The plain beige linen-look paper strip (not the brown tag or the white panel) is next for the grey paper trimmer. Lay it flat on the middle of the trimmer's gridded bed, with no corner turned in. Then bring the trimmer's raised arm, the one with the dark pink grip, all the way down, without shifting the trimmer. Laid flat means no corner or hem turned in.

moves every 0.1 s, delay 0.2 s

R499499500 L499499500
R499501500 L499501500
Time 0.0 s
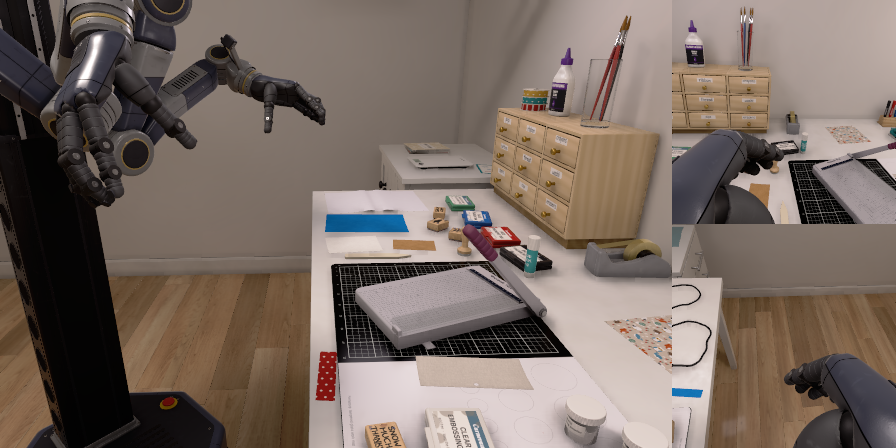C520 R452526378550587501461524411096t515488623i521606624m504606625r487607622l472604602e398523451 L478535513531570436405521477096t515512623i521394624m504394625r487393622l472396602e394546492

R498505500e500506500 L498505500e500506500
R498512500e500513500 L498511500e500513500
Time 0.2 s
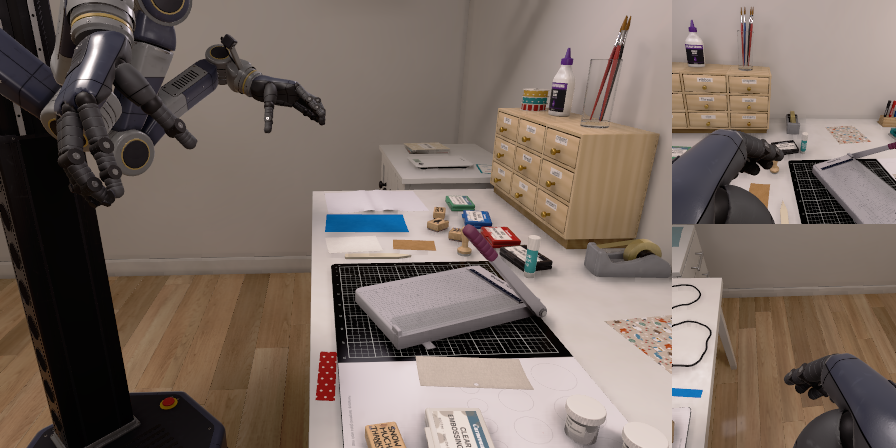C520 R452526378550587501461523411096t515488623i521606624m504606625r487607622l472604602e398523451 L478535513531570436405521477096t515512623i521394624m504394625r487393622l472396602e394546492

R498517500e501518500 L499517500e500518500
R499521500e499521500 L499521500e499519499
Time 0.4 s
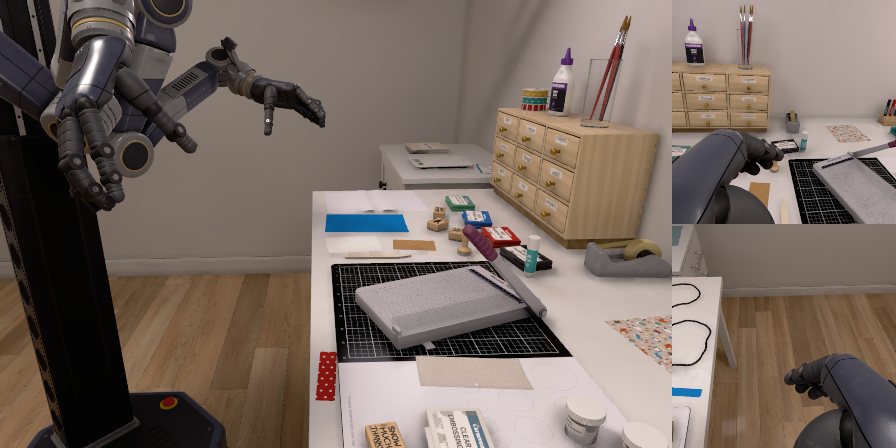C520 R452528378550587501461524411096t515488623i521606624m504606625r487607622l472604602e398524451 L478537513531570436405521477096t515512623i521394624m504394625r487393622l472396602e393546492

R499525500e497523500 L499525500e496518498
R499523500e498522500 L498523500e497518498
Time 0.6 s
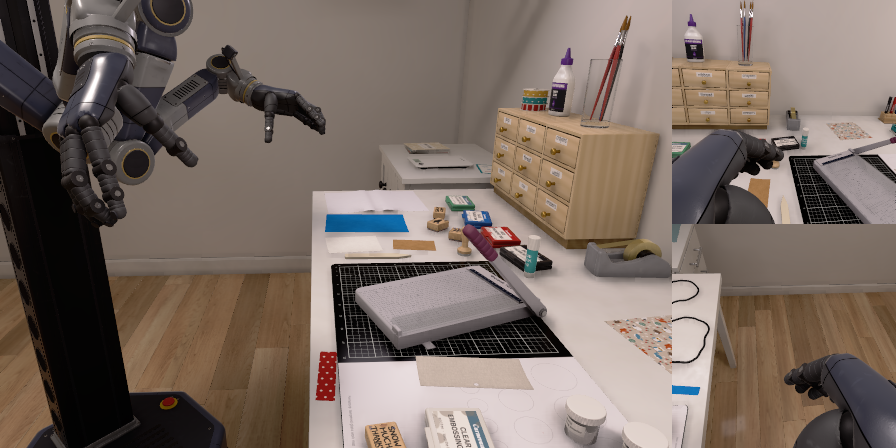C520 R452533378550587501461524411096t515488623i521606624m504606625r487607622l472604602e398528451 L478541513531570436405521477096t515512623i521394624m504394625r487393622l472396602e393550492

R498520500e500520500 L498520500e499520500
R498519500e501520500 L499519500e500521501
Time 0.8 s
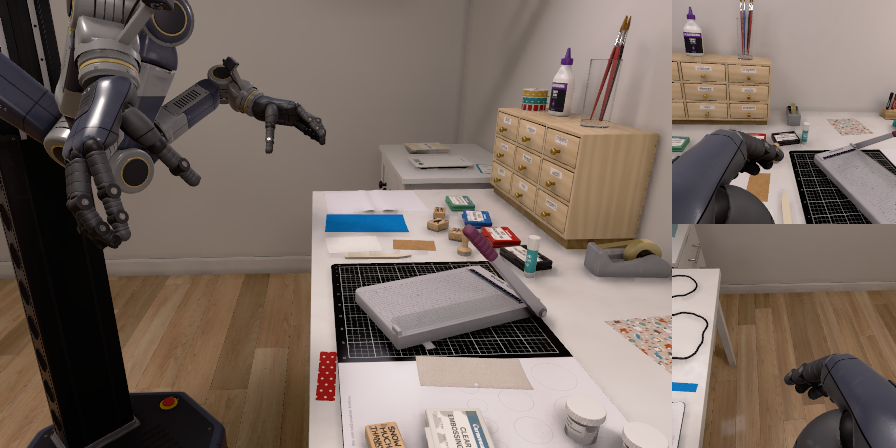C520 R452539378550587501461524411096t515488623i521606624m504606625r487607622l472604602e397533451 L478547513531570436405521477096t515512623i521394624m504394625r487393622l472396602e393554492

R499519500e501520500 L499519500e501521501
R499519500e500520500 L499519500e501521500
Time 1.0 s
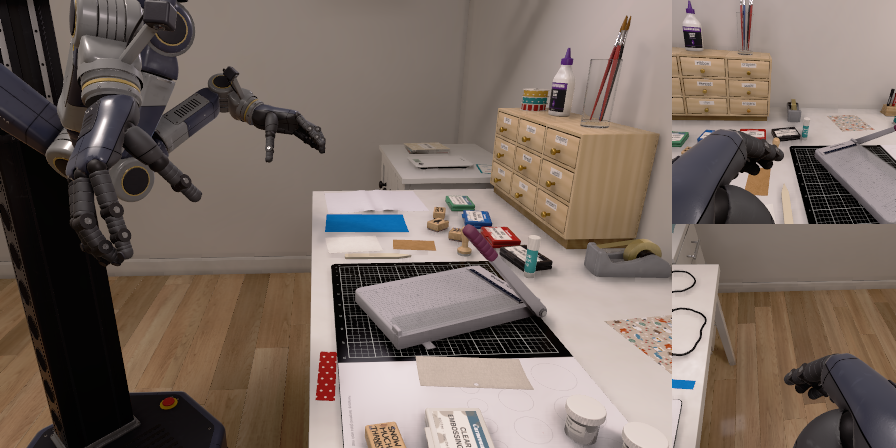C520 R452543378550587501461524411096t515488623i521606624m504606625r487607622l472604602e397538451 L478551513531570436405521477096t515512623i521394624m504394625r487393622l472396602e392559492

R499520500e500521500 L499520501e500520500
R498519500e500520500 L499519501e500520501
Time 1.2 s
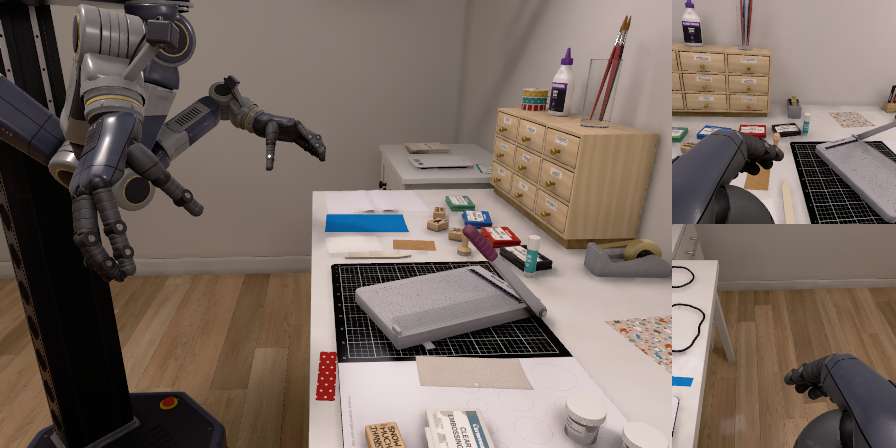C520 R452548378550587501461524411096t515488623i521606624m504606625r487607622l472604602e397543451 L478556513531570436405521477096t515512623i521394624m504394625r487393622l472396602e392563492

R498518500e500519500 L499518500e500520500
R499518500e500519500 L498518500e500520500
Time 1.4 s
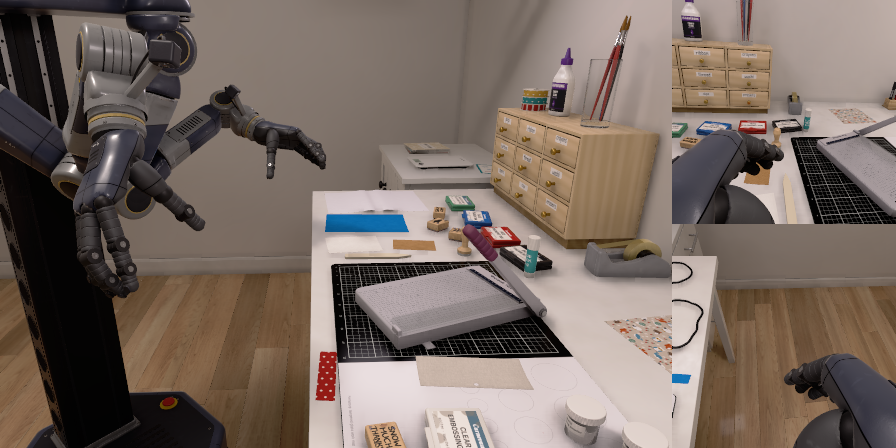C520 R452552378550587501461524411096t515488623i521606624m504606625r487607622l472604602e397547451 L478561513531570436405521477096t515512623i521394624m504394625r487393622l472396602e392568492

R499519500e501519500 L498519500e500520500
R499519500e500520500 L499519500e500520500
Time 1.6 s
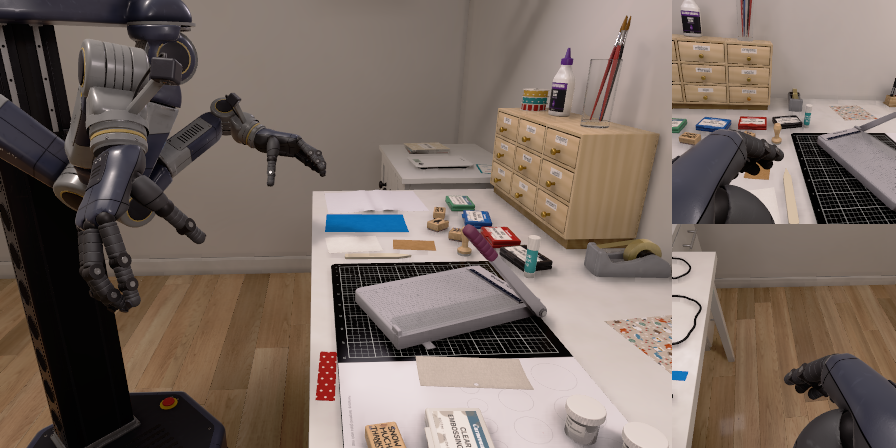C520 R452556378550587501461524411096t515488623i521606624m504606625r487607622l472604602e397551451 L478565513531570436405521477096t515512623i521394624m504394625r487393622l472396602e392572492

R499519500e500520499 L499518500e500520500
R499519500e500520499 L499519500e500520500
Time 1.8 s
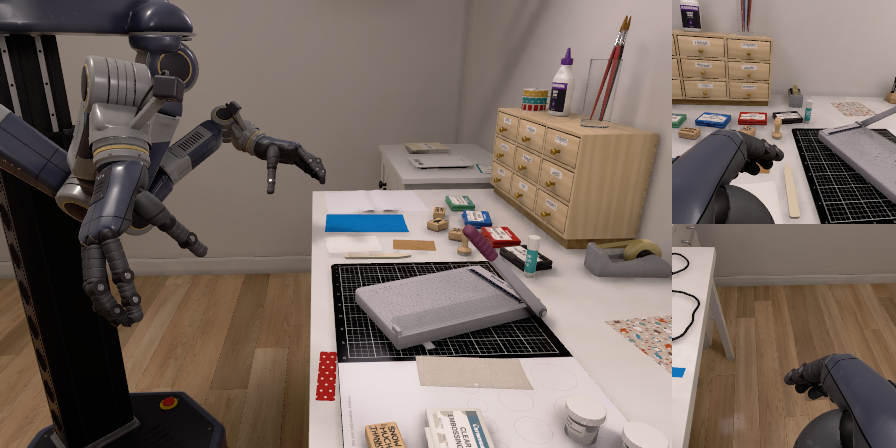C520 R452561378550587501461524411096t515488623i521606624m504606625r487607622l472604602e397556451 L478569513531570436405521477096t515512623i521394624m504394625r487393622l472396602e392577492

R499519500e501520500 L499519500e500520500
R499516500e502518500 L499516500e502521502
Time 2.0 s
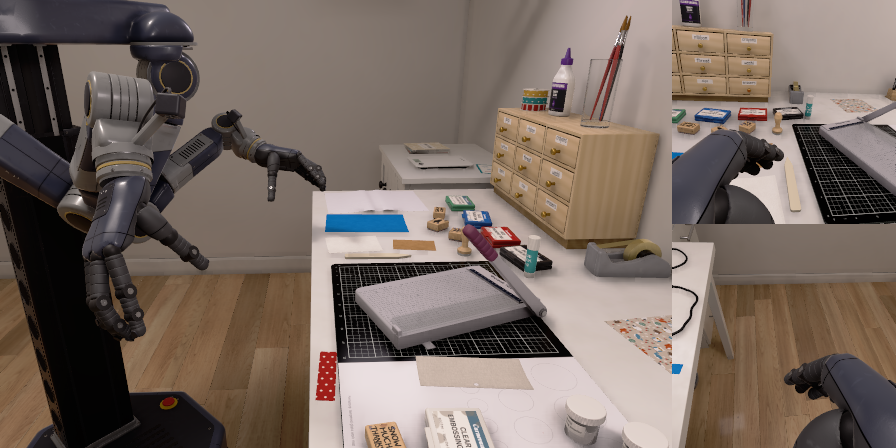C520 R452565378550587501461524411096t515488623i521606624m504606625r487607622l472604602e397560451 L478573513531570436405521477096t515512623i521394624m504394625r487393622l472396602e392581492

R498510500e503514500 L499510500e504519503
R498504500 L499504500e503510502
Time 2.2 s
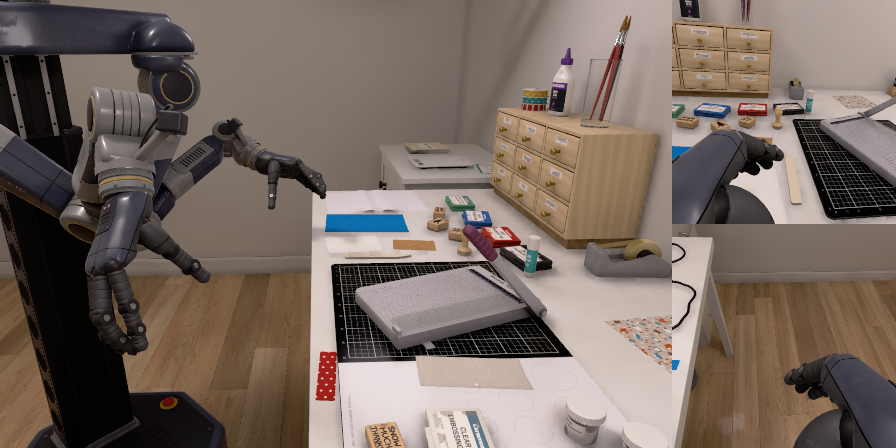C520 R452570377550587501461524411096t515488623i521606624m504606625r487607622l472604602e397565451 L478578513531570436405521477096t515512623i521394624m504394625r487393622l472396602e392586492

hold
hold
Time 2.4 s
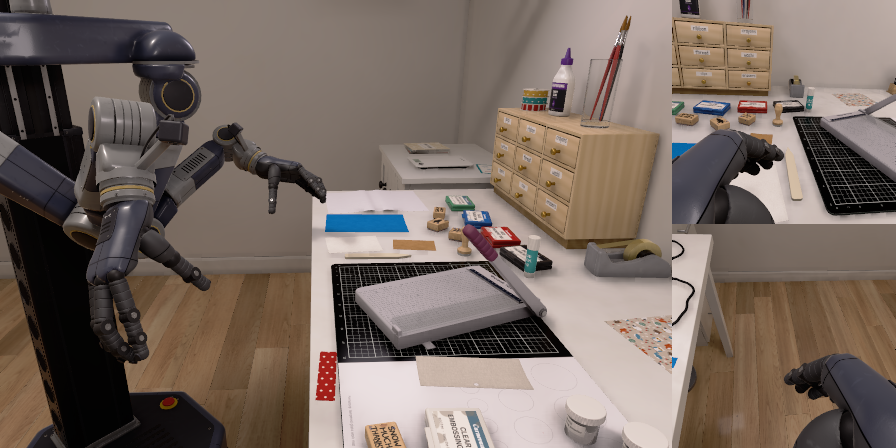C520 R452571377550587501461523411096t515488623i521606624m504606625r487607622l472604602e398568451 L478580513531570436405521477096t515512623i521394624m504394625r487393622l472396602e393590492

hold
hold
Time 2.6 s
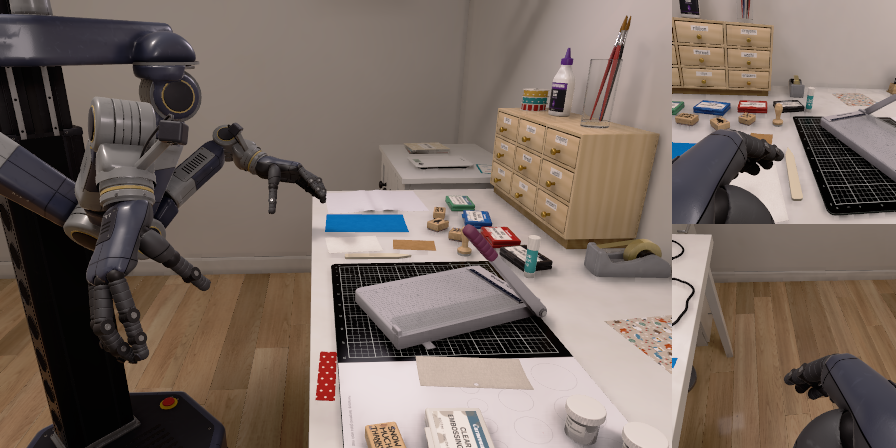C520 R452571377550587501461523411096t515488623i521606624m504606625r487607622l472604602e398568451 L478579513531570436405521477096t515512623i521394624m504394625r487393622l472396602e394591493

Rt502501500i500502499
Rt527518502i501506497m500506499r500502499
Rt554548492i503523487m500519496r499511496l498503498
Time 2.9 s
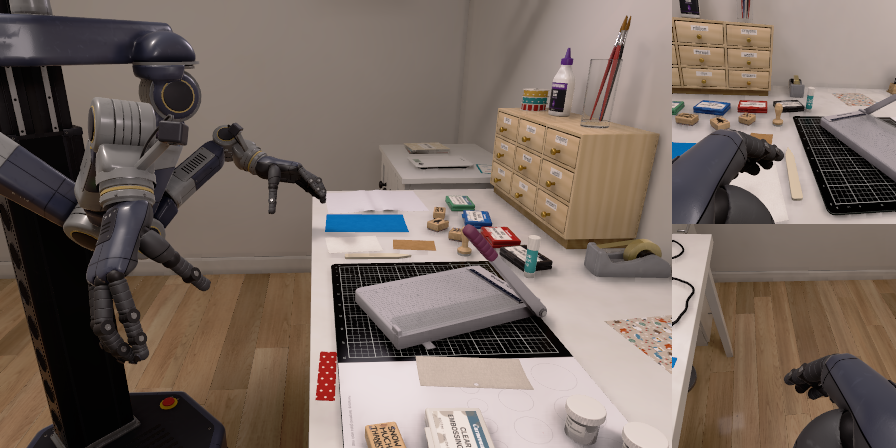C520 R452571377550587501461524411096t515488623i521606624m504606625r487607622l472604602e398568451 L478580513531570436405521477096t515512623i521394624m504394625r487393622l472396602e394591492

Rt556575473i505533479m500533488r497525488l495508495
Rt523587456i505532475m500533484r496528484l491514489
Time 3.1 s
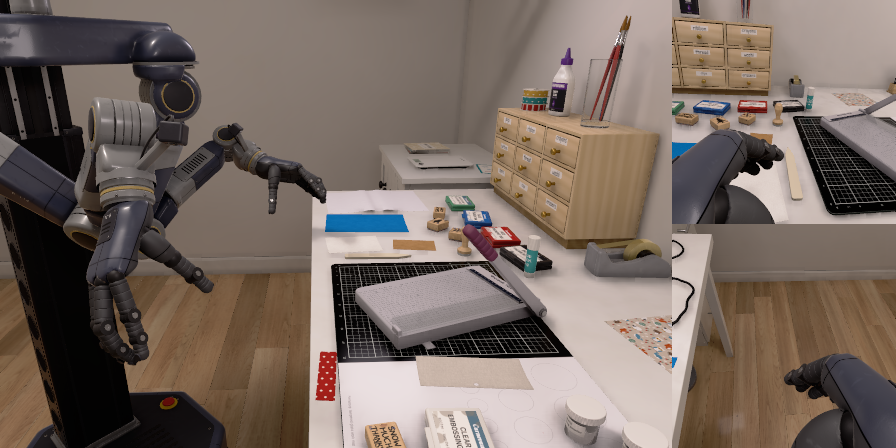C520 R452571377550587501461524411096t533498625i522607624m504610625r487608621l472604602e398568451 L478580513531570436405521477096t515512623i521394624m504394625r487393622l472396602e394591492

Rt487570460i503520481m501521486l491515486
Ri501508492m501510491r498510491l494509491
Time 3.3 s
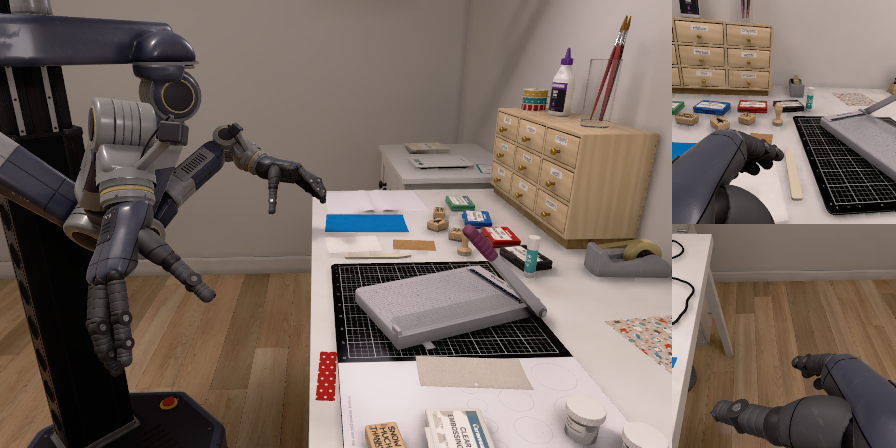C520 R452571377550587501461524411069t578548607i525631610m504634618r485626614l469609600e398568451 L478580513531570436405521477096t515512623i521394624m504394625r487393622l472396602e394591492

Ri500504495m500508492r499508492l497504495
Rt492505497i500503496m500505495r499506493l498503496
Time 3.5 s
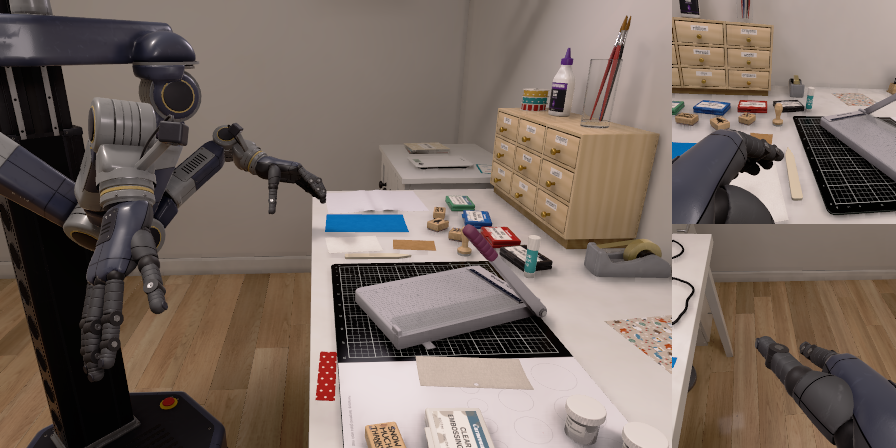C520 R452571377550587501461524411034t568594580i526641600m504647608r483638605l463618591e398568451 L478580513531570436405521477096t515512623i521394624m504394625r487393622l472396602e394591492

R502501502499498500500m500503497l499501499 L501499498t500494501i500506501m500507500r500507500l500505503
R510504506496492500500i500500499l499503497 L508498494502501499500t500489501i500512501m500512500r500512500l500509505
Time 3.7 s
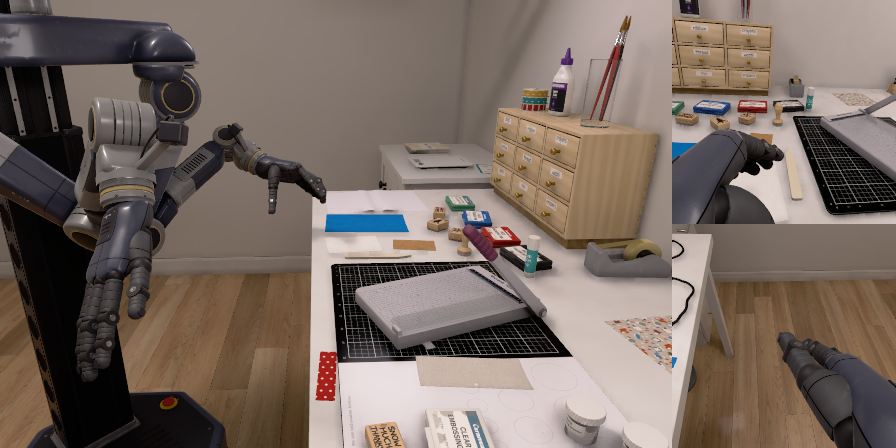C520 R452571377550587501461524411030t558602576i526643598m504652603r483643600l461619590e398568451 L478580513531570436405521477096t515512623i521394624m504394625r487393622l472396602e394591492

R517507509494486500500t500501500i500499501 L514498490503501498500t500488501i500514501m500512500r500512500l501509504
R519508510493484500500l500502497 L517497488504501497500t500488500i500511500m500512500r500512500l501510504
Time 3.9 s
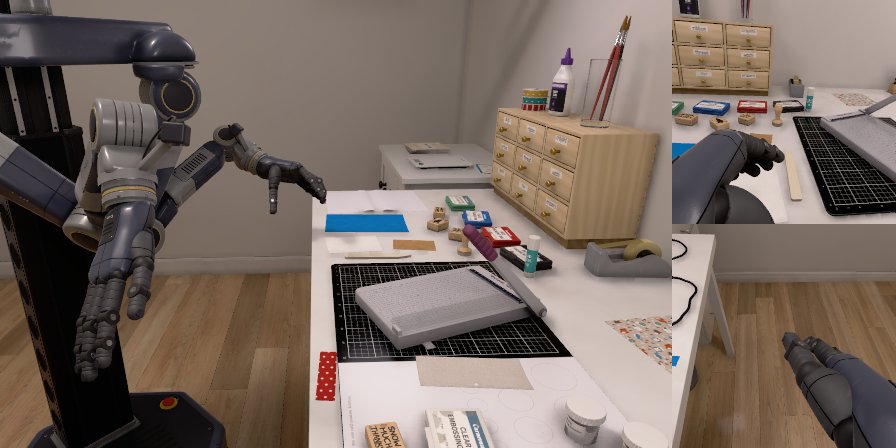C520 R453572378550587501464522410030t555603575i527644596m504653602r482644597l461620589e398568451 L479579512531570436405521477095t515508624i521399625m504398625r487398622l472398604e394591493

R519507509493483500500l500502497 L518496486504502497500t500488500i500511500m500512500r500512500l500508503
R517507509493483500500 L519496486504502496500t500488500i500511500m500512500r500512500l500513502
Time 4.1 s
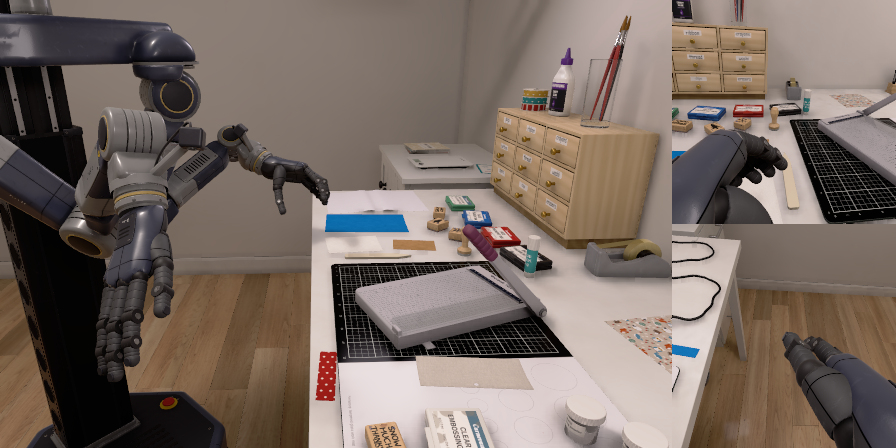C520 R457574380549587503475517405030t556604575i526643597m504653602r482645597l460621587e396571451 L483579509532572438405524479078t515500624i521408626m504406625r488406622l472405607e393591494

R516507509493484500500l499502497 L520497485505501496500t500488500i500511500m500512500r500512500l500514501
R516506509493483500500 L521496485505502496500t500489500i500512500m500512500r500512500
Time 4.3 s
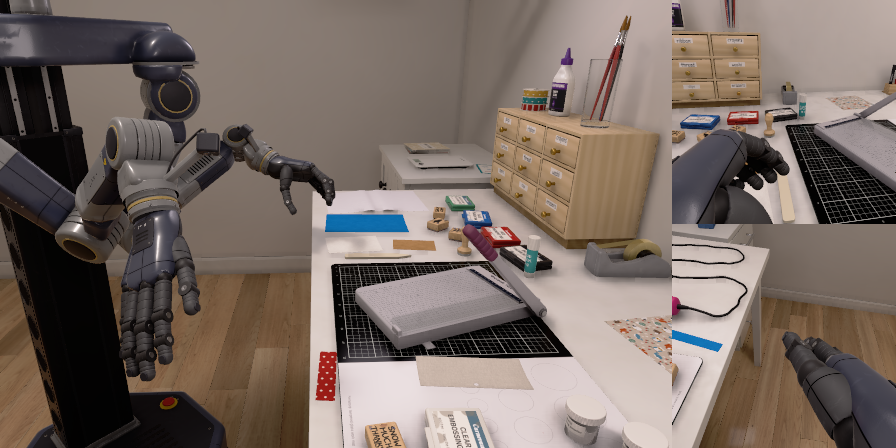C520 R462575382548588505487512402030t556604575i526643597m504653602r482645597l461621588e394573451 L487578506532573439405527482063t515492624i521415626m504414625r488414622l472411609e394591496

R516506508493483500500 L521496485505502496500t500490500i500511500m500511500r500511500l500509499
R515506507493484499500 L520496484505502496500t500492500i500506500m500505500r500505500l500503500
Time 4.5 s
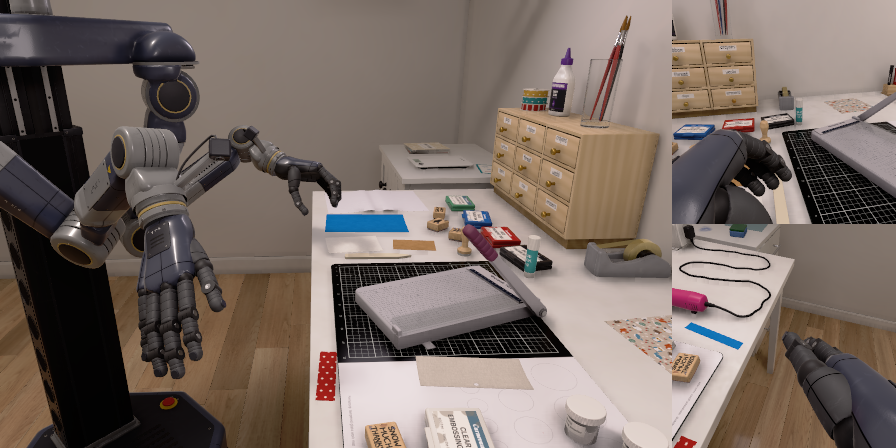C520 R466577384547588506500507400029t556604575i526643597m504653602r482645597l461621588e392575450 L492578503534574442406530484048t515485624i521422626m504422625r488422622l473422610e394592498

R514506507493484499500 L519496483506502496500t500497500i500503500m500503500r500503500l500504500
R514505507493483500500 L518496483506502496500t500501500
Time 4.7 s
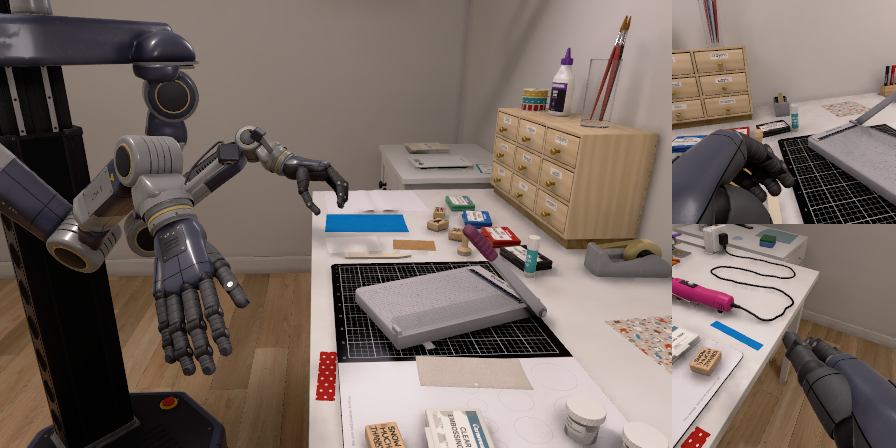C520 R470579386546589507513501401029t556604575i526643597m504653602r482645597l460621588e391576449 L497577499535575444407533487035t515479625i521430626m504429625r488429622l472426609e396593501

R514506507493483500500 L517496482506502496500t500496499i500504499m500503499
R514506507493483500500 L516497481506502495500t500499500i500501500m500501500
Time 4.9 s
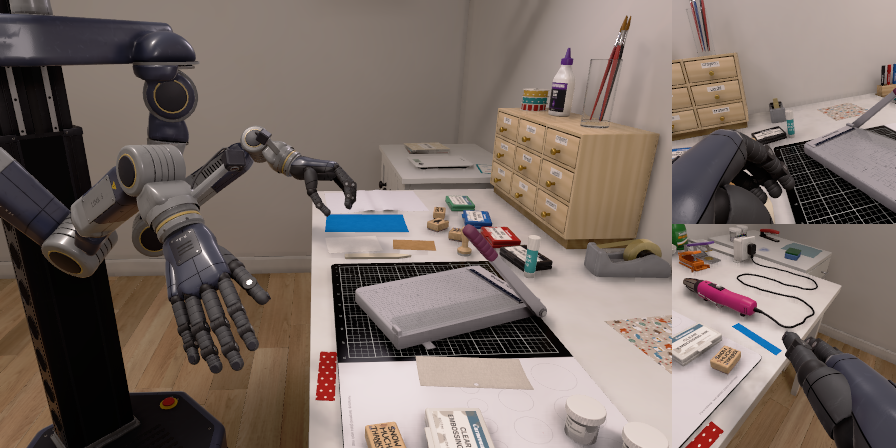C520 R473580388545589508526496403029t556604575i526643597m504653602r482645597l460621588e389578448 L501576496536577447407536490032t515477625i521431626m504430625r488430622l472427610e399594503

R514506507493484500500 L514497479506502495500t500498500i500499500
R514506507493484499500 L511497476506502496500
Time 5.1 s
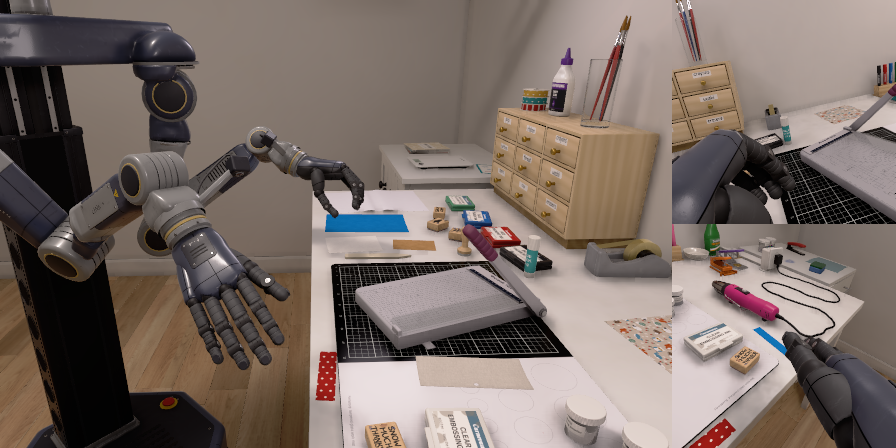C520 R476582389543590509538491408029t556604575i526643597m504653602r482645597l460621588e388579447 L506576492537578450408539494029t515476624i521433625m504431625r488430622l472429609e402594506

R514506507493483499500e499502495 L507498475506502496500
R513506506493483500500 L503498474506503495500
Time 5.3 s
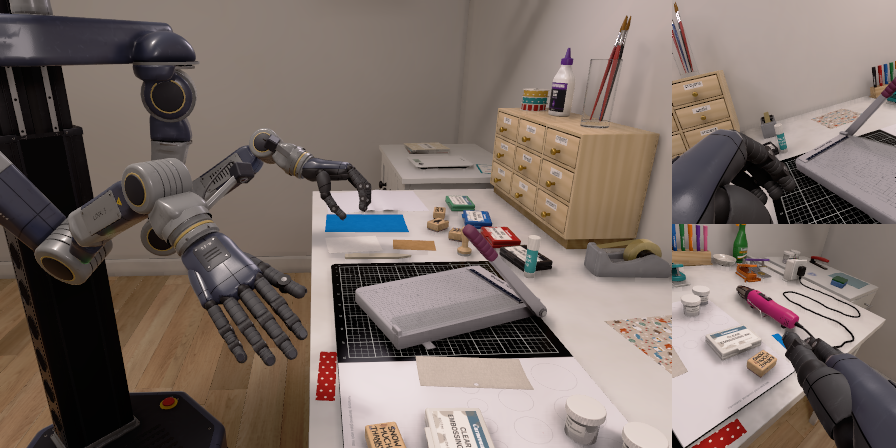C520 R480583391542590510550486414029t556604575i526643597m504653602r482645597l460621588e387580445 L509576487539579453410543497029t515475624i521432625m504431625r488430622l472429609e404595507

R513506506493484500500 L500499474506503495500
R513507506493484500500 L498499474506502496500
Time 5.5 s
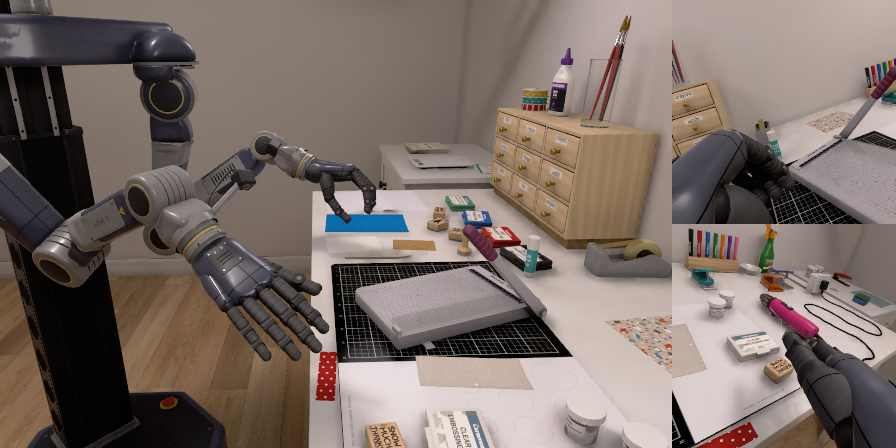C520 R483585392541591510561481423029t556604575i526643597m504653602r482645597l460621588e387580444 L510575481541580456411546501029t515475624i521431625m504431625r488430622l472429609e405595508

R513508506493483500500 L495500473506502496500
R514508505493483499500 L491500474506503495500
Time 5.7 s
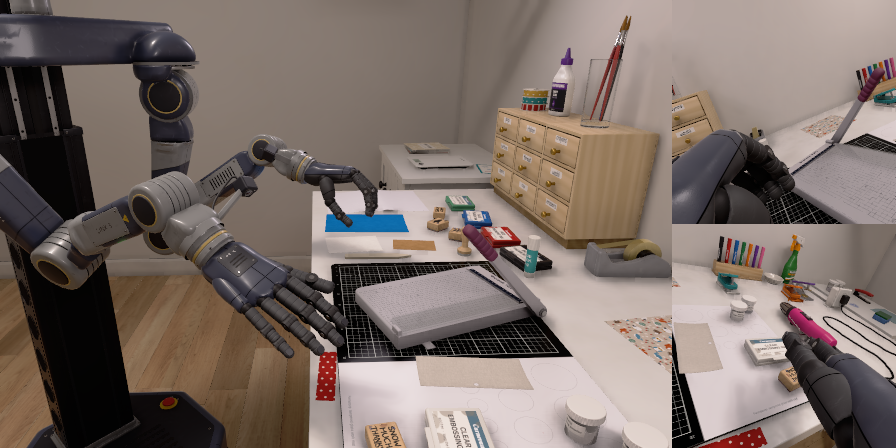C520 R486586393539592510570478432029t556604575i526643597m504653602r482645597l460621588e387580442 L510575475543581459413549505029t515475624i521431625m504431625r488430622l472429609e405595509

R514509505493483499500 L488501475506503496500
R513509505493484500500 L487500475505502496500
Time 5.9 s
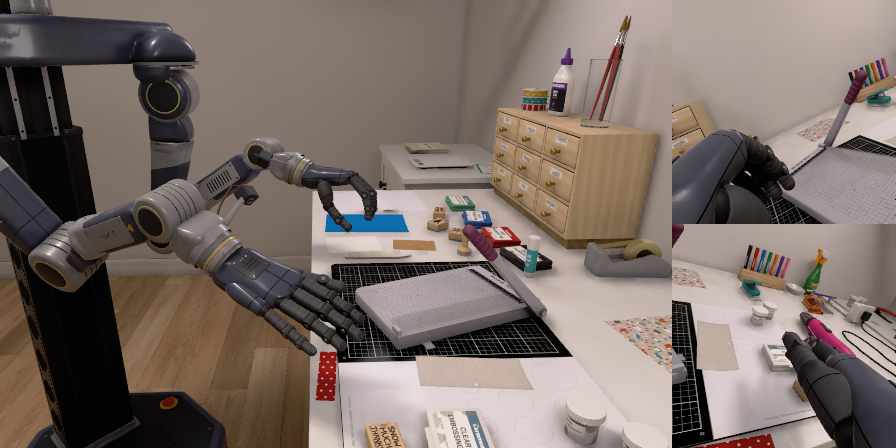C520 R490588395537592510578475443029t556604575i526643597m504653602r482645597l460621588e388580440 L509576469545581462415551509029t515475624i521431625m504431625r488430622l472429609e405595510

R513510505493484500500 L486500476505502496500
R514511505493483500500 L485501477506503496500
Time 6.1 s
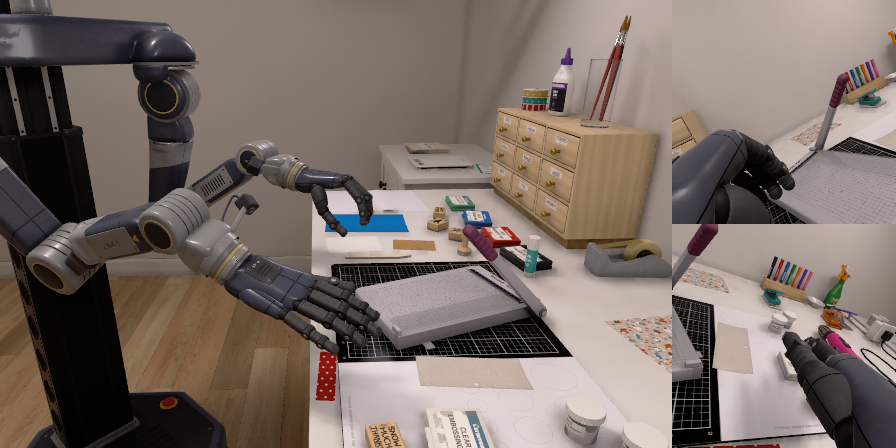C520 R493591396536593510585472455029t556604575i526643597m504653602r482645597l460621588e389580437 L507576464546581465416553513029t515475624i521431625m504431625r488430622l472429609e404595511

R514512503493483500500 L485502477506503496500
R513513502493484499500 L485502476505502496500
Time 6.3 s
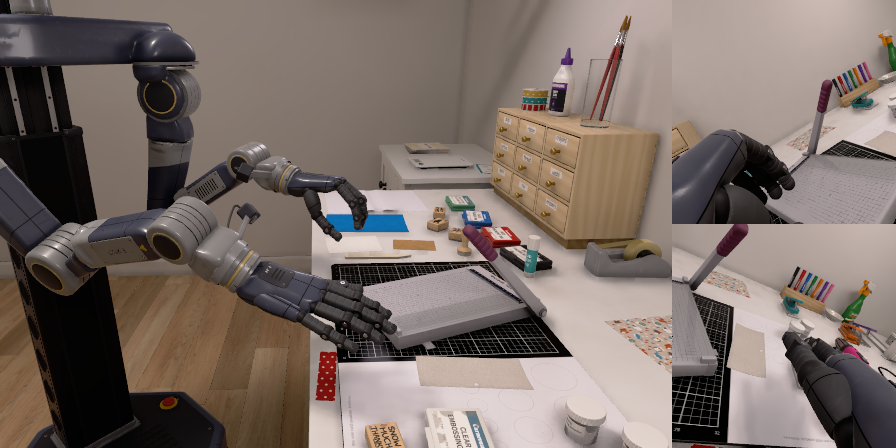C520 R496593397534594509590470468029t556604575i526643597m504653602r482645597l460621588e390579435 L504576459548581467418555516029t515475624i521431625m504431625r488430622l472429609e403595512

R513515502493484499500 L485501476505502497500
R513516501493483500500 L485501477505502497500
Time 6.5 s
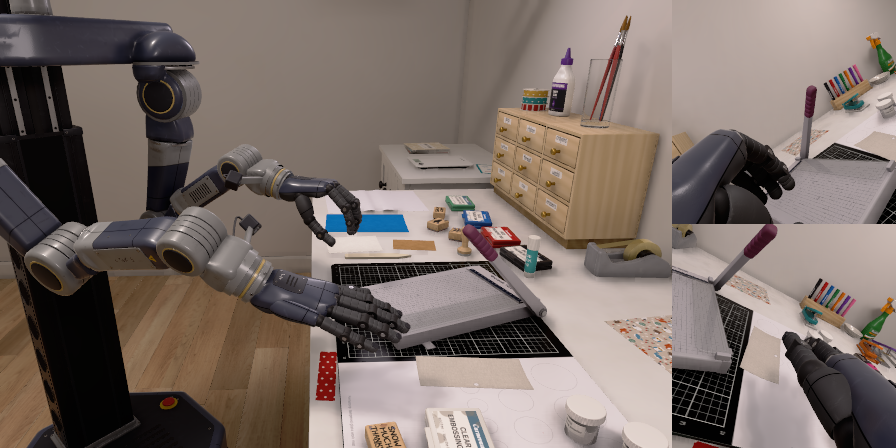C520 R500596397533594508593469482029t556604575i526643597m504653602r482645597l460621588e392578432 L501577454550581470420557521029t515475624i521431625m504431625r488430622l472429609e402594513

R513518501493484500500 L485501478504502497500
R514521500494485500500 L486501479504502497500
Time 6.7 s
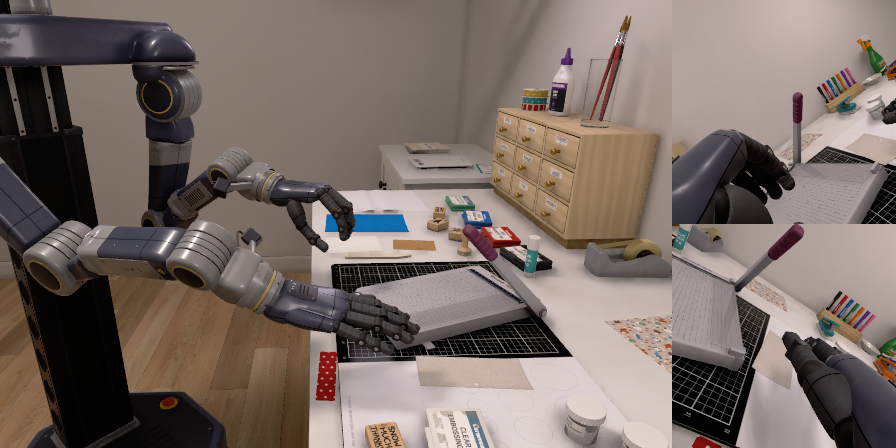C520 R503600398532594507595468495029t556604575i526643597m504653602r482645597l460621588e394576428 L498577449552581472422558524029t515475624i521431625m504431625r488430622l472429609e403594514

R514522500495489500500 L487501481504502497500
R515522499497495499500 L488501482503501498500
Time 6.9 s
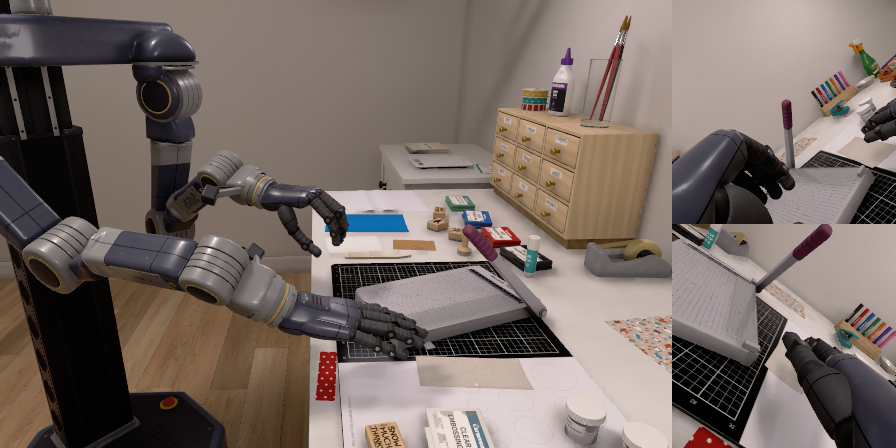C520 R506604398531595507595469509029t556604575i526643597m504653602r482645597l460621588e397573425 L494577444553580474424559527029t515475624i521431625m504431625r488430622l472429609e404595515

R512519500 L490500486502501498500
R505509500
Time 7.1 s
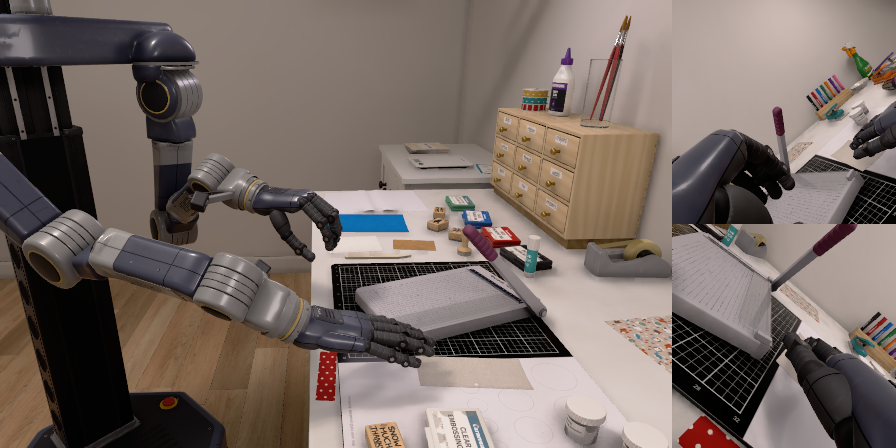C520 R509609398530595506594470517029t556604575i526643597m504653602r482645597l460621588e400569421 L492578440555580476426560529029t515475624i521431625m504431625r488430622l472429609e406595515

L498500499
hold
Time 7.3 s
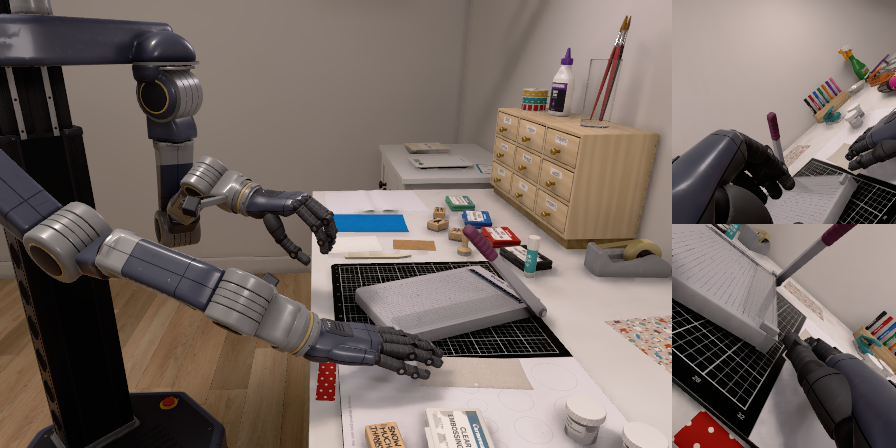C520 R512613397530595506594469517029t556604575i526643597m504653602r482645597l460621588e402565419 L490578437556580476427561531029t515475624i521431625m504431625r488430622l472429609e408595515

hold
hold
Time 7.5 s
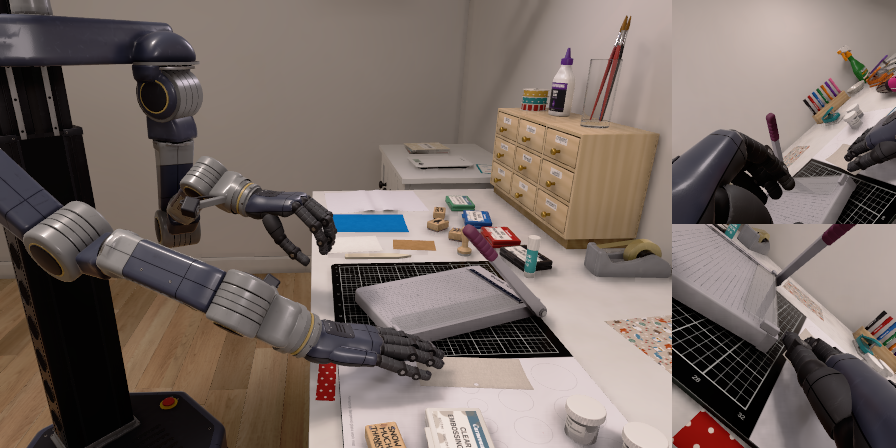C520 R512613397531595505594469517029t556604575i526643597m504653602r482645597l460621588e402565418 L490578437556580476427561531029t515475624i521431625m504431625r488430622l472429609e408595515

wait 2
R498498500
hold
R498499501
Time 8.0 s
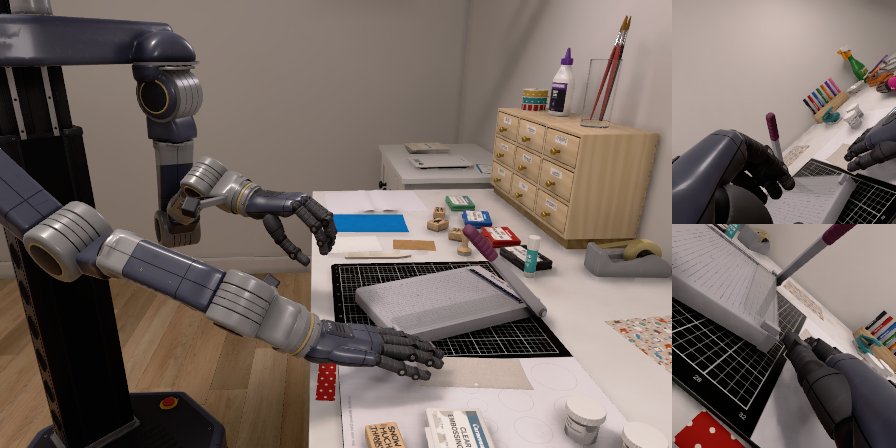C520 R512613397531595505594469517029t556604575i526643597m504653602r482645597l460621588e402565419 L490578437556580476427561531029t515475624i521431625m504431625r488430622l472429609e408595515

hold
R499499500500499500500
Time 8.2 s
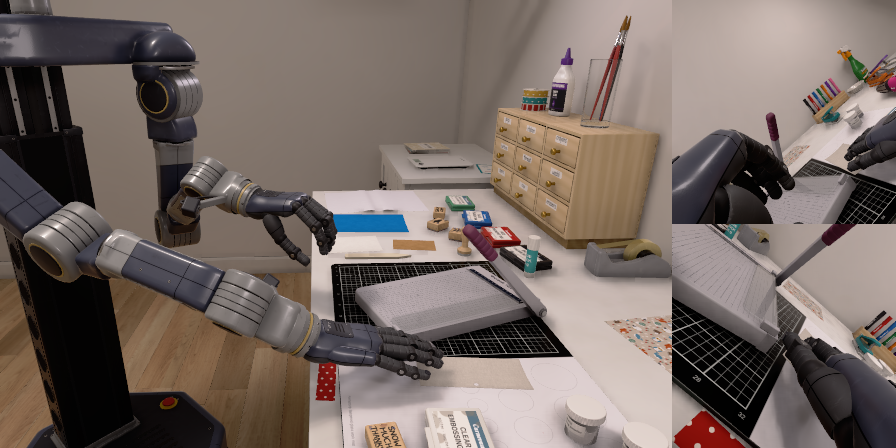C520 R512613397531595505594469517029t556604575i526643597m504653602r482645597l460621588e402565419 L490578437556580476427561531029t515475624i521431625m504431625r488430622l472429609e408595515

R499503499
R497509498
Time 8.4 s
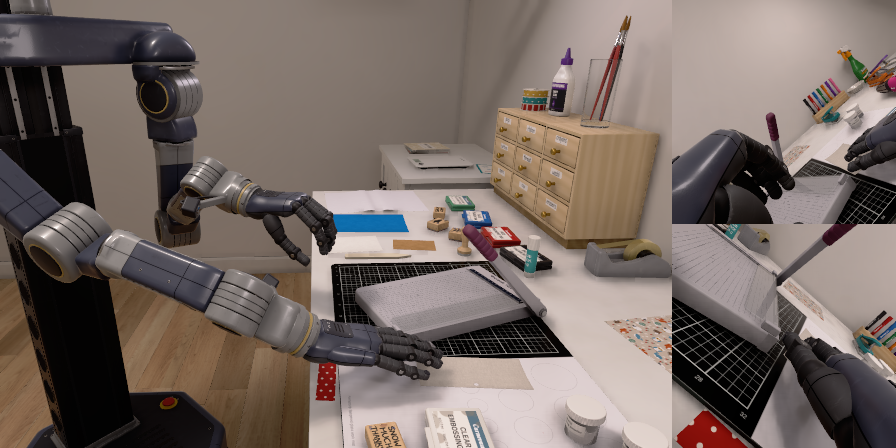C520 R512613397531595505594469517029t556604575i526643597m504653602r482645597l460621588e402565419 L490578437556580476427561531029t515475624i521431625m504431625r488430622l472429609e408595515

R496512499
R497511499
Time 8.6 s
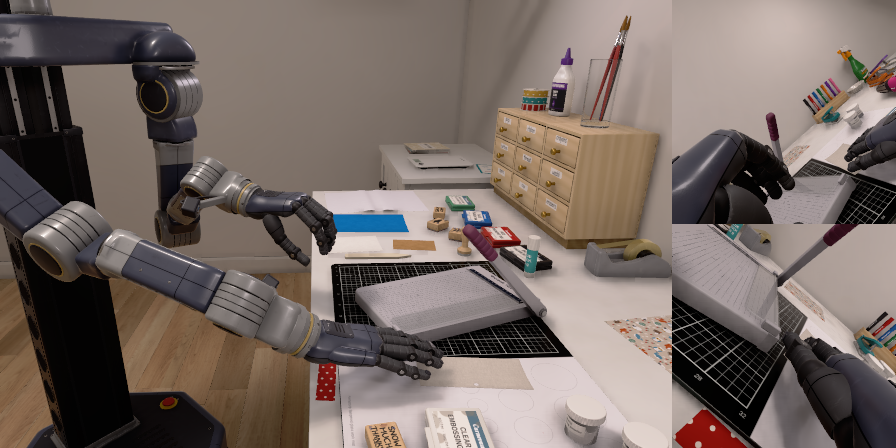C520 R512614397530595506593469517029t556604575i526643597m504653602r482645597l460621588e402565418 L490578437556580476427561531029t515475624i521431625m504431625r488430622l472429609e408595515

R498509499
R498506499
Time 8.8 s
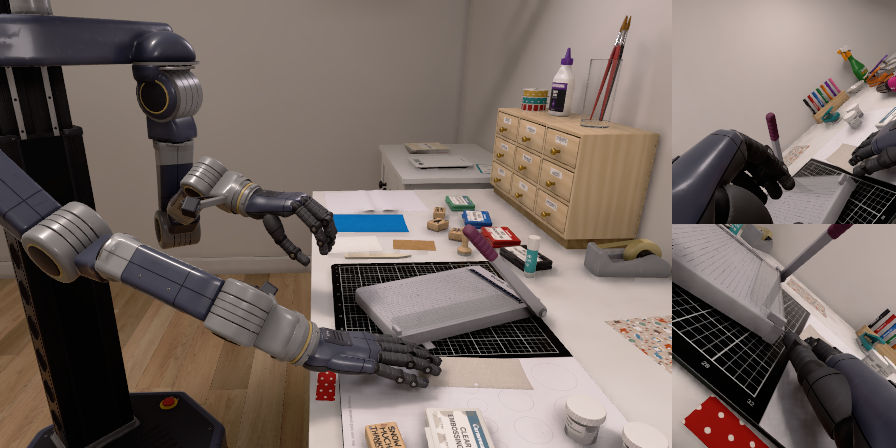C520 R511617397530595506593469517029t556604575i526643597m504653602r482645597l460621588e402565418 L490578437556580476427561531029t515475624i521431625m504431625r488430622l472429609e408595515

R491503500
R482502500
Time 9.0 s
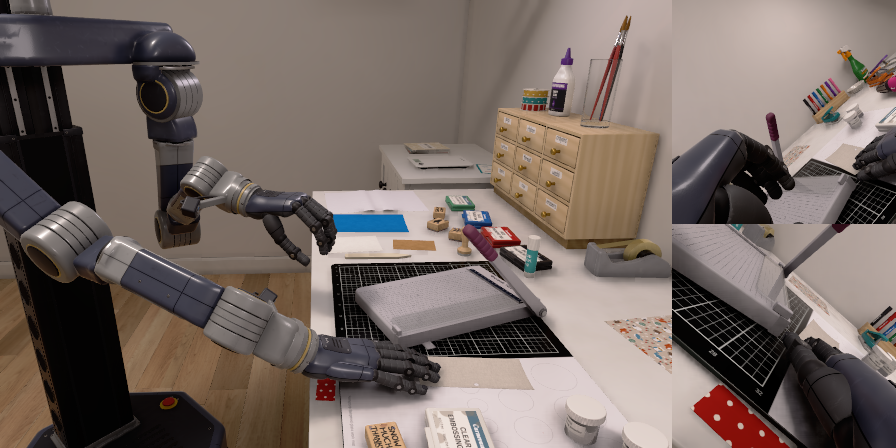C520 R511619396531595506593469517030t556604575i526643597m505654601r482645597l460621588e402564417 L490578437556580476427561531029t515475624i521431625m504431625r488430622l472429609e408595515

R472502500r500500501
R465501500m499498503
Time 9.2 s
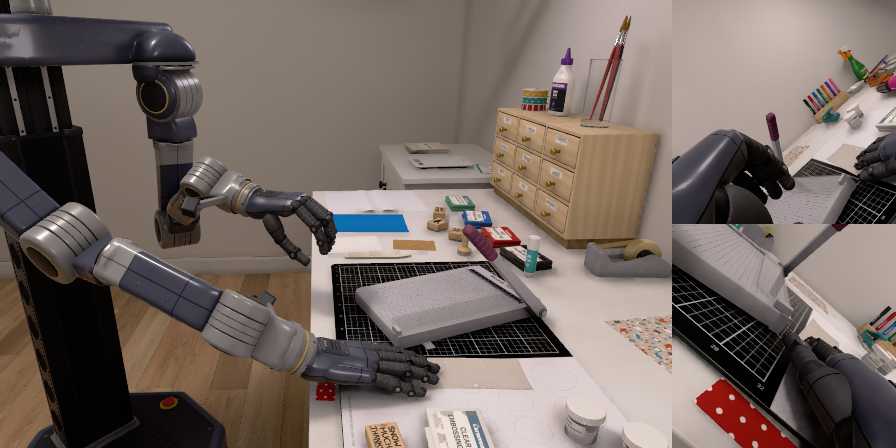C520 R510619396531595506593468517031t556604575i526644596m505655600r482645597l460621588e401566418 L490578437556580476427561531029t515475624i521431625m504431625r488430622l472429609e408595515

R461501500m499497503e473527516
R461501500m499497504r500499501
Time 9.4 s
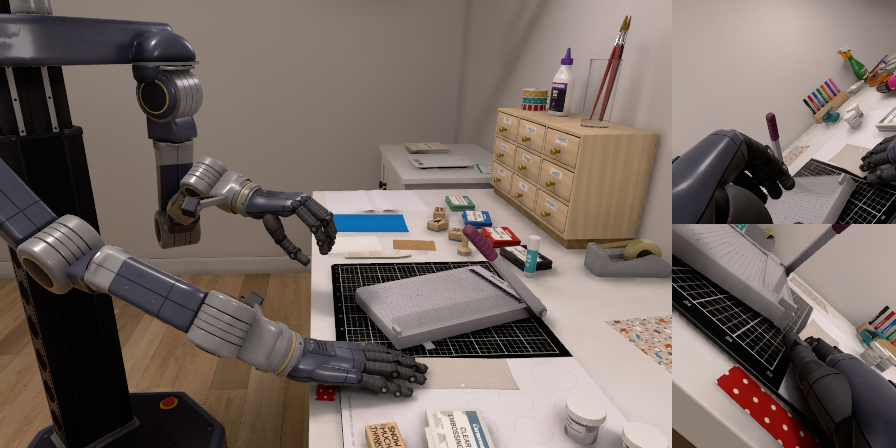C520 R505619396531595506593468517031t556604575i526644596m505655600r482645597l460621588e396572421 L490578437556580476427561531029t515475624i521431625m504431625r488430622l472429609e408595515

R466501500i501499501
R472501500m500497504
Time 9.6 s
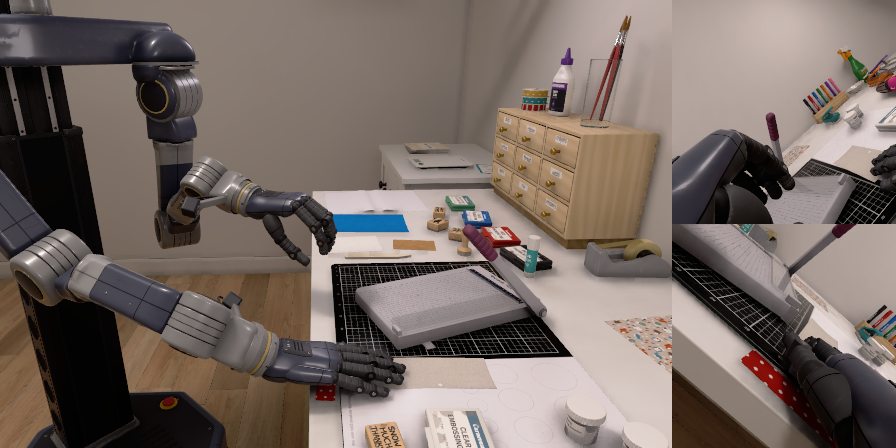C520 R496619396532595506593468517031t556604575i526644596m504655600r482645597l460621588e390579424 L490578437556580476427561531029t515475624i521431625m504431625r488430622l472429609e408595515

R482496500m500496504
R493489500
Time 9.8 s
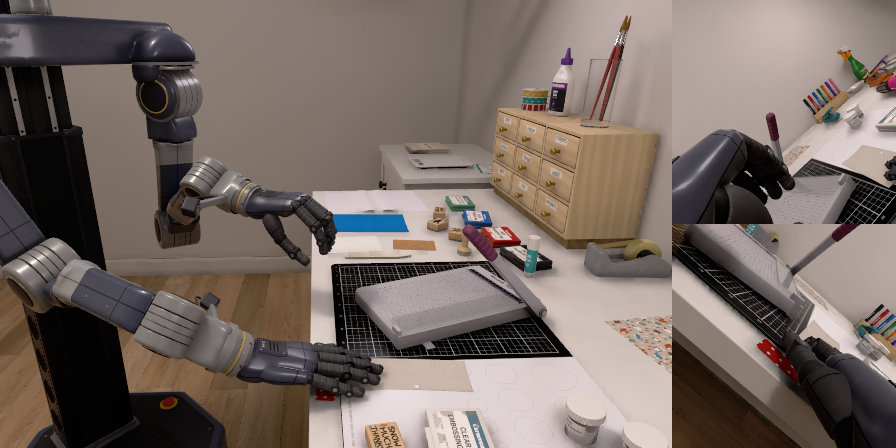C520 R489619396532595505593468517030t556604575i527644597m504655601r482645597l460621588e384583427 L490578437556580476427561531029t515475624i521431625m504431625r488430622l472429609e408595515

R508489500
R520492499m500501498
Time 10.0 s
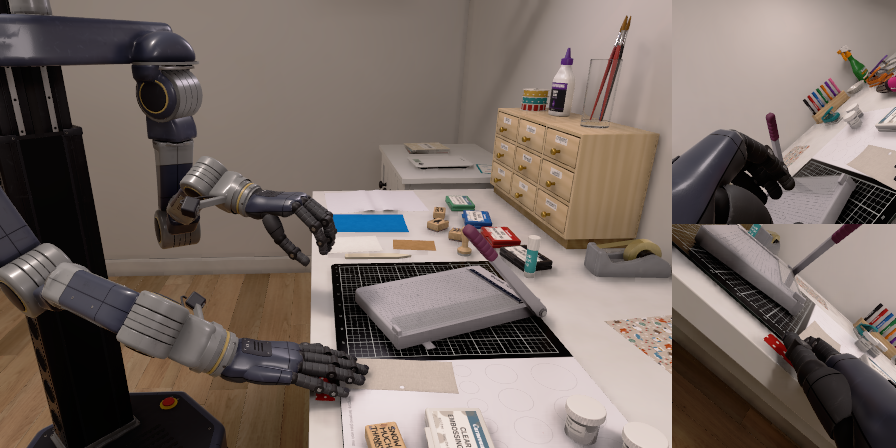C520 R485619396532595506593468517029t556604575i527643597m504653602r482645598l460621588e381585428 L490578437556580476427561531029t515475624i521431625m504431625r488430622l472429609e408595515

R528495499m500502497
R533496499m500502498
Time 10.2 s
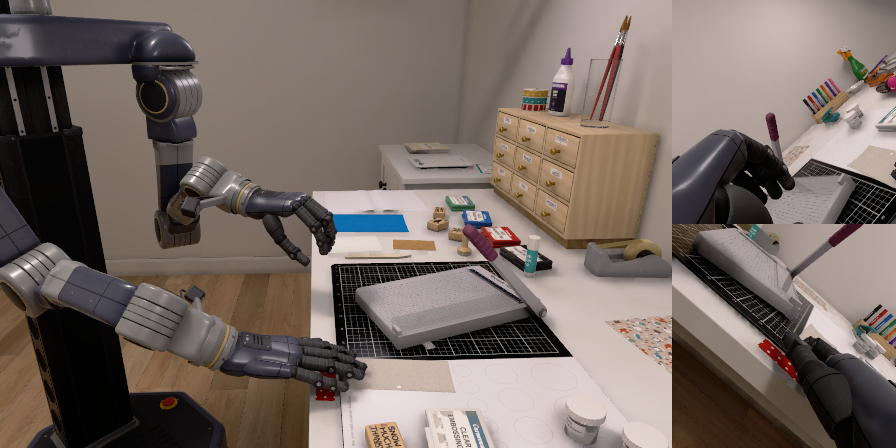C520 R486616396531595506593469517028t556604575i527643597m504651605r482645598l460621588e383584427 L490578437556580476427561531029t515475624i521431625m504431625r488430622l472429609e408595515

R535496499
R534497499
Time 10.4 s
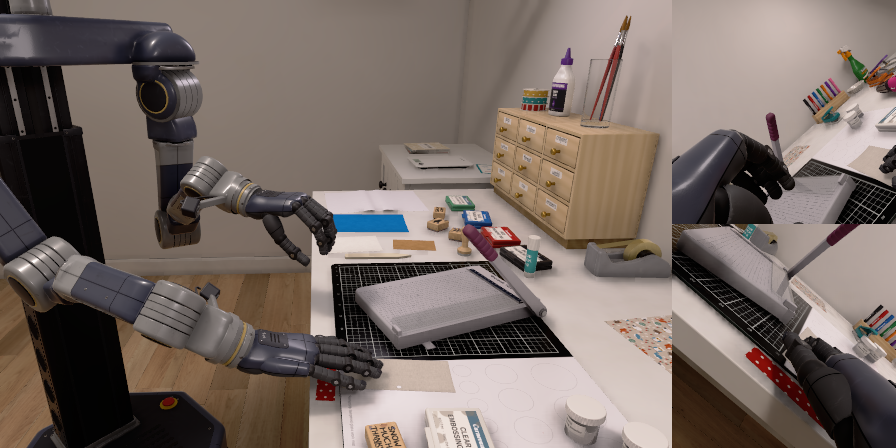C520 R493616396530595506594469517029t556604575i527643597m504652603r482645598l460621588e388580425 L490578437556580476427561531029t515475624i521431625m504431625r488430622l472429609e408595515

R525504499
R515512499
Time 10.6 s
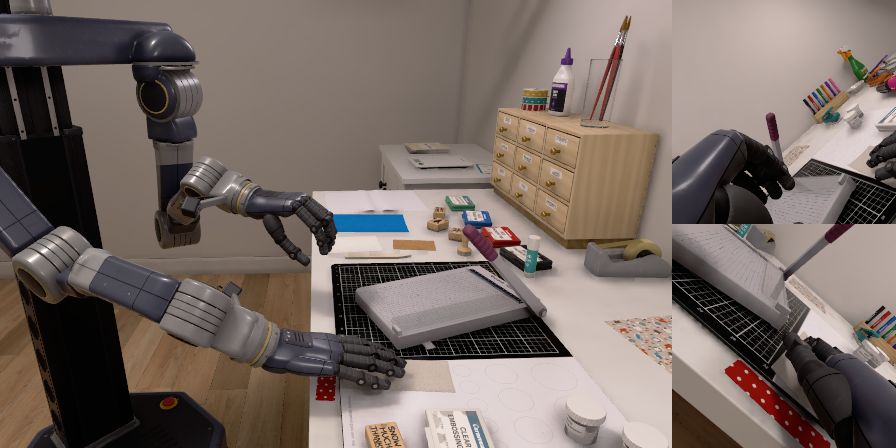C520 R501615395530595506594469517029t556604575i527643597m504653602r482645598l460621588e394575422 L490578437556580476427561531029t515475624i521431625m504431625r488430622l472429609e408595515

R506512500
R500507500
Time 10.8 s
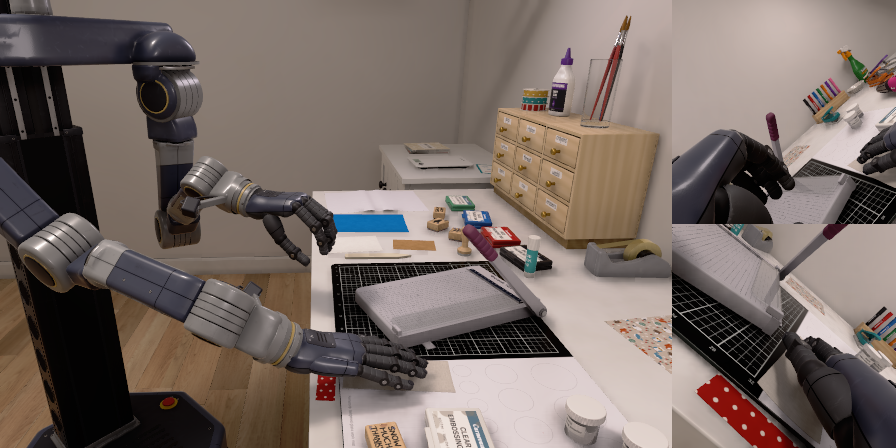C520 R507616395530595506594469517029t556604575i527643597m504653602r482645598l460621588e399569419 L490578437556580476427561531029t515475624i521431625m504431625r488430622l472429609e408595515

R492504500
R484503500i499500500m501499501
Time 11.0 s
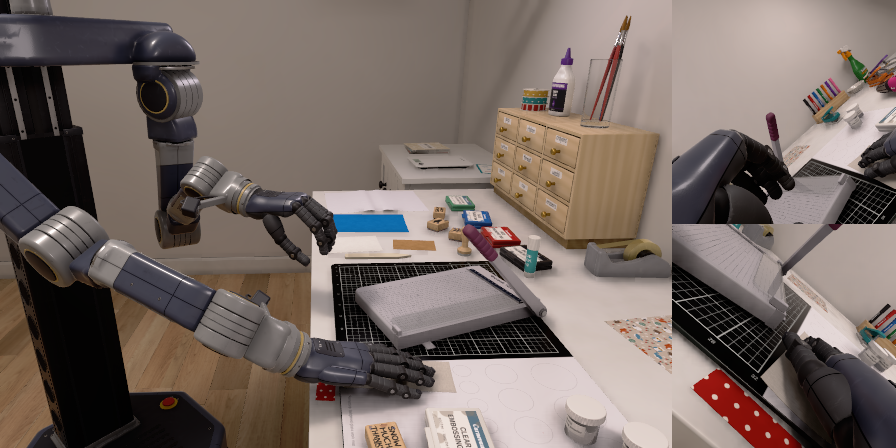C520 R509619394530595506594469517030t556604575i527643597m504654602r482645598l460621588e401566418 L490578437556580476427561531029t515475624i521431625m504431625r488430622l472429609e408595515

R475502500m501498502
R467501500
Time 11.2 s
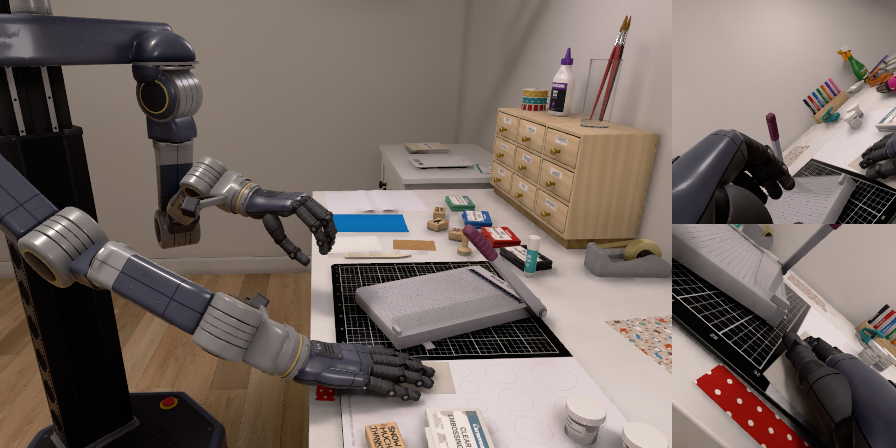C520 R508619394531595506593468517030t556604575i527644597m504655600r482645597l460621588e400568418 L490578437556580476427561531029t515475624i521431625m504431625r488430622l472429609e408595515

R463501500m501498503
R462501500m501498503
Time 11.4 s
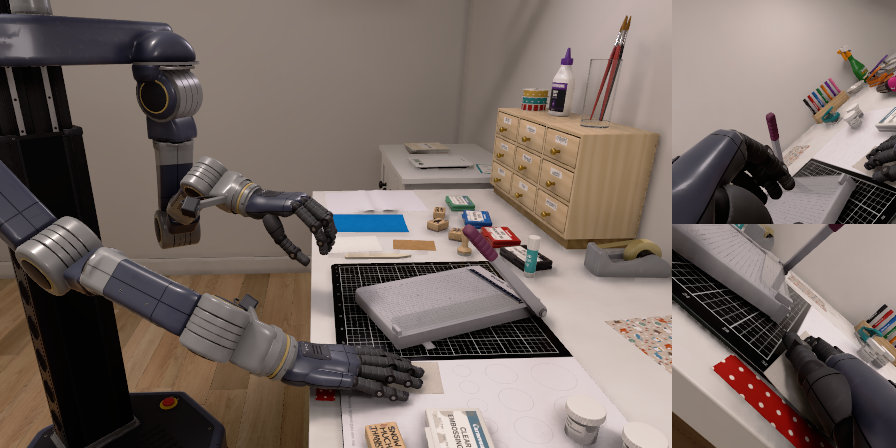C520 R503619394531595506593468517030t556604575i527644596m504655600r482645597l460621588e396573421 L490578437556580476427561531029t515475624i521431625m504431625r488430622l472429609e408595515

R467501499
R474501500m500497504
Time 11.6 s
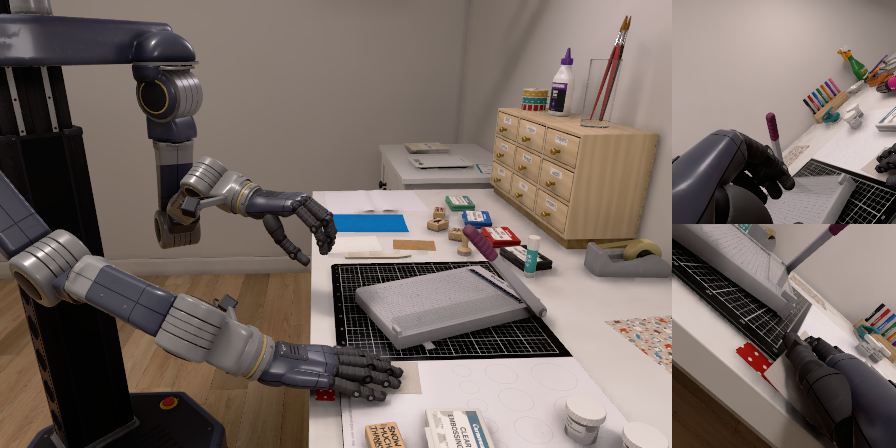C520 R495619394532595505593468517030t556604575i527644596m504655600r482645597l460621588e390579424 L490578437556580476427561531029t515475624i521431625m504431625r488430622l472429609e408595515

R485497501
R493490501m500496504
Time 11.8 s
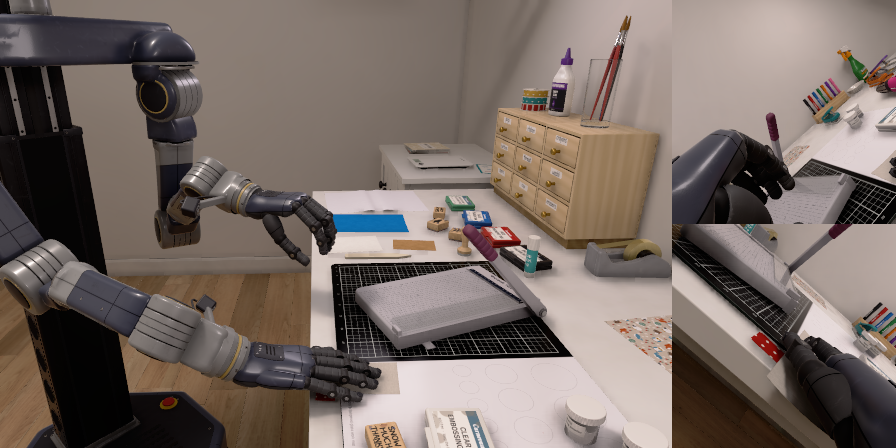C520 R488619394532595505593468517030t556604575i527644596m504655601r482645597l460621588e384583425 L490578437556580476427561531029t515475624i521431625m504431625r488430622l472429609e408595515

R493480499501500499500m500498502
R489471496501500495500m500501499
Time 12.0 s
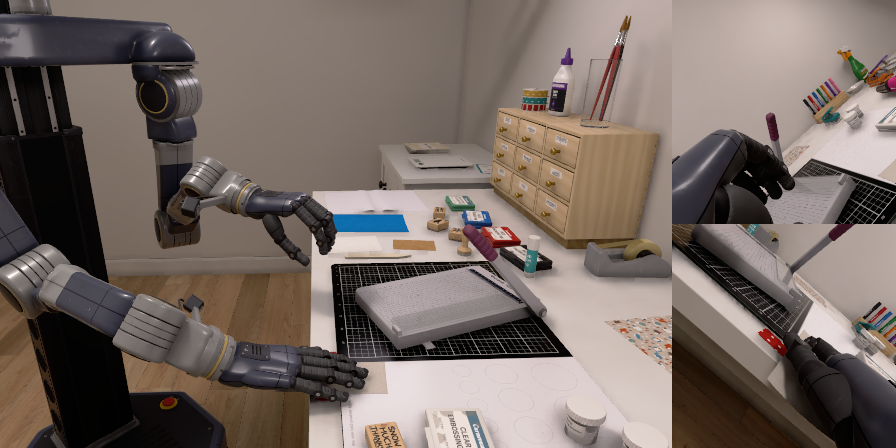C520 R485619394531595506593468517030t556604575i526643597m504654602r482645597l460621588e381585426 L490578437556580476427561531029t515475624i521431625m504431625r488430622l472429609e408595515

R483468491501500494500m500502498e494504502
R480470487501500494500m500501498e495503501
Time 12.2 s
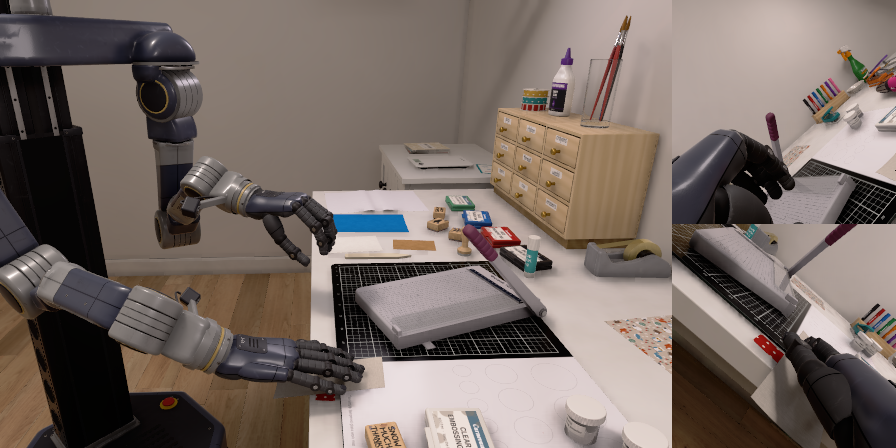C520 R484615394532595506593467517028t556604575i526643597m504651605r482645598l460621588e381585426 L490578437556580476427560531029t515475624i521431625m504431625r488430622l472429609e408595515

R486481491501500496500
R494493496
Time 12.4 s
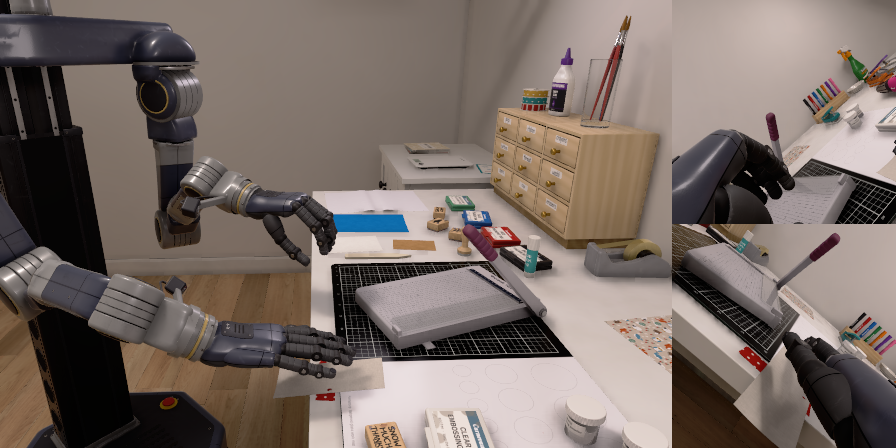C520 R480608392537593506591463517029t556604575i526643597m504653603r482645598l460621588e379586427 L490578437556580476427561531029t515475624i521431625m504431625r488430622l472429609e408595515

hold
hold
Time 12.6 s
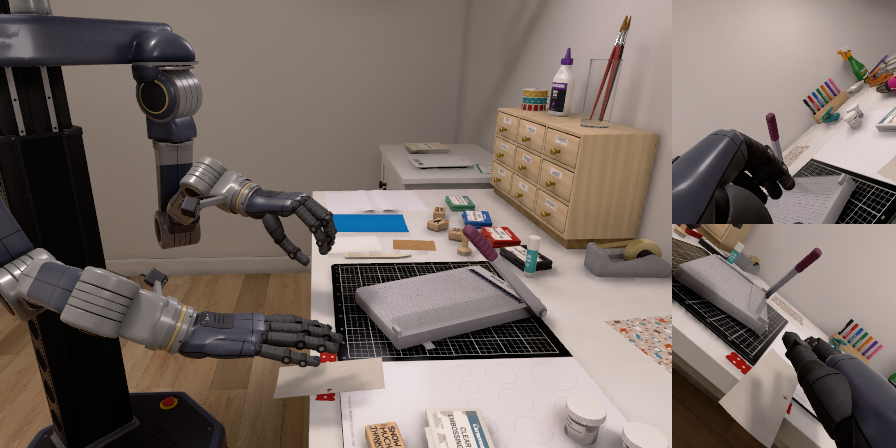C520 R477603390540591507590459516029t556604575i526643597m504653602r482645598l460621588e378587427 L490578437556580476427561531029t515475624i521431625m504431625r488430622l472429609e408595515

hold
hold
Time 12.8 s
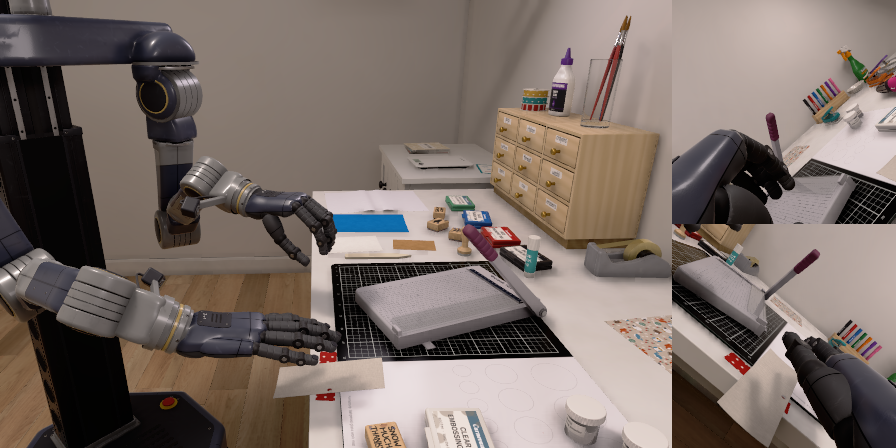C520 R477603389540591507590459516029t556604575i526643597m504653602r482645598l460621588e378587427 L490578437556580476427561531029t515475624i521431625m504431625r488430622l472429609e408595515

R490493489501499498500 L494505495499501498500
R480487478501499496500 L489512490498501496500
R474484471501499495500 L484518484497502493500e474495506
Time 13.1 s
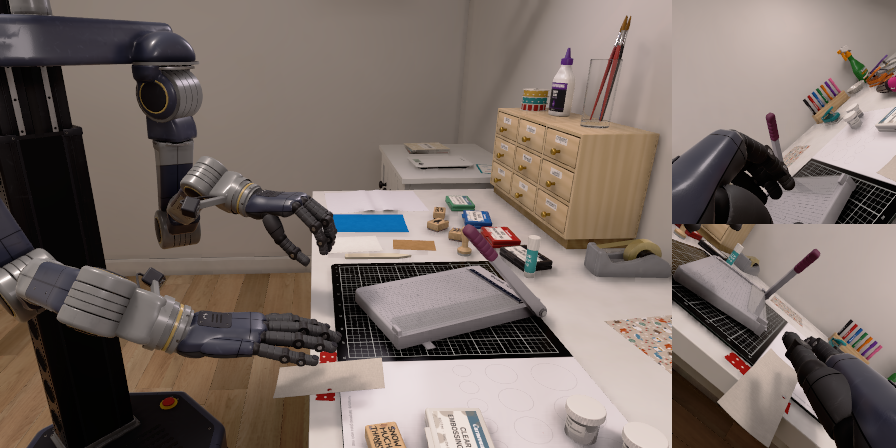C520 R477603389540591507590460516029t556604575i526643597m504653602r482645598l460621588e378587427 L490578437556580476427561531029t515475624i521431625m504431625r488430622l472429609e408595515

R471483469501499495500 L480522480495503491500
R471483468501499494500 L477526478494504489500
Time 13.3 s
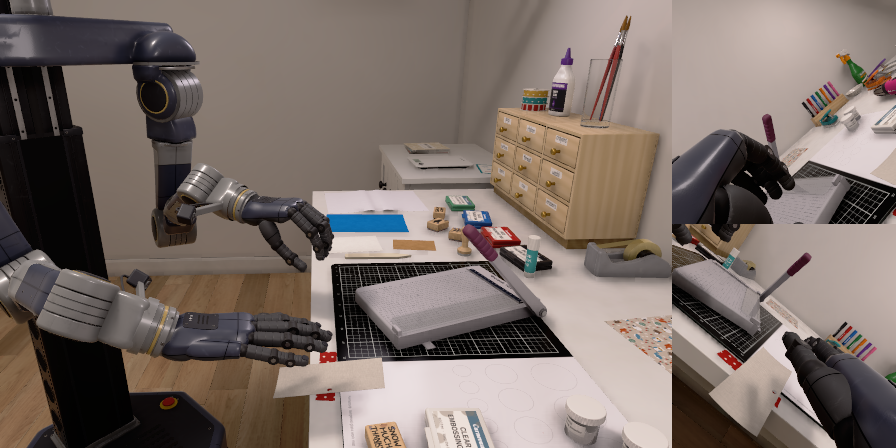C520 R473600385542590508589457517029t556604575i526643597m504653602r482645598l460621588e377587425 L488580435558578475429563530029t515475624i521431625m504431625r488430622l472429609e405595516

R473483470502499494500 L475529476494506487500e489496512
R478486475501499496500 L476529476493506486500e505500511
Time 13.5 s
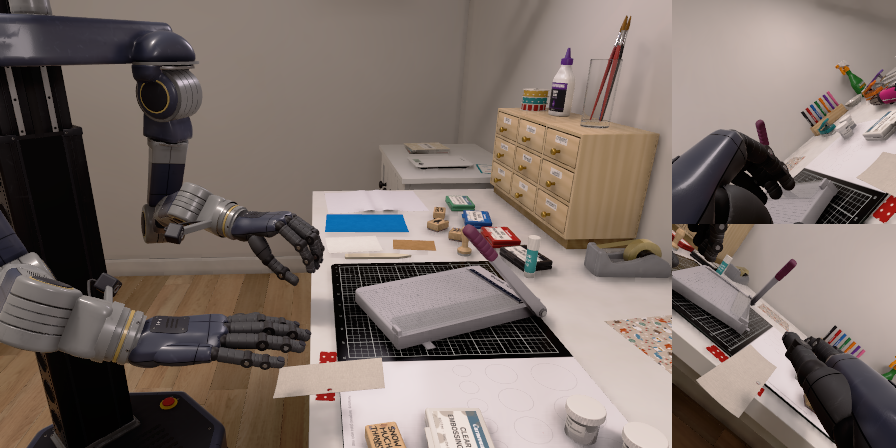C520 R467597378546588509587453517029t556604575i526643597m504653602r482645598l460621588e377587423 L484585431562573471434569529029t515475624i521431625m504431625r488430622l472429609e398593518

R484490482501499498500 L477528476493505486500
R491494491 L478528475492505487500
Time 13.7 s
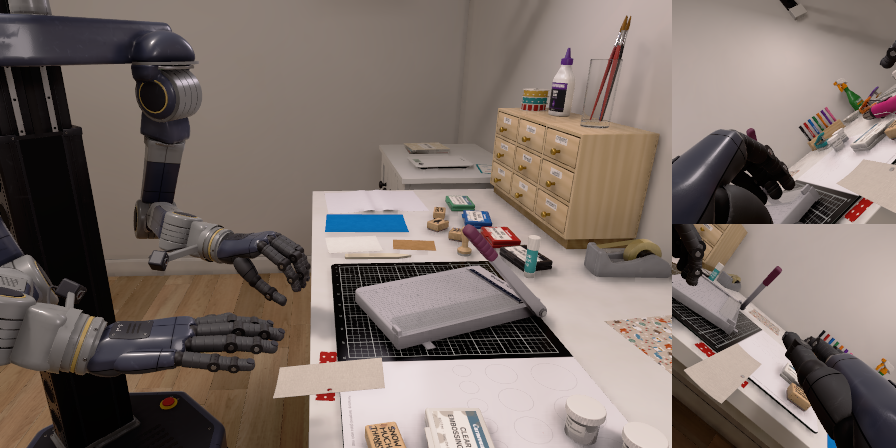C520 R461593371550586510584449517029t556604575i526643597m504653602r482645598l460621588e376587420 L479591425568565465442576529029t515475624i521431625m504431625r488430622l472429609e395592520

R496498497500500500500 L480527473492505487500
L491524470494505489500
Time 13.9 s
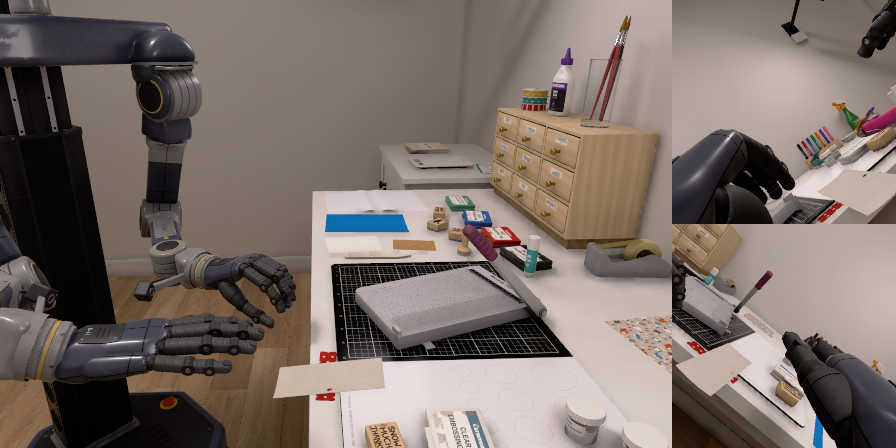C520 R457590367552585511583447518029t556604575i526643597m504653602r482645598l460621588e377586417 L474598419572556459451583527029t515475624i521431625m504431625r488430622l472429609e398593522

L506519469495504492500
L520510473497502496500
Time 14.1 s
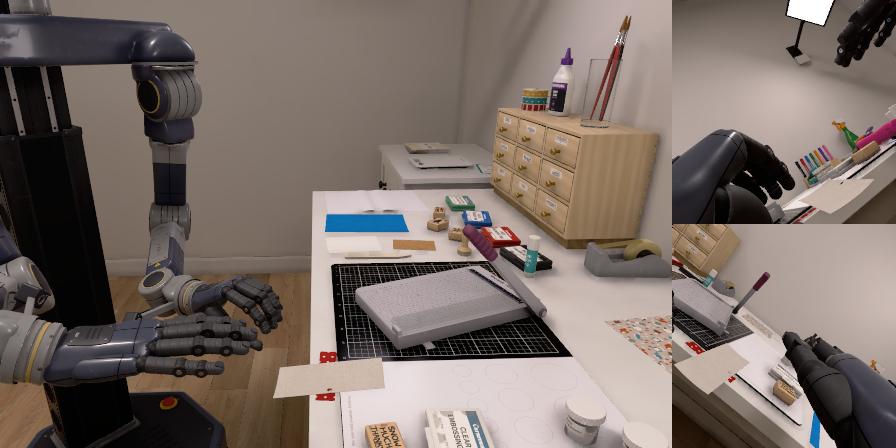C520 R456590366552585511583447518029t556604575i526643597m504653602r482645598l460621588e377586417 L469604413576546453461589523029t515475624i521431625m504431625r488430622l472429609e405594520

L526502479
L523499486501500500500
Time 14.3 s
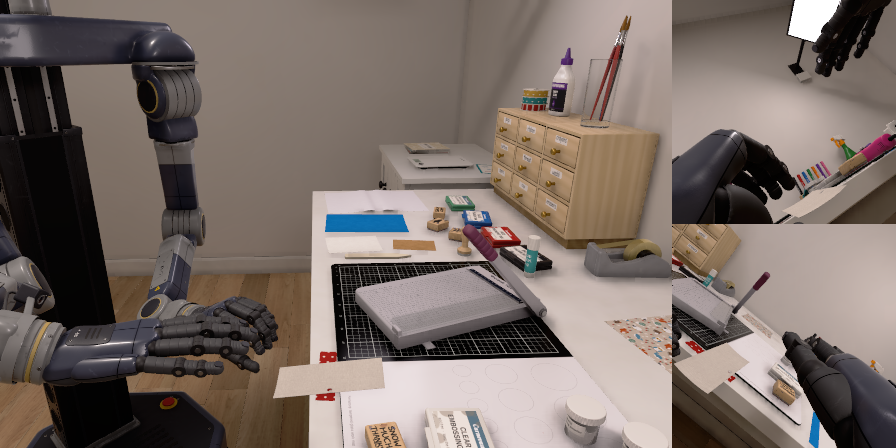C520 R456590366552585511583447518029t556604575i526643597m504653602r482645598l460621588e377586417 L470608406577538449468592521029t515475624i521431625m504431625r488430622l472429609e415595514

L516499491
L509499496
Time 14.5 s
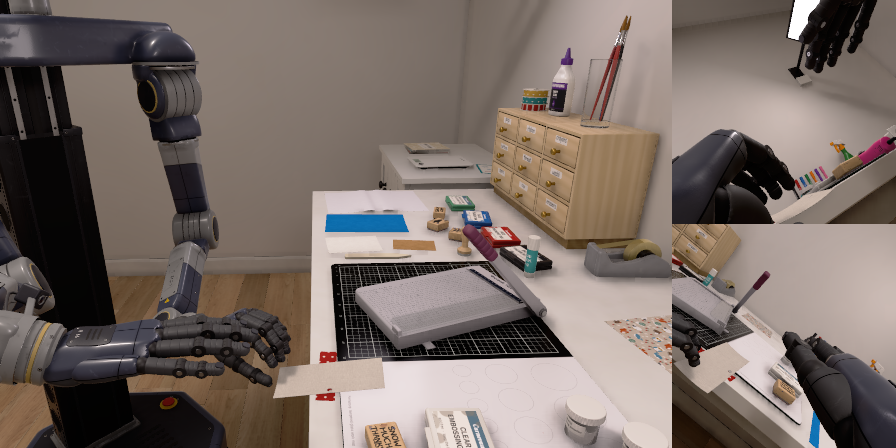C520 R456590366552585511583447518029t556604575i526643597m504653602r482645598l460621588e377586417 L476608401577537448469593520029t515475624i521431625m504431625r488430622l472429609e422595508

hold
hold
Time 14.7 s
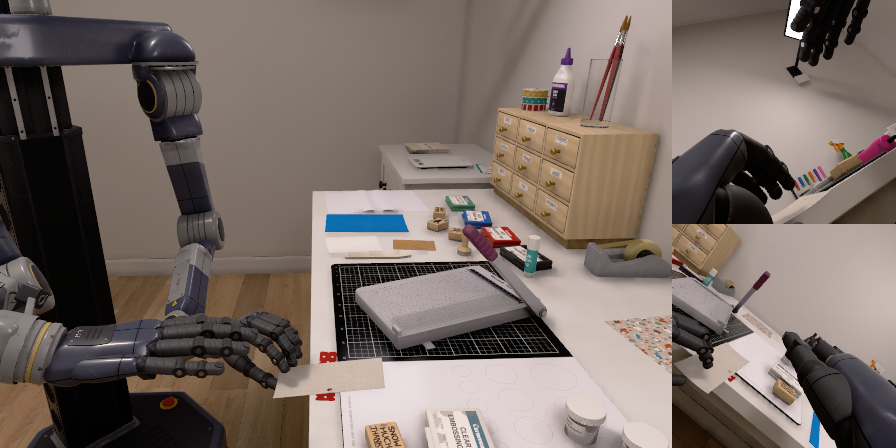C520 R456590366552585511583447518029t556604575i526643597m504653602r482645598l460621588e377586417 L480608398577537449469593521029t515475624i521431625m504431625r488430622l472429609e425595506

hold
hold
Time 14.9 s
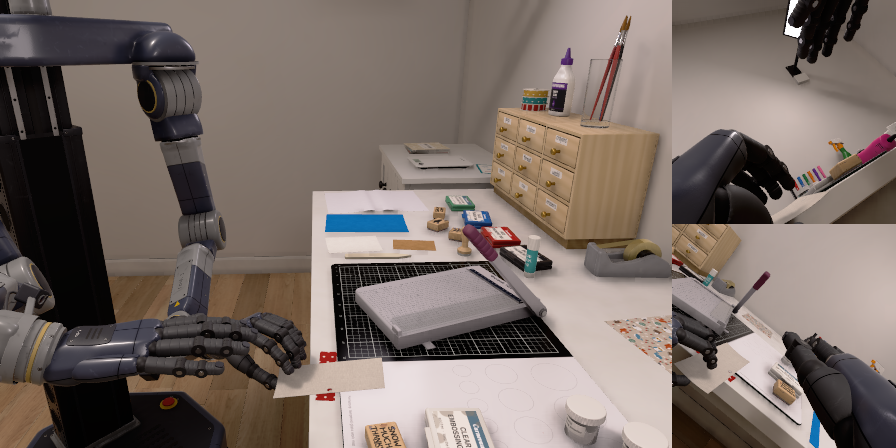C520 R456590366552585511583447518029t556604575i526643597m504653602r482645598l460621588e377586417 L481608398577537449469593521029t515475624i521431625m504431625r488430622l472429609e425595505

R500499501
R501499501 L499499501
hold
L499499501
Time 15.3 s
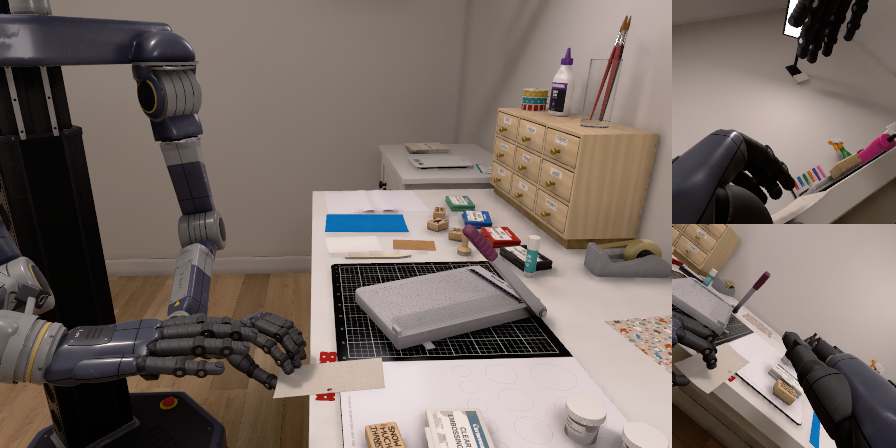C520 R456590366552585511583447518029t556604575i526643597m504653602r482645598l460621588e377586417 L481608398577537449469593521029t515475624i521431625m504431625r488430622l472429609e425595506

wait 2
Lt500496500i500505500m500504500r500504500l500504500
Lt500495500m500505500r500505500l500505500
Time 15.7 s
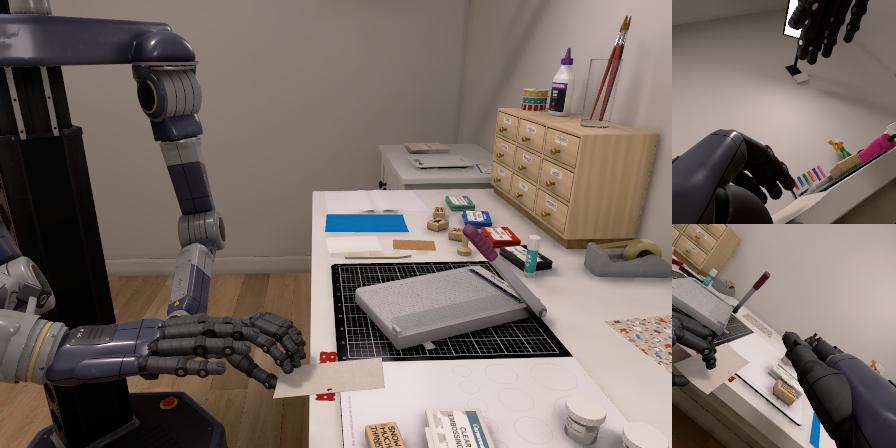C520 R457590366552585511583447518029t556604575i526643597m504653602r482645598l460621588e377586417 L481608398577537449469593521029t515475624i521431625m504431625r488430622l472429609e425595506

Li500506500m500505500r500505500l500505500
Lt500496500i500506500m500505500r500505500l500506500
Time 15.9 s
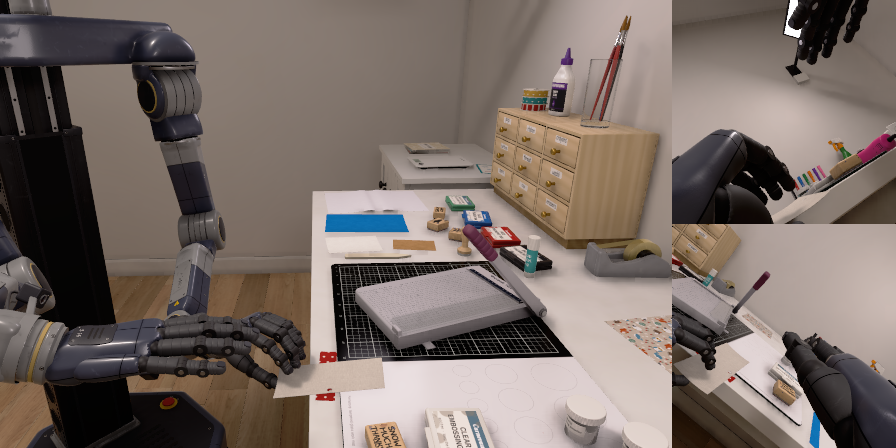C520 R457590366552585511583447518029t556604575i526643597m504653602r482645598l460621588e377586417 L481608398577537449469593521025t515473624i521434626m504433625r488432622l472431610e425595506

Lt500496500i500506500m500505500r500505500l500506500
Lt500496500i500506500m500505500r500505500l500506500
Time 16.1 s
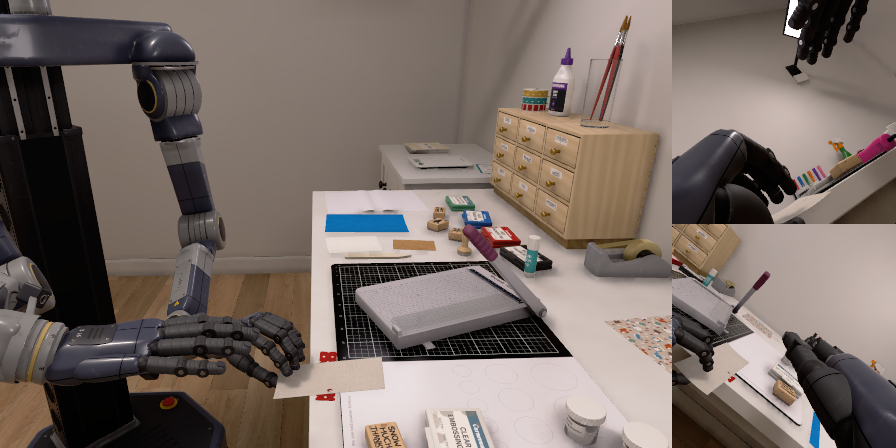C520 R457590366552585511583447518029t556604575i526643597m504653602r482645598l460621588e377586417 L481608398577537449469593521019t515470624i521437626m504436625r488436622l472434610e425595506

Lt500496500i500506500m500505500r500505500l500506500
Lt500496500i500506500m500505500r500505500l500506500
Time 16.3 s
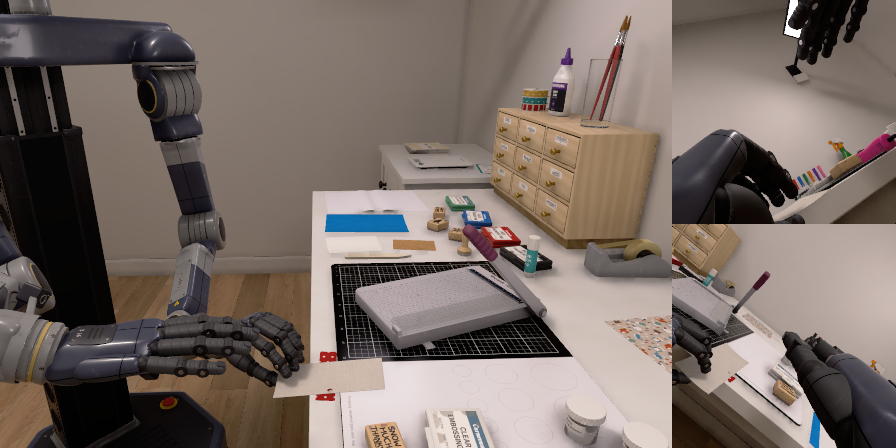C520 R457590366552585511583447518029t556604575i526643597m504653602r482645598l460621588e377586417 L481608398577537449469593521013t515468624i521441626m504440626r488439622l472438610e425595506

Lt500496500i500506500m500506500r500505500l501506500
Lt499495500i500507499m500506500r500505500l501506500
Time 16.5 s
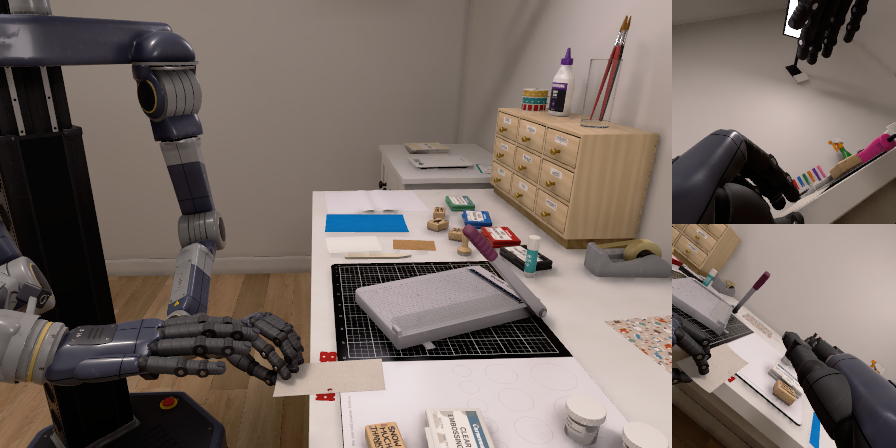C520 R457590366552585511583447518029t556604575i526643597m504653602r482645598l460621588e377586417 L481608398577537449469593521007t515466624i521444626m504443626r488442622l472442610e425595506

L500498501t499495500i500507498m500506500r500506500l500506500
L500489501t500495500m500506500r500506500
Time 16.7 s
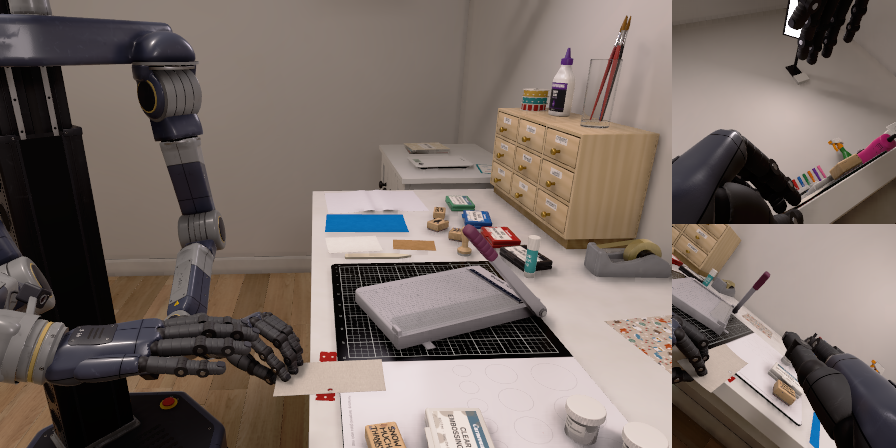C520 R457590366552585511583447518029t556604575i526643597m504653602r482645598l460621588e377586417 L481608398577537449469593521001t516463624i521448626m504446626r488445622l472446610e425595506

L499479501t500493500m500505499r500505500
L500467502t500494498m500503498
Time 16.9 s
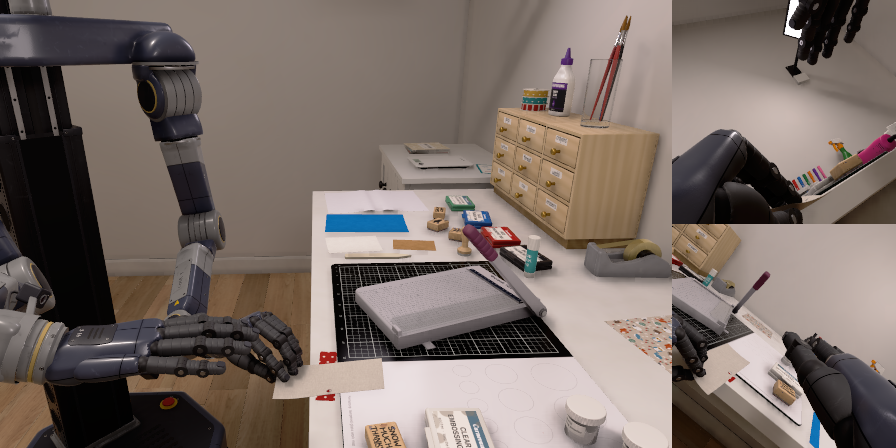C520 R457590366552585511583447518029t556604575i526643597m504653602r482645598l460621588e377586417 L481607398577538449469593521000t515463625i521450626m504449626r487449622l472450610e425595506

L502459504t500493498m500503498
L509456509i499505498
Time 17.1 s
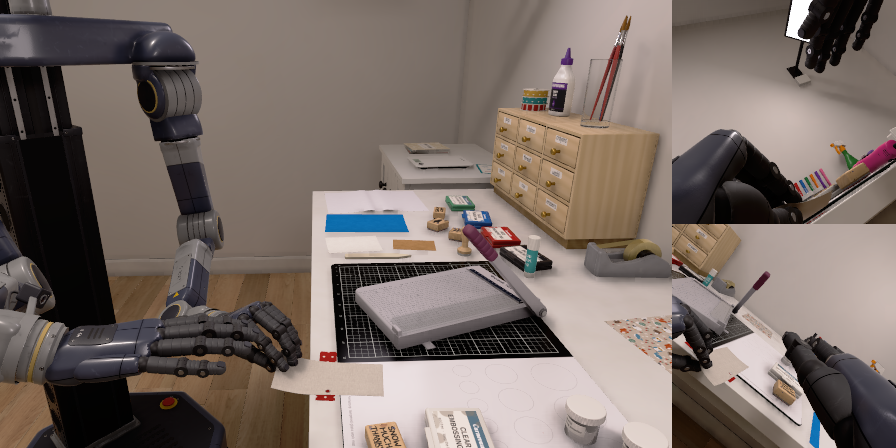C520 R457590366552585511583447518029t556604575i526643597m504653602r482645598l460621588e377586417 L481602398577538449469593521000t515462626i522450626m504451627r487452622l472451610e424595507

L515457514
L516463516
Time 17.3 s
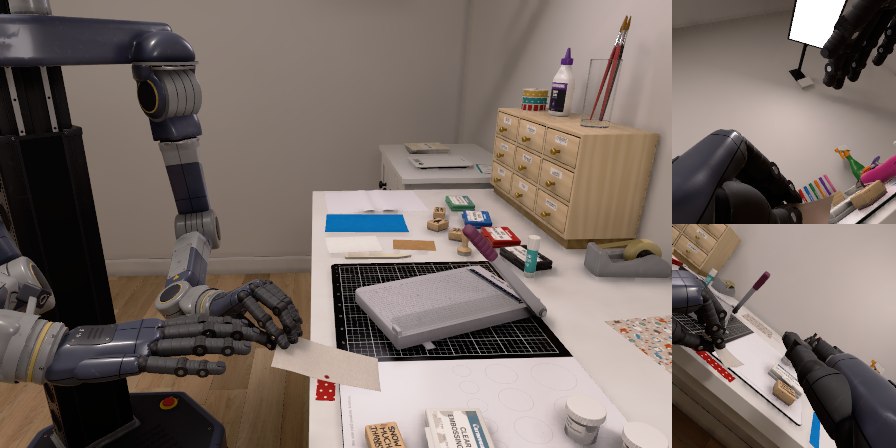C520 R457590366552585511583447518029t556604575i526643597m504653602r482645598l460621588e377586417 L482592399577538449469593521000t515462626i522450625m504451626r487453622l472451610e422595508

L515471515
L509484510
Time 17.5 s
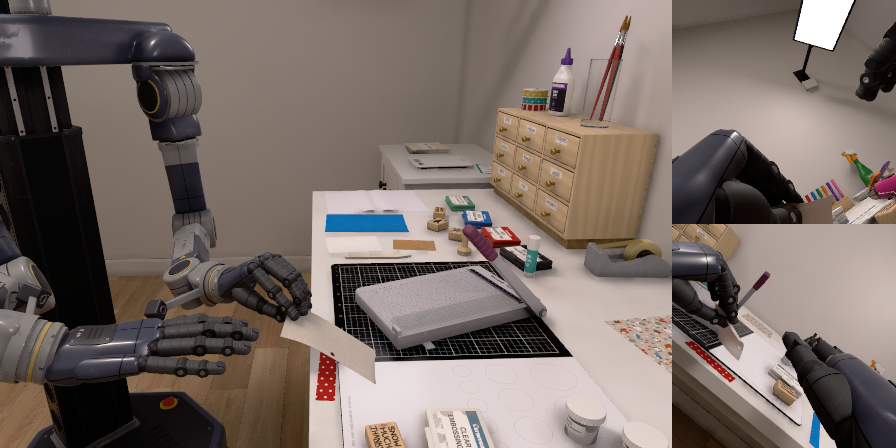C520 R457590366552585511583447518029t556604575i526643597m504653602r482645598l460621588e377586417 L486583402577538449469593521000t515462625i521450625m504451626r487453622l472451610e420595510

L503494504
hold
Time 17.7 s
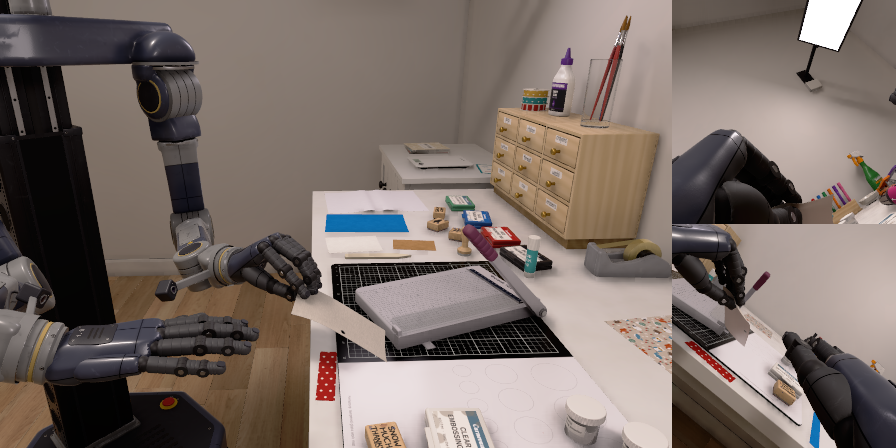C520 R457590366552585511583447518029t556604575i526643597m504653602r482645598l460621588e377586417 L489578405577538449469593521000t515462625i521450625m504451626r487453622l472451610e418596511

hold
hold
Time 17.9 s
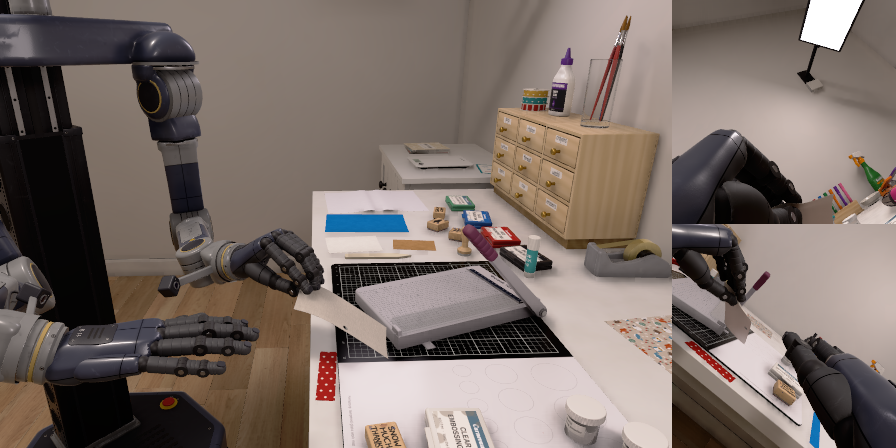C520 R457590366552585511583447518029t556604575i526643597m504653602r482645598l460621588e377586417 L489577406577538449469593521000t515462625i521450625m504451626r487453622l472451610e417596511

hold
hold
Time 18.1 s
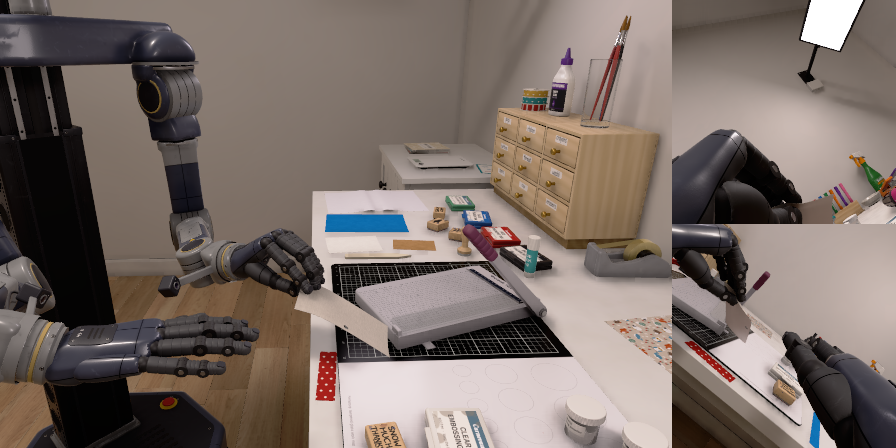C520 R457590366552585511583447518029t556604575i526643597m504653602r482645598l460621588e377586417 L489577406577538449469593521000t515462625i521450625m504451626r487453622l472451610e417596511

hold
L505491506500498500500
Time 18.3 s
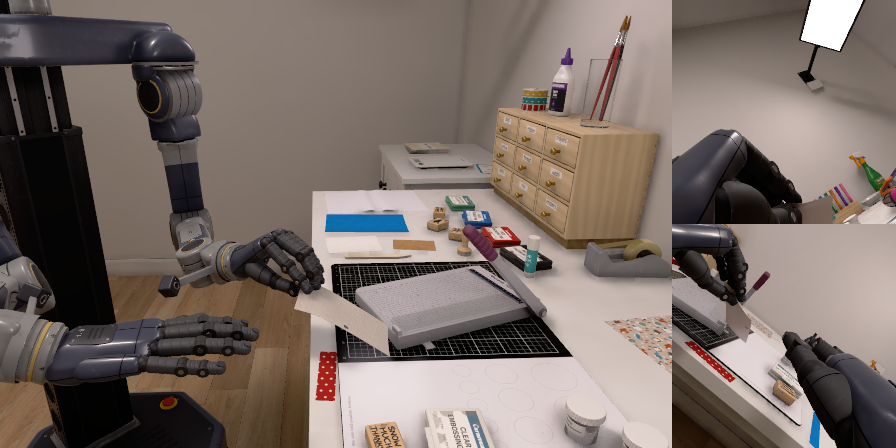C520 R457590366552585511583447518029t556604575i526643597m504653602r482645598l460621588e377586417 L489577406577537449469593521000t515462625i521450625m504451626r487453622l472451610e417596511

L512482512500496500500
L521480519499493500500
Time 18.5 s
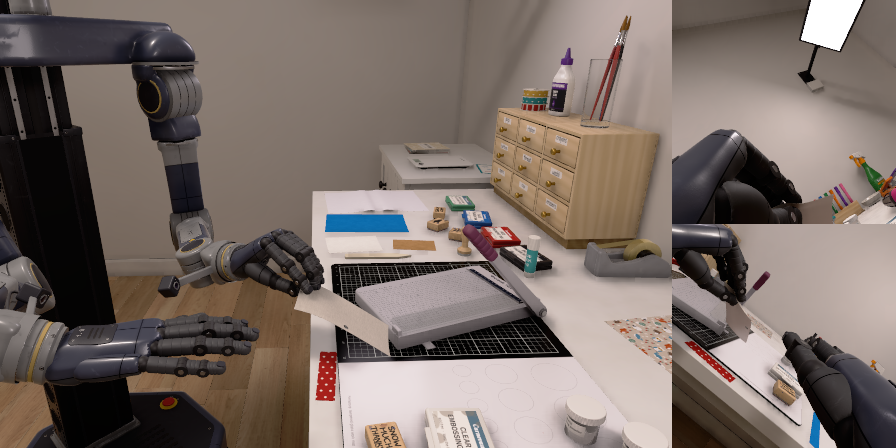C520 R457590366552585511583447518029t556604575i526643597m504653602r482645598l460621588e377586417 L489577406577538449469593521000t515462625i521450625m504451626r487453622l472451610e417596511

L527482524499491500500
L532489528500489500500
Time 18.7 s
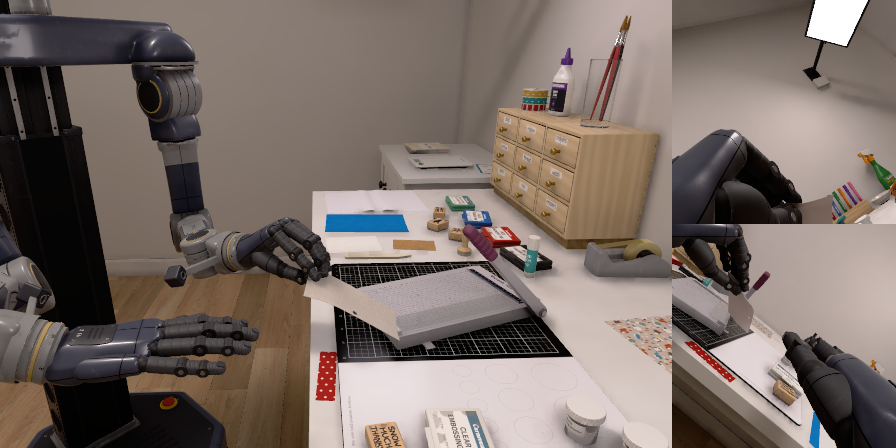C520 R457590366552585511583447518029t556604575i526643597m504653602r482645598l460621588e377586417 L493572409579538452468593520000t515462625i521450625m504451626r487453622l472451610e418596511

L535496530500488500500
L536500531500488500500
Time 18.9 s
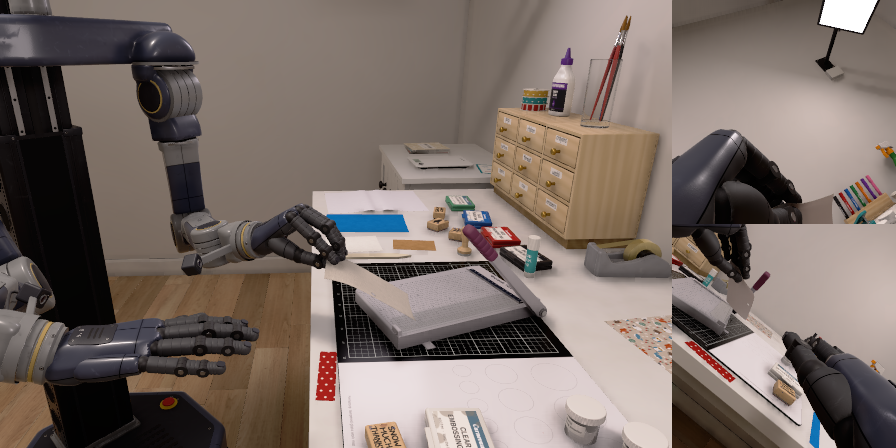C520 R457590366552585511583447518029t556604575i526643597m504653602r482645598l460621588e377586417 L500569415583537458467593517000t515462625i521450625m504451626r487453622l472451610e418596511

L536501531500489499500
L536500531500489499500
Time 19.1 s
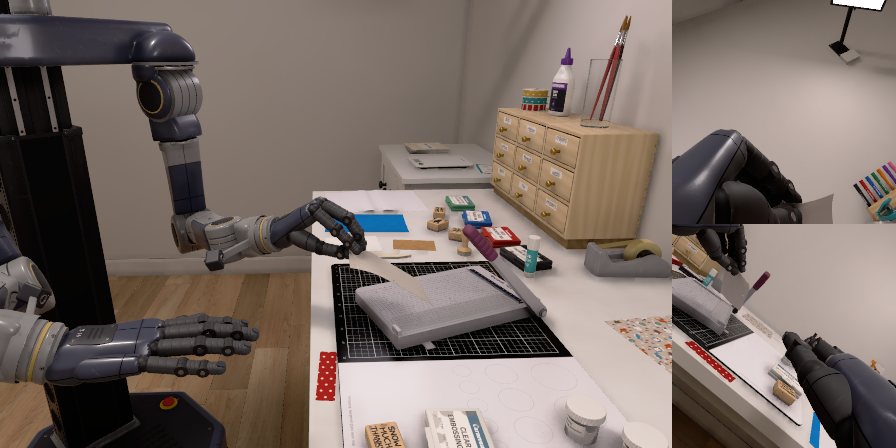C520 R457590366552585511583447518029t556604575i526643597m504653602r482645598l460621588e377586417 L509569422586538466465593513000t515462625i521450625m504451626r487453622l472451610e419595510

L536501531500490500500
L536504531500494500500
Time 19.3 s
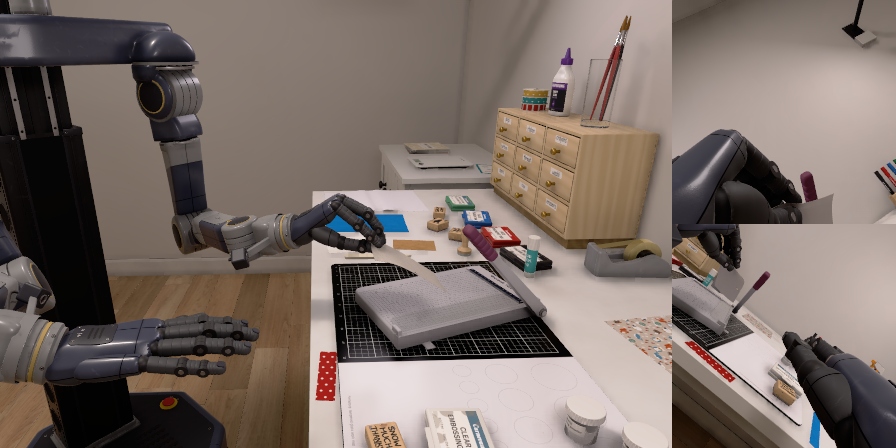C520 R457590366552585511583447518029t556604575i526643597m504653602r482645598l460621588e377586417 L517569428589537473465593511000t515462625i521450625m504451626r487453622l472451610e420595510

L532510529500497500500
L517525518
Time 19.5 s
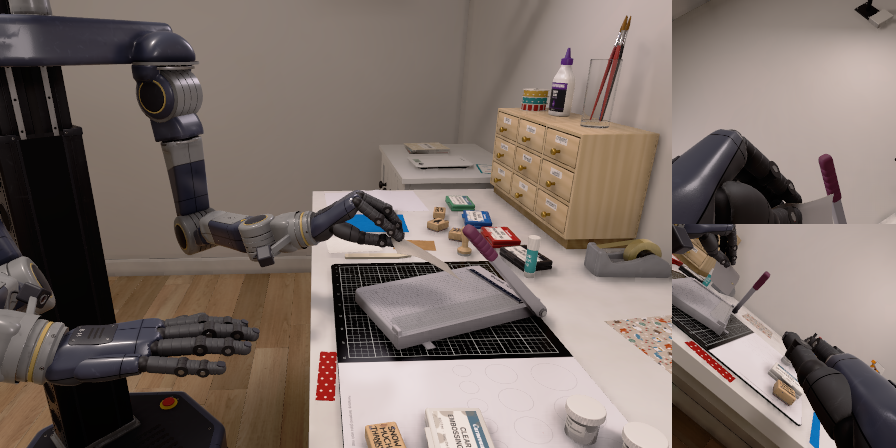C520 R457590366552585511583447518029t556604575i526643597m504653602r482645598l460621588e377586417 L525570435591537479464593508000t515462625i521450625m504451626r487453622l472451610e422595509

L502538506
L492540498
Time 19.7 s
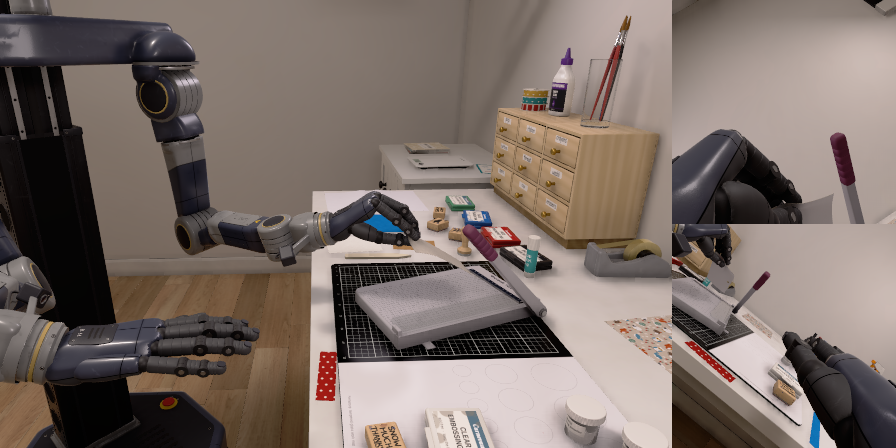C520 R457590366552585511583447518029t556604575i526643597m504653602r482645598l460621588e377586417 L532573441591537481464593508000t515462625i521450625m504451626r487453622l472451610e423595509

L489535495
L490528494
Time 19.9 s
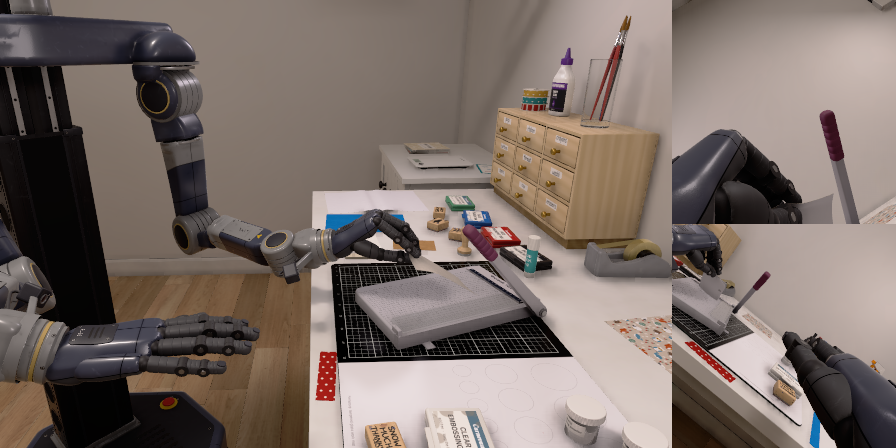C520 R457590366552585511583447518029t556604575i526643597m504653602r482645598l460621588e377586417 L532582442591537481464593508000t515462625i521450625m504451626r487453622l472451610e422595510

L493520496
L496510498
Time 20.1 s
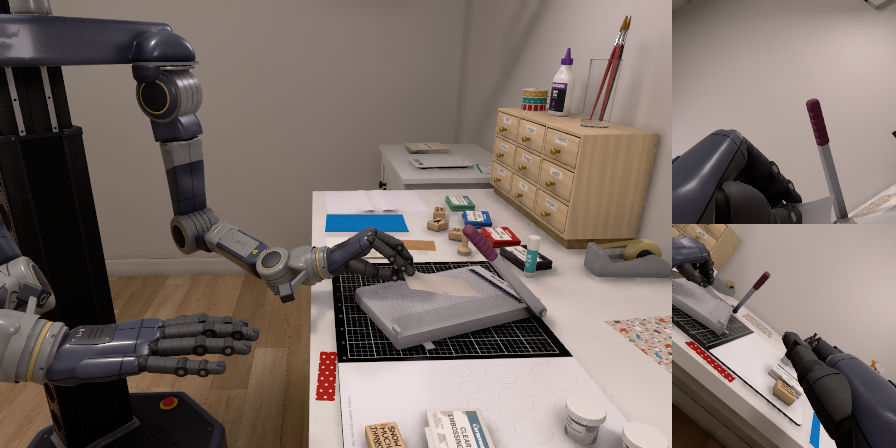C520 R457590366552585511583447518029t556604575i526643597m504653602r482645598l460621588e377586417 L529590440591537481464593508000t515462625i521450625m504451626r487453622l472451610e420595510

hold
hold
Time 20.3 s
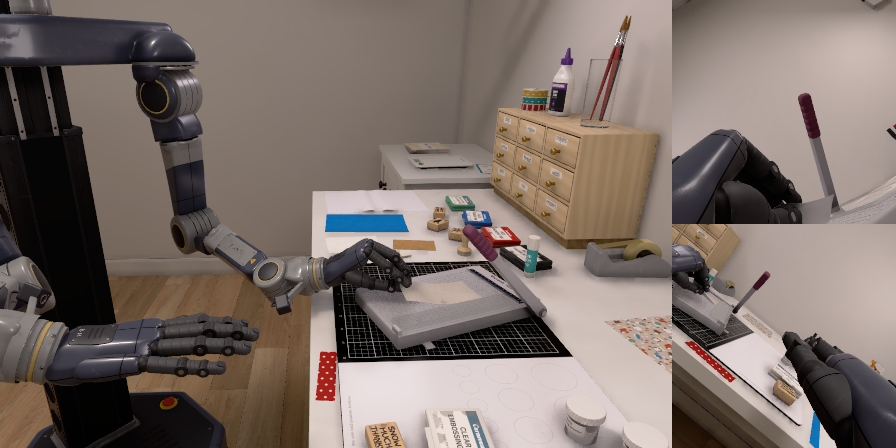C520 R457590366552585511583447518029t556604575i526643597m504653602r482645598l460621588e377586417 L528594439591537481464593508000t515462625i521450625m504451626r487453622l472451610e420595510

hold
Lt501495498i500503499m500501499r500499500l500499500
Lt500501499i500496501m500494500r500493500l499494500
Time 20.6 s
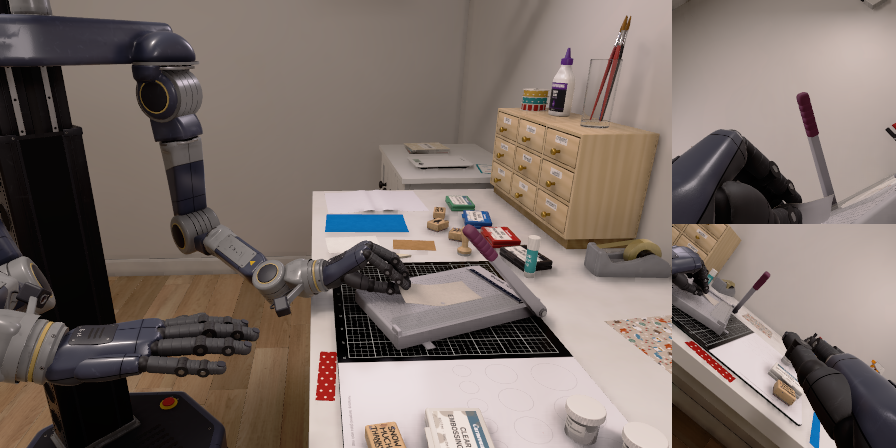C520 R457590366552585511583447518029t556604575i526643597m504653602r482645598l460621588e377586417 L528594439591537481464593508000t515462625i521450625m504451626r487453622l472451610e420595510

Lt500507499i500488501m500490499r500486500l499488500
Lt500509500i500486501m501486500r500485500l500487500
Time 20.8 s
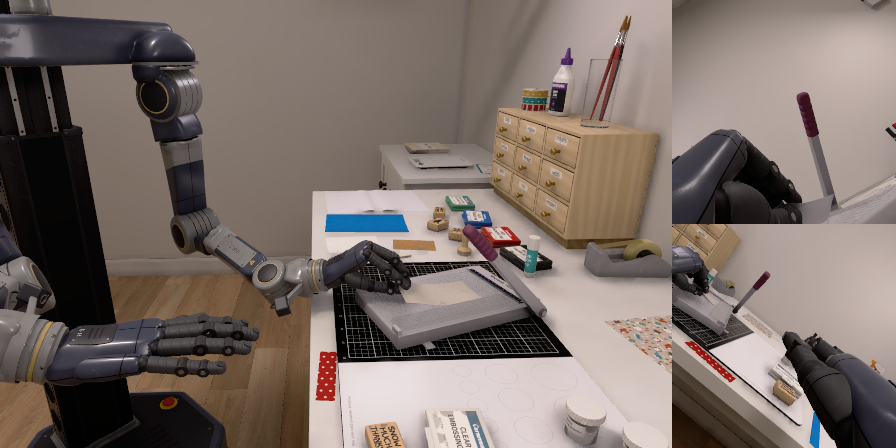C520 R457590366552585511583447518029t556604575i526643597m504653602r482645598l460621588e377586417 L528594439591537481464593508000t515462625i521450626m504451626r487452622l472450610e420595510

Lt500508500i500486501
Li500495499m500494500r500495500l500493500
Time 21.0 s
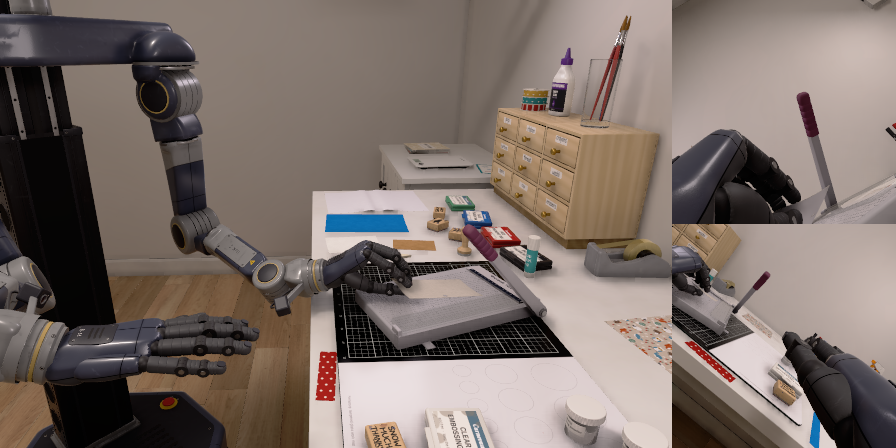C520 R457590366552585511583447518029t556604575i526643597m504653602r482645598l460621588e377586417 L528594439591537481464593508007t515465625i521443626m504444625r487443622l471442610e420595510

Lr500498500l501495500
hold
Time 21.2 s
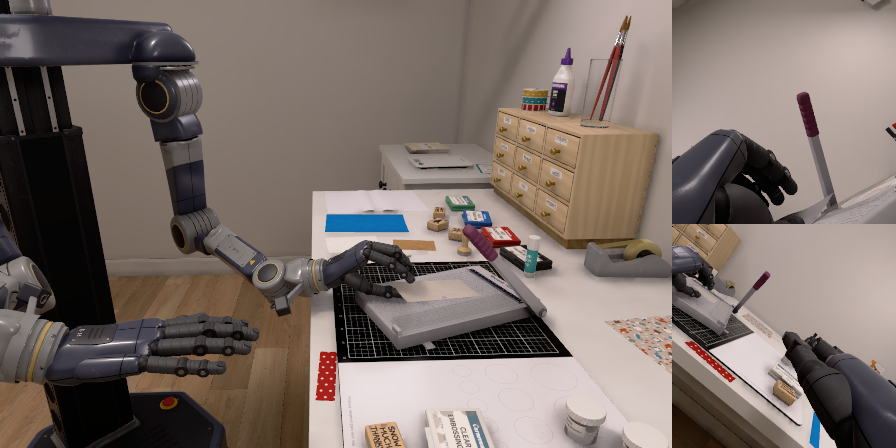C520 R457590366552585511583447518029t556604575i526643597m504653602r482645598l460621588e377586417 L528594439591537481464593508020t515470625i521434627m504437626r487436622l472437610e420595510

hold
hold
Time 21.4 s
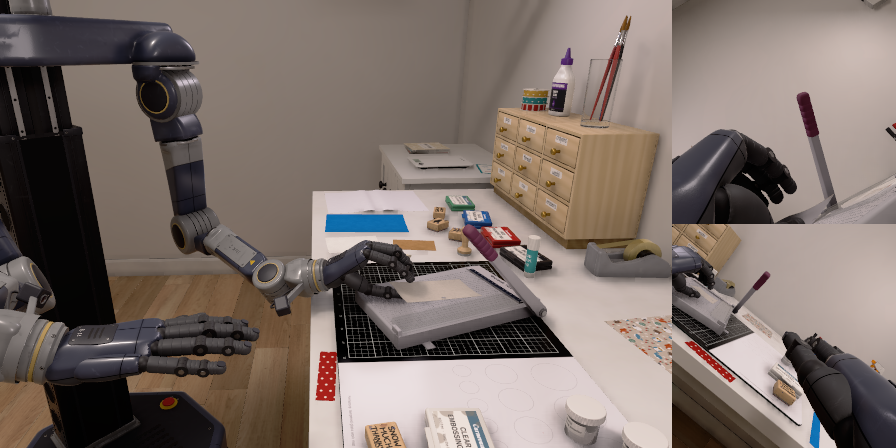C520 R457590366552585511583447518029t556604575i526643597m504653602r482645598l460621588e377586417 L528594439591537481464593508021t515471625i521435626m504436625r487435622l472433610e420595510

L500499500500499503500
L501499500501497507500
L501498500502496510500
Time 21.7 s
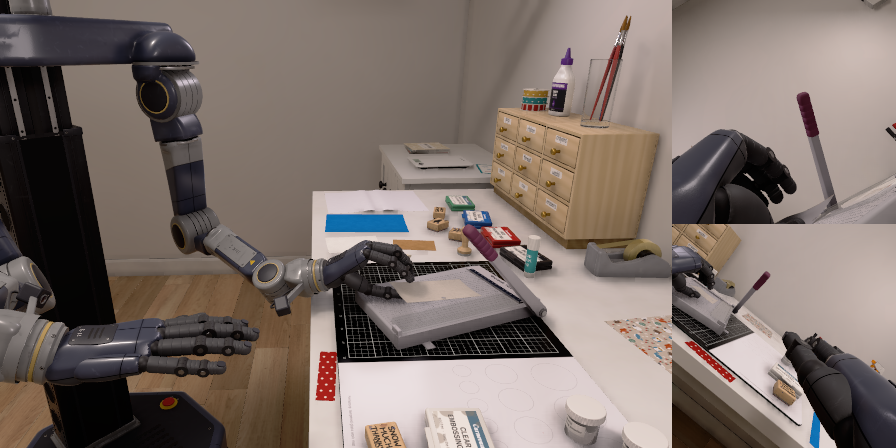C520 R457590366552585511583447518029t556604575i526643597m504653602r482645598l460621588e377586417 L528594439591537481464593508021t515471625i521435625m504435625r487435622l473432610e420595510

L501498499502496513500
L502498499502496514500
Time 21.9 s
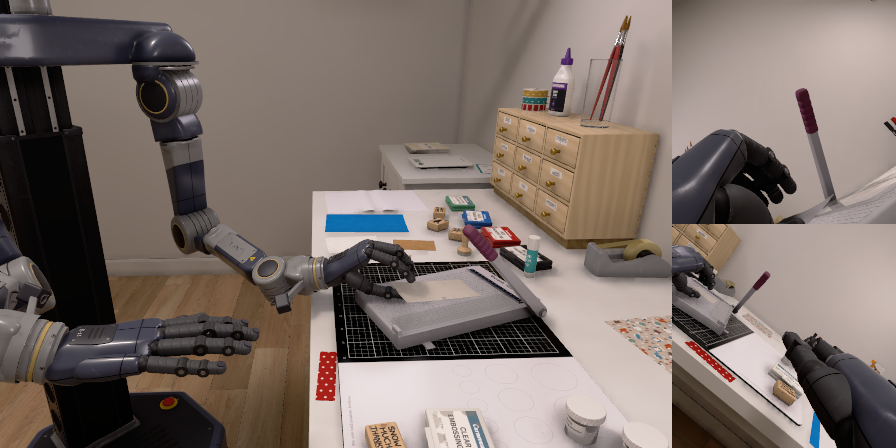C520 R457590366552585511583447518029t556604575i526643597m504653602r482645598l460621588e377586417 L528594439589542483459591507021t515471625i521435625m504435625r487435622l473432610e421595510

L501498500502497513500
L501499500502497514500
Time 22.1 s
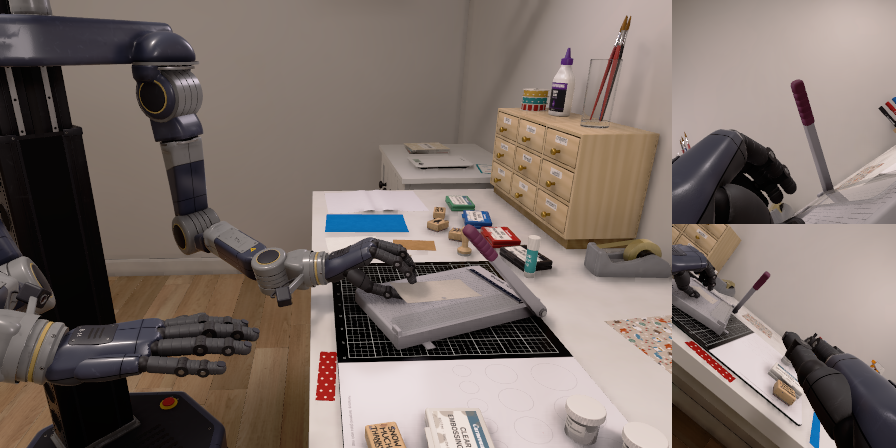C520 R457590366552585511583447518029t556604575i526643597m504653602r482645598l460621588e377586417 L529594439585551487450586507021t515471625i521435625m504435625r487435622l473432610e422595509

L501499500502498515500
L500499500502499516500
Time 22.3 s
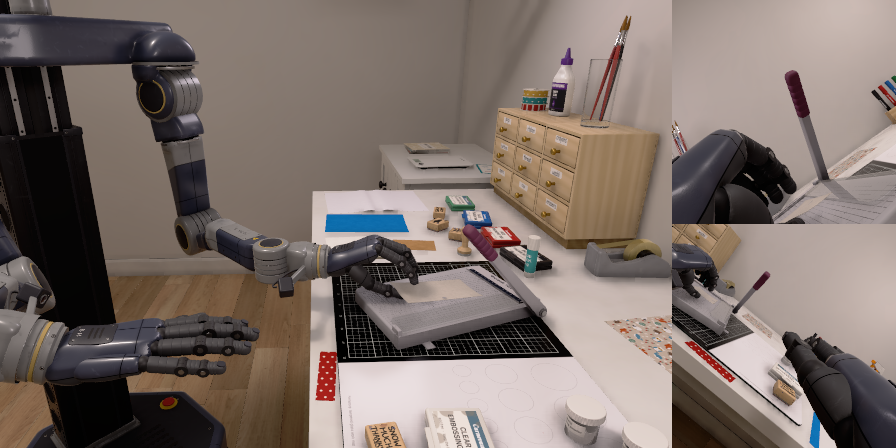C520 R457590366552585511583447518029t556604575i526643597m504653602r482645598l460621588e377586417 L529594439580559490441581507021t515471625i521435625m504435625r487435622l473432610e423595508

L499499500501500516500e517497495
L499500499501501516500
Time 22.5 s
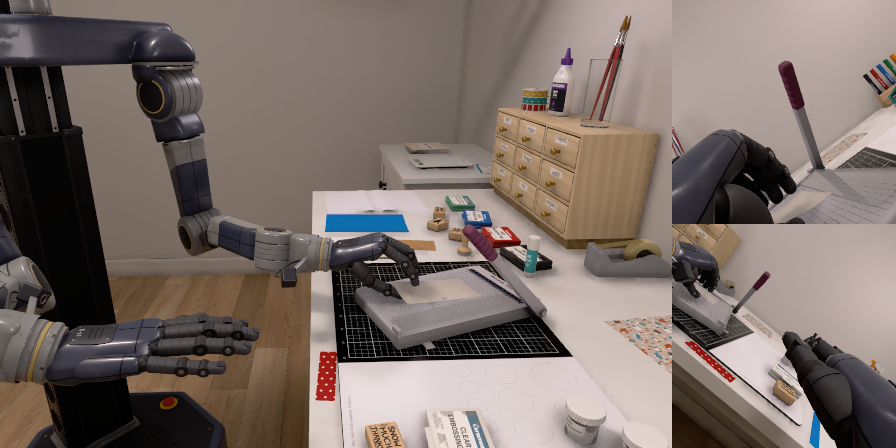C520 R457590366552585511583447518029t556604575i526643597m504653602r482645598l460621588e377586417 L529594439573568492432573508021t515471625i521435625m504435625r487435622l473432610e426595507

L500500500502502516500
L499500499502503516500
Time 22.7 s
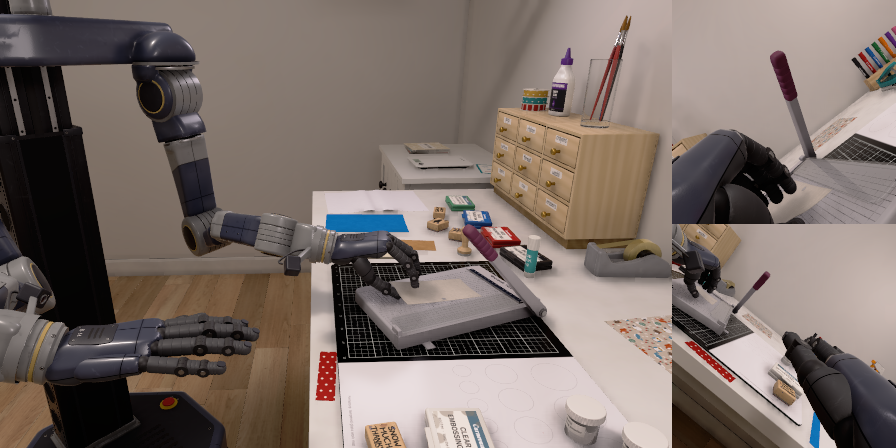C520 R457590366552585511583447518029t556604575i526643597m504653602r482645598l460621588e377586417 L529594439564577493424564508021t515471625i521435625m504435625r487435622l473432610e429594505

L498500499502503516500
L496499499502503514500
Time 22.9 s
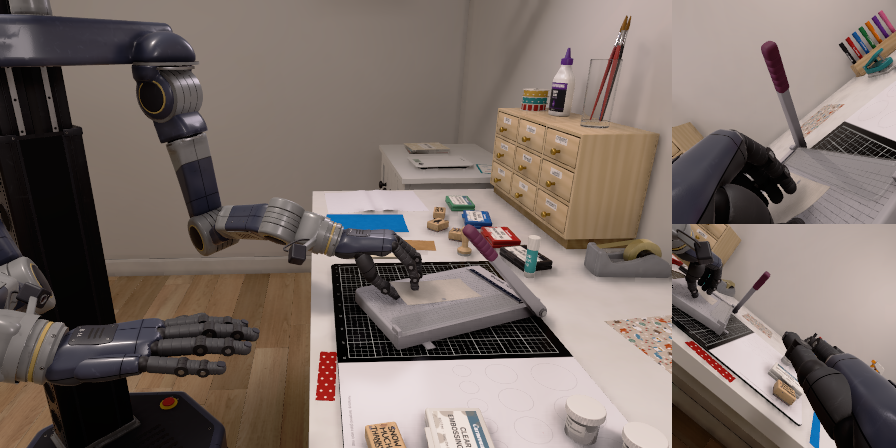C520 R457590366552585511583447518029t556604575i526643597m504653602r482645598l460621588e377586417 L529595439554584493417554510021t515471625i521435625m504435625r487435622l473432610e433593504

L494497499502503511500
L490489499501502506500
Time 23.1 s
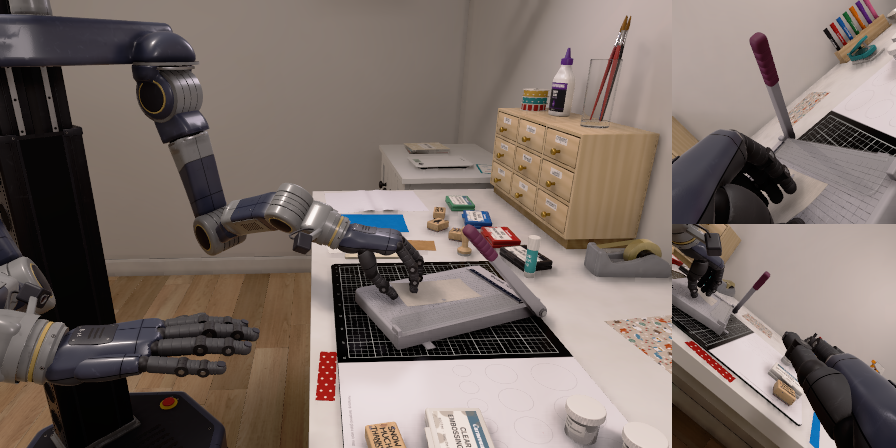C520 R457590366552585511583447518029t556604575i526643597m504653602r482645598l460621588e377586417 L528595439543590494411544513021t515471625i521435625m504435625r487435622l473432610e437592502

L485476499500501500500
L481467499499500497500
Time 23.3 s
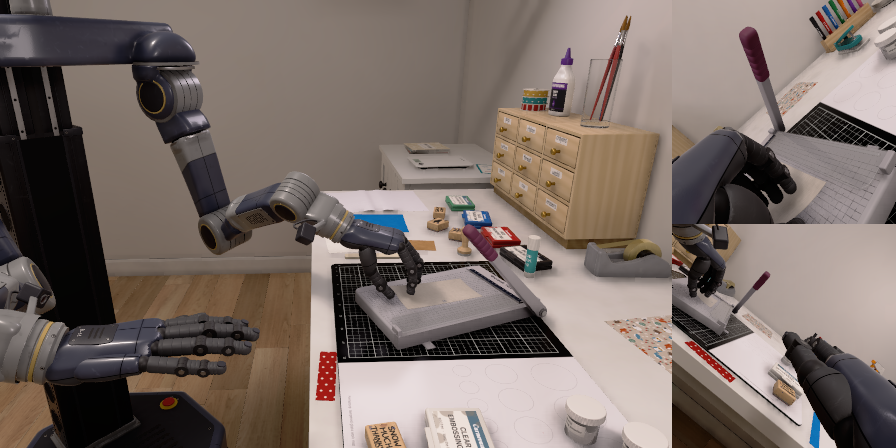C520 R457590366552585511583447518029t556604575i526643597m504653602r482645598l460621588e377586417 L526595438535593494408535516021t515471625i521435625m504435625r487435622l473432610e439591501

L480465499499499496500
L485474500499499497500
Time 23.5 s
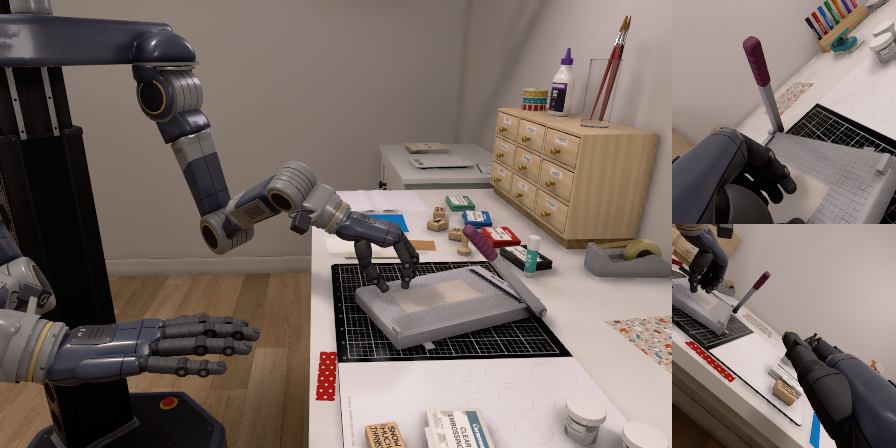C520 R457590366552585511583447518029t556604575i526643597m504653602r482645598l460621588e377586417 L523590438534594494408535517021t515471625i521435625m504435625r487435622l473432610e440591500

L494488500
L499497500500500499500
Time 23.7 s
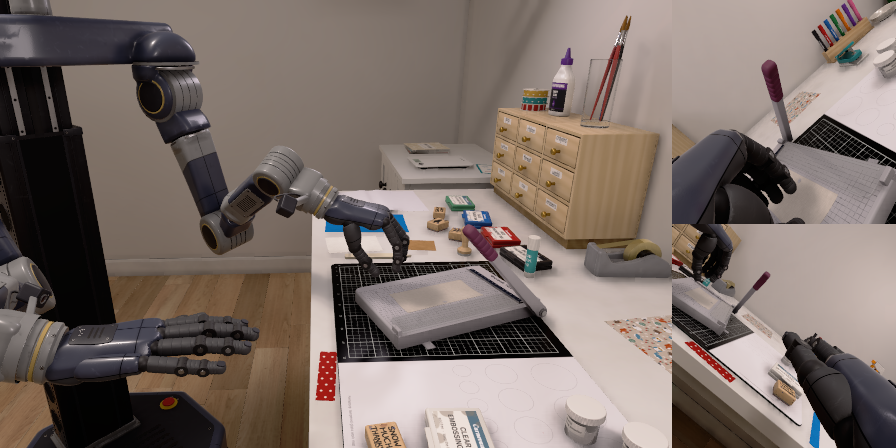C520 R457590366552585511583447518029t556604575i526643597m504653602r482645598l460621588e377586417 L519583438537593493409538516021t515471625i521435625m504435625r487435622l473432610e440590499

hold
L499500501
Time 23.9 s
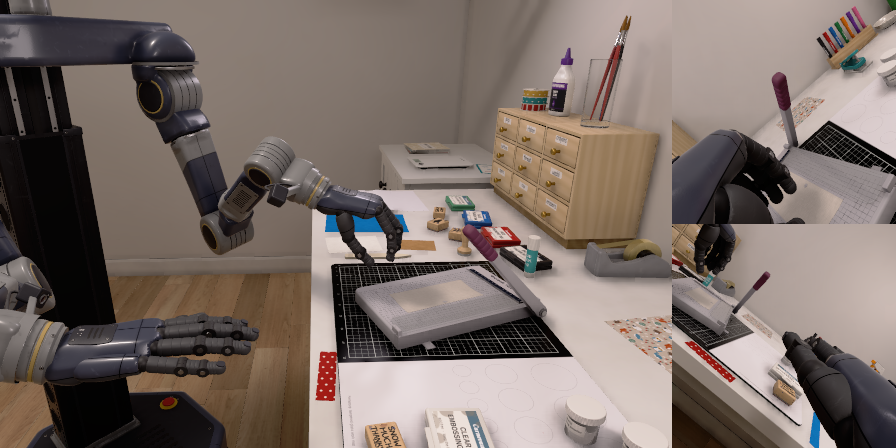C520 R457590366552585511583447518029t556604575i526643597m504653602r482645598l460621588e377586417 L518580438538592493409539515021t515471625i521435625m504435625r487435622l473432610e441590499

Lt504498500i500496501m500499500
Lt528486497i501478501m500487504r500494501
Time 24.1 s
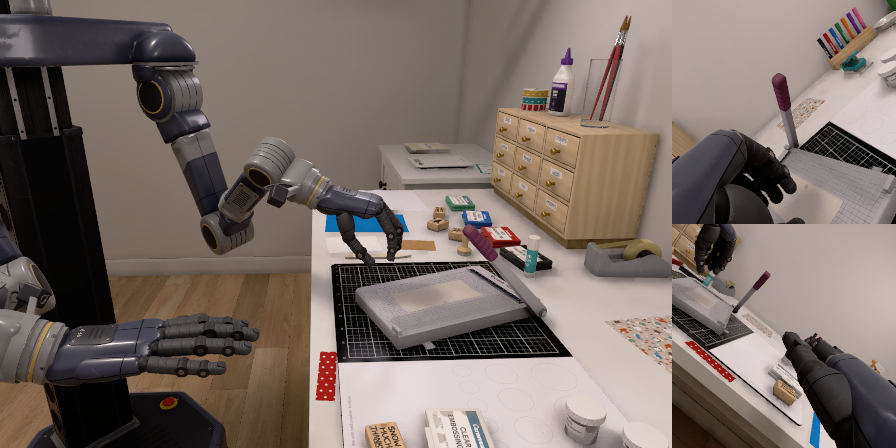C520 R457590366552585511583447518029t556604575i526643597m504653602r482645598l460621588e377586417 L518580438539592493409540515021t515471625i521435625m504435625r487435622l473432610e441590499

Lt546468484i503450492m500454503r499480503l496489500
Lt544451468i504436477m500434492r497451497l493476496
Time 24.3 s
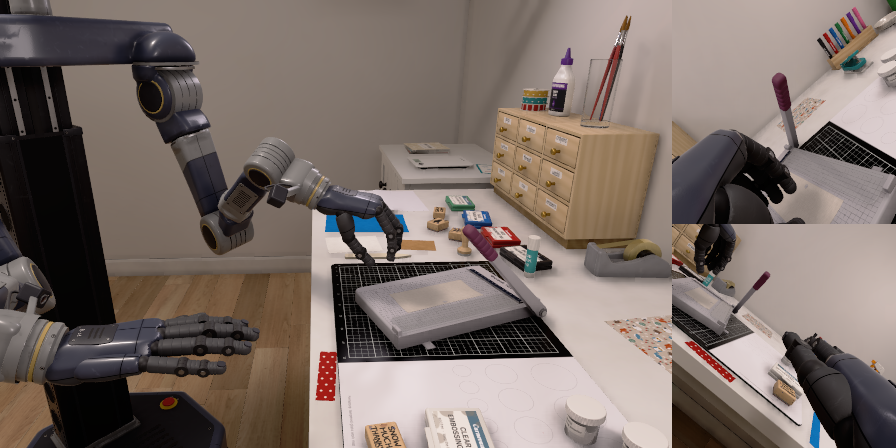C520 R457590366552585511583447518029t556604575i526643597m504653602r482645598l460621588e377586417 L518580438539592493409540515021t516471625i521434626m504435625r487435622l473432610e440590499

Lt519445458i504452477m501434476r495432478l490458485
Lt496455463i502477484m501461478r497449477l490458478
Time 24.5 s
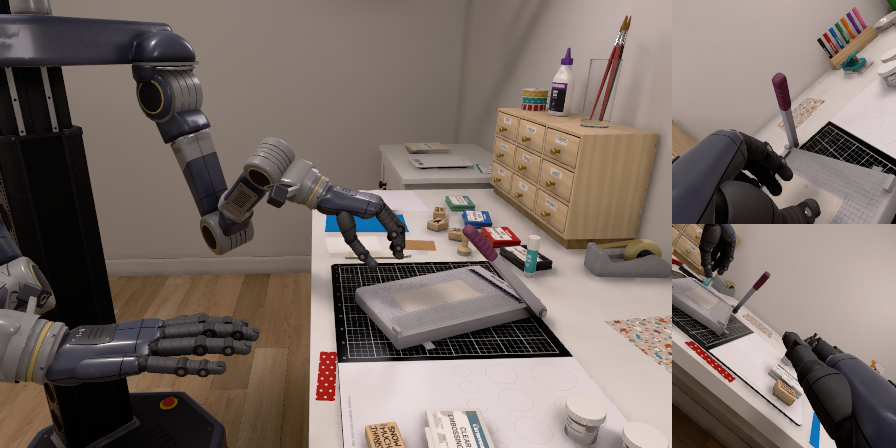C520 R457590366552585511583447518029t556604575i526643597m504653602r482645598l460621588e377586417 L518580438539592493409540515029t544458621i523410626m504417630r487427624l472430610e440590499

Lt487474479i501491492m501483487l495472482
Lt491491494i500499498m500496496
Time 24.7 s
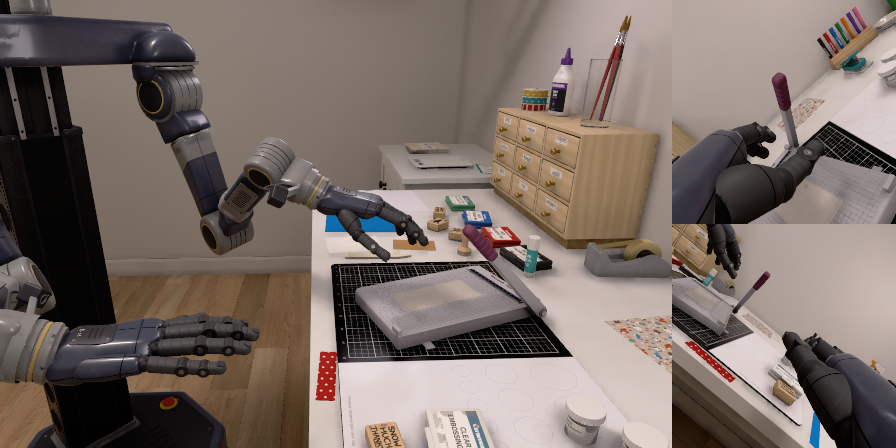C520 R457590366552585511583447518029t556604575i526643597m504653602r482645598l460621588e377586417 L518580438539592493409539515039t570422595i525368608m504367620r484384619l465406605e440590499

Li499515509m500509506r500502502
Lt502503503i497539512m500533514r501520511l502509506
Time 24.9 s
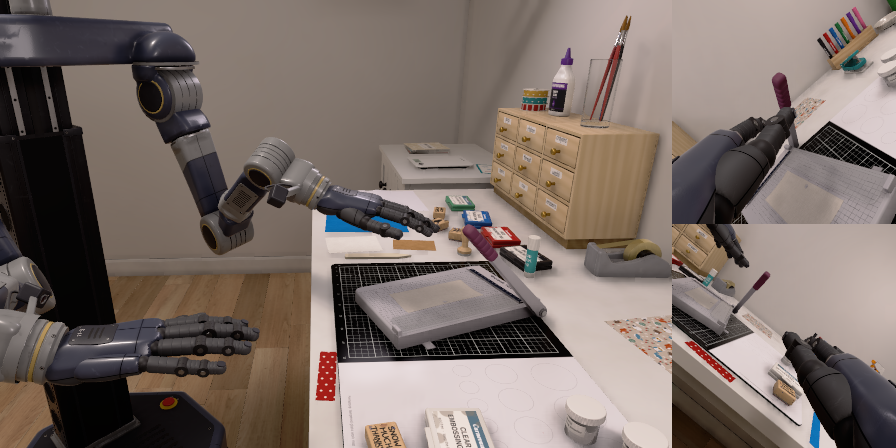C520 R457590366552585511583447518029t556604575i526643597m504653602r482645598l460621588e377586417 L518580438539592493409540515027t561399575i526362603m504351607r483361603l460381590e440590499

Lt504505504i497547503m500553508r503544511l505529512
Lt505505503i498538494m500547498r503552500l507544506
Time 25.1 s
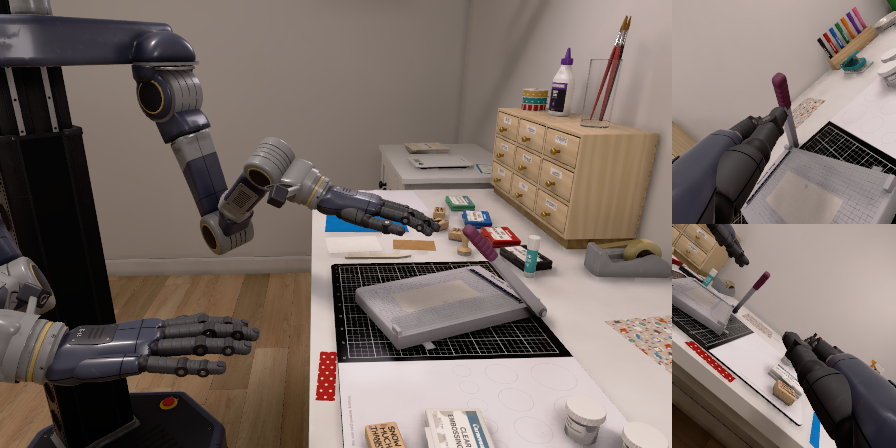C520 R457590366552585511583447518029t556604575i526643597m504653602r482645598l460621588e377586417 L518580438539592493409540515022t558397575i526366605m504354609r483360603l460379587e440590499

Lt505504501m500527493r502538492l505538496
Li500507497l503522493
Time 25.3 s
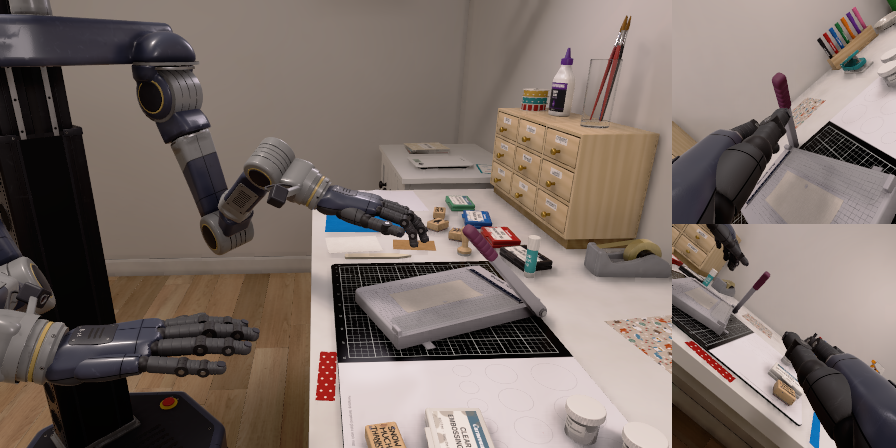C520 R457590366552585511583447518029t556604575i526643597m504653602r482645598l460621588e377586417 L518580438539592493409540515000t560400577i523400613m505386620r485384614l463392596e440590499

Lt502502501i500503498m500505497
Lr500501499l501503498
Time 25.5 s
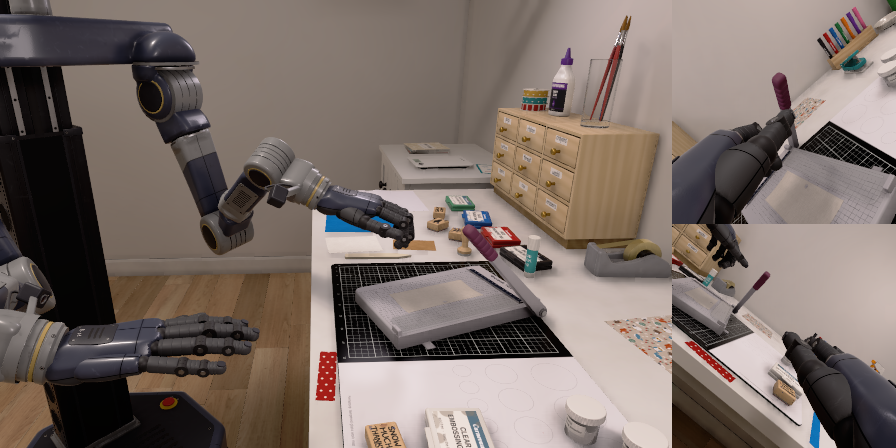C520 R457590366552585511583447518029t556604575i526643597m504653602r482645598l460621588e377586417 L518580438539592493409540515000t563402578i523417607m505411614r486416609l467423596e440590499

R502500506 L501495499500501500500t500501501i500514492m500517491r501514492l502511492
R506501516500499501500 L505488498501503500500
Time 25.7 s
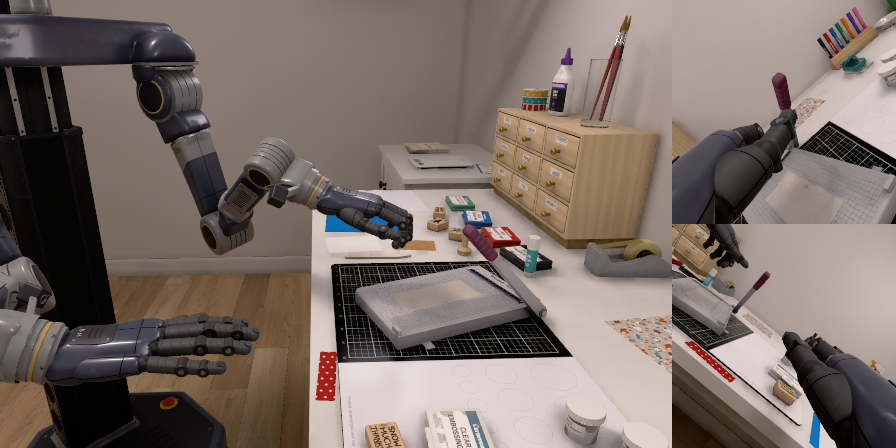C520 R457590366552585511583447518029t556604575i526643597m504653602r482645598l460621588e377586417 L518580438539592493409540515000t564404578i523419606m505414613r487421606l468431592e440590499

R511503528499498502500 L508483497501505501500i500512492m500513491r501513492l501510493
R516504538499498502500 L509481497501506501500i499510491m500511490r500510490l501508492
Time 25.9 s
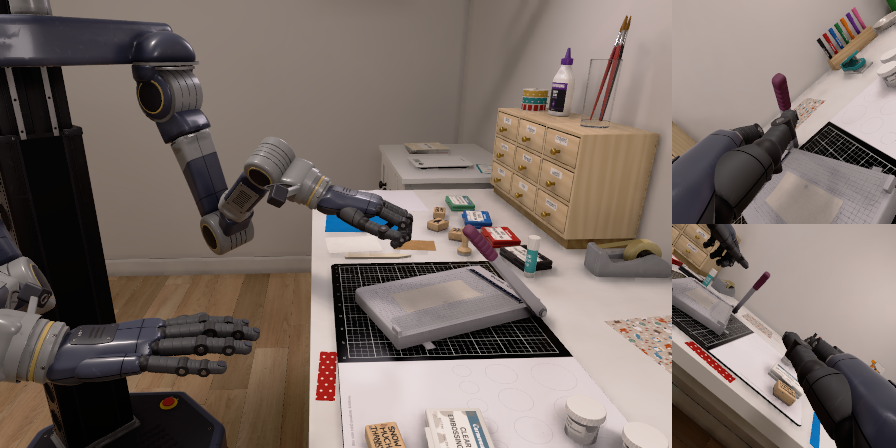C520 R457590367552585511583447518029t556604575i526643597m504653602r482645598l460621588e377586417 L518579437539592493410540516000t565404579i523424603m505420610r487425604l469434590e441590499

R519504543499497503500 L509480496501507500500i499509490m500510490r500509490l500507491
R519504545499496503500 L509480496501507500500i500507490m500509489r500508489l500506491
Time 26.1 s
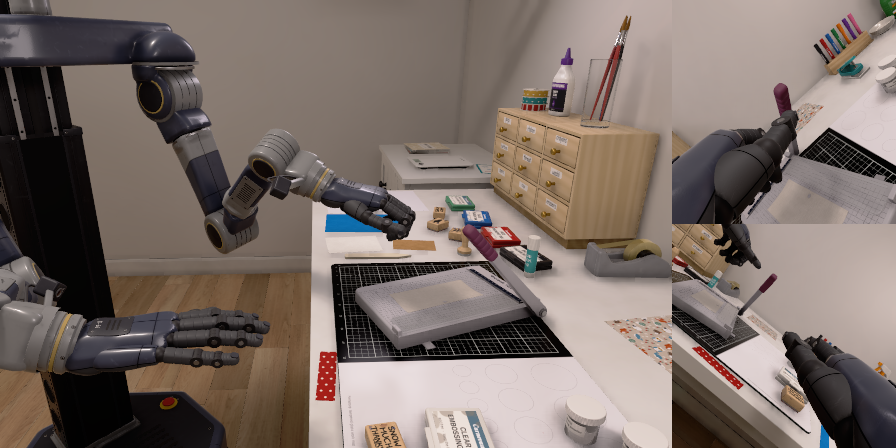C520 R460591373550586512584448519029t556604575i526643597m504653602r482645598l460621588e376587420 L520576437538592493410539520000t564405579i523433597m505430603r488435598l470442584e444589497

R520504545499496503500e500501515 L510480496501508500500i501506490m500507489r500506489l500504491
R520504545499496504500e502500514 L510481495501508500500i500506490m501506488r501506489l500504491
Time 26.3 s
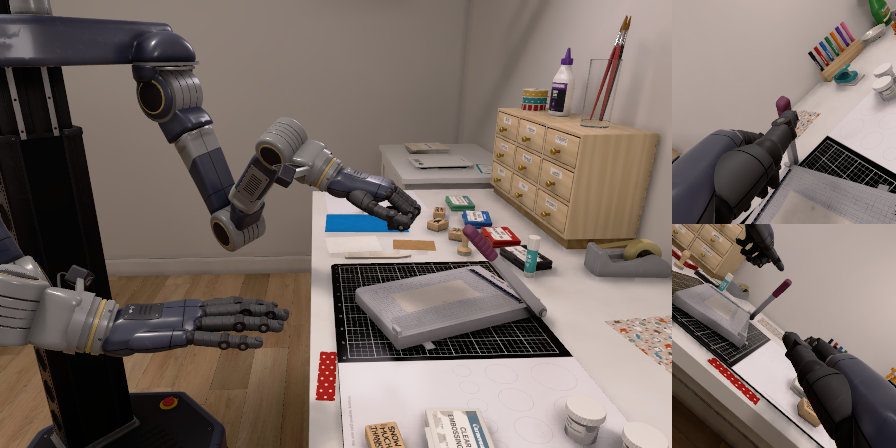C520 R464592382548587512584451521029t556604575i526643597m504653602r482645598l460621588e375588423 L522571436537592491411538525000t564405579i522440590m505438596r487442591l470447578e448587496

R520504545498496504500e502500512 L511482494501508501500i500506489m500507488r500506489l500504491
R519504545498496503500e503499511 L512482493501508501500i500505489m500507488r500506488l500504491
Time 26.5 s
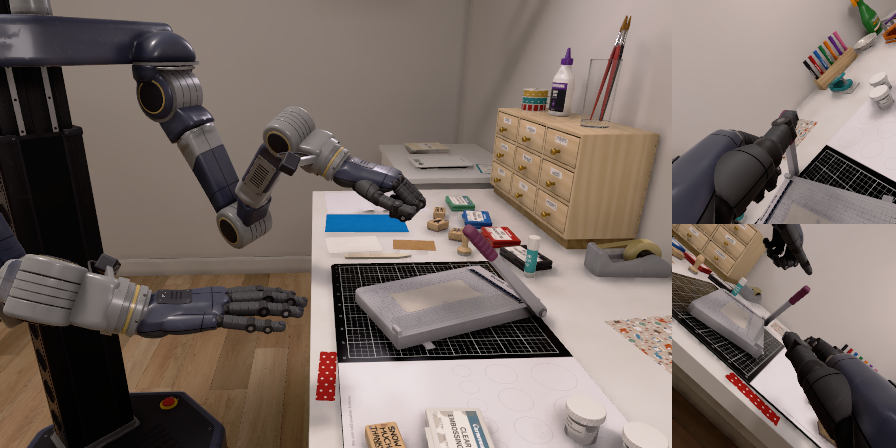C520 R469593392545588513585453524029t556604575i526643597m504653602r482645598l460621588e374589427 L524567435537593490413538531000t564405579i522444584m505443589r488446584l471450572e452584495

R519504545499497503500 L512484492501508500500i500503494m500504492r500503493
R520505544499497503500 L513487490502508500500i500500501m500500501r500500501l501500500
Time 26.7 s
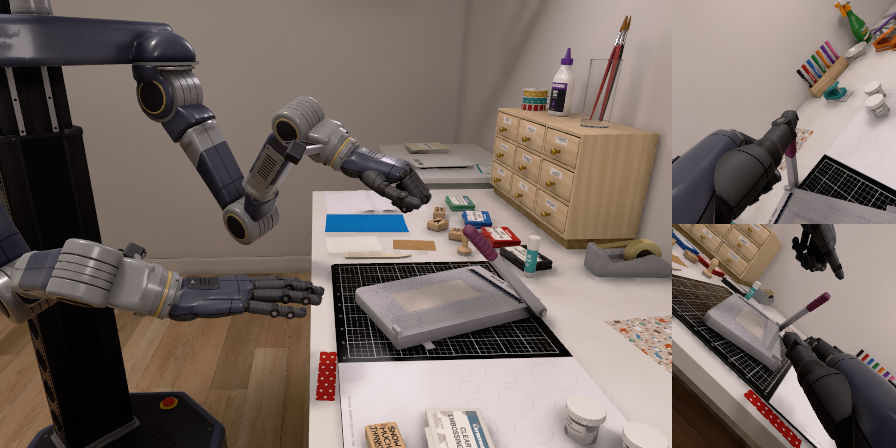C520 R473594402542590513586456527029t556604575i526643597m504653602r482645598l460621588e375589429 L527563433535593489414537536000t564405579i522448577m505447581r488450576l470453566e456581494

R521508543499497503500 L515490489501508500500t498499500i500499500m500499500r500499500l501500500
R522512541499497502500 L516493488501508500500t496498500i500500499m500500499e515486499
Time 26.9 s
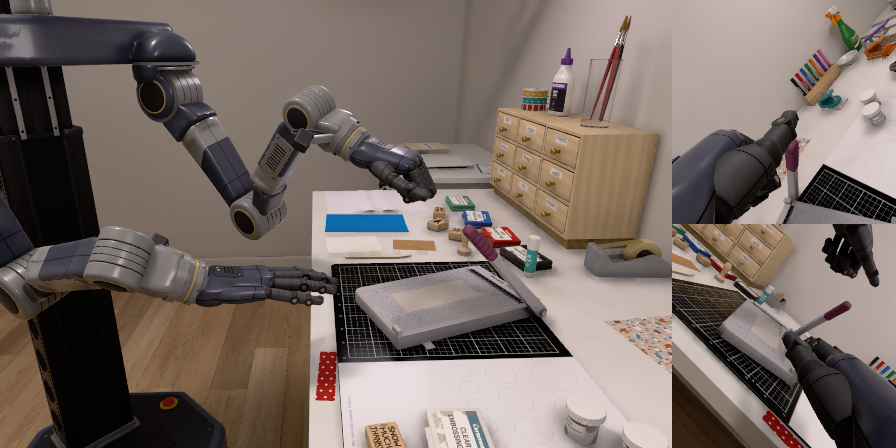C520 R478595412539591513586459530029t556604575i526643597m504653602r482645598l460621588e376588432 L530560431534593488417536542000t564405579i522450571m505451574r488453569l470455561e460578493

R523519535500498501500 L516496487501508500500t495497499i500500499m500500499r500500499l499500500
R525525525 L515498486501507500500t495497499i500500498m500500498r500500499l499500500
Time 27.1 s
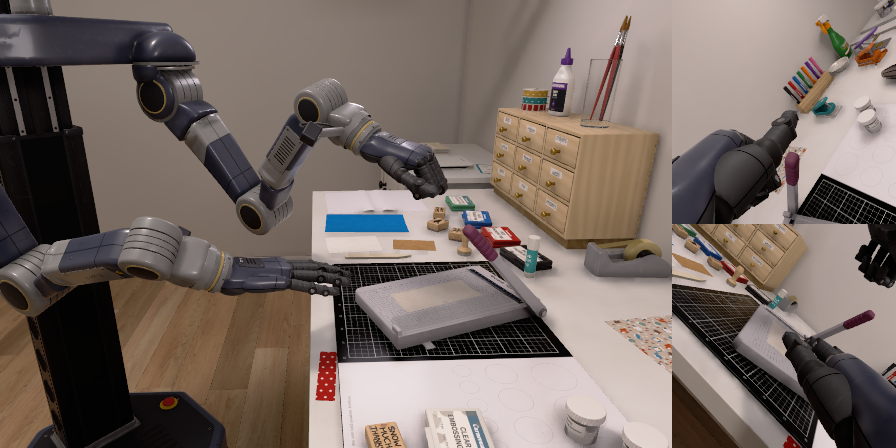C520 R483597422536592514586461532029t556604575i526643597m504653602r482645598l460621588e378587433 L533558429533594487419535547000t564404579i522450572m505450576r488453571l471455562e463575491

R522527515 L514500485501506500500t495498499m500500498r500500499
R516522509 L515502485501505500500i500500498m500500497r500500498l500500499
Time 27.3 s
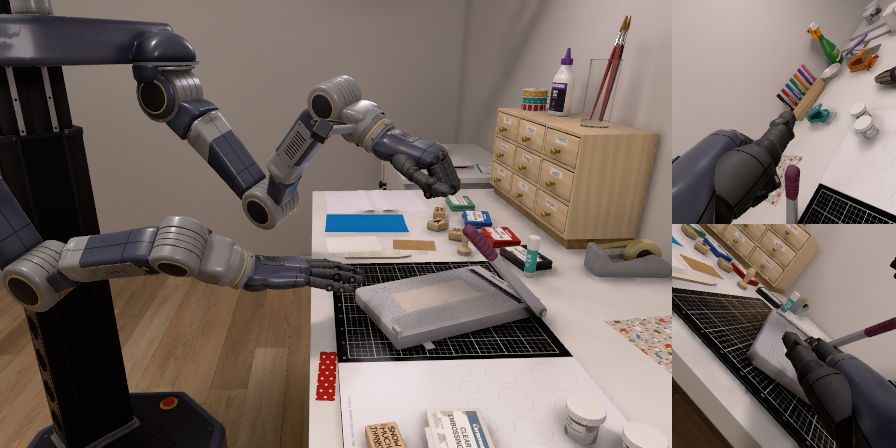C520 R489602430535593514586463534029t556604575i526643597m504653602r482645598l460621588e380586435 L537557426532594486422534553000t561403579i522450571m505450574r488452570l471455561e467572491

R509516504 L515503486500504500500t497499500i500500498m500500497r500500498
R504510501 L514503486500503500500t498499500i500500498m500500497r500500498
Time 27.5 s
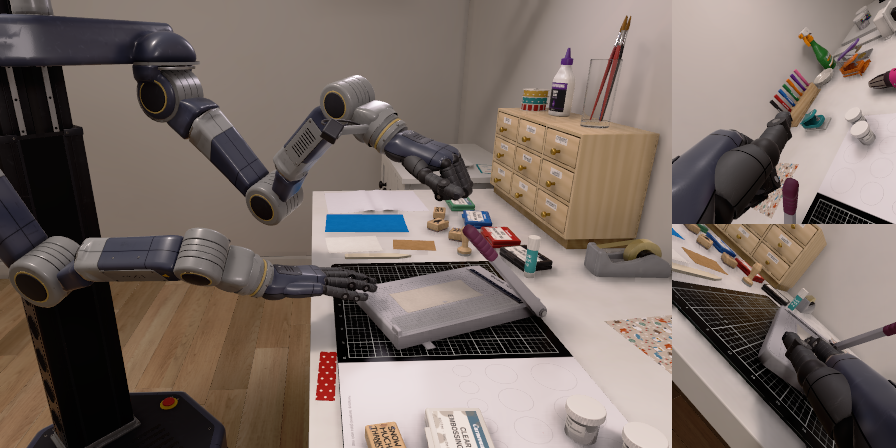C520 R494608434534593514586463534029t556604575i526643597m504653602r482645598l460621588e382585436 L541557422531594485425533557000t558401579i522450570m505450573r488452569l470455561e469569490

R500508500 L513503487500502499500i500500498m500500497r500500498l500500499
R498508500 L511503488i500500498m500500497r500500498
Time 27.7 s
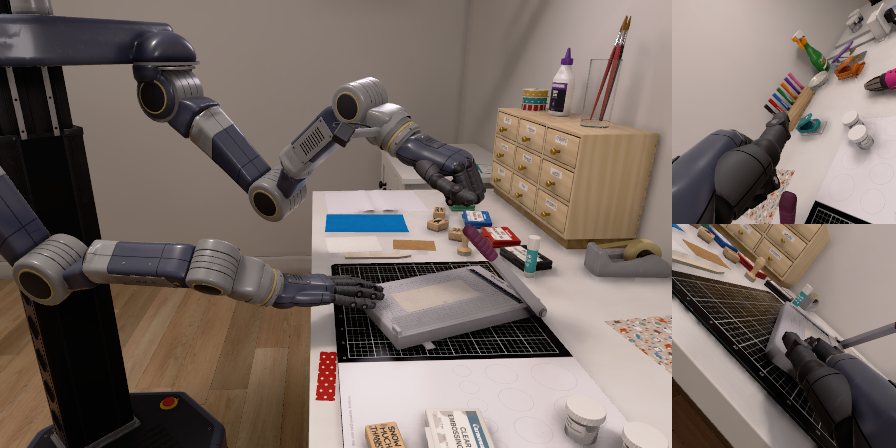C520 R497612435535593514586462534029t556604575i526643597m504653602r482645598l460621588e383584436 L544558419530594485426533559000t556401578i522450569m505450571r488452568l471455561e470567489

R498506500 L508501491i500500498r500500498
Rm500499501 L503499496i500500498m500500498r500500498l500500499
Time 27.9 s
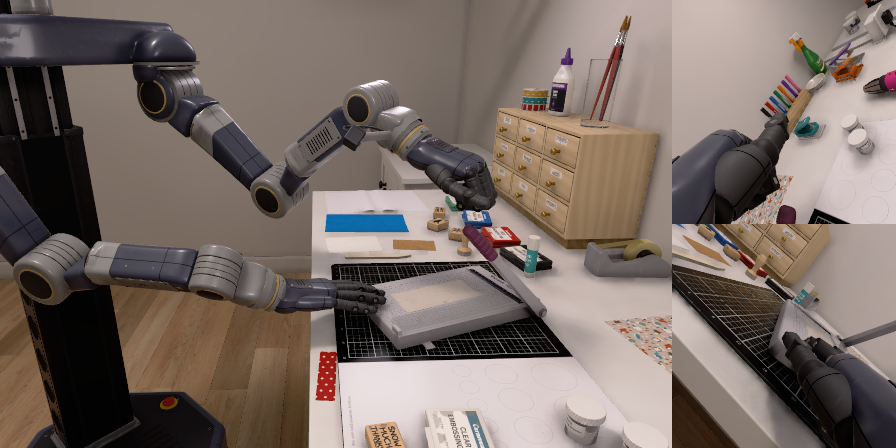C520 R497614435535593514586462534029t556604575i526643597m504653602r482645598l460621588e383584435 L548559416530594485427533561000t555400578i522450567m505450569r488452567l471455560e471564487

Rm500499502 Li500500498m500500498r500500498
Li500500498m500500498r500500498
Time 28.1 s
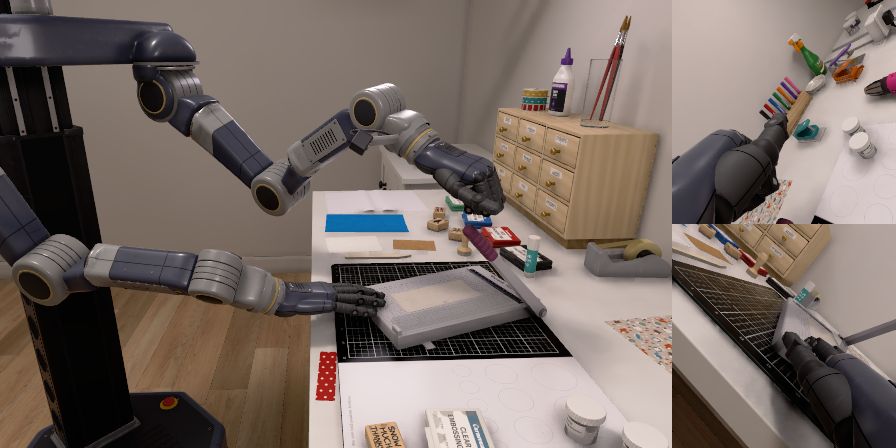C520 R497615435536592514586462534030t556604575i526644596m504654601r482645597l460621588e383584435 L550560414530594485428533561000t555400578i522450566m505450567r488452565l471455560e472563486

Ri501499501 Li500500498m500500498r500500498l500500499
Rm500498502 Li500500498m500500498r500500498
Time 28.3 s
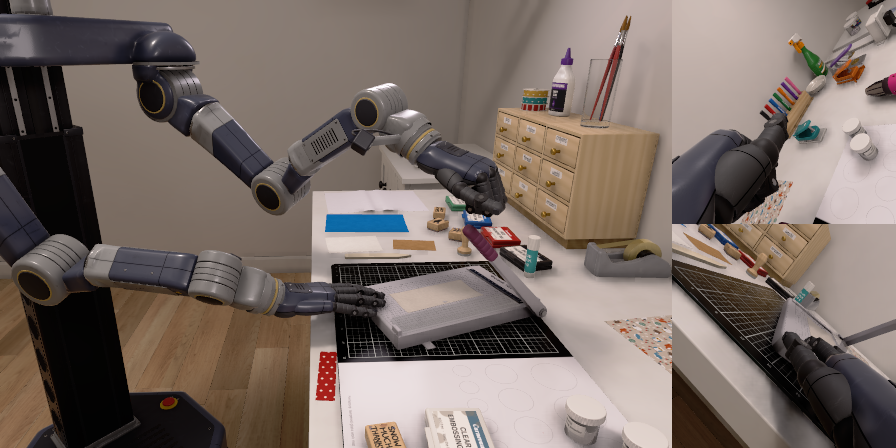C520 R497615435536592514586461534030t556604575i526644596m504654601r482645597l460621588e383584435 L550560413530594484428533561000t555400578i522450565m505450566r488452564l471455559e472563486

Rm500499502 Lm500500498r500500498
Rm500498502 L498499499i501500498m500500498r500500498l500500499
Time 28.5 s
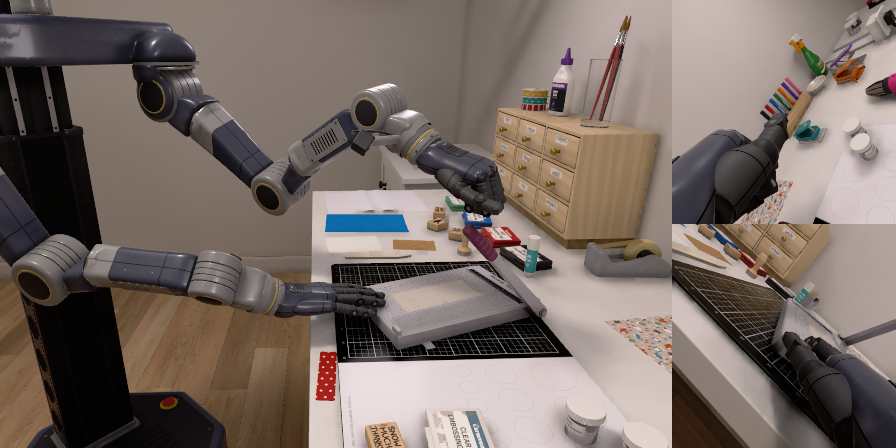C520 R497615435536592514586461534030t556604575i527644596m504654601r482645597l460621588e383584435 L550560413530594484428533561000t555400578i522450563m505450564r488452562l471455558e472563486

Lm500500498
Rm500499501 Li500500498m500500498r500500498
Rm500498503 Li500500498m500500497l500500499
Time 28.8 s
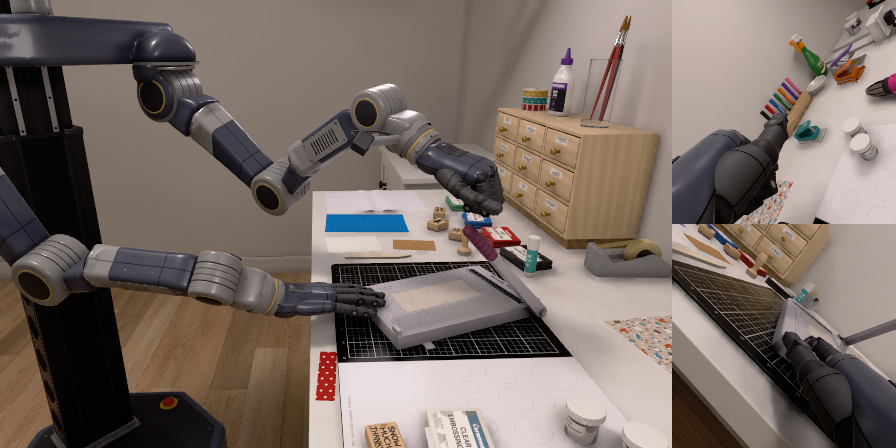C520 R497615435536592514586461534030t556604575i527644596m504654601r482645597l460621588e383584435 L550560413530594484428533561000t555400578i523450562m505451564r488453561l471455558e472563486

Ri500499502m500497503r500499501 Lr500500498
R498501500499500501500m500498502 L499499501501500501500i500500498
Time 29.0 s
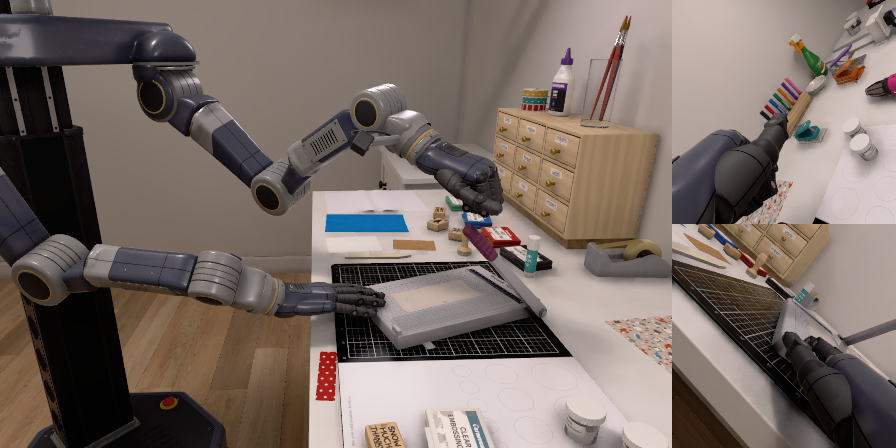C520 R497615435536592514586461534030t556604575i527644596m504655601r482645597l460621588e383584435 L550560413530594484428533561000t555400578i523451562m505451563r488453560l471455557e472563486

R498502499499500503500 L498503505505500502500m500499497r500500498l500500499
R498503499499500504500i501500500m500497503r500499501 L498507509509500504500i500499498
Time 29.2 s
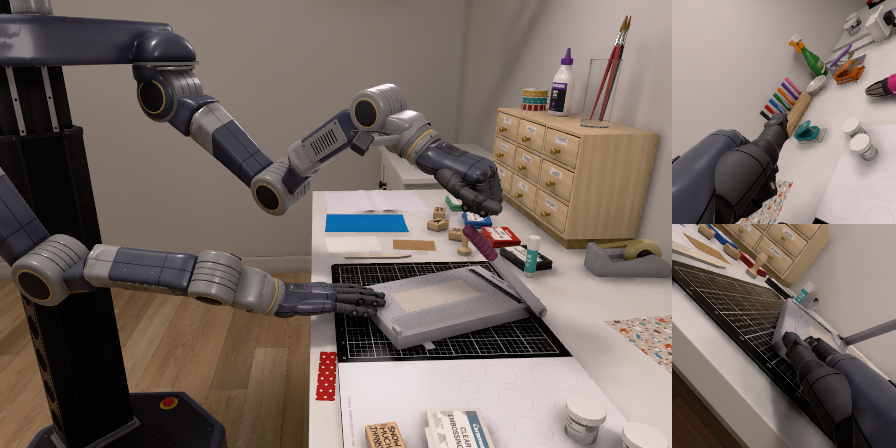C520 R497615435536592514586461534030t556604575i527644597m505654601r482645597l460621588e383584435 L550560413530594485428533561000t555400578i523451561m505452561r488453560l471455557e472563486

R497504499498500504500i500500501r500498502 L498509510511500504500i500499498m500499497r500500498
R497505500498500505500m499496504 L499508509510500504500m500499497l500500499
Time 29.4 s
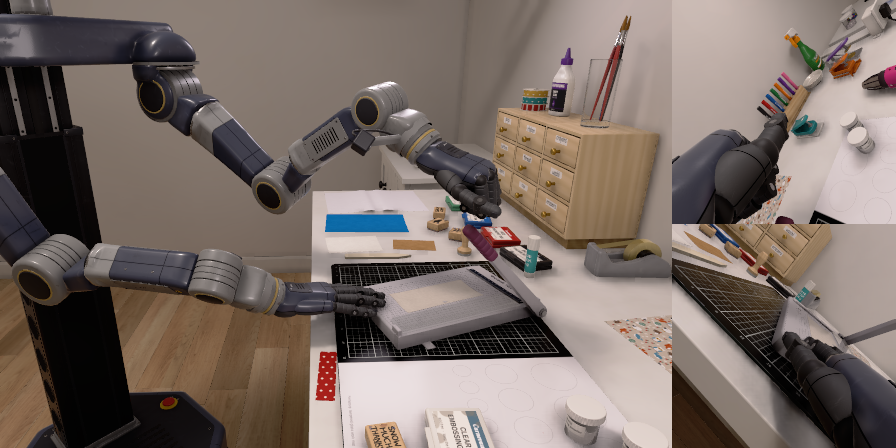C520 R497615435535593514586463534031t556604575i527644596m505655600r482645597l460621588e383584435 L550561415528595489427528562000t555400578i523452560m505452561r488454559l470455556e473562486

L499510506i500499498m500499497r500500498
R497506500i499498502r500497503l500502497 L498511502i500499498m500499497
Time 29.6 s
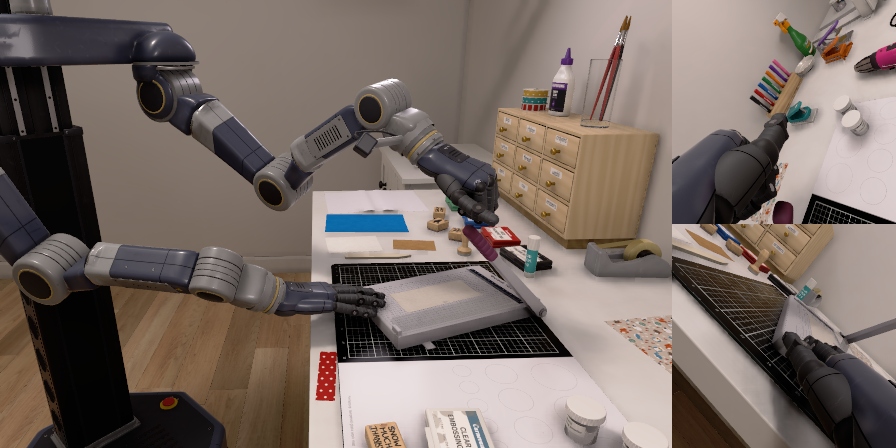C520 R497615434534593513587464534031t556604575i527645595m505655599r483646596l460621588e384584435 L549563417525597497426521564000t555400578i523452560m505453560r488454558l470455556e474560485

Rm499496505r500497504 L494514498501500500500m500499497r500499498l500500499
Ri500497503 L490516496i500499498r500499498
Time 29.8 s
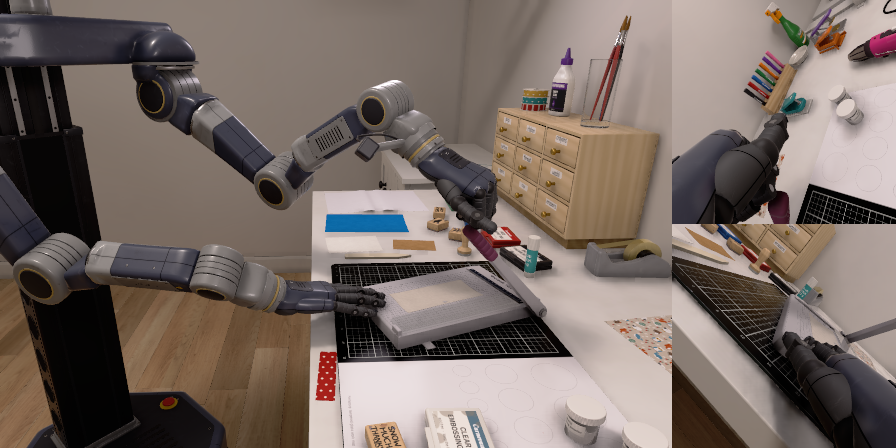C520 R497615434533594513587465534031t556604575i527645596m505655599r482646596l460621587e384584435 L549566419523597500426518565000t555400578i523452559m505453558r488455557l470455555e474560485

Ri500498501m499495506 L484521493502500502500m500499497
Ri500498502m500495506 L478530491504501503500i500499498l500500499
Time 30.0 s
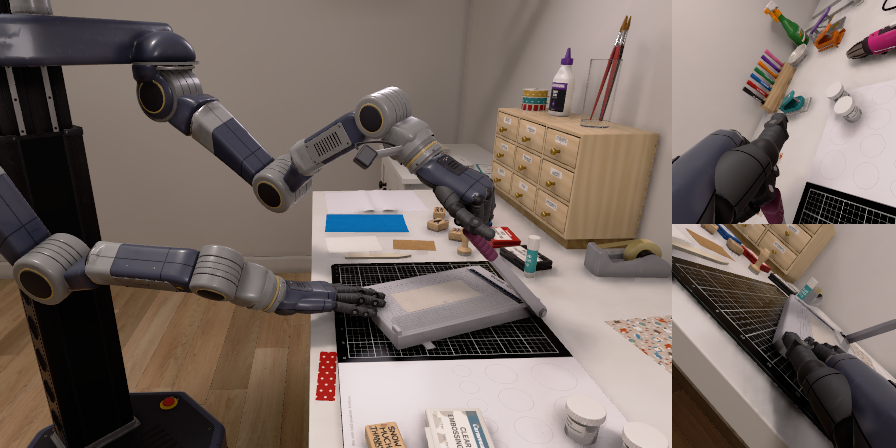C520 R497615435533593513587464534031t556604575i527644596m504655600r482646597l461621588e384584435 L549567419525597500426519564000t555400578i523452559m505453558r488455557l470455555e473561486

R498507499i500499500m500495506 L477534490504501503500r499499498
Ri500498502 L478535491504501502500i501499498
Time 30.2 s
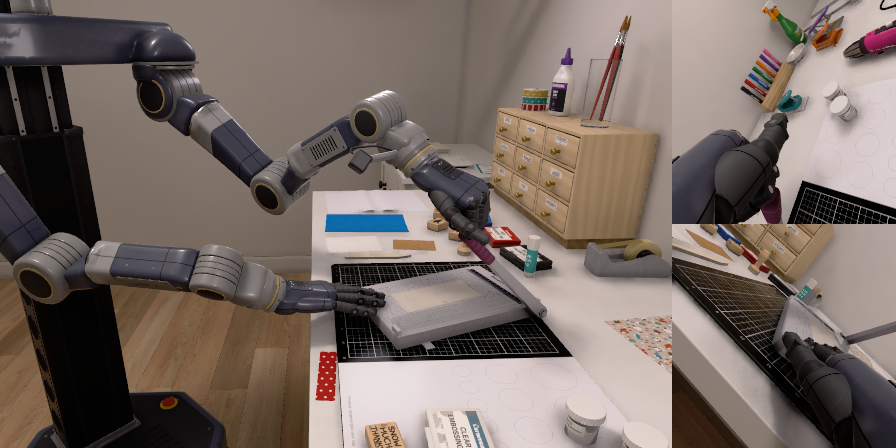C520 R497614435534593513587464534030t556604575i526644597m504654601r482645597l461621588e384584435 L546570418524597501426518564000t555400578i523453558m505453558r488455556l470455554e472563485

Ri500499500m499494506 L480536492504501502500l500500499
Ri500498501m499494507r500497503 L481537492504500502500i500499498r500499498
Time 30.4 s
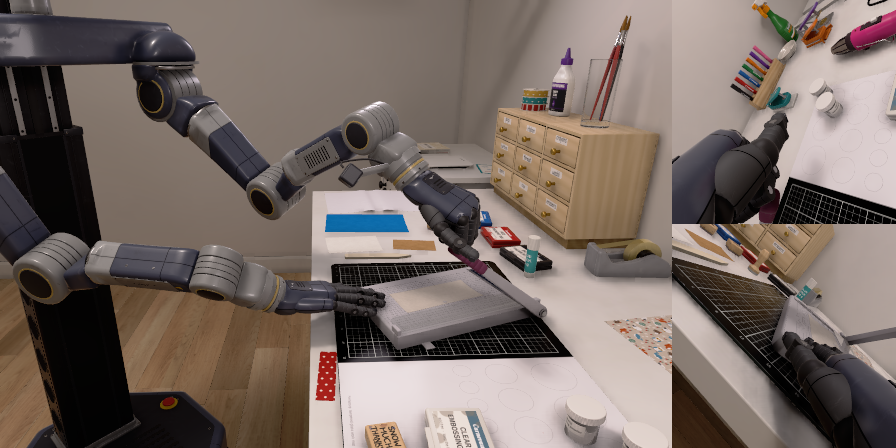C520 R497614434534593513587464534030t556604575i527644597m504654601r482645597l461621588e384584435 L543575416523597503426516565000t555400578i522453557m505454557r488455556l470455554e470565485

Ri500500498 L483538493505500502500m500499497
Ri500501497 L484539494l500500499
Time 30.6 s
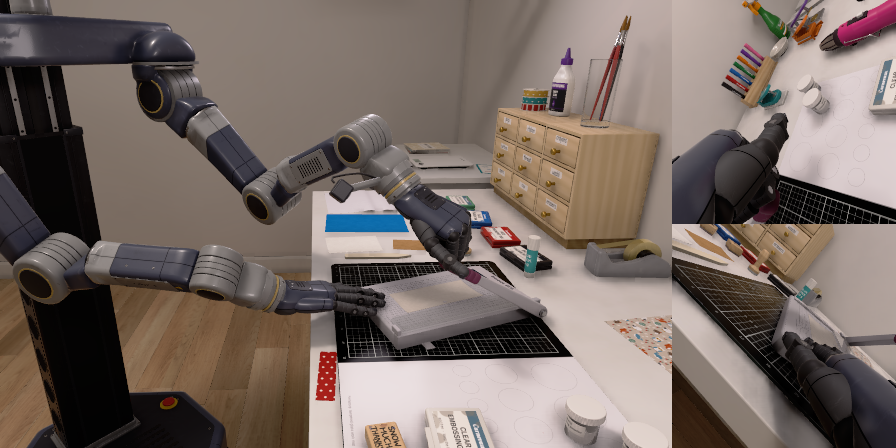C520 R497614434534593513587464534030t556604575i527644597m504654601r482645598l461621588e384584435 L540580415523597504426514565000t555400578i523453557m505454556r487455555l470455553e468568485

Ri500501496 L485540495504501503500r500499498
L486541496505501503500m500499497e492509503
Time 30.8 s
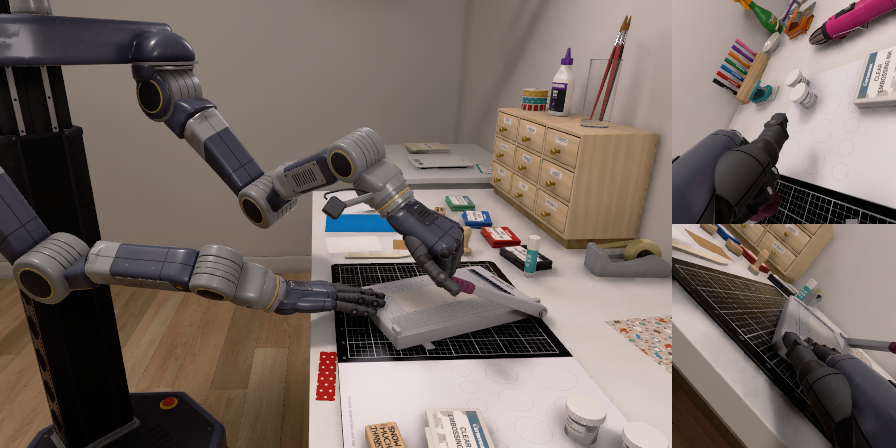C520 R497614434534593513587464534030t556604575i527644597m504654601r482645598l461621588e384584435 L537585414522597507425513565000t555400578i523454556m505455555r487456555l470455553e466570485

Ri501502495 L488541497504500503500r500499498
Ri500499500 L489541498504500503500r500499498l500500499
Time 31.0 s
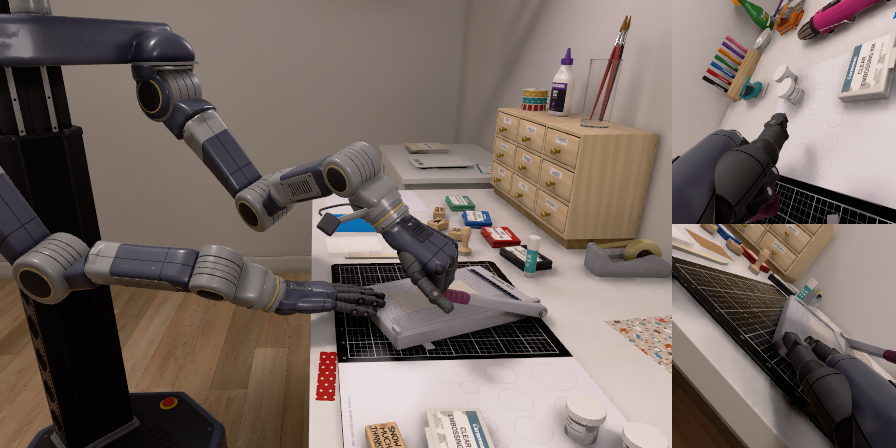C520 R497615434534593513587464534031t556604575i527645595m504655601r482645597l461621588e384584435 L535591413521597508426510566000t555400578i523454556m505455555r487456554l471455552e464572485

Ri500500501m499493507 L491538499
Ri500498504 L492535501503500502500r500499498
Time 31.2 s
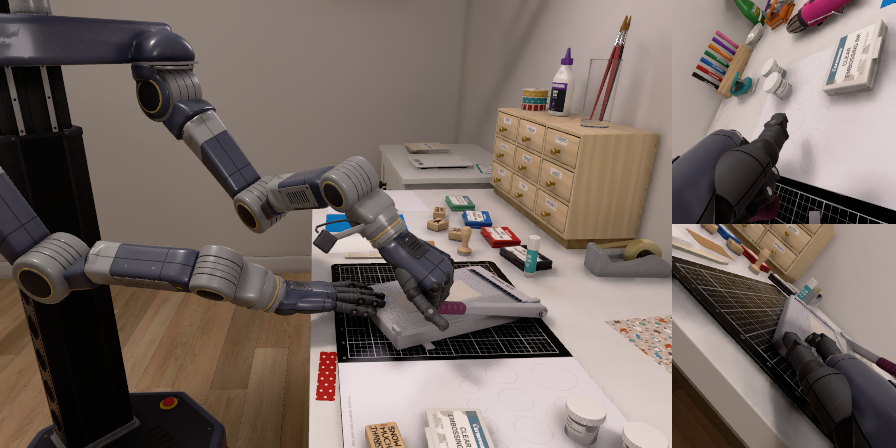C520 R497615434534593512587464534031t556604575i527646592m504655601r482645597l461621588e384583435 L534596412520597510426509566000t555400578i523454556m505455554r488456554l471455552e463573486

Ri500500502 L493532503503500502500
Ri500499503m499492508r500496504 L494529504r500499498l500500499
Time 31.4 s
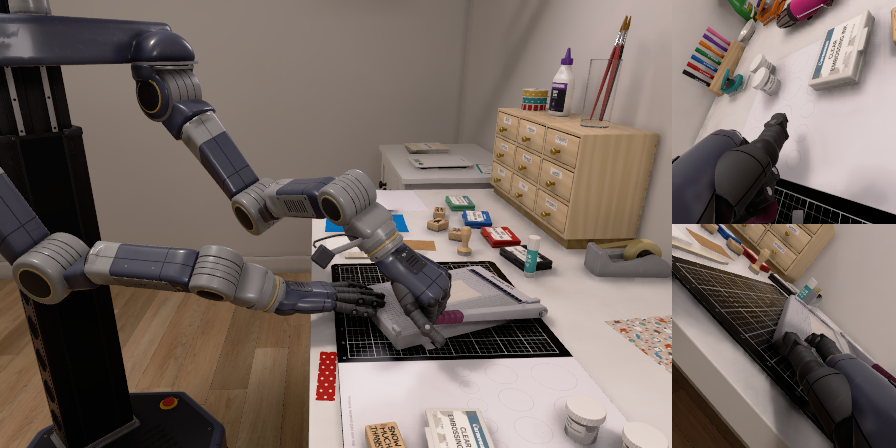C520 R497615434534593512587464534031t556604575i527645594m504655600r483645597l461621588e384583435 L533601411520597511426508567000t555400578i523454556m505455553r488456553l471455552e462573485

Ri500499502 L495525504502499502500
L496522505r500499498
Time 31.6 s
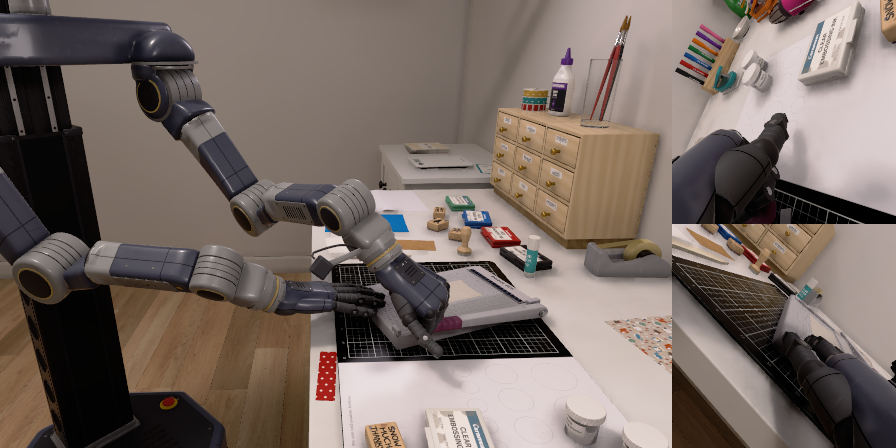C520 R497615434533593512587464535031t556604575i527645595m504655600r483645597l461621588e384583435 L532604410520597513426507567000t555400578i523454556m505455553r488457552l471455552e461574485

Ri499496504m499492508r500496505 L496518505
R497507499i499499501m499492509r500496505 Lr500499498
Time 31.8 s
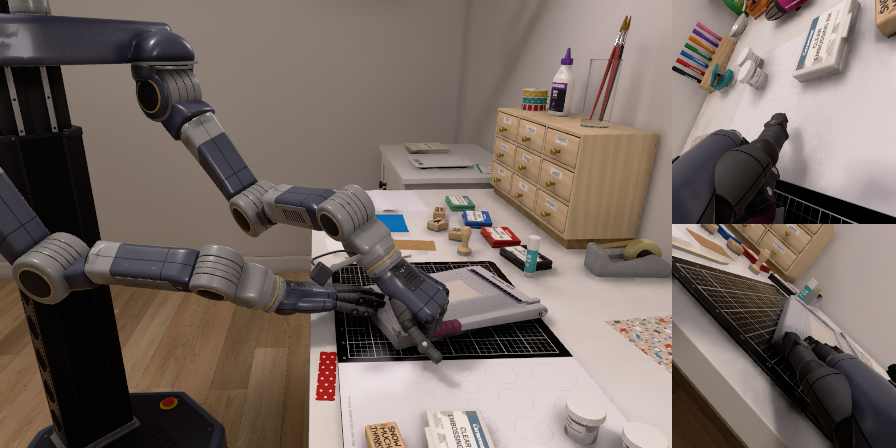C520 R497614434533593512587464534030t556604575i527644596m504654601r483645597l461621587e384583435 L532606410520597513426506567000t555400578i523454556m505456553r488457552l471456551e461574485

Ri499496504m499491509 Ll500500499
Ri500500499m499492508r500497503 Lr500499498
Ri500500499 L496517506
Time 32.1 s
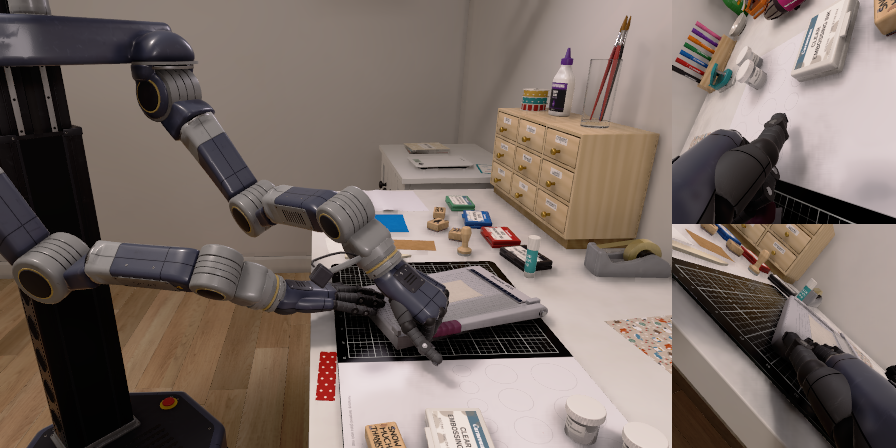C520 R497614434534593513587464534030t556604575i527643598m504653602r482644598l461621587e384583435 L532607410520597513426506567000t555400578i523454556m505456553r488457551l471456551e461574485

Ri500500498 L496521506r500499498
Ri500500498 L496524506
Ri500500498r500498503 L496525507
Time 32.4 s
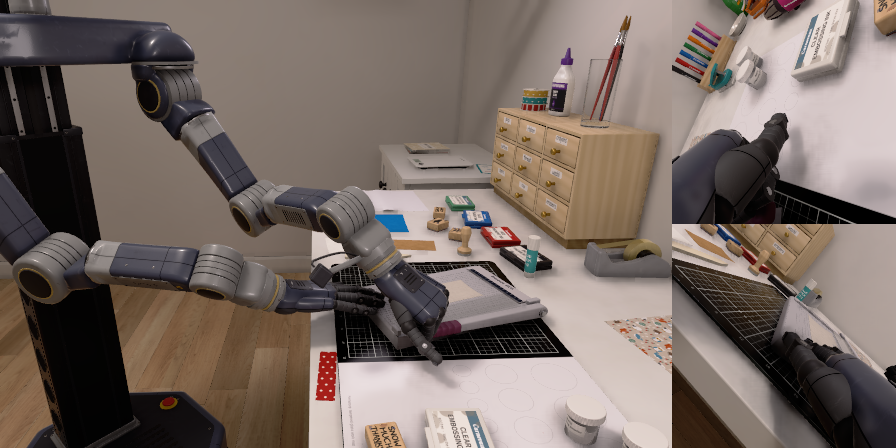C520 R497614434534593513587464534029t556604575i527643598m504653602r482644598l461621587e384583435 L532607410520597513426506567000t555400578i523454556m505456553r488457550l471456550e461574485

R498508500i500500498 L496524507r499499498
Ri500500497m499492509r500498503 L496522507
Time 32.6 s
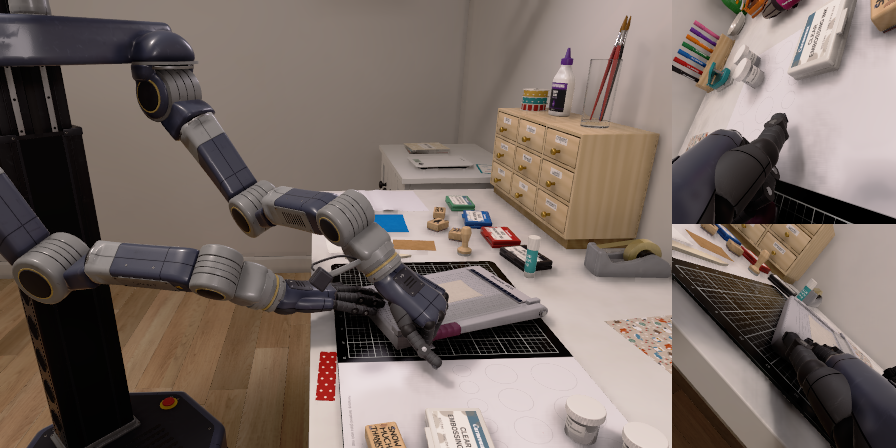C520 R497614434534593513587464535029t556604575i527643597m504653602r482644598l461621587e384583435 L532608410520597513426506567000t555400578i523454556m505456552r488458549l471456550e461575485

Ri500501496r500496504 L496522507
Rr500495505 L496522508r500499498
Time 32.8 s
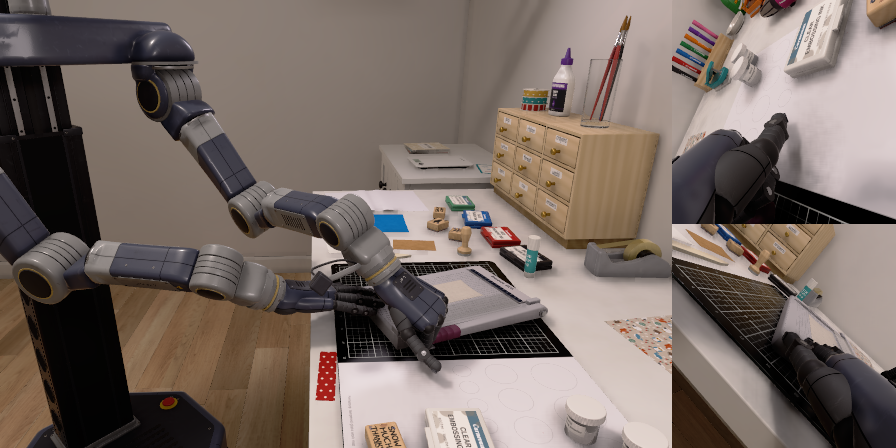C520 R497614434534593513587464535030t556604575i527643597m504653602r482645598l461622587e384583435 L532610410520597513426506567000t555400578i523454556m505456552r488458549l471456550e460575485

Ri500500499
Ri500499502r500498502
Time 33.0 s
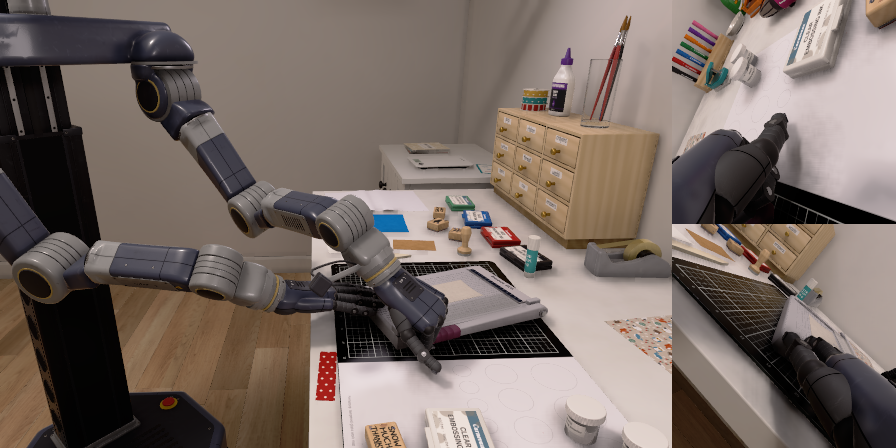C520 R497614434533593512587464534030t556604575i527644595m504654601r482645598l461622587e384583435 L532610410520597513426506567000t555400578i523454556m505456552r487458548l471456550e460575485

Ri500499503m499492508r500498501
Ri500499503 L496519509
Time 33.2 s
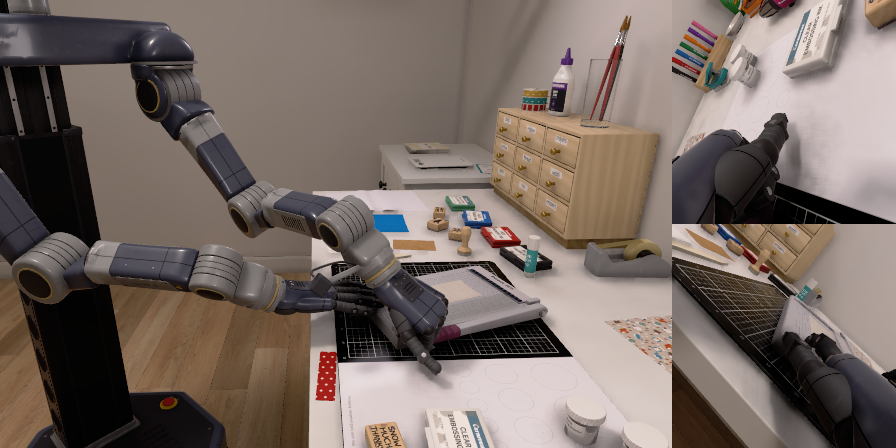C520 R497614434534593512587464535030t556604575i527644594m504654602r483645598l461622587e384583435 L532610410520597513426506567000t555400578i523454556m505456552r487458547l471456550e460575485

R498507499l499503496 L496508508
R498505499m499491509r500497503 L497493507
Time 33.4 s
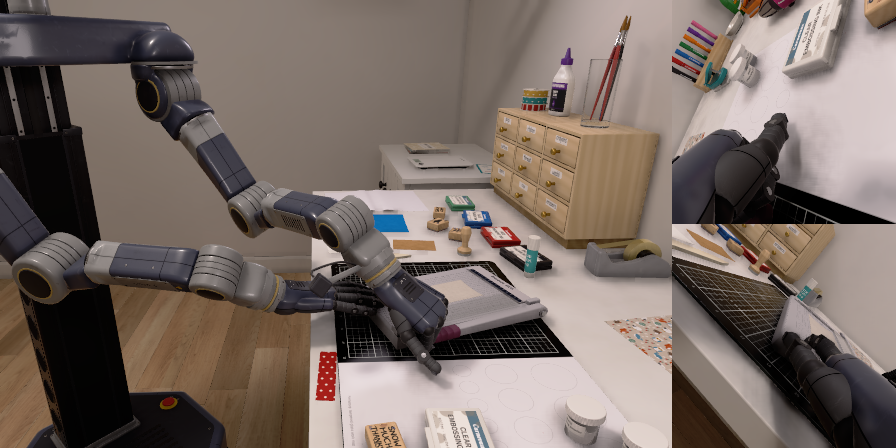C520 R497614434534593512587464535030t556604575i527644595m504654601r483645597l461622587e384583435 L532610410520597513426506567000t555400578i523454556m505456552r487458547l471456550e460575485

R496496499m499491510l500502498 L498475506498499500500
R493484499500501502500r499497504l500502498 L499458503494499497500i501499498m500499497r500499499
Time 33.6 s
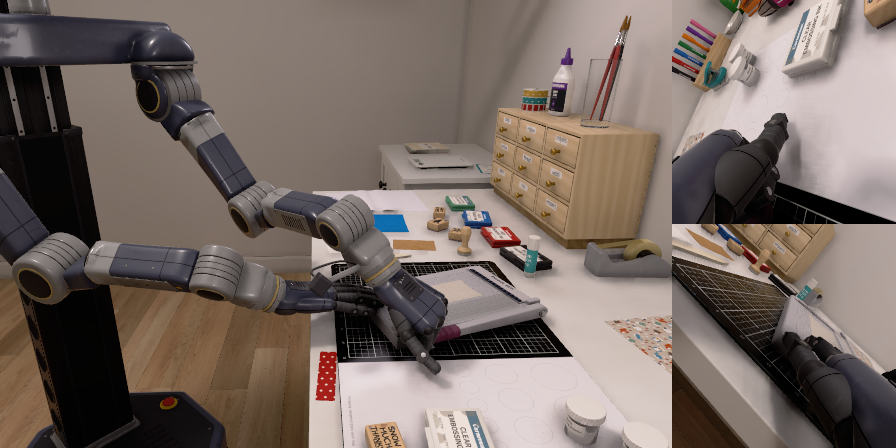C520 R497614434533593513587464535030t556604575i527644596m505654601r483645597l460622586e384583435 L532610410519597514426505567000t555400578i523454556m505455553r487458547l471456550e460575485

R489473495500501500500m499492508r499499502 L495452506492498495500t502501500i500502509m500503510r501503511l501502508
R486468490501502499500m500499501r500502498e497502502 L491454513489497494500t507503501i499492533m500495536r501498535l500494529
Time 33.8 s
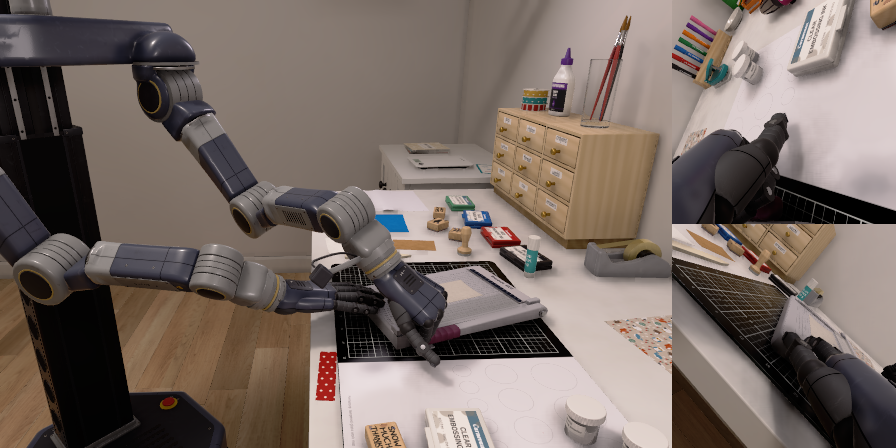C520 R496614434533594513587465535029t556604575i527643597m505653603r483643598l460623585e384584435 L532605412518597514425505566000t555400578i523454556m505455553r487458547l471456550e461575485

R481472482501502498500m500505495 L489460521487496493500t509504501i500470546m500467555r500473554l498479538
R476480477501501497500m501507493r500502498 L487465526487496492500m500457545r499464544e486517522
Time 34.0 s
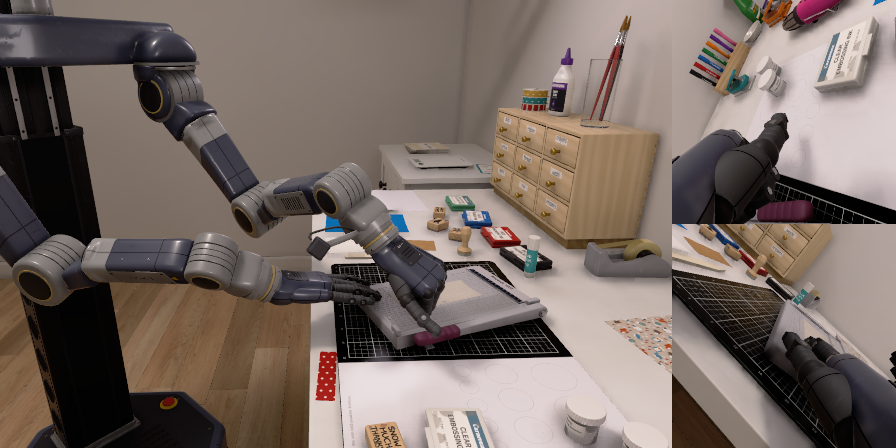C520 R494608434533594513587465534026t556604575i527643597m504646610r482642600l460624584e383584435 L531595412522597508425511565000t555400578i523455557m505457554r488459548l471457552e461575487

R473486474501501497500m501506494r500501499 L485468529487496492500t504502501m500470520
R472488473502501497500 L484470530487497493500i501489504m500488504r499483506l499492503
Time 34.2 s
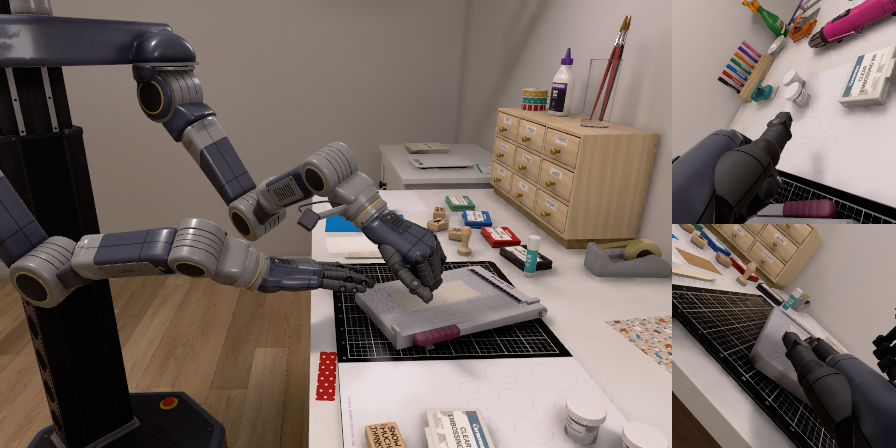C520 R491602430535593513587463532027t556604575i527643597m504648608r482644598l460624584e381586436 L529586416526596499424522561000t561402579i522447589m505451590r489457583l471452579e458579491

R472488473502501497500 L484471531488497493500i500493502m500495501r499492502l499494502
R474489474501502498500 L485472530489497493500
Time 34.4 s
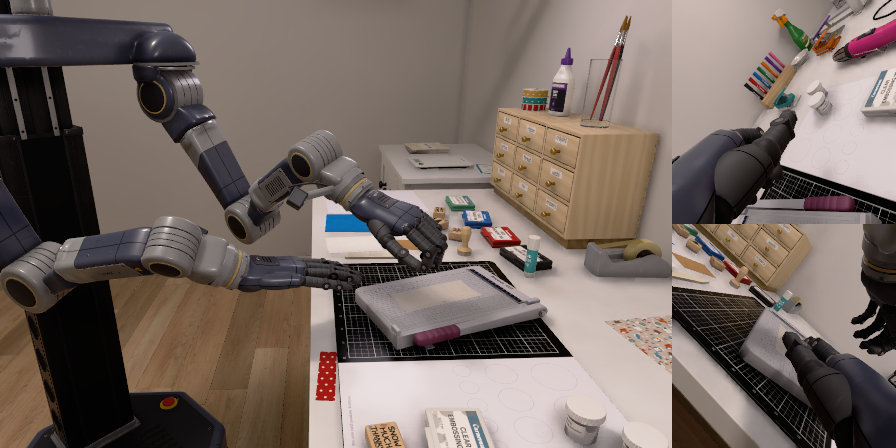C520 R485598424537592513586460531029t556604575i527643597m504652604r482645597l460624584e377588434 L527579423533594490424532556000t564404579i523426603m505421610r487430604l469437589e454583496

R478491479 L487477525492497495500m500497500l500498500
R483493484501500499500 L490483518495498497500
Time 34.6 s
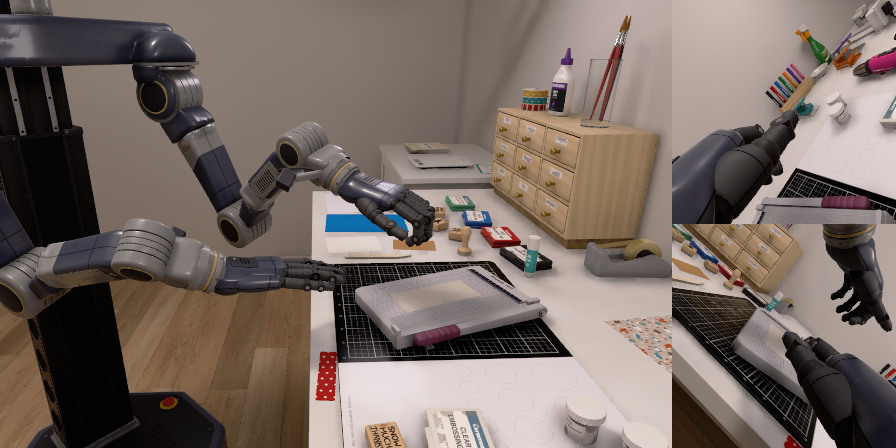C520 R479596418540591514585458530030t556604575i527643597m505654602r482645597l460624584e374589433 L523572429538591482424542550000t565404580i523421605m505419611r487423605l469433591e449587500

R491496491501500499500 L495491509
L498497503499500500500
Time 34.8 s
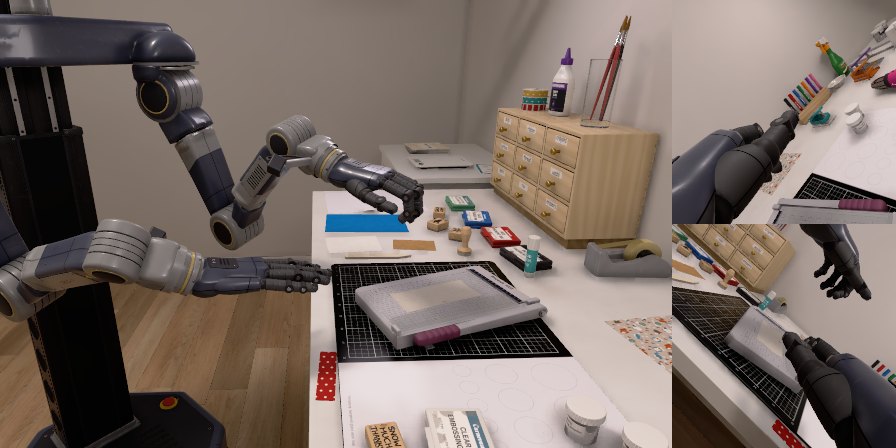C520 R474594414541590514585457529029t556604575i527643597m505654602r482645597l460624584e372590432 L521566435542588476425548545000t565404580i523419605m505416611r487422606l468431591e445589502

hold
hold
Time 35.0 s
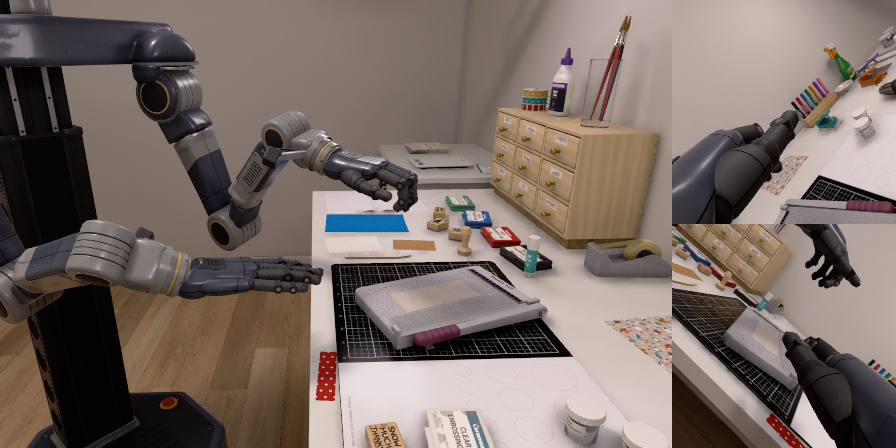C520 R472592411542590514585456529029t556604575i527643597m505654602r482645597l460624584e371590431 L520564437543587475425550544000t565404580i523419605m505416611r487422606l468431591e444589503

hold
hold
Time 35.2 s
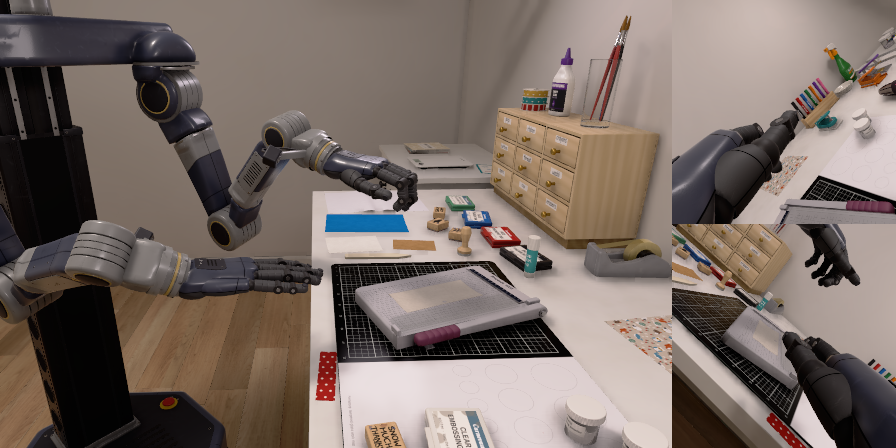C520 R472593411542590514585456529029t556604575i527643597m505654602r482645597l460624584e371590431 L520564437543587474425550544000t565404580i523419605m505416611r487422606l468431591e444590503

hold
hold
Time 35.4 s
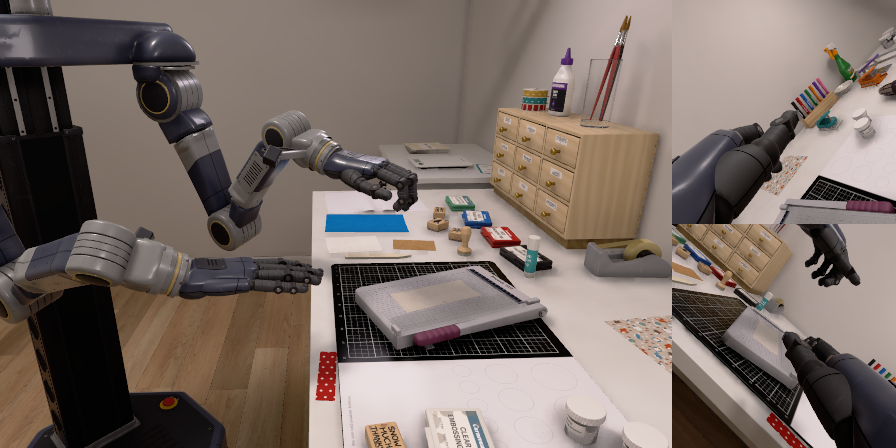C520 R472593411542590514585456529029t556604575i527643597m505654602r482645597l460624584e371590431 L520564437543587474425550544000t565404580i523419605m505416611r487422606l468431591e444590503

hold
hold
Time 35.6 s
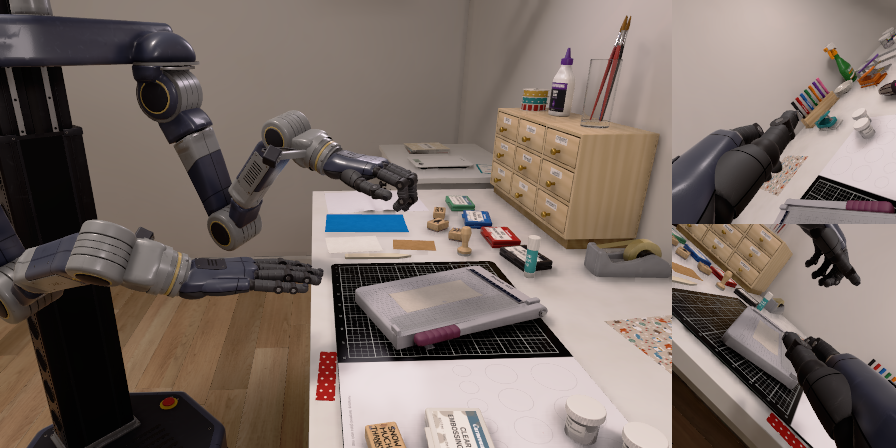C520 R472593411542590514585456529029t556604575i527643597m505654602r482645597l460624584e371590431 L520564437543587474425550544000t565404580i523419605m505416611r487422606l468431591e444589503

hold
hold
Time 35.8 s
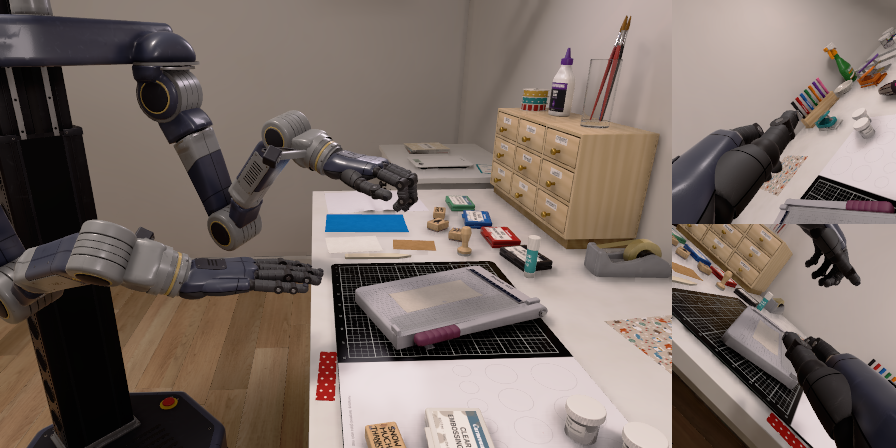C520 R472593411542590514585456529029t556604575i527643597m505654602r482645597l460624584e371590431 L520564437543587474425550544000t565404580i523419605m505416611r487422606l468431591e444589503

done
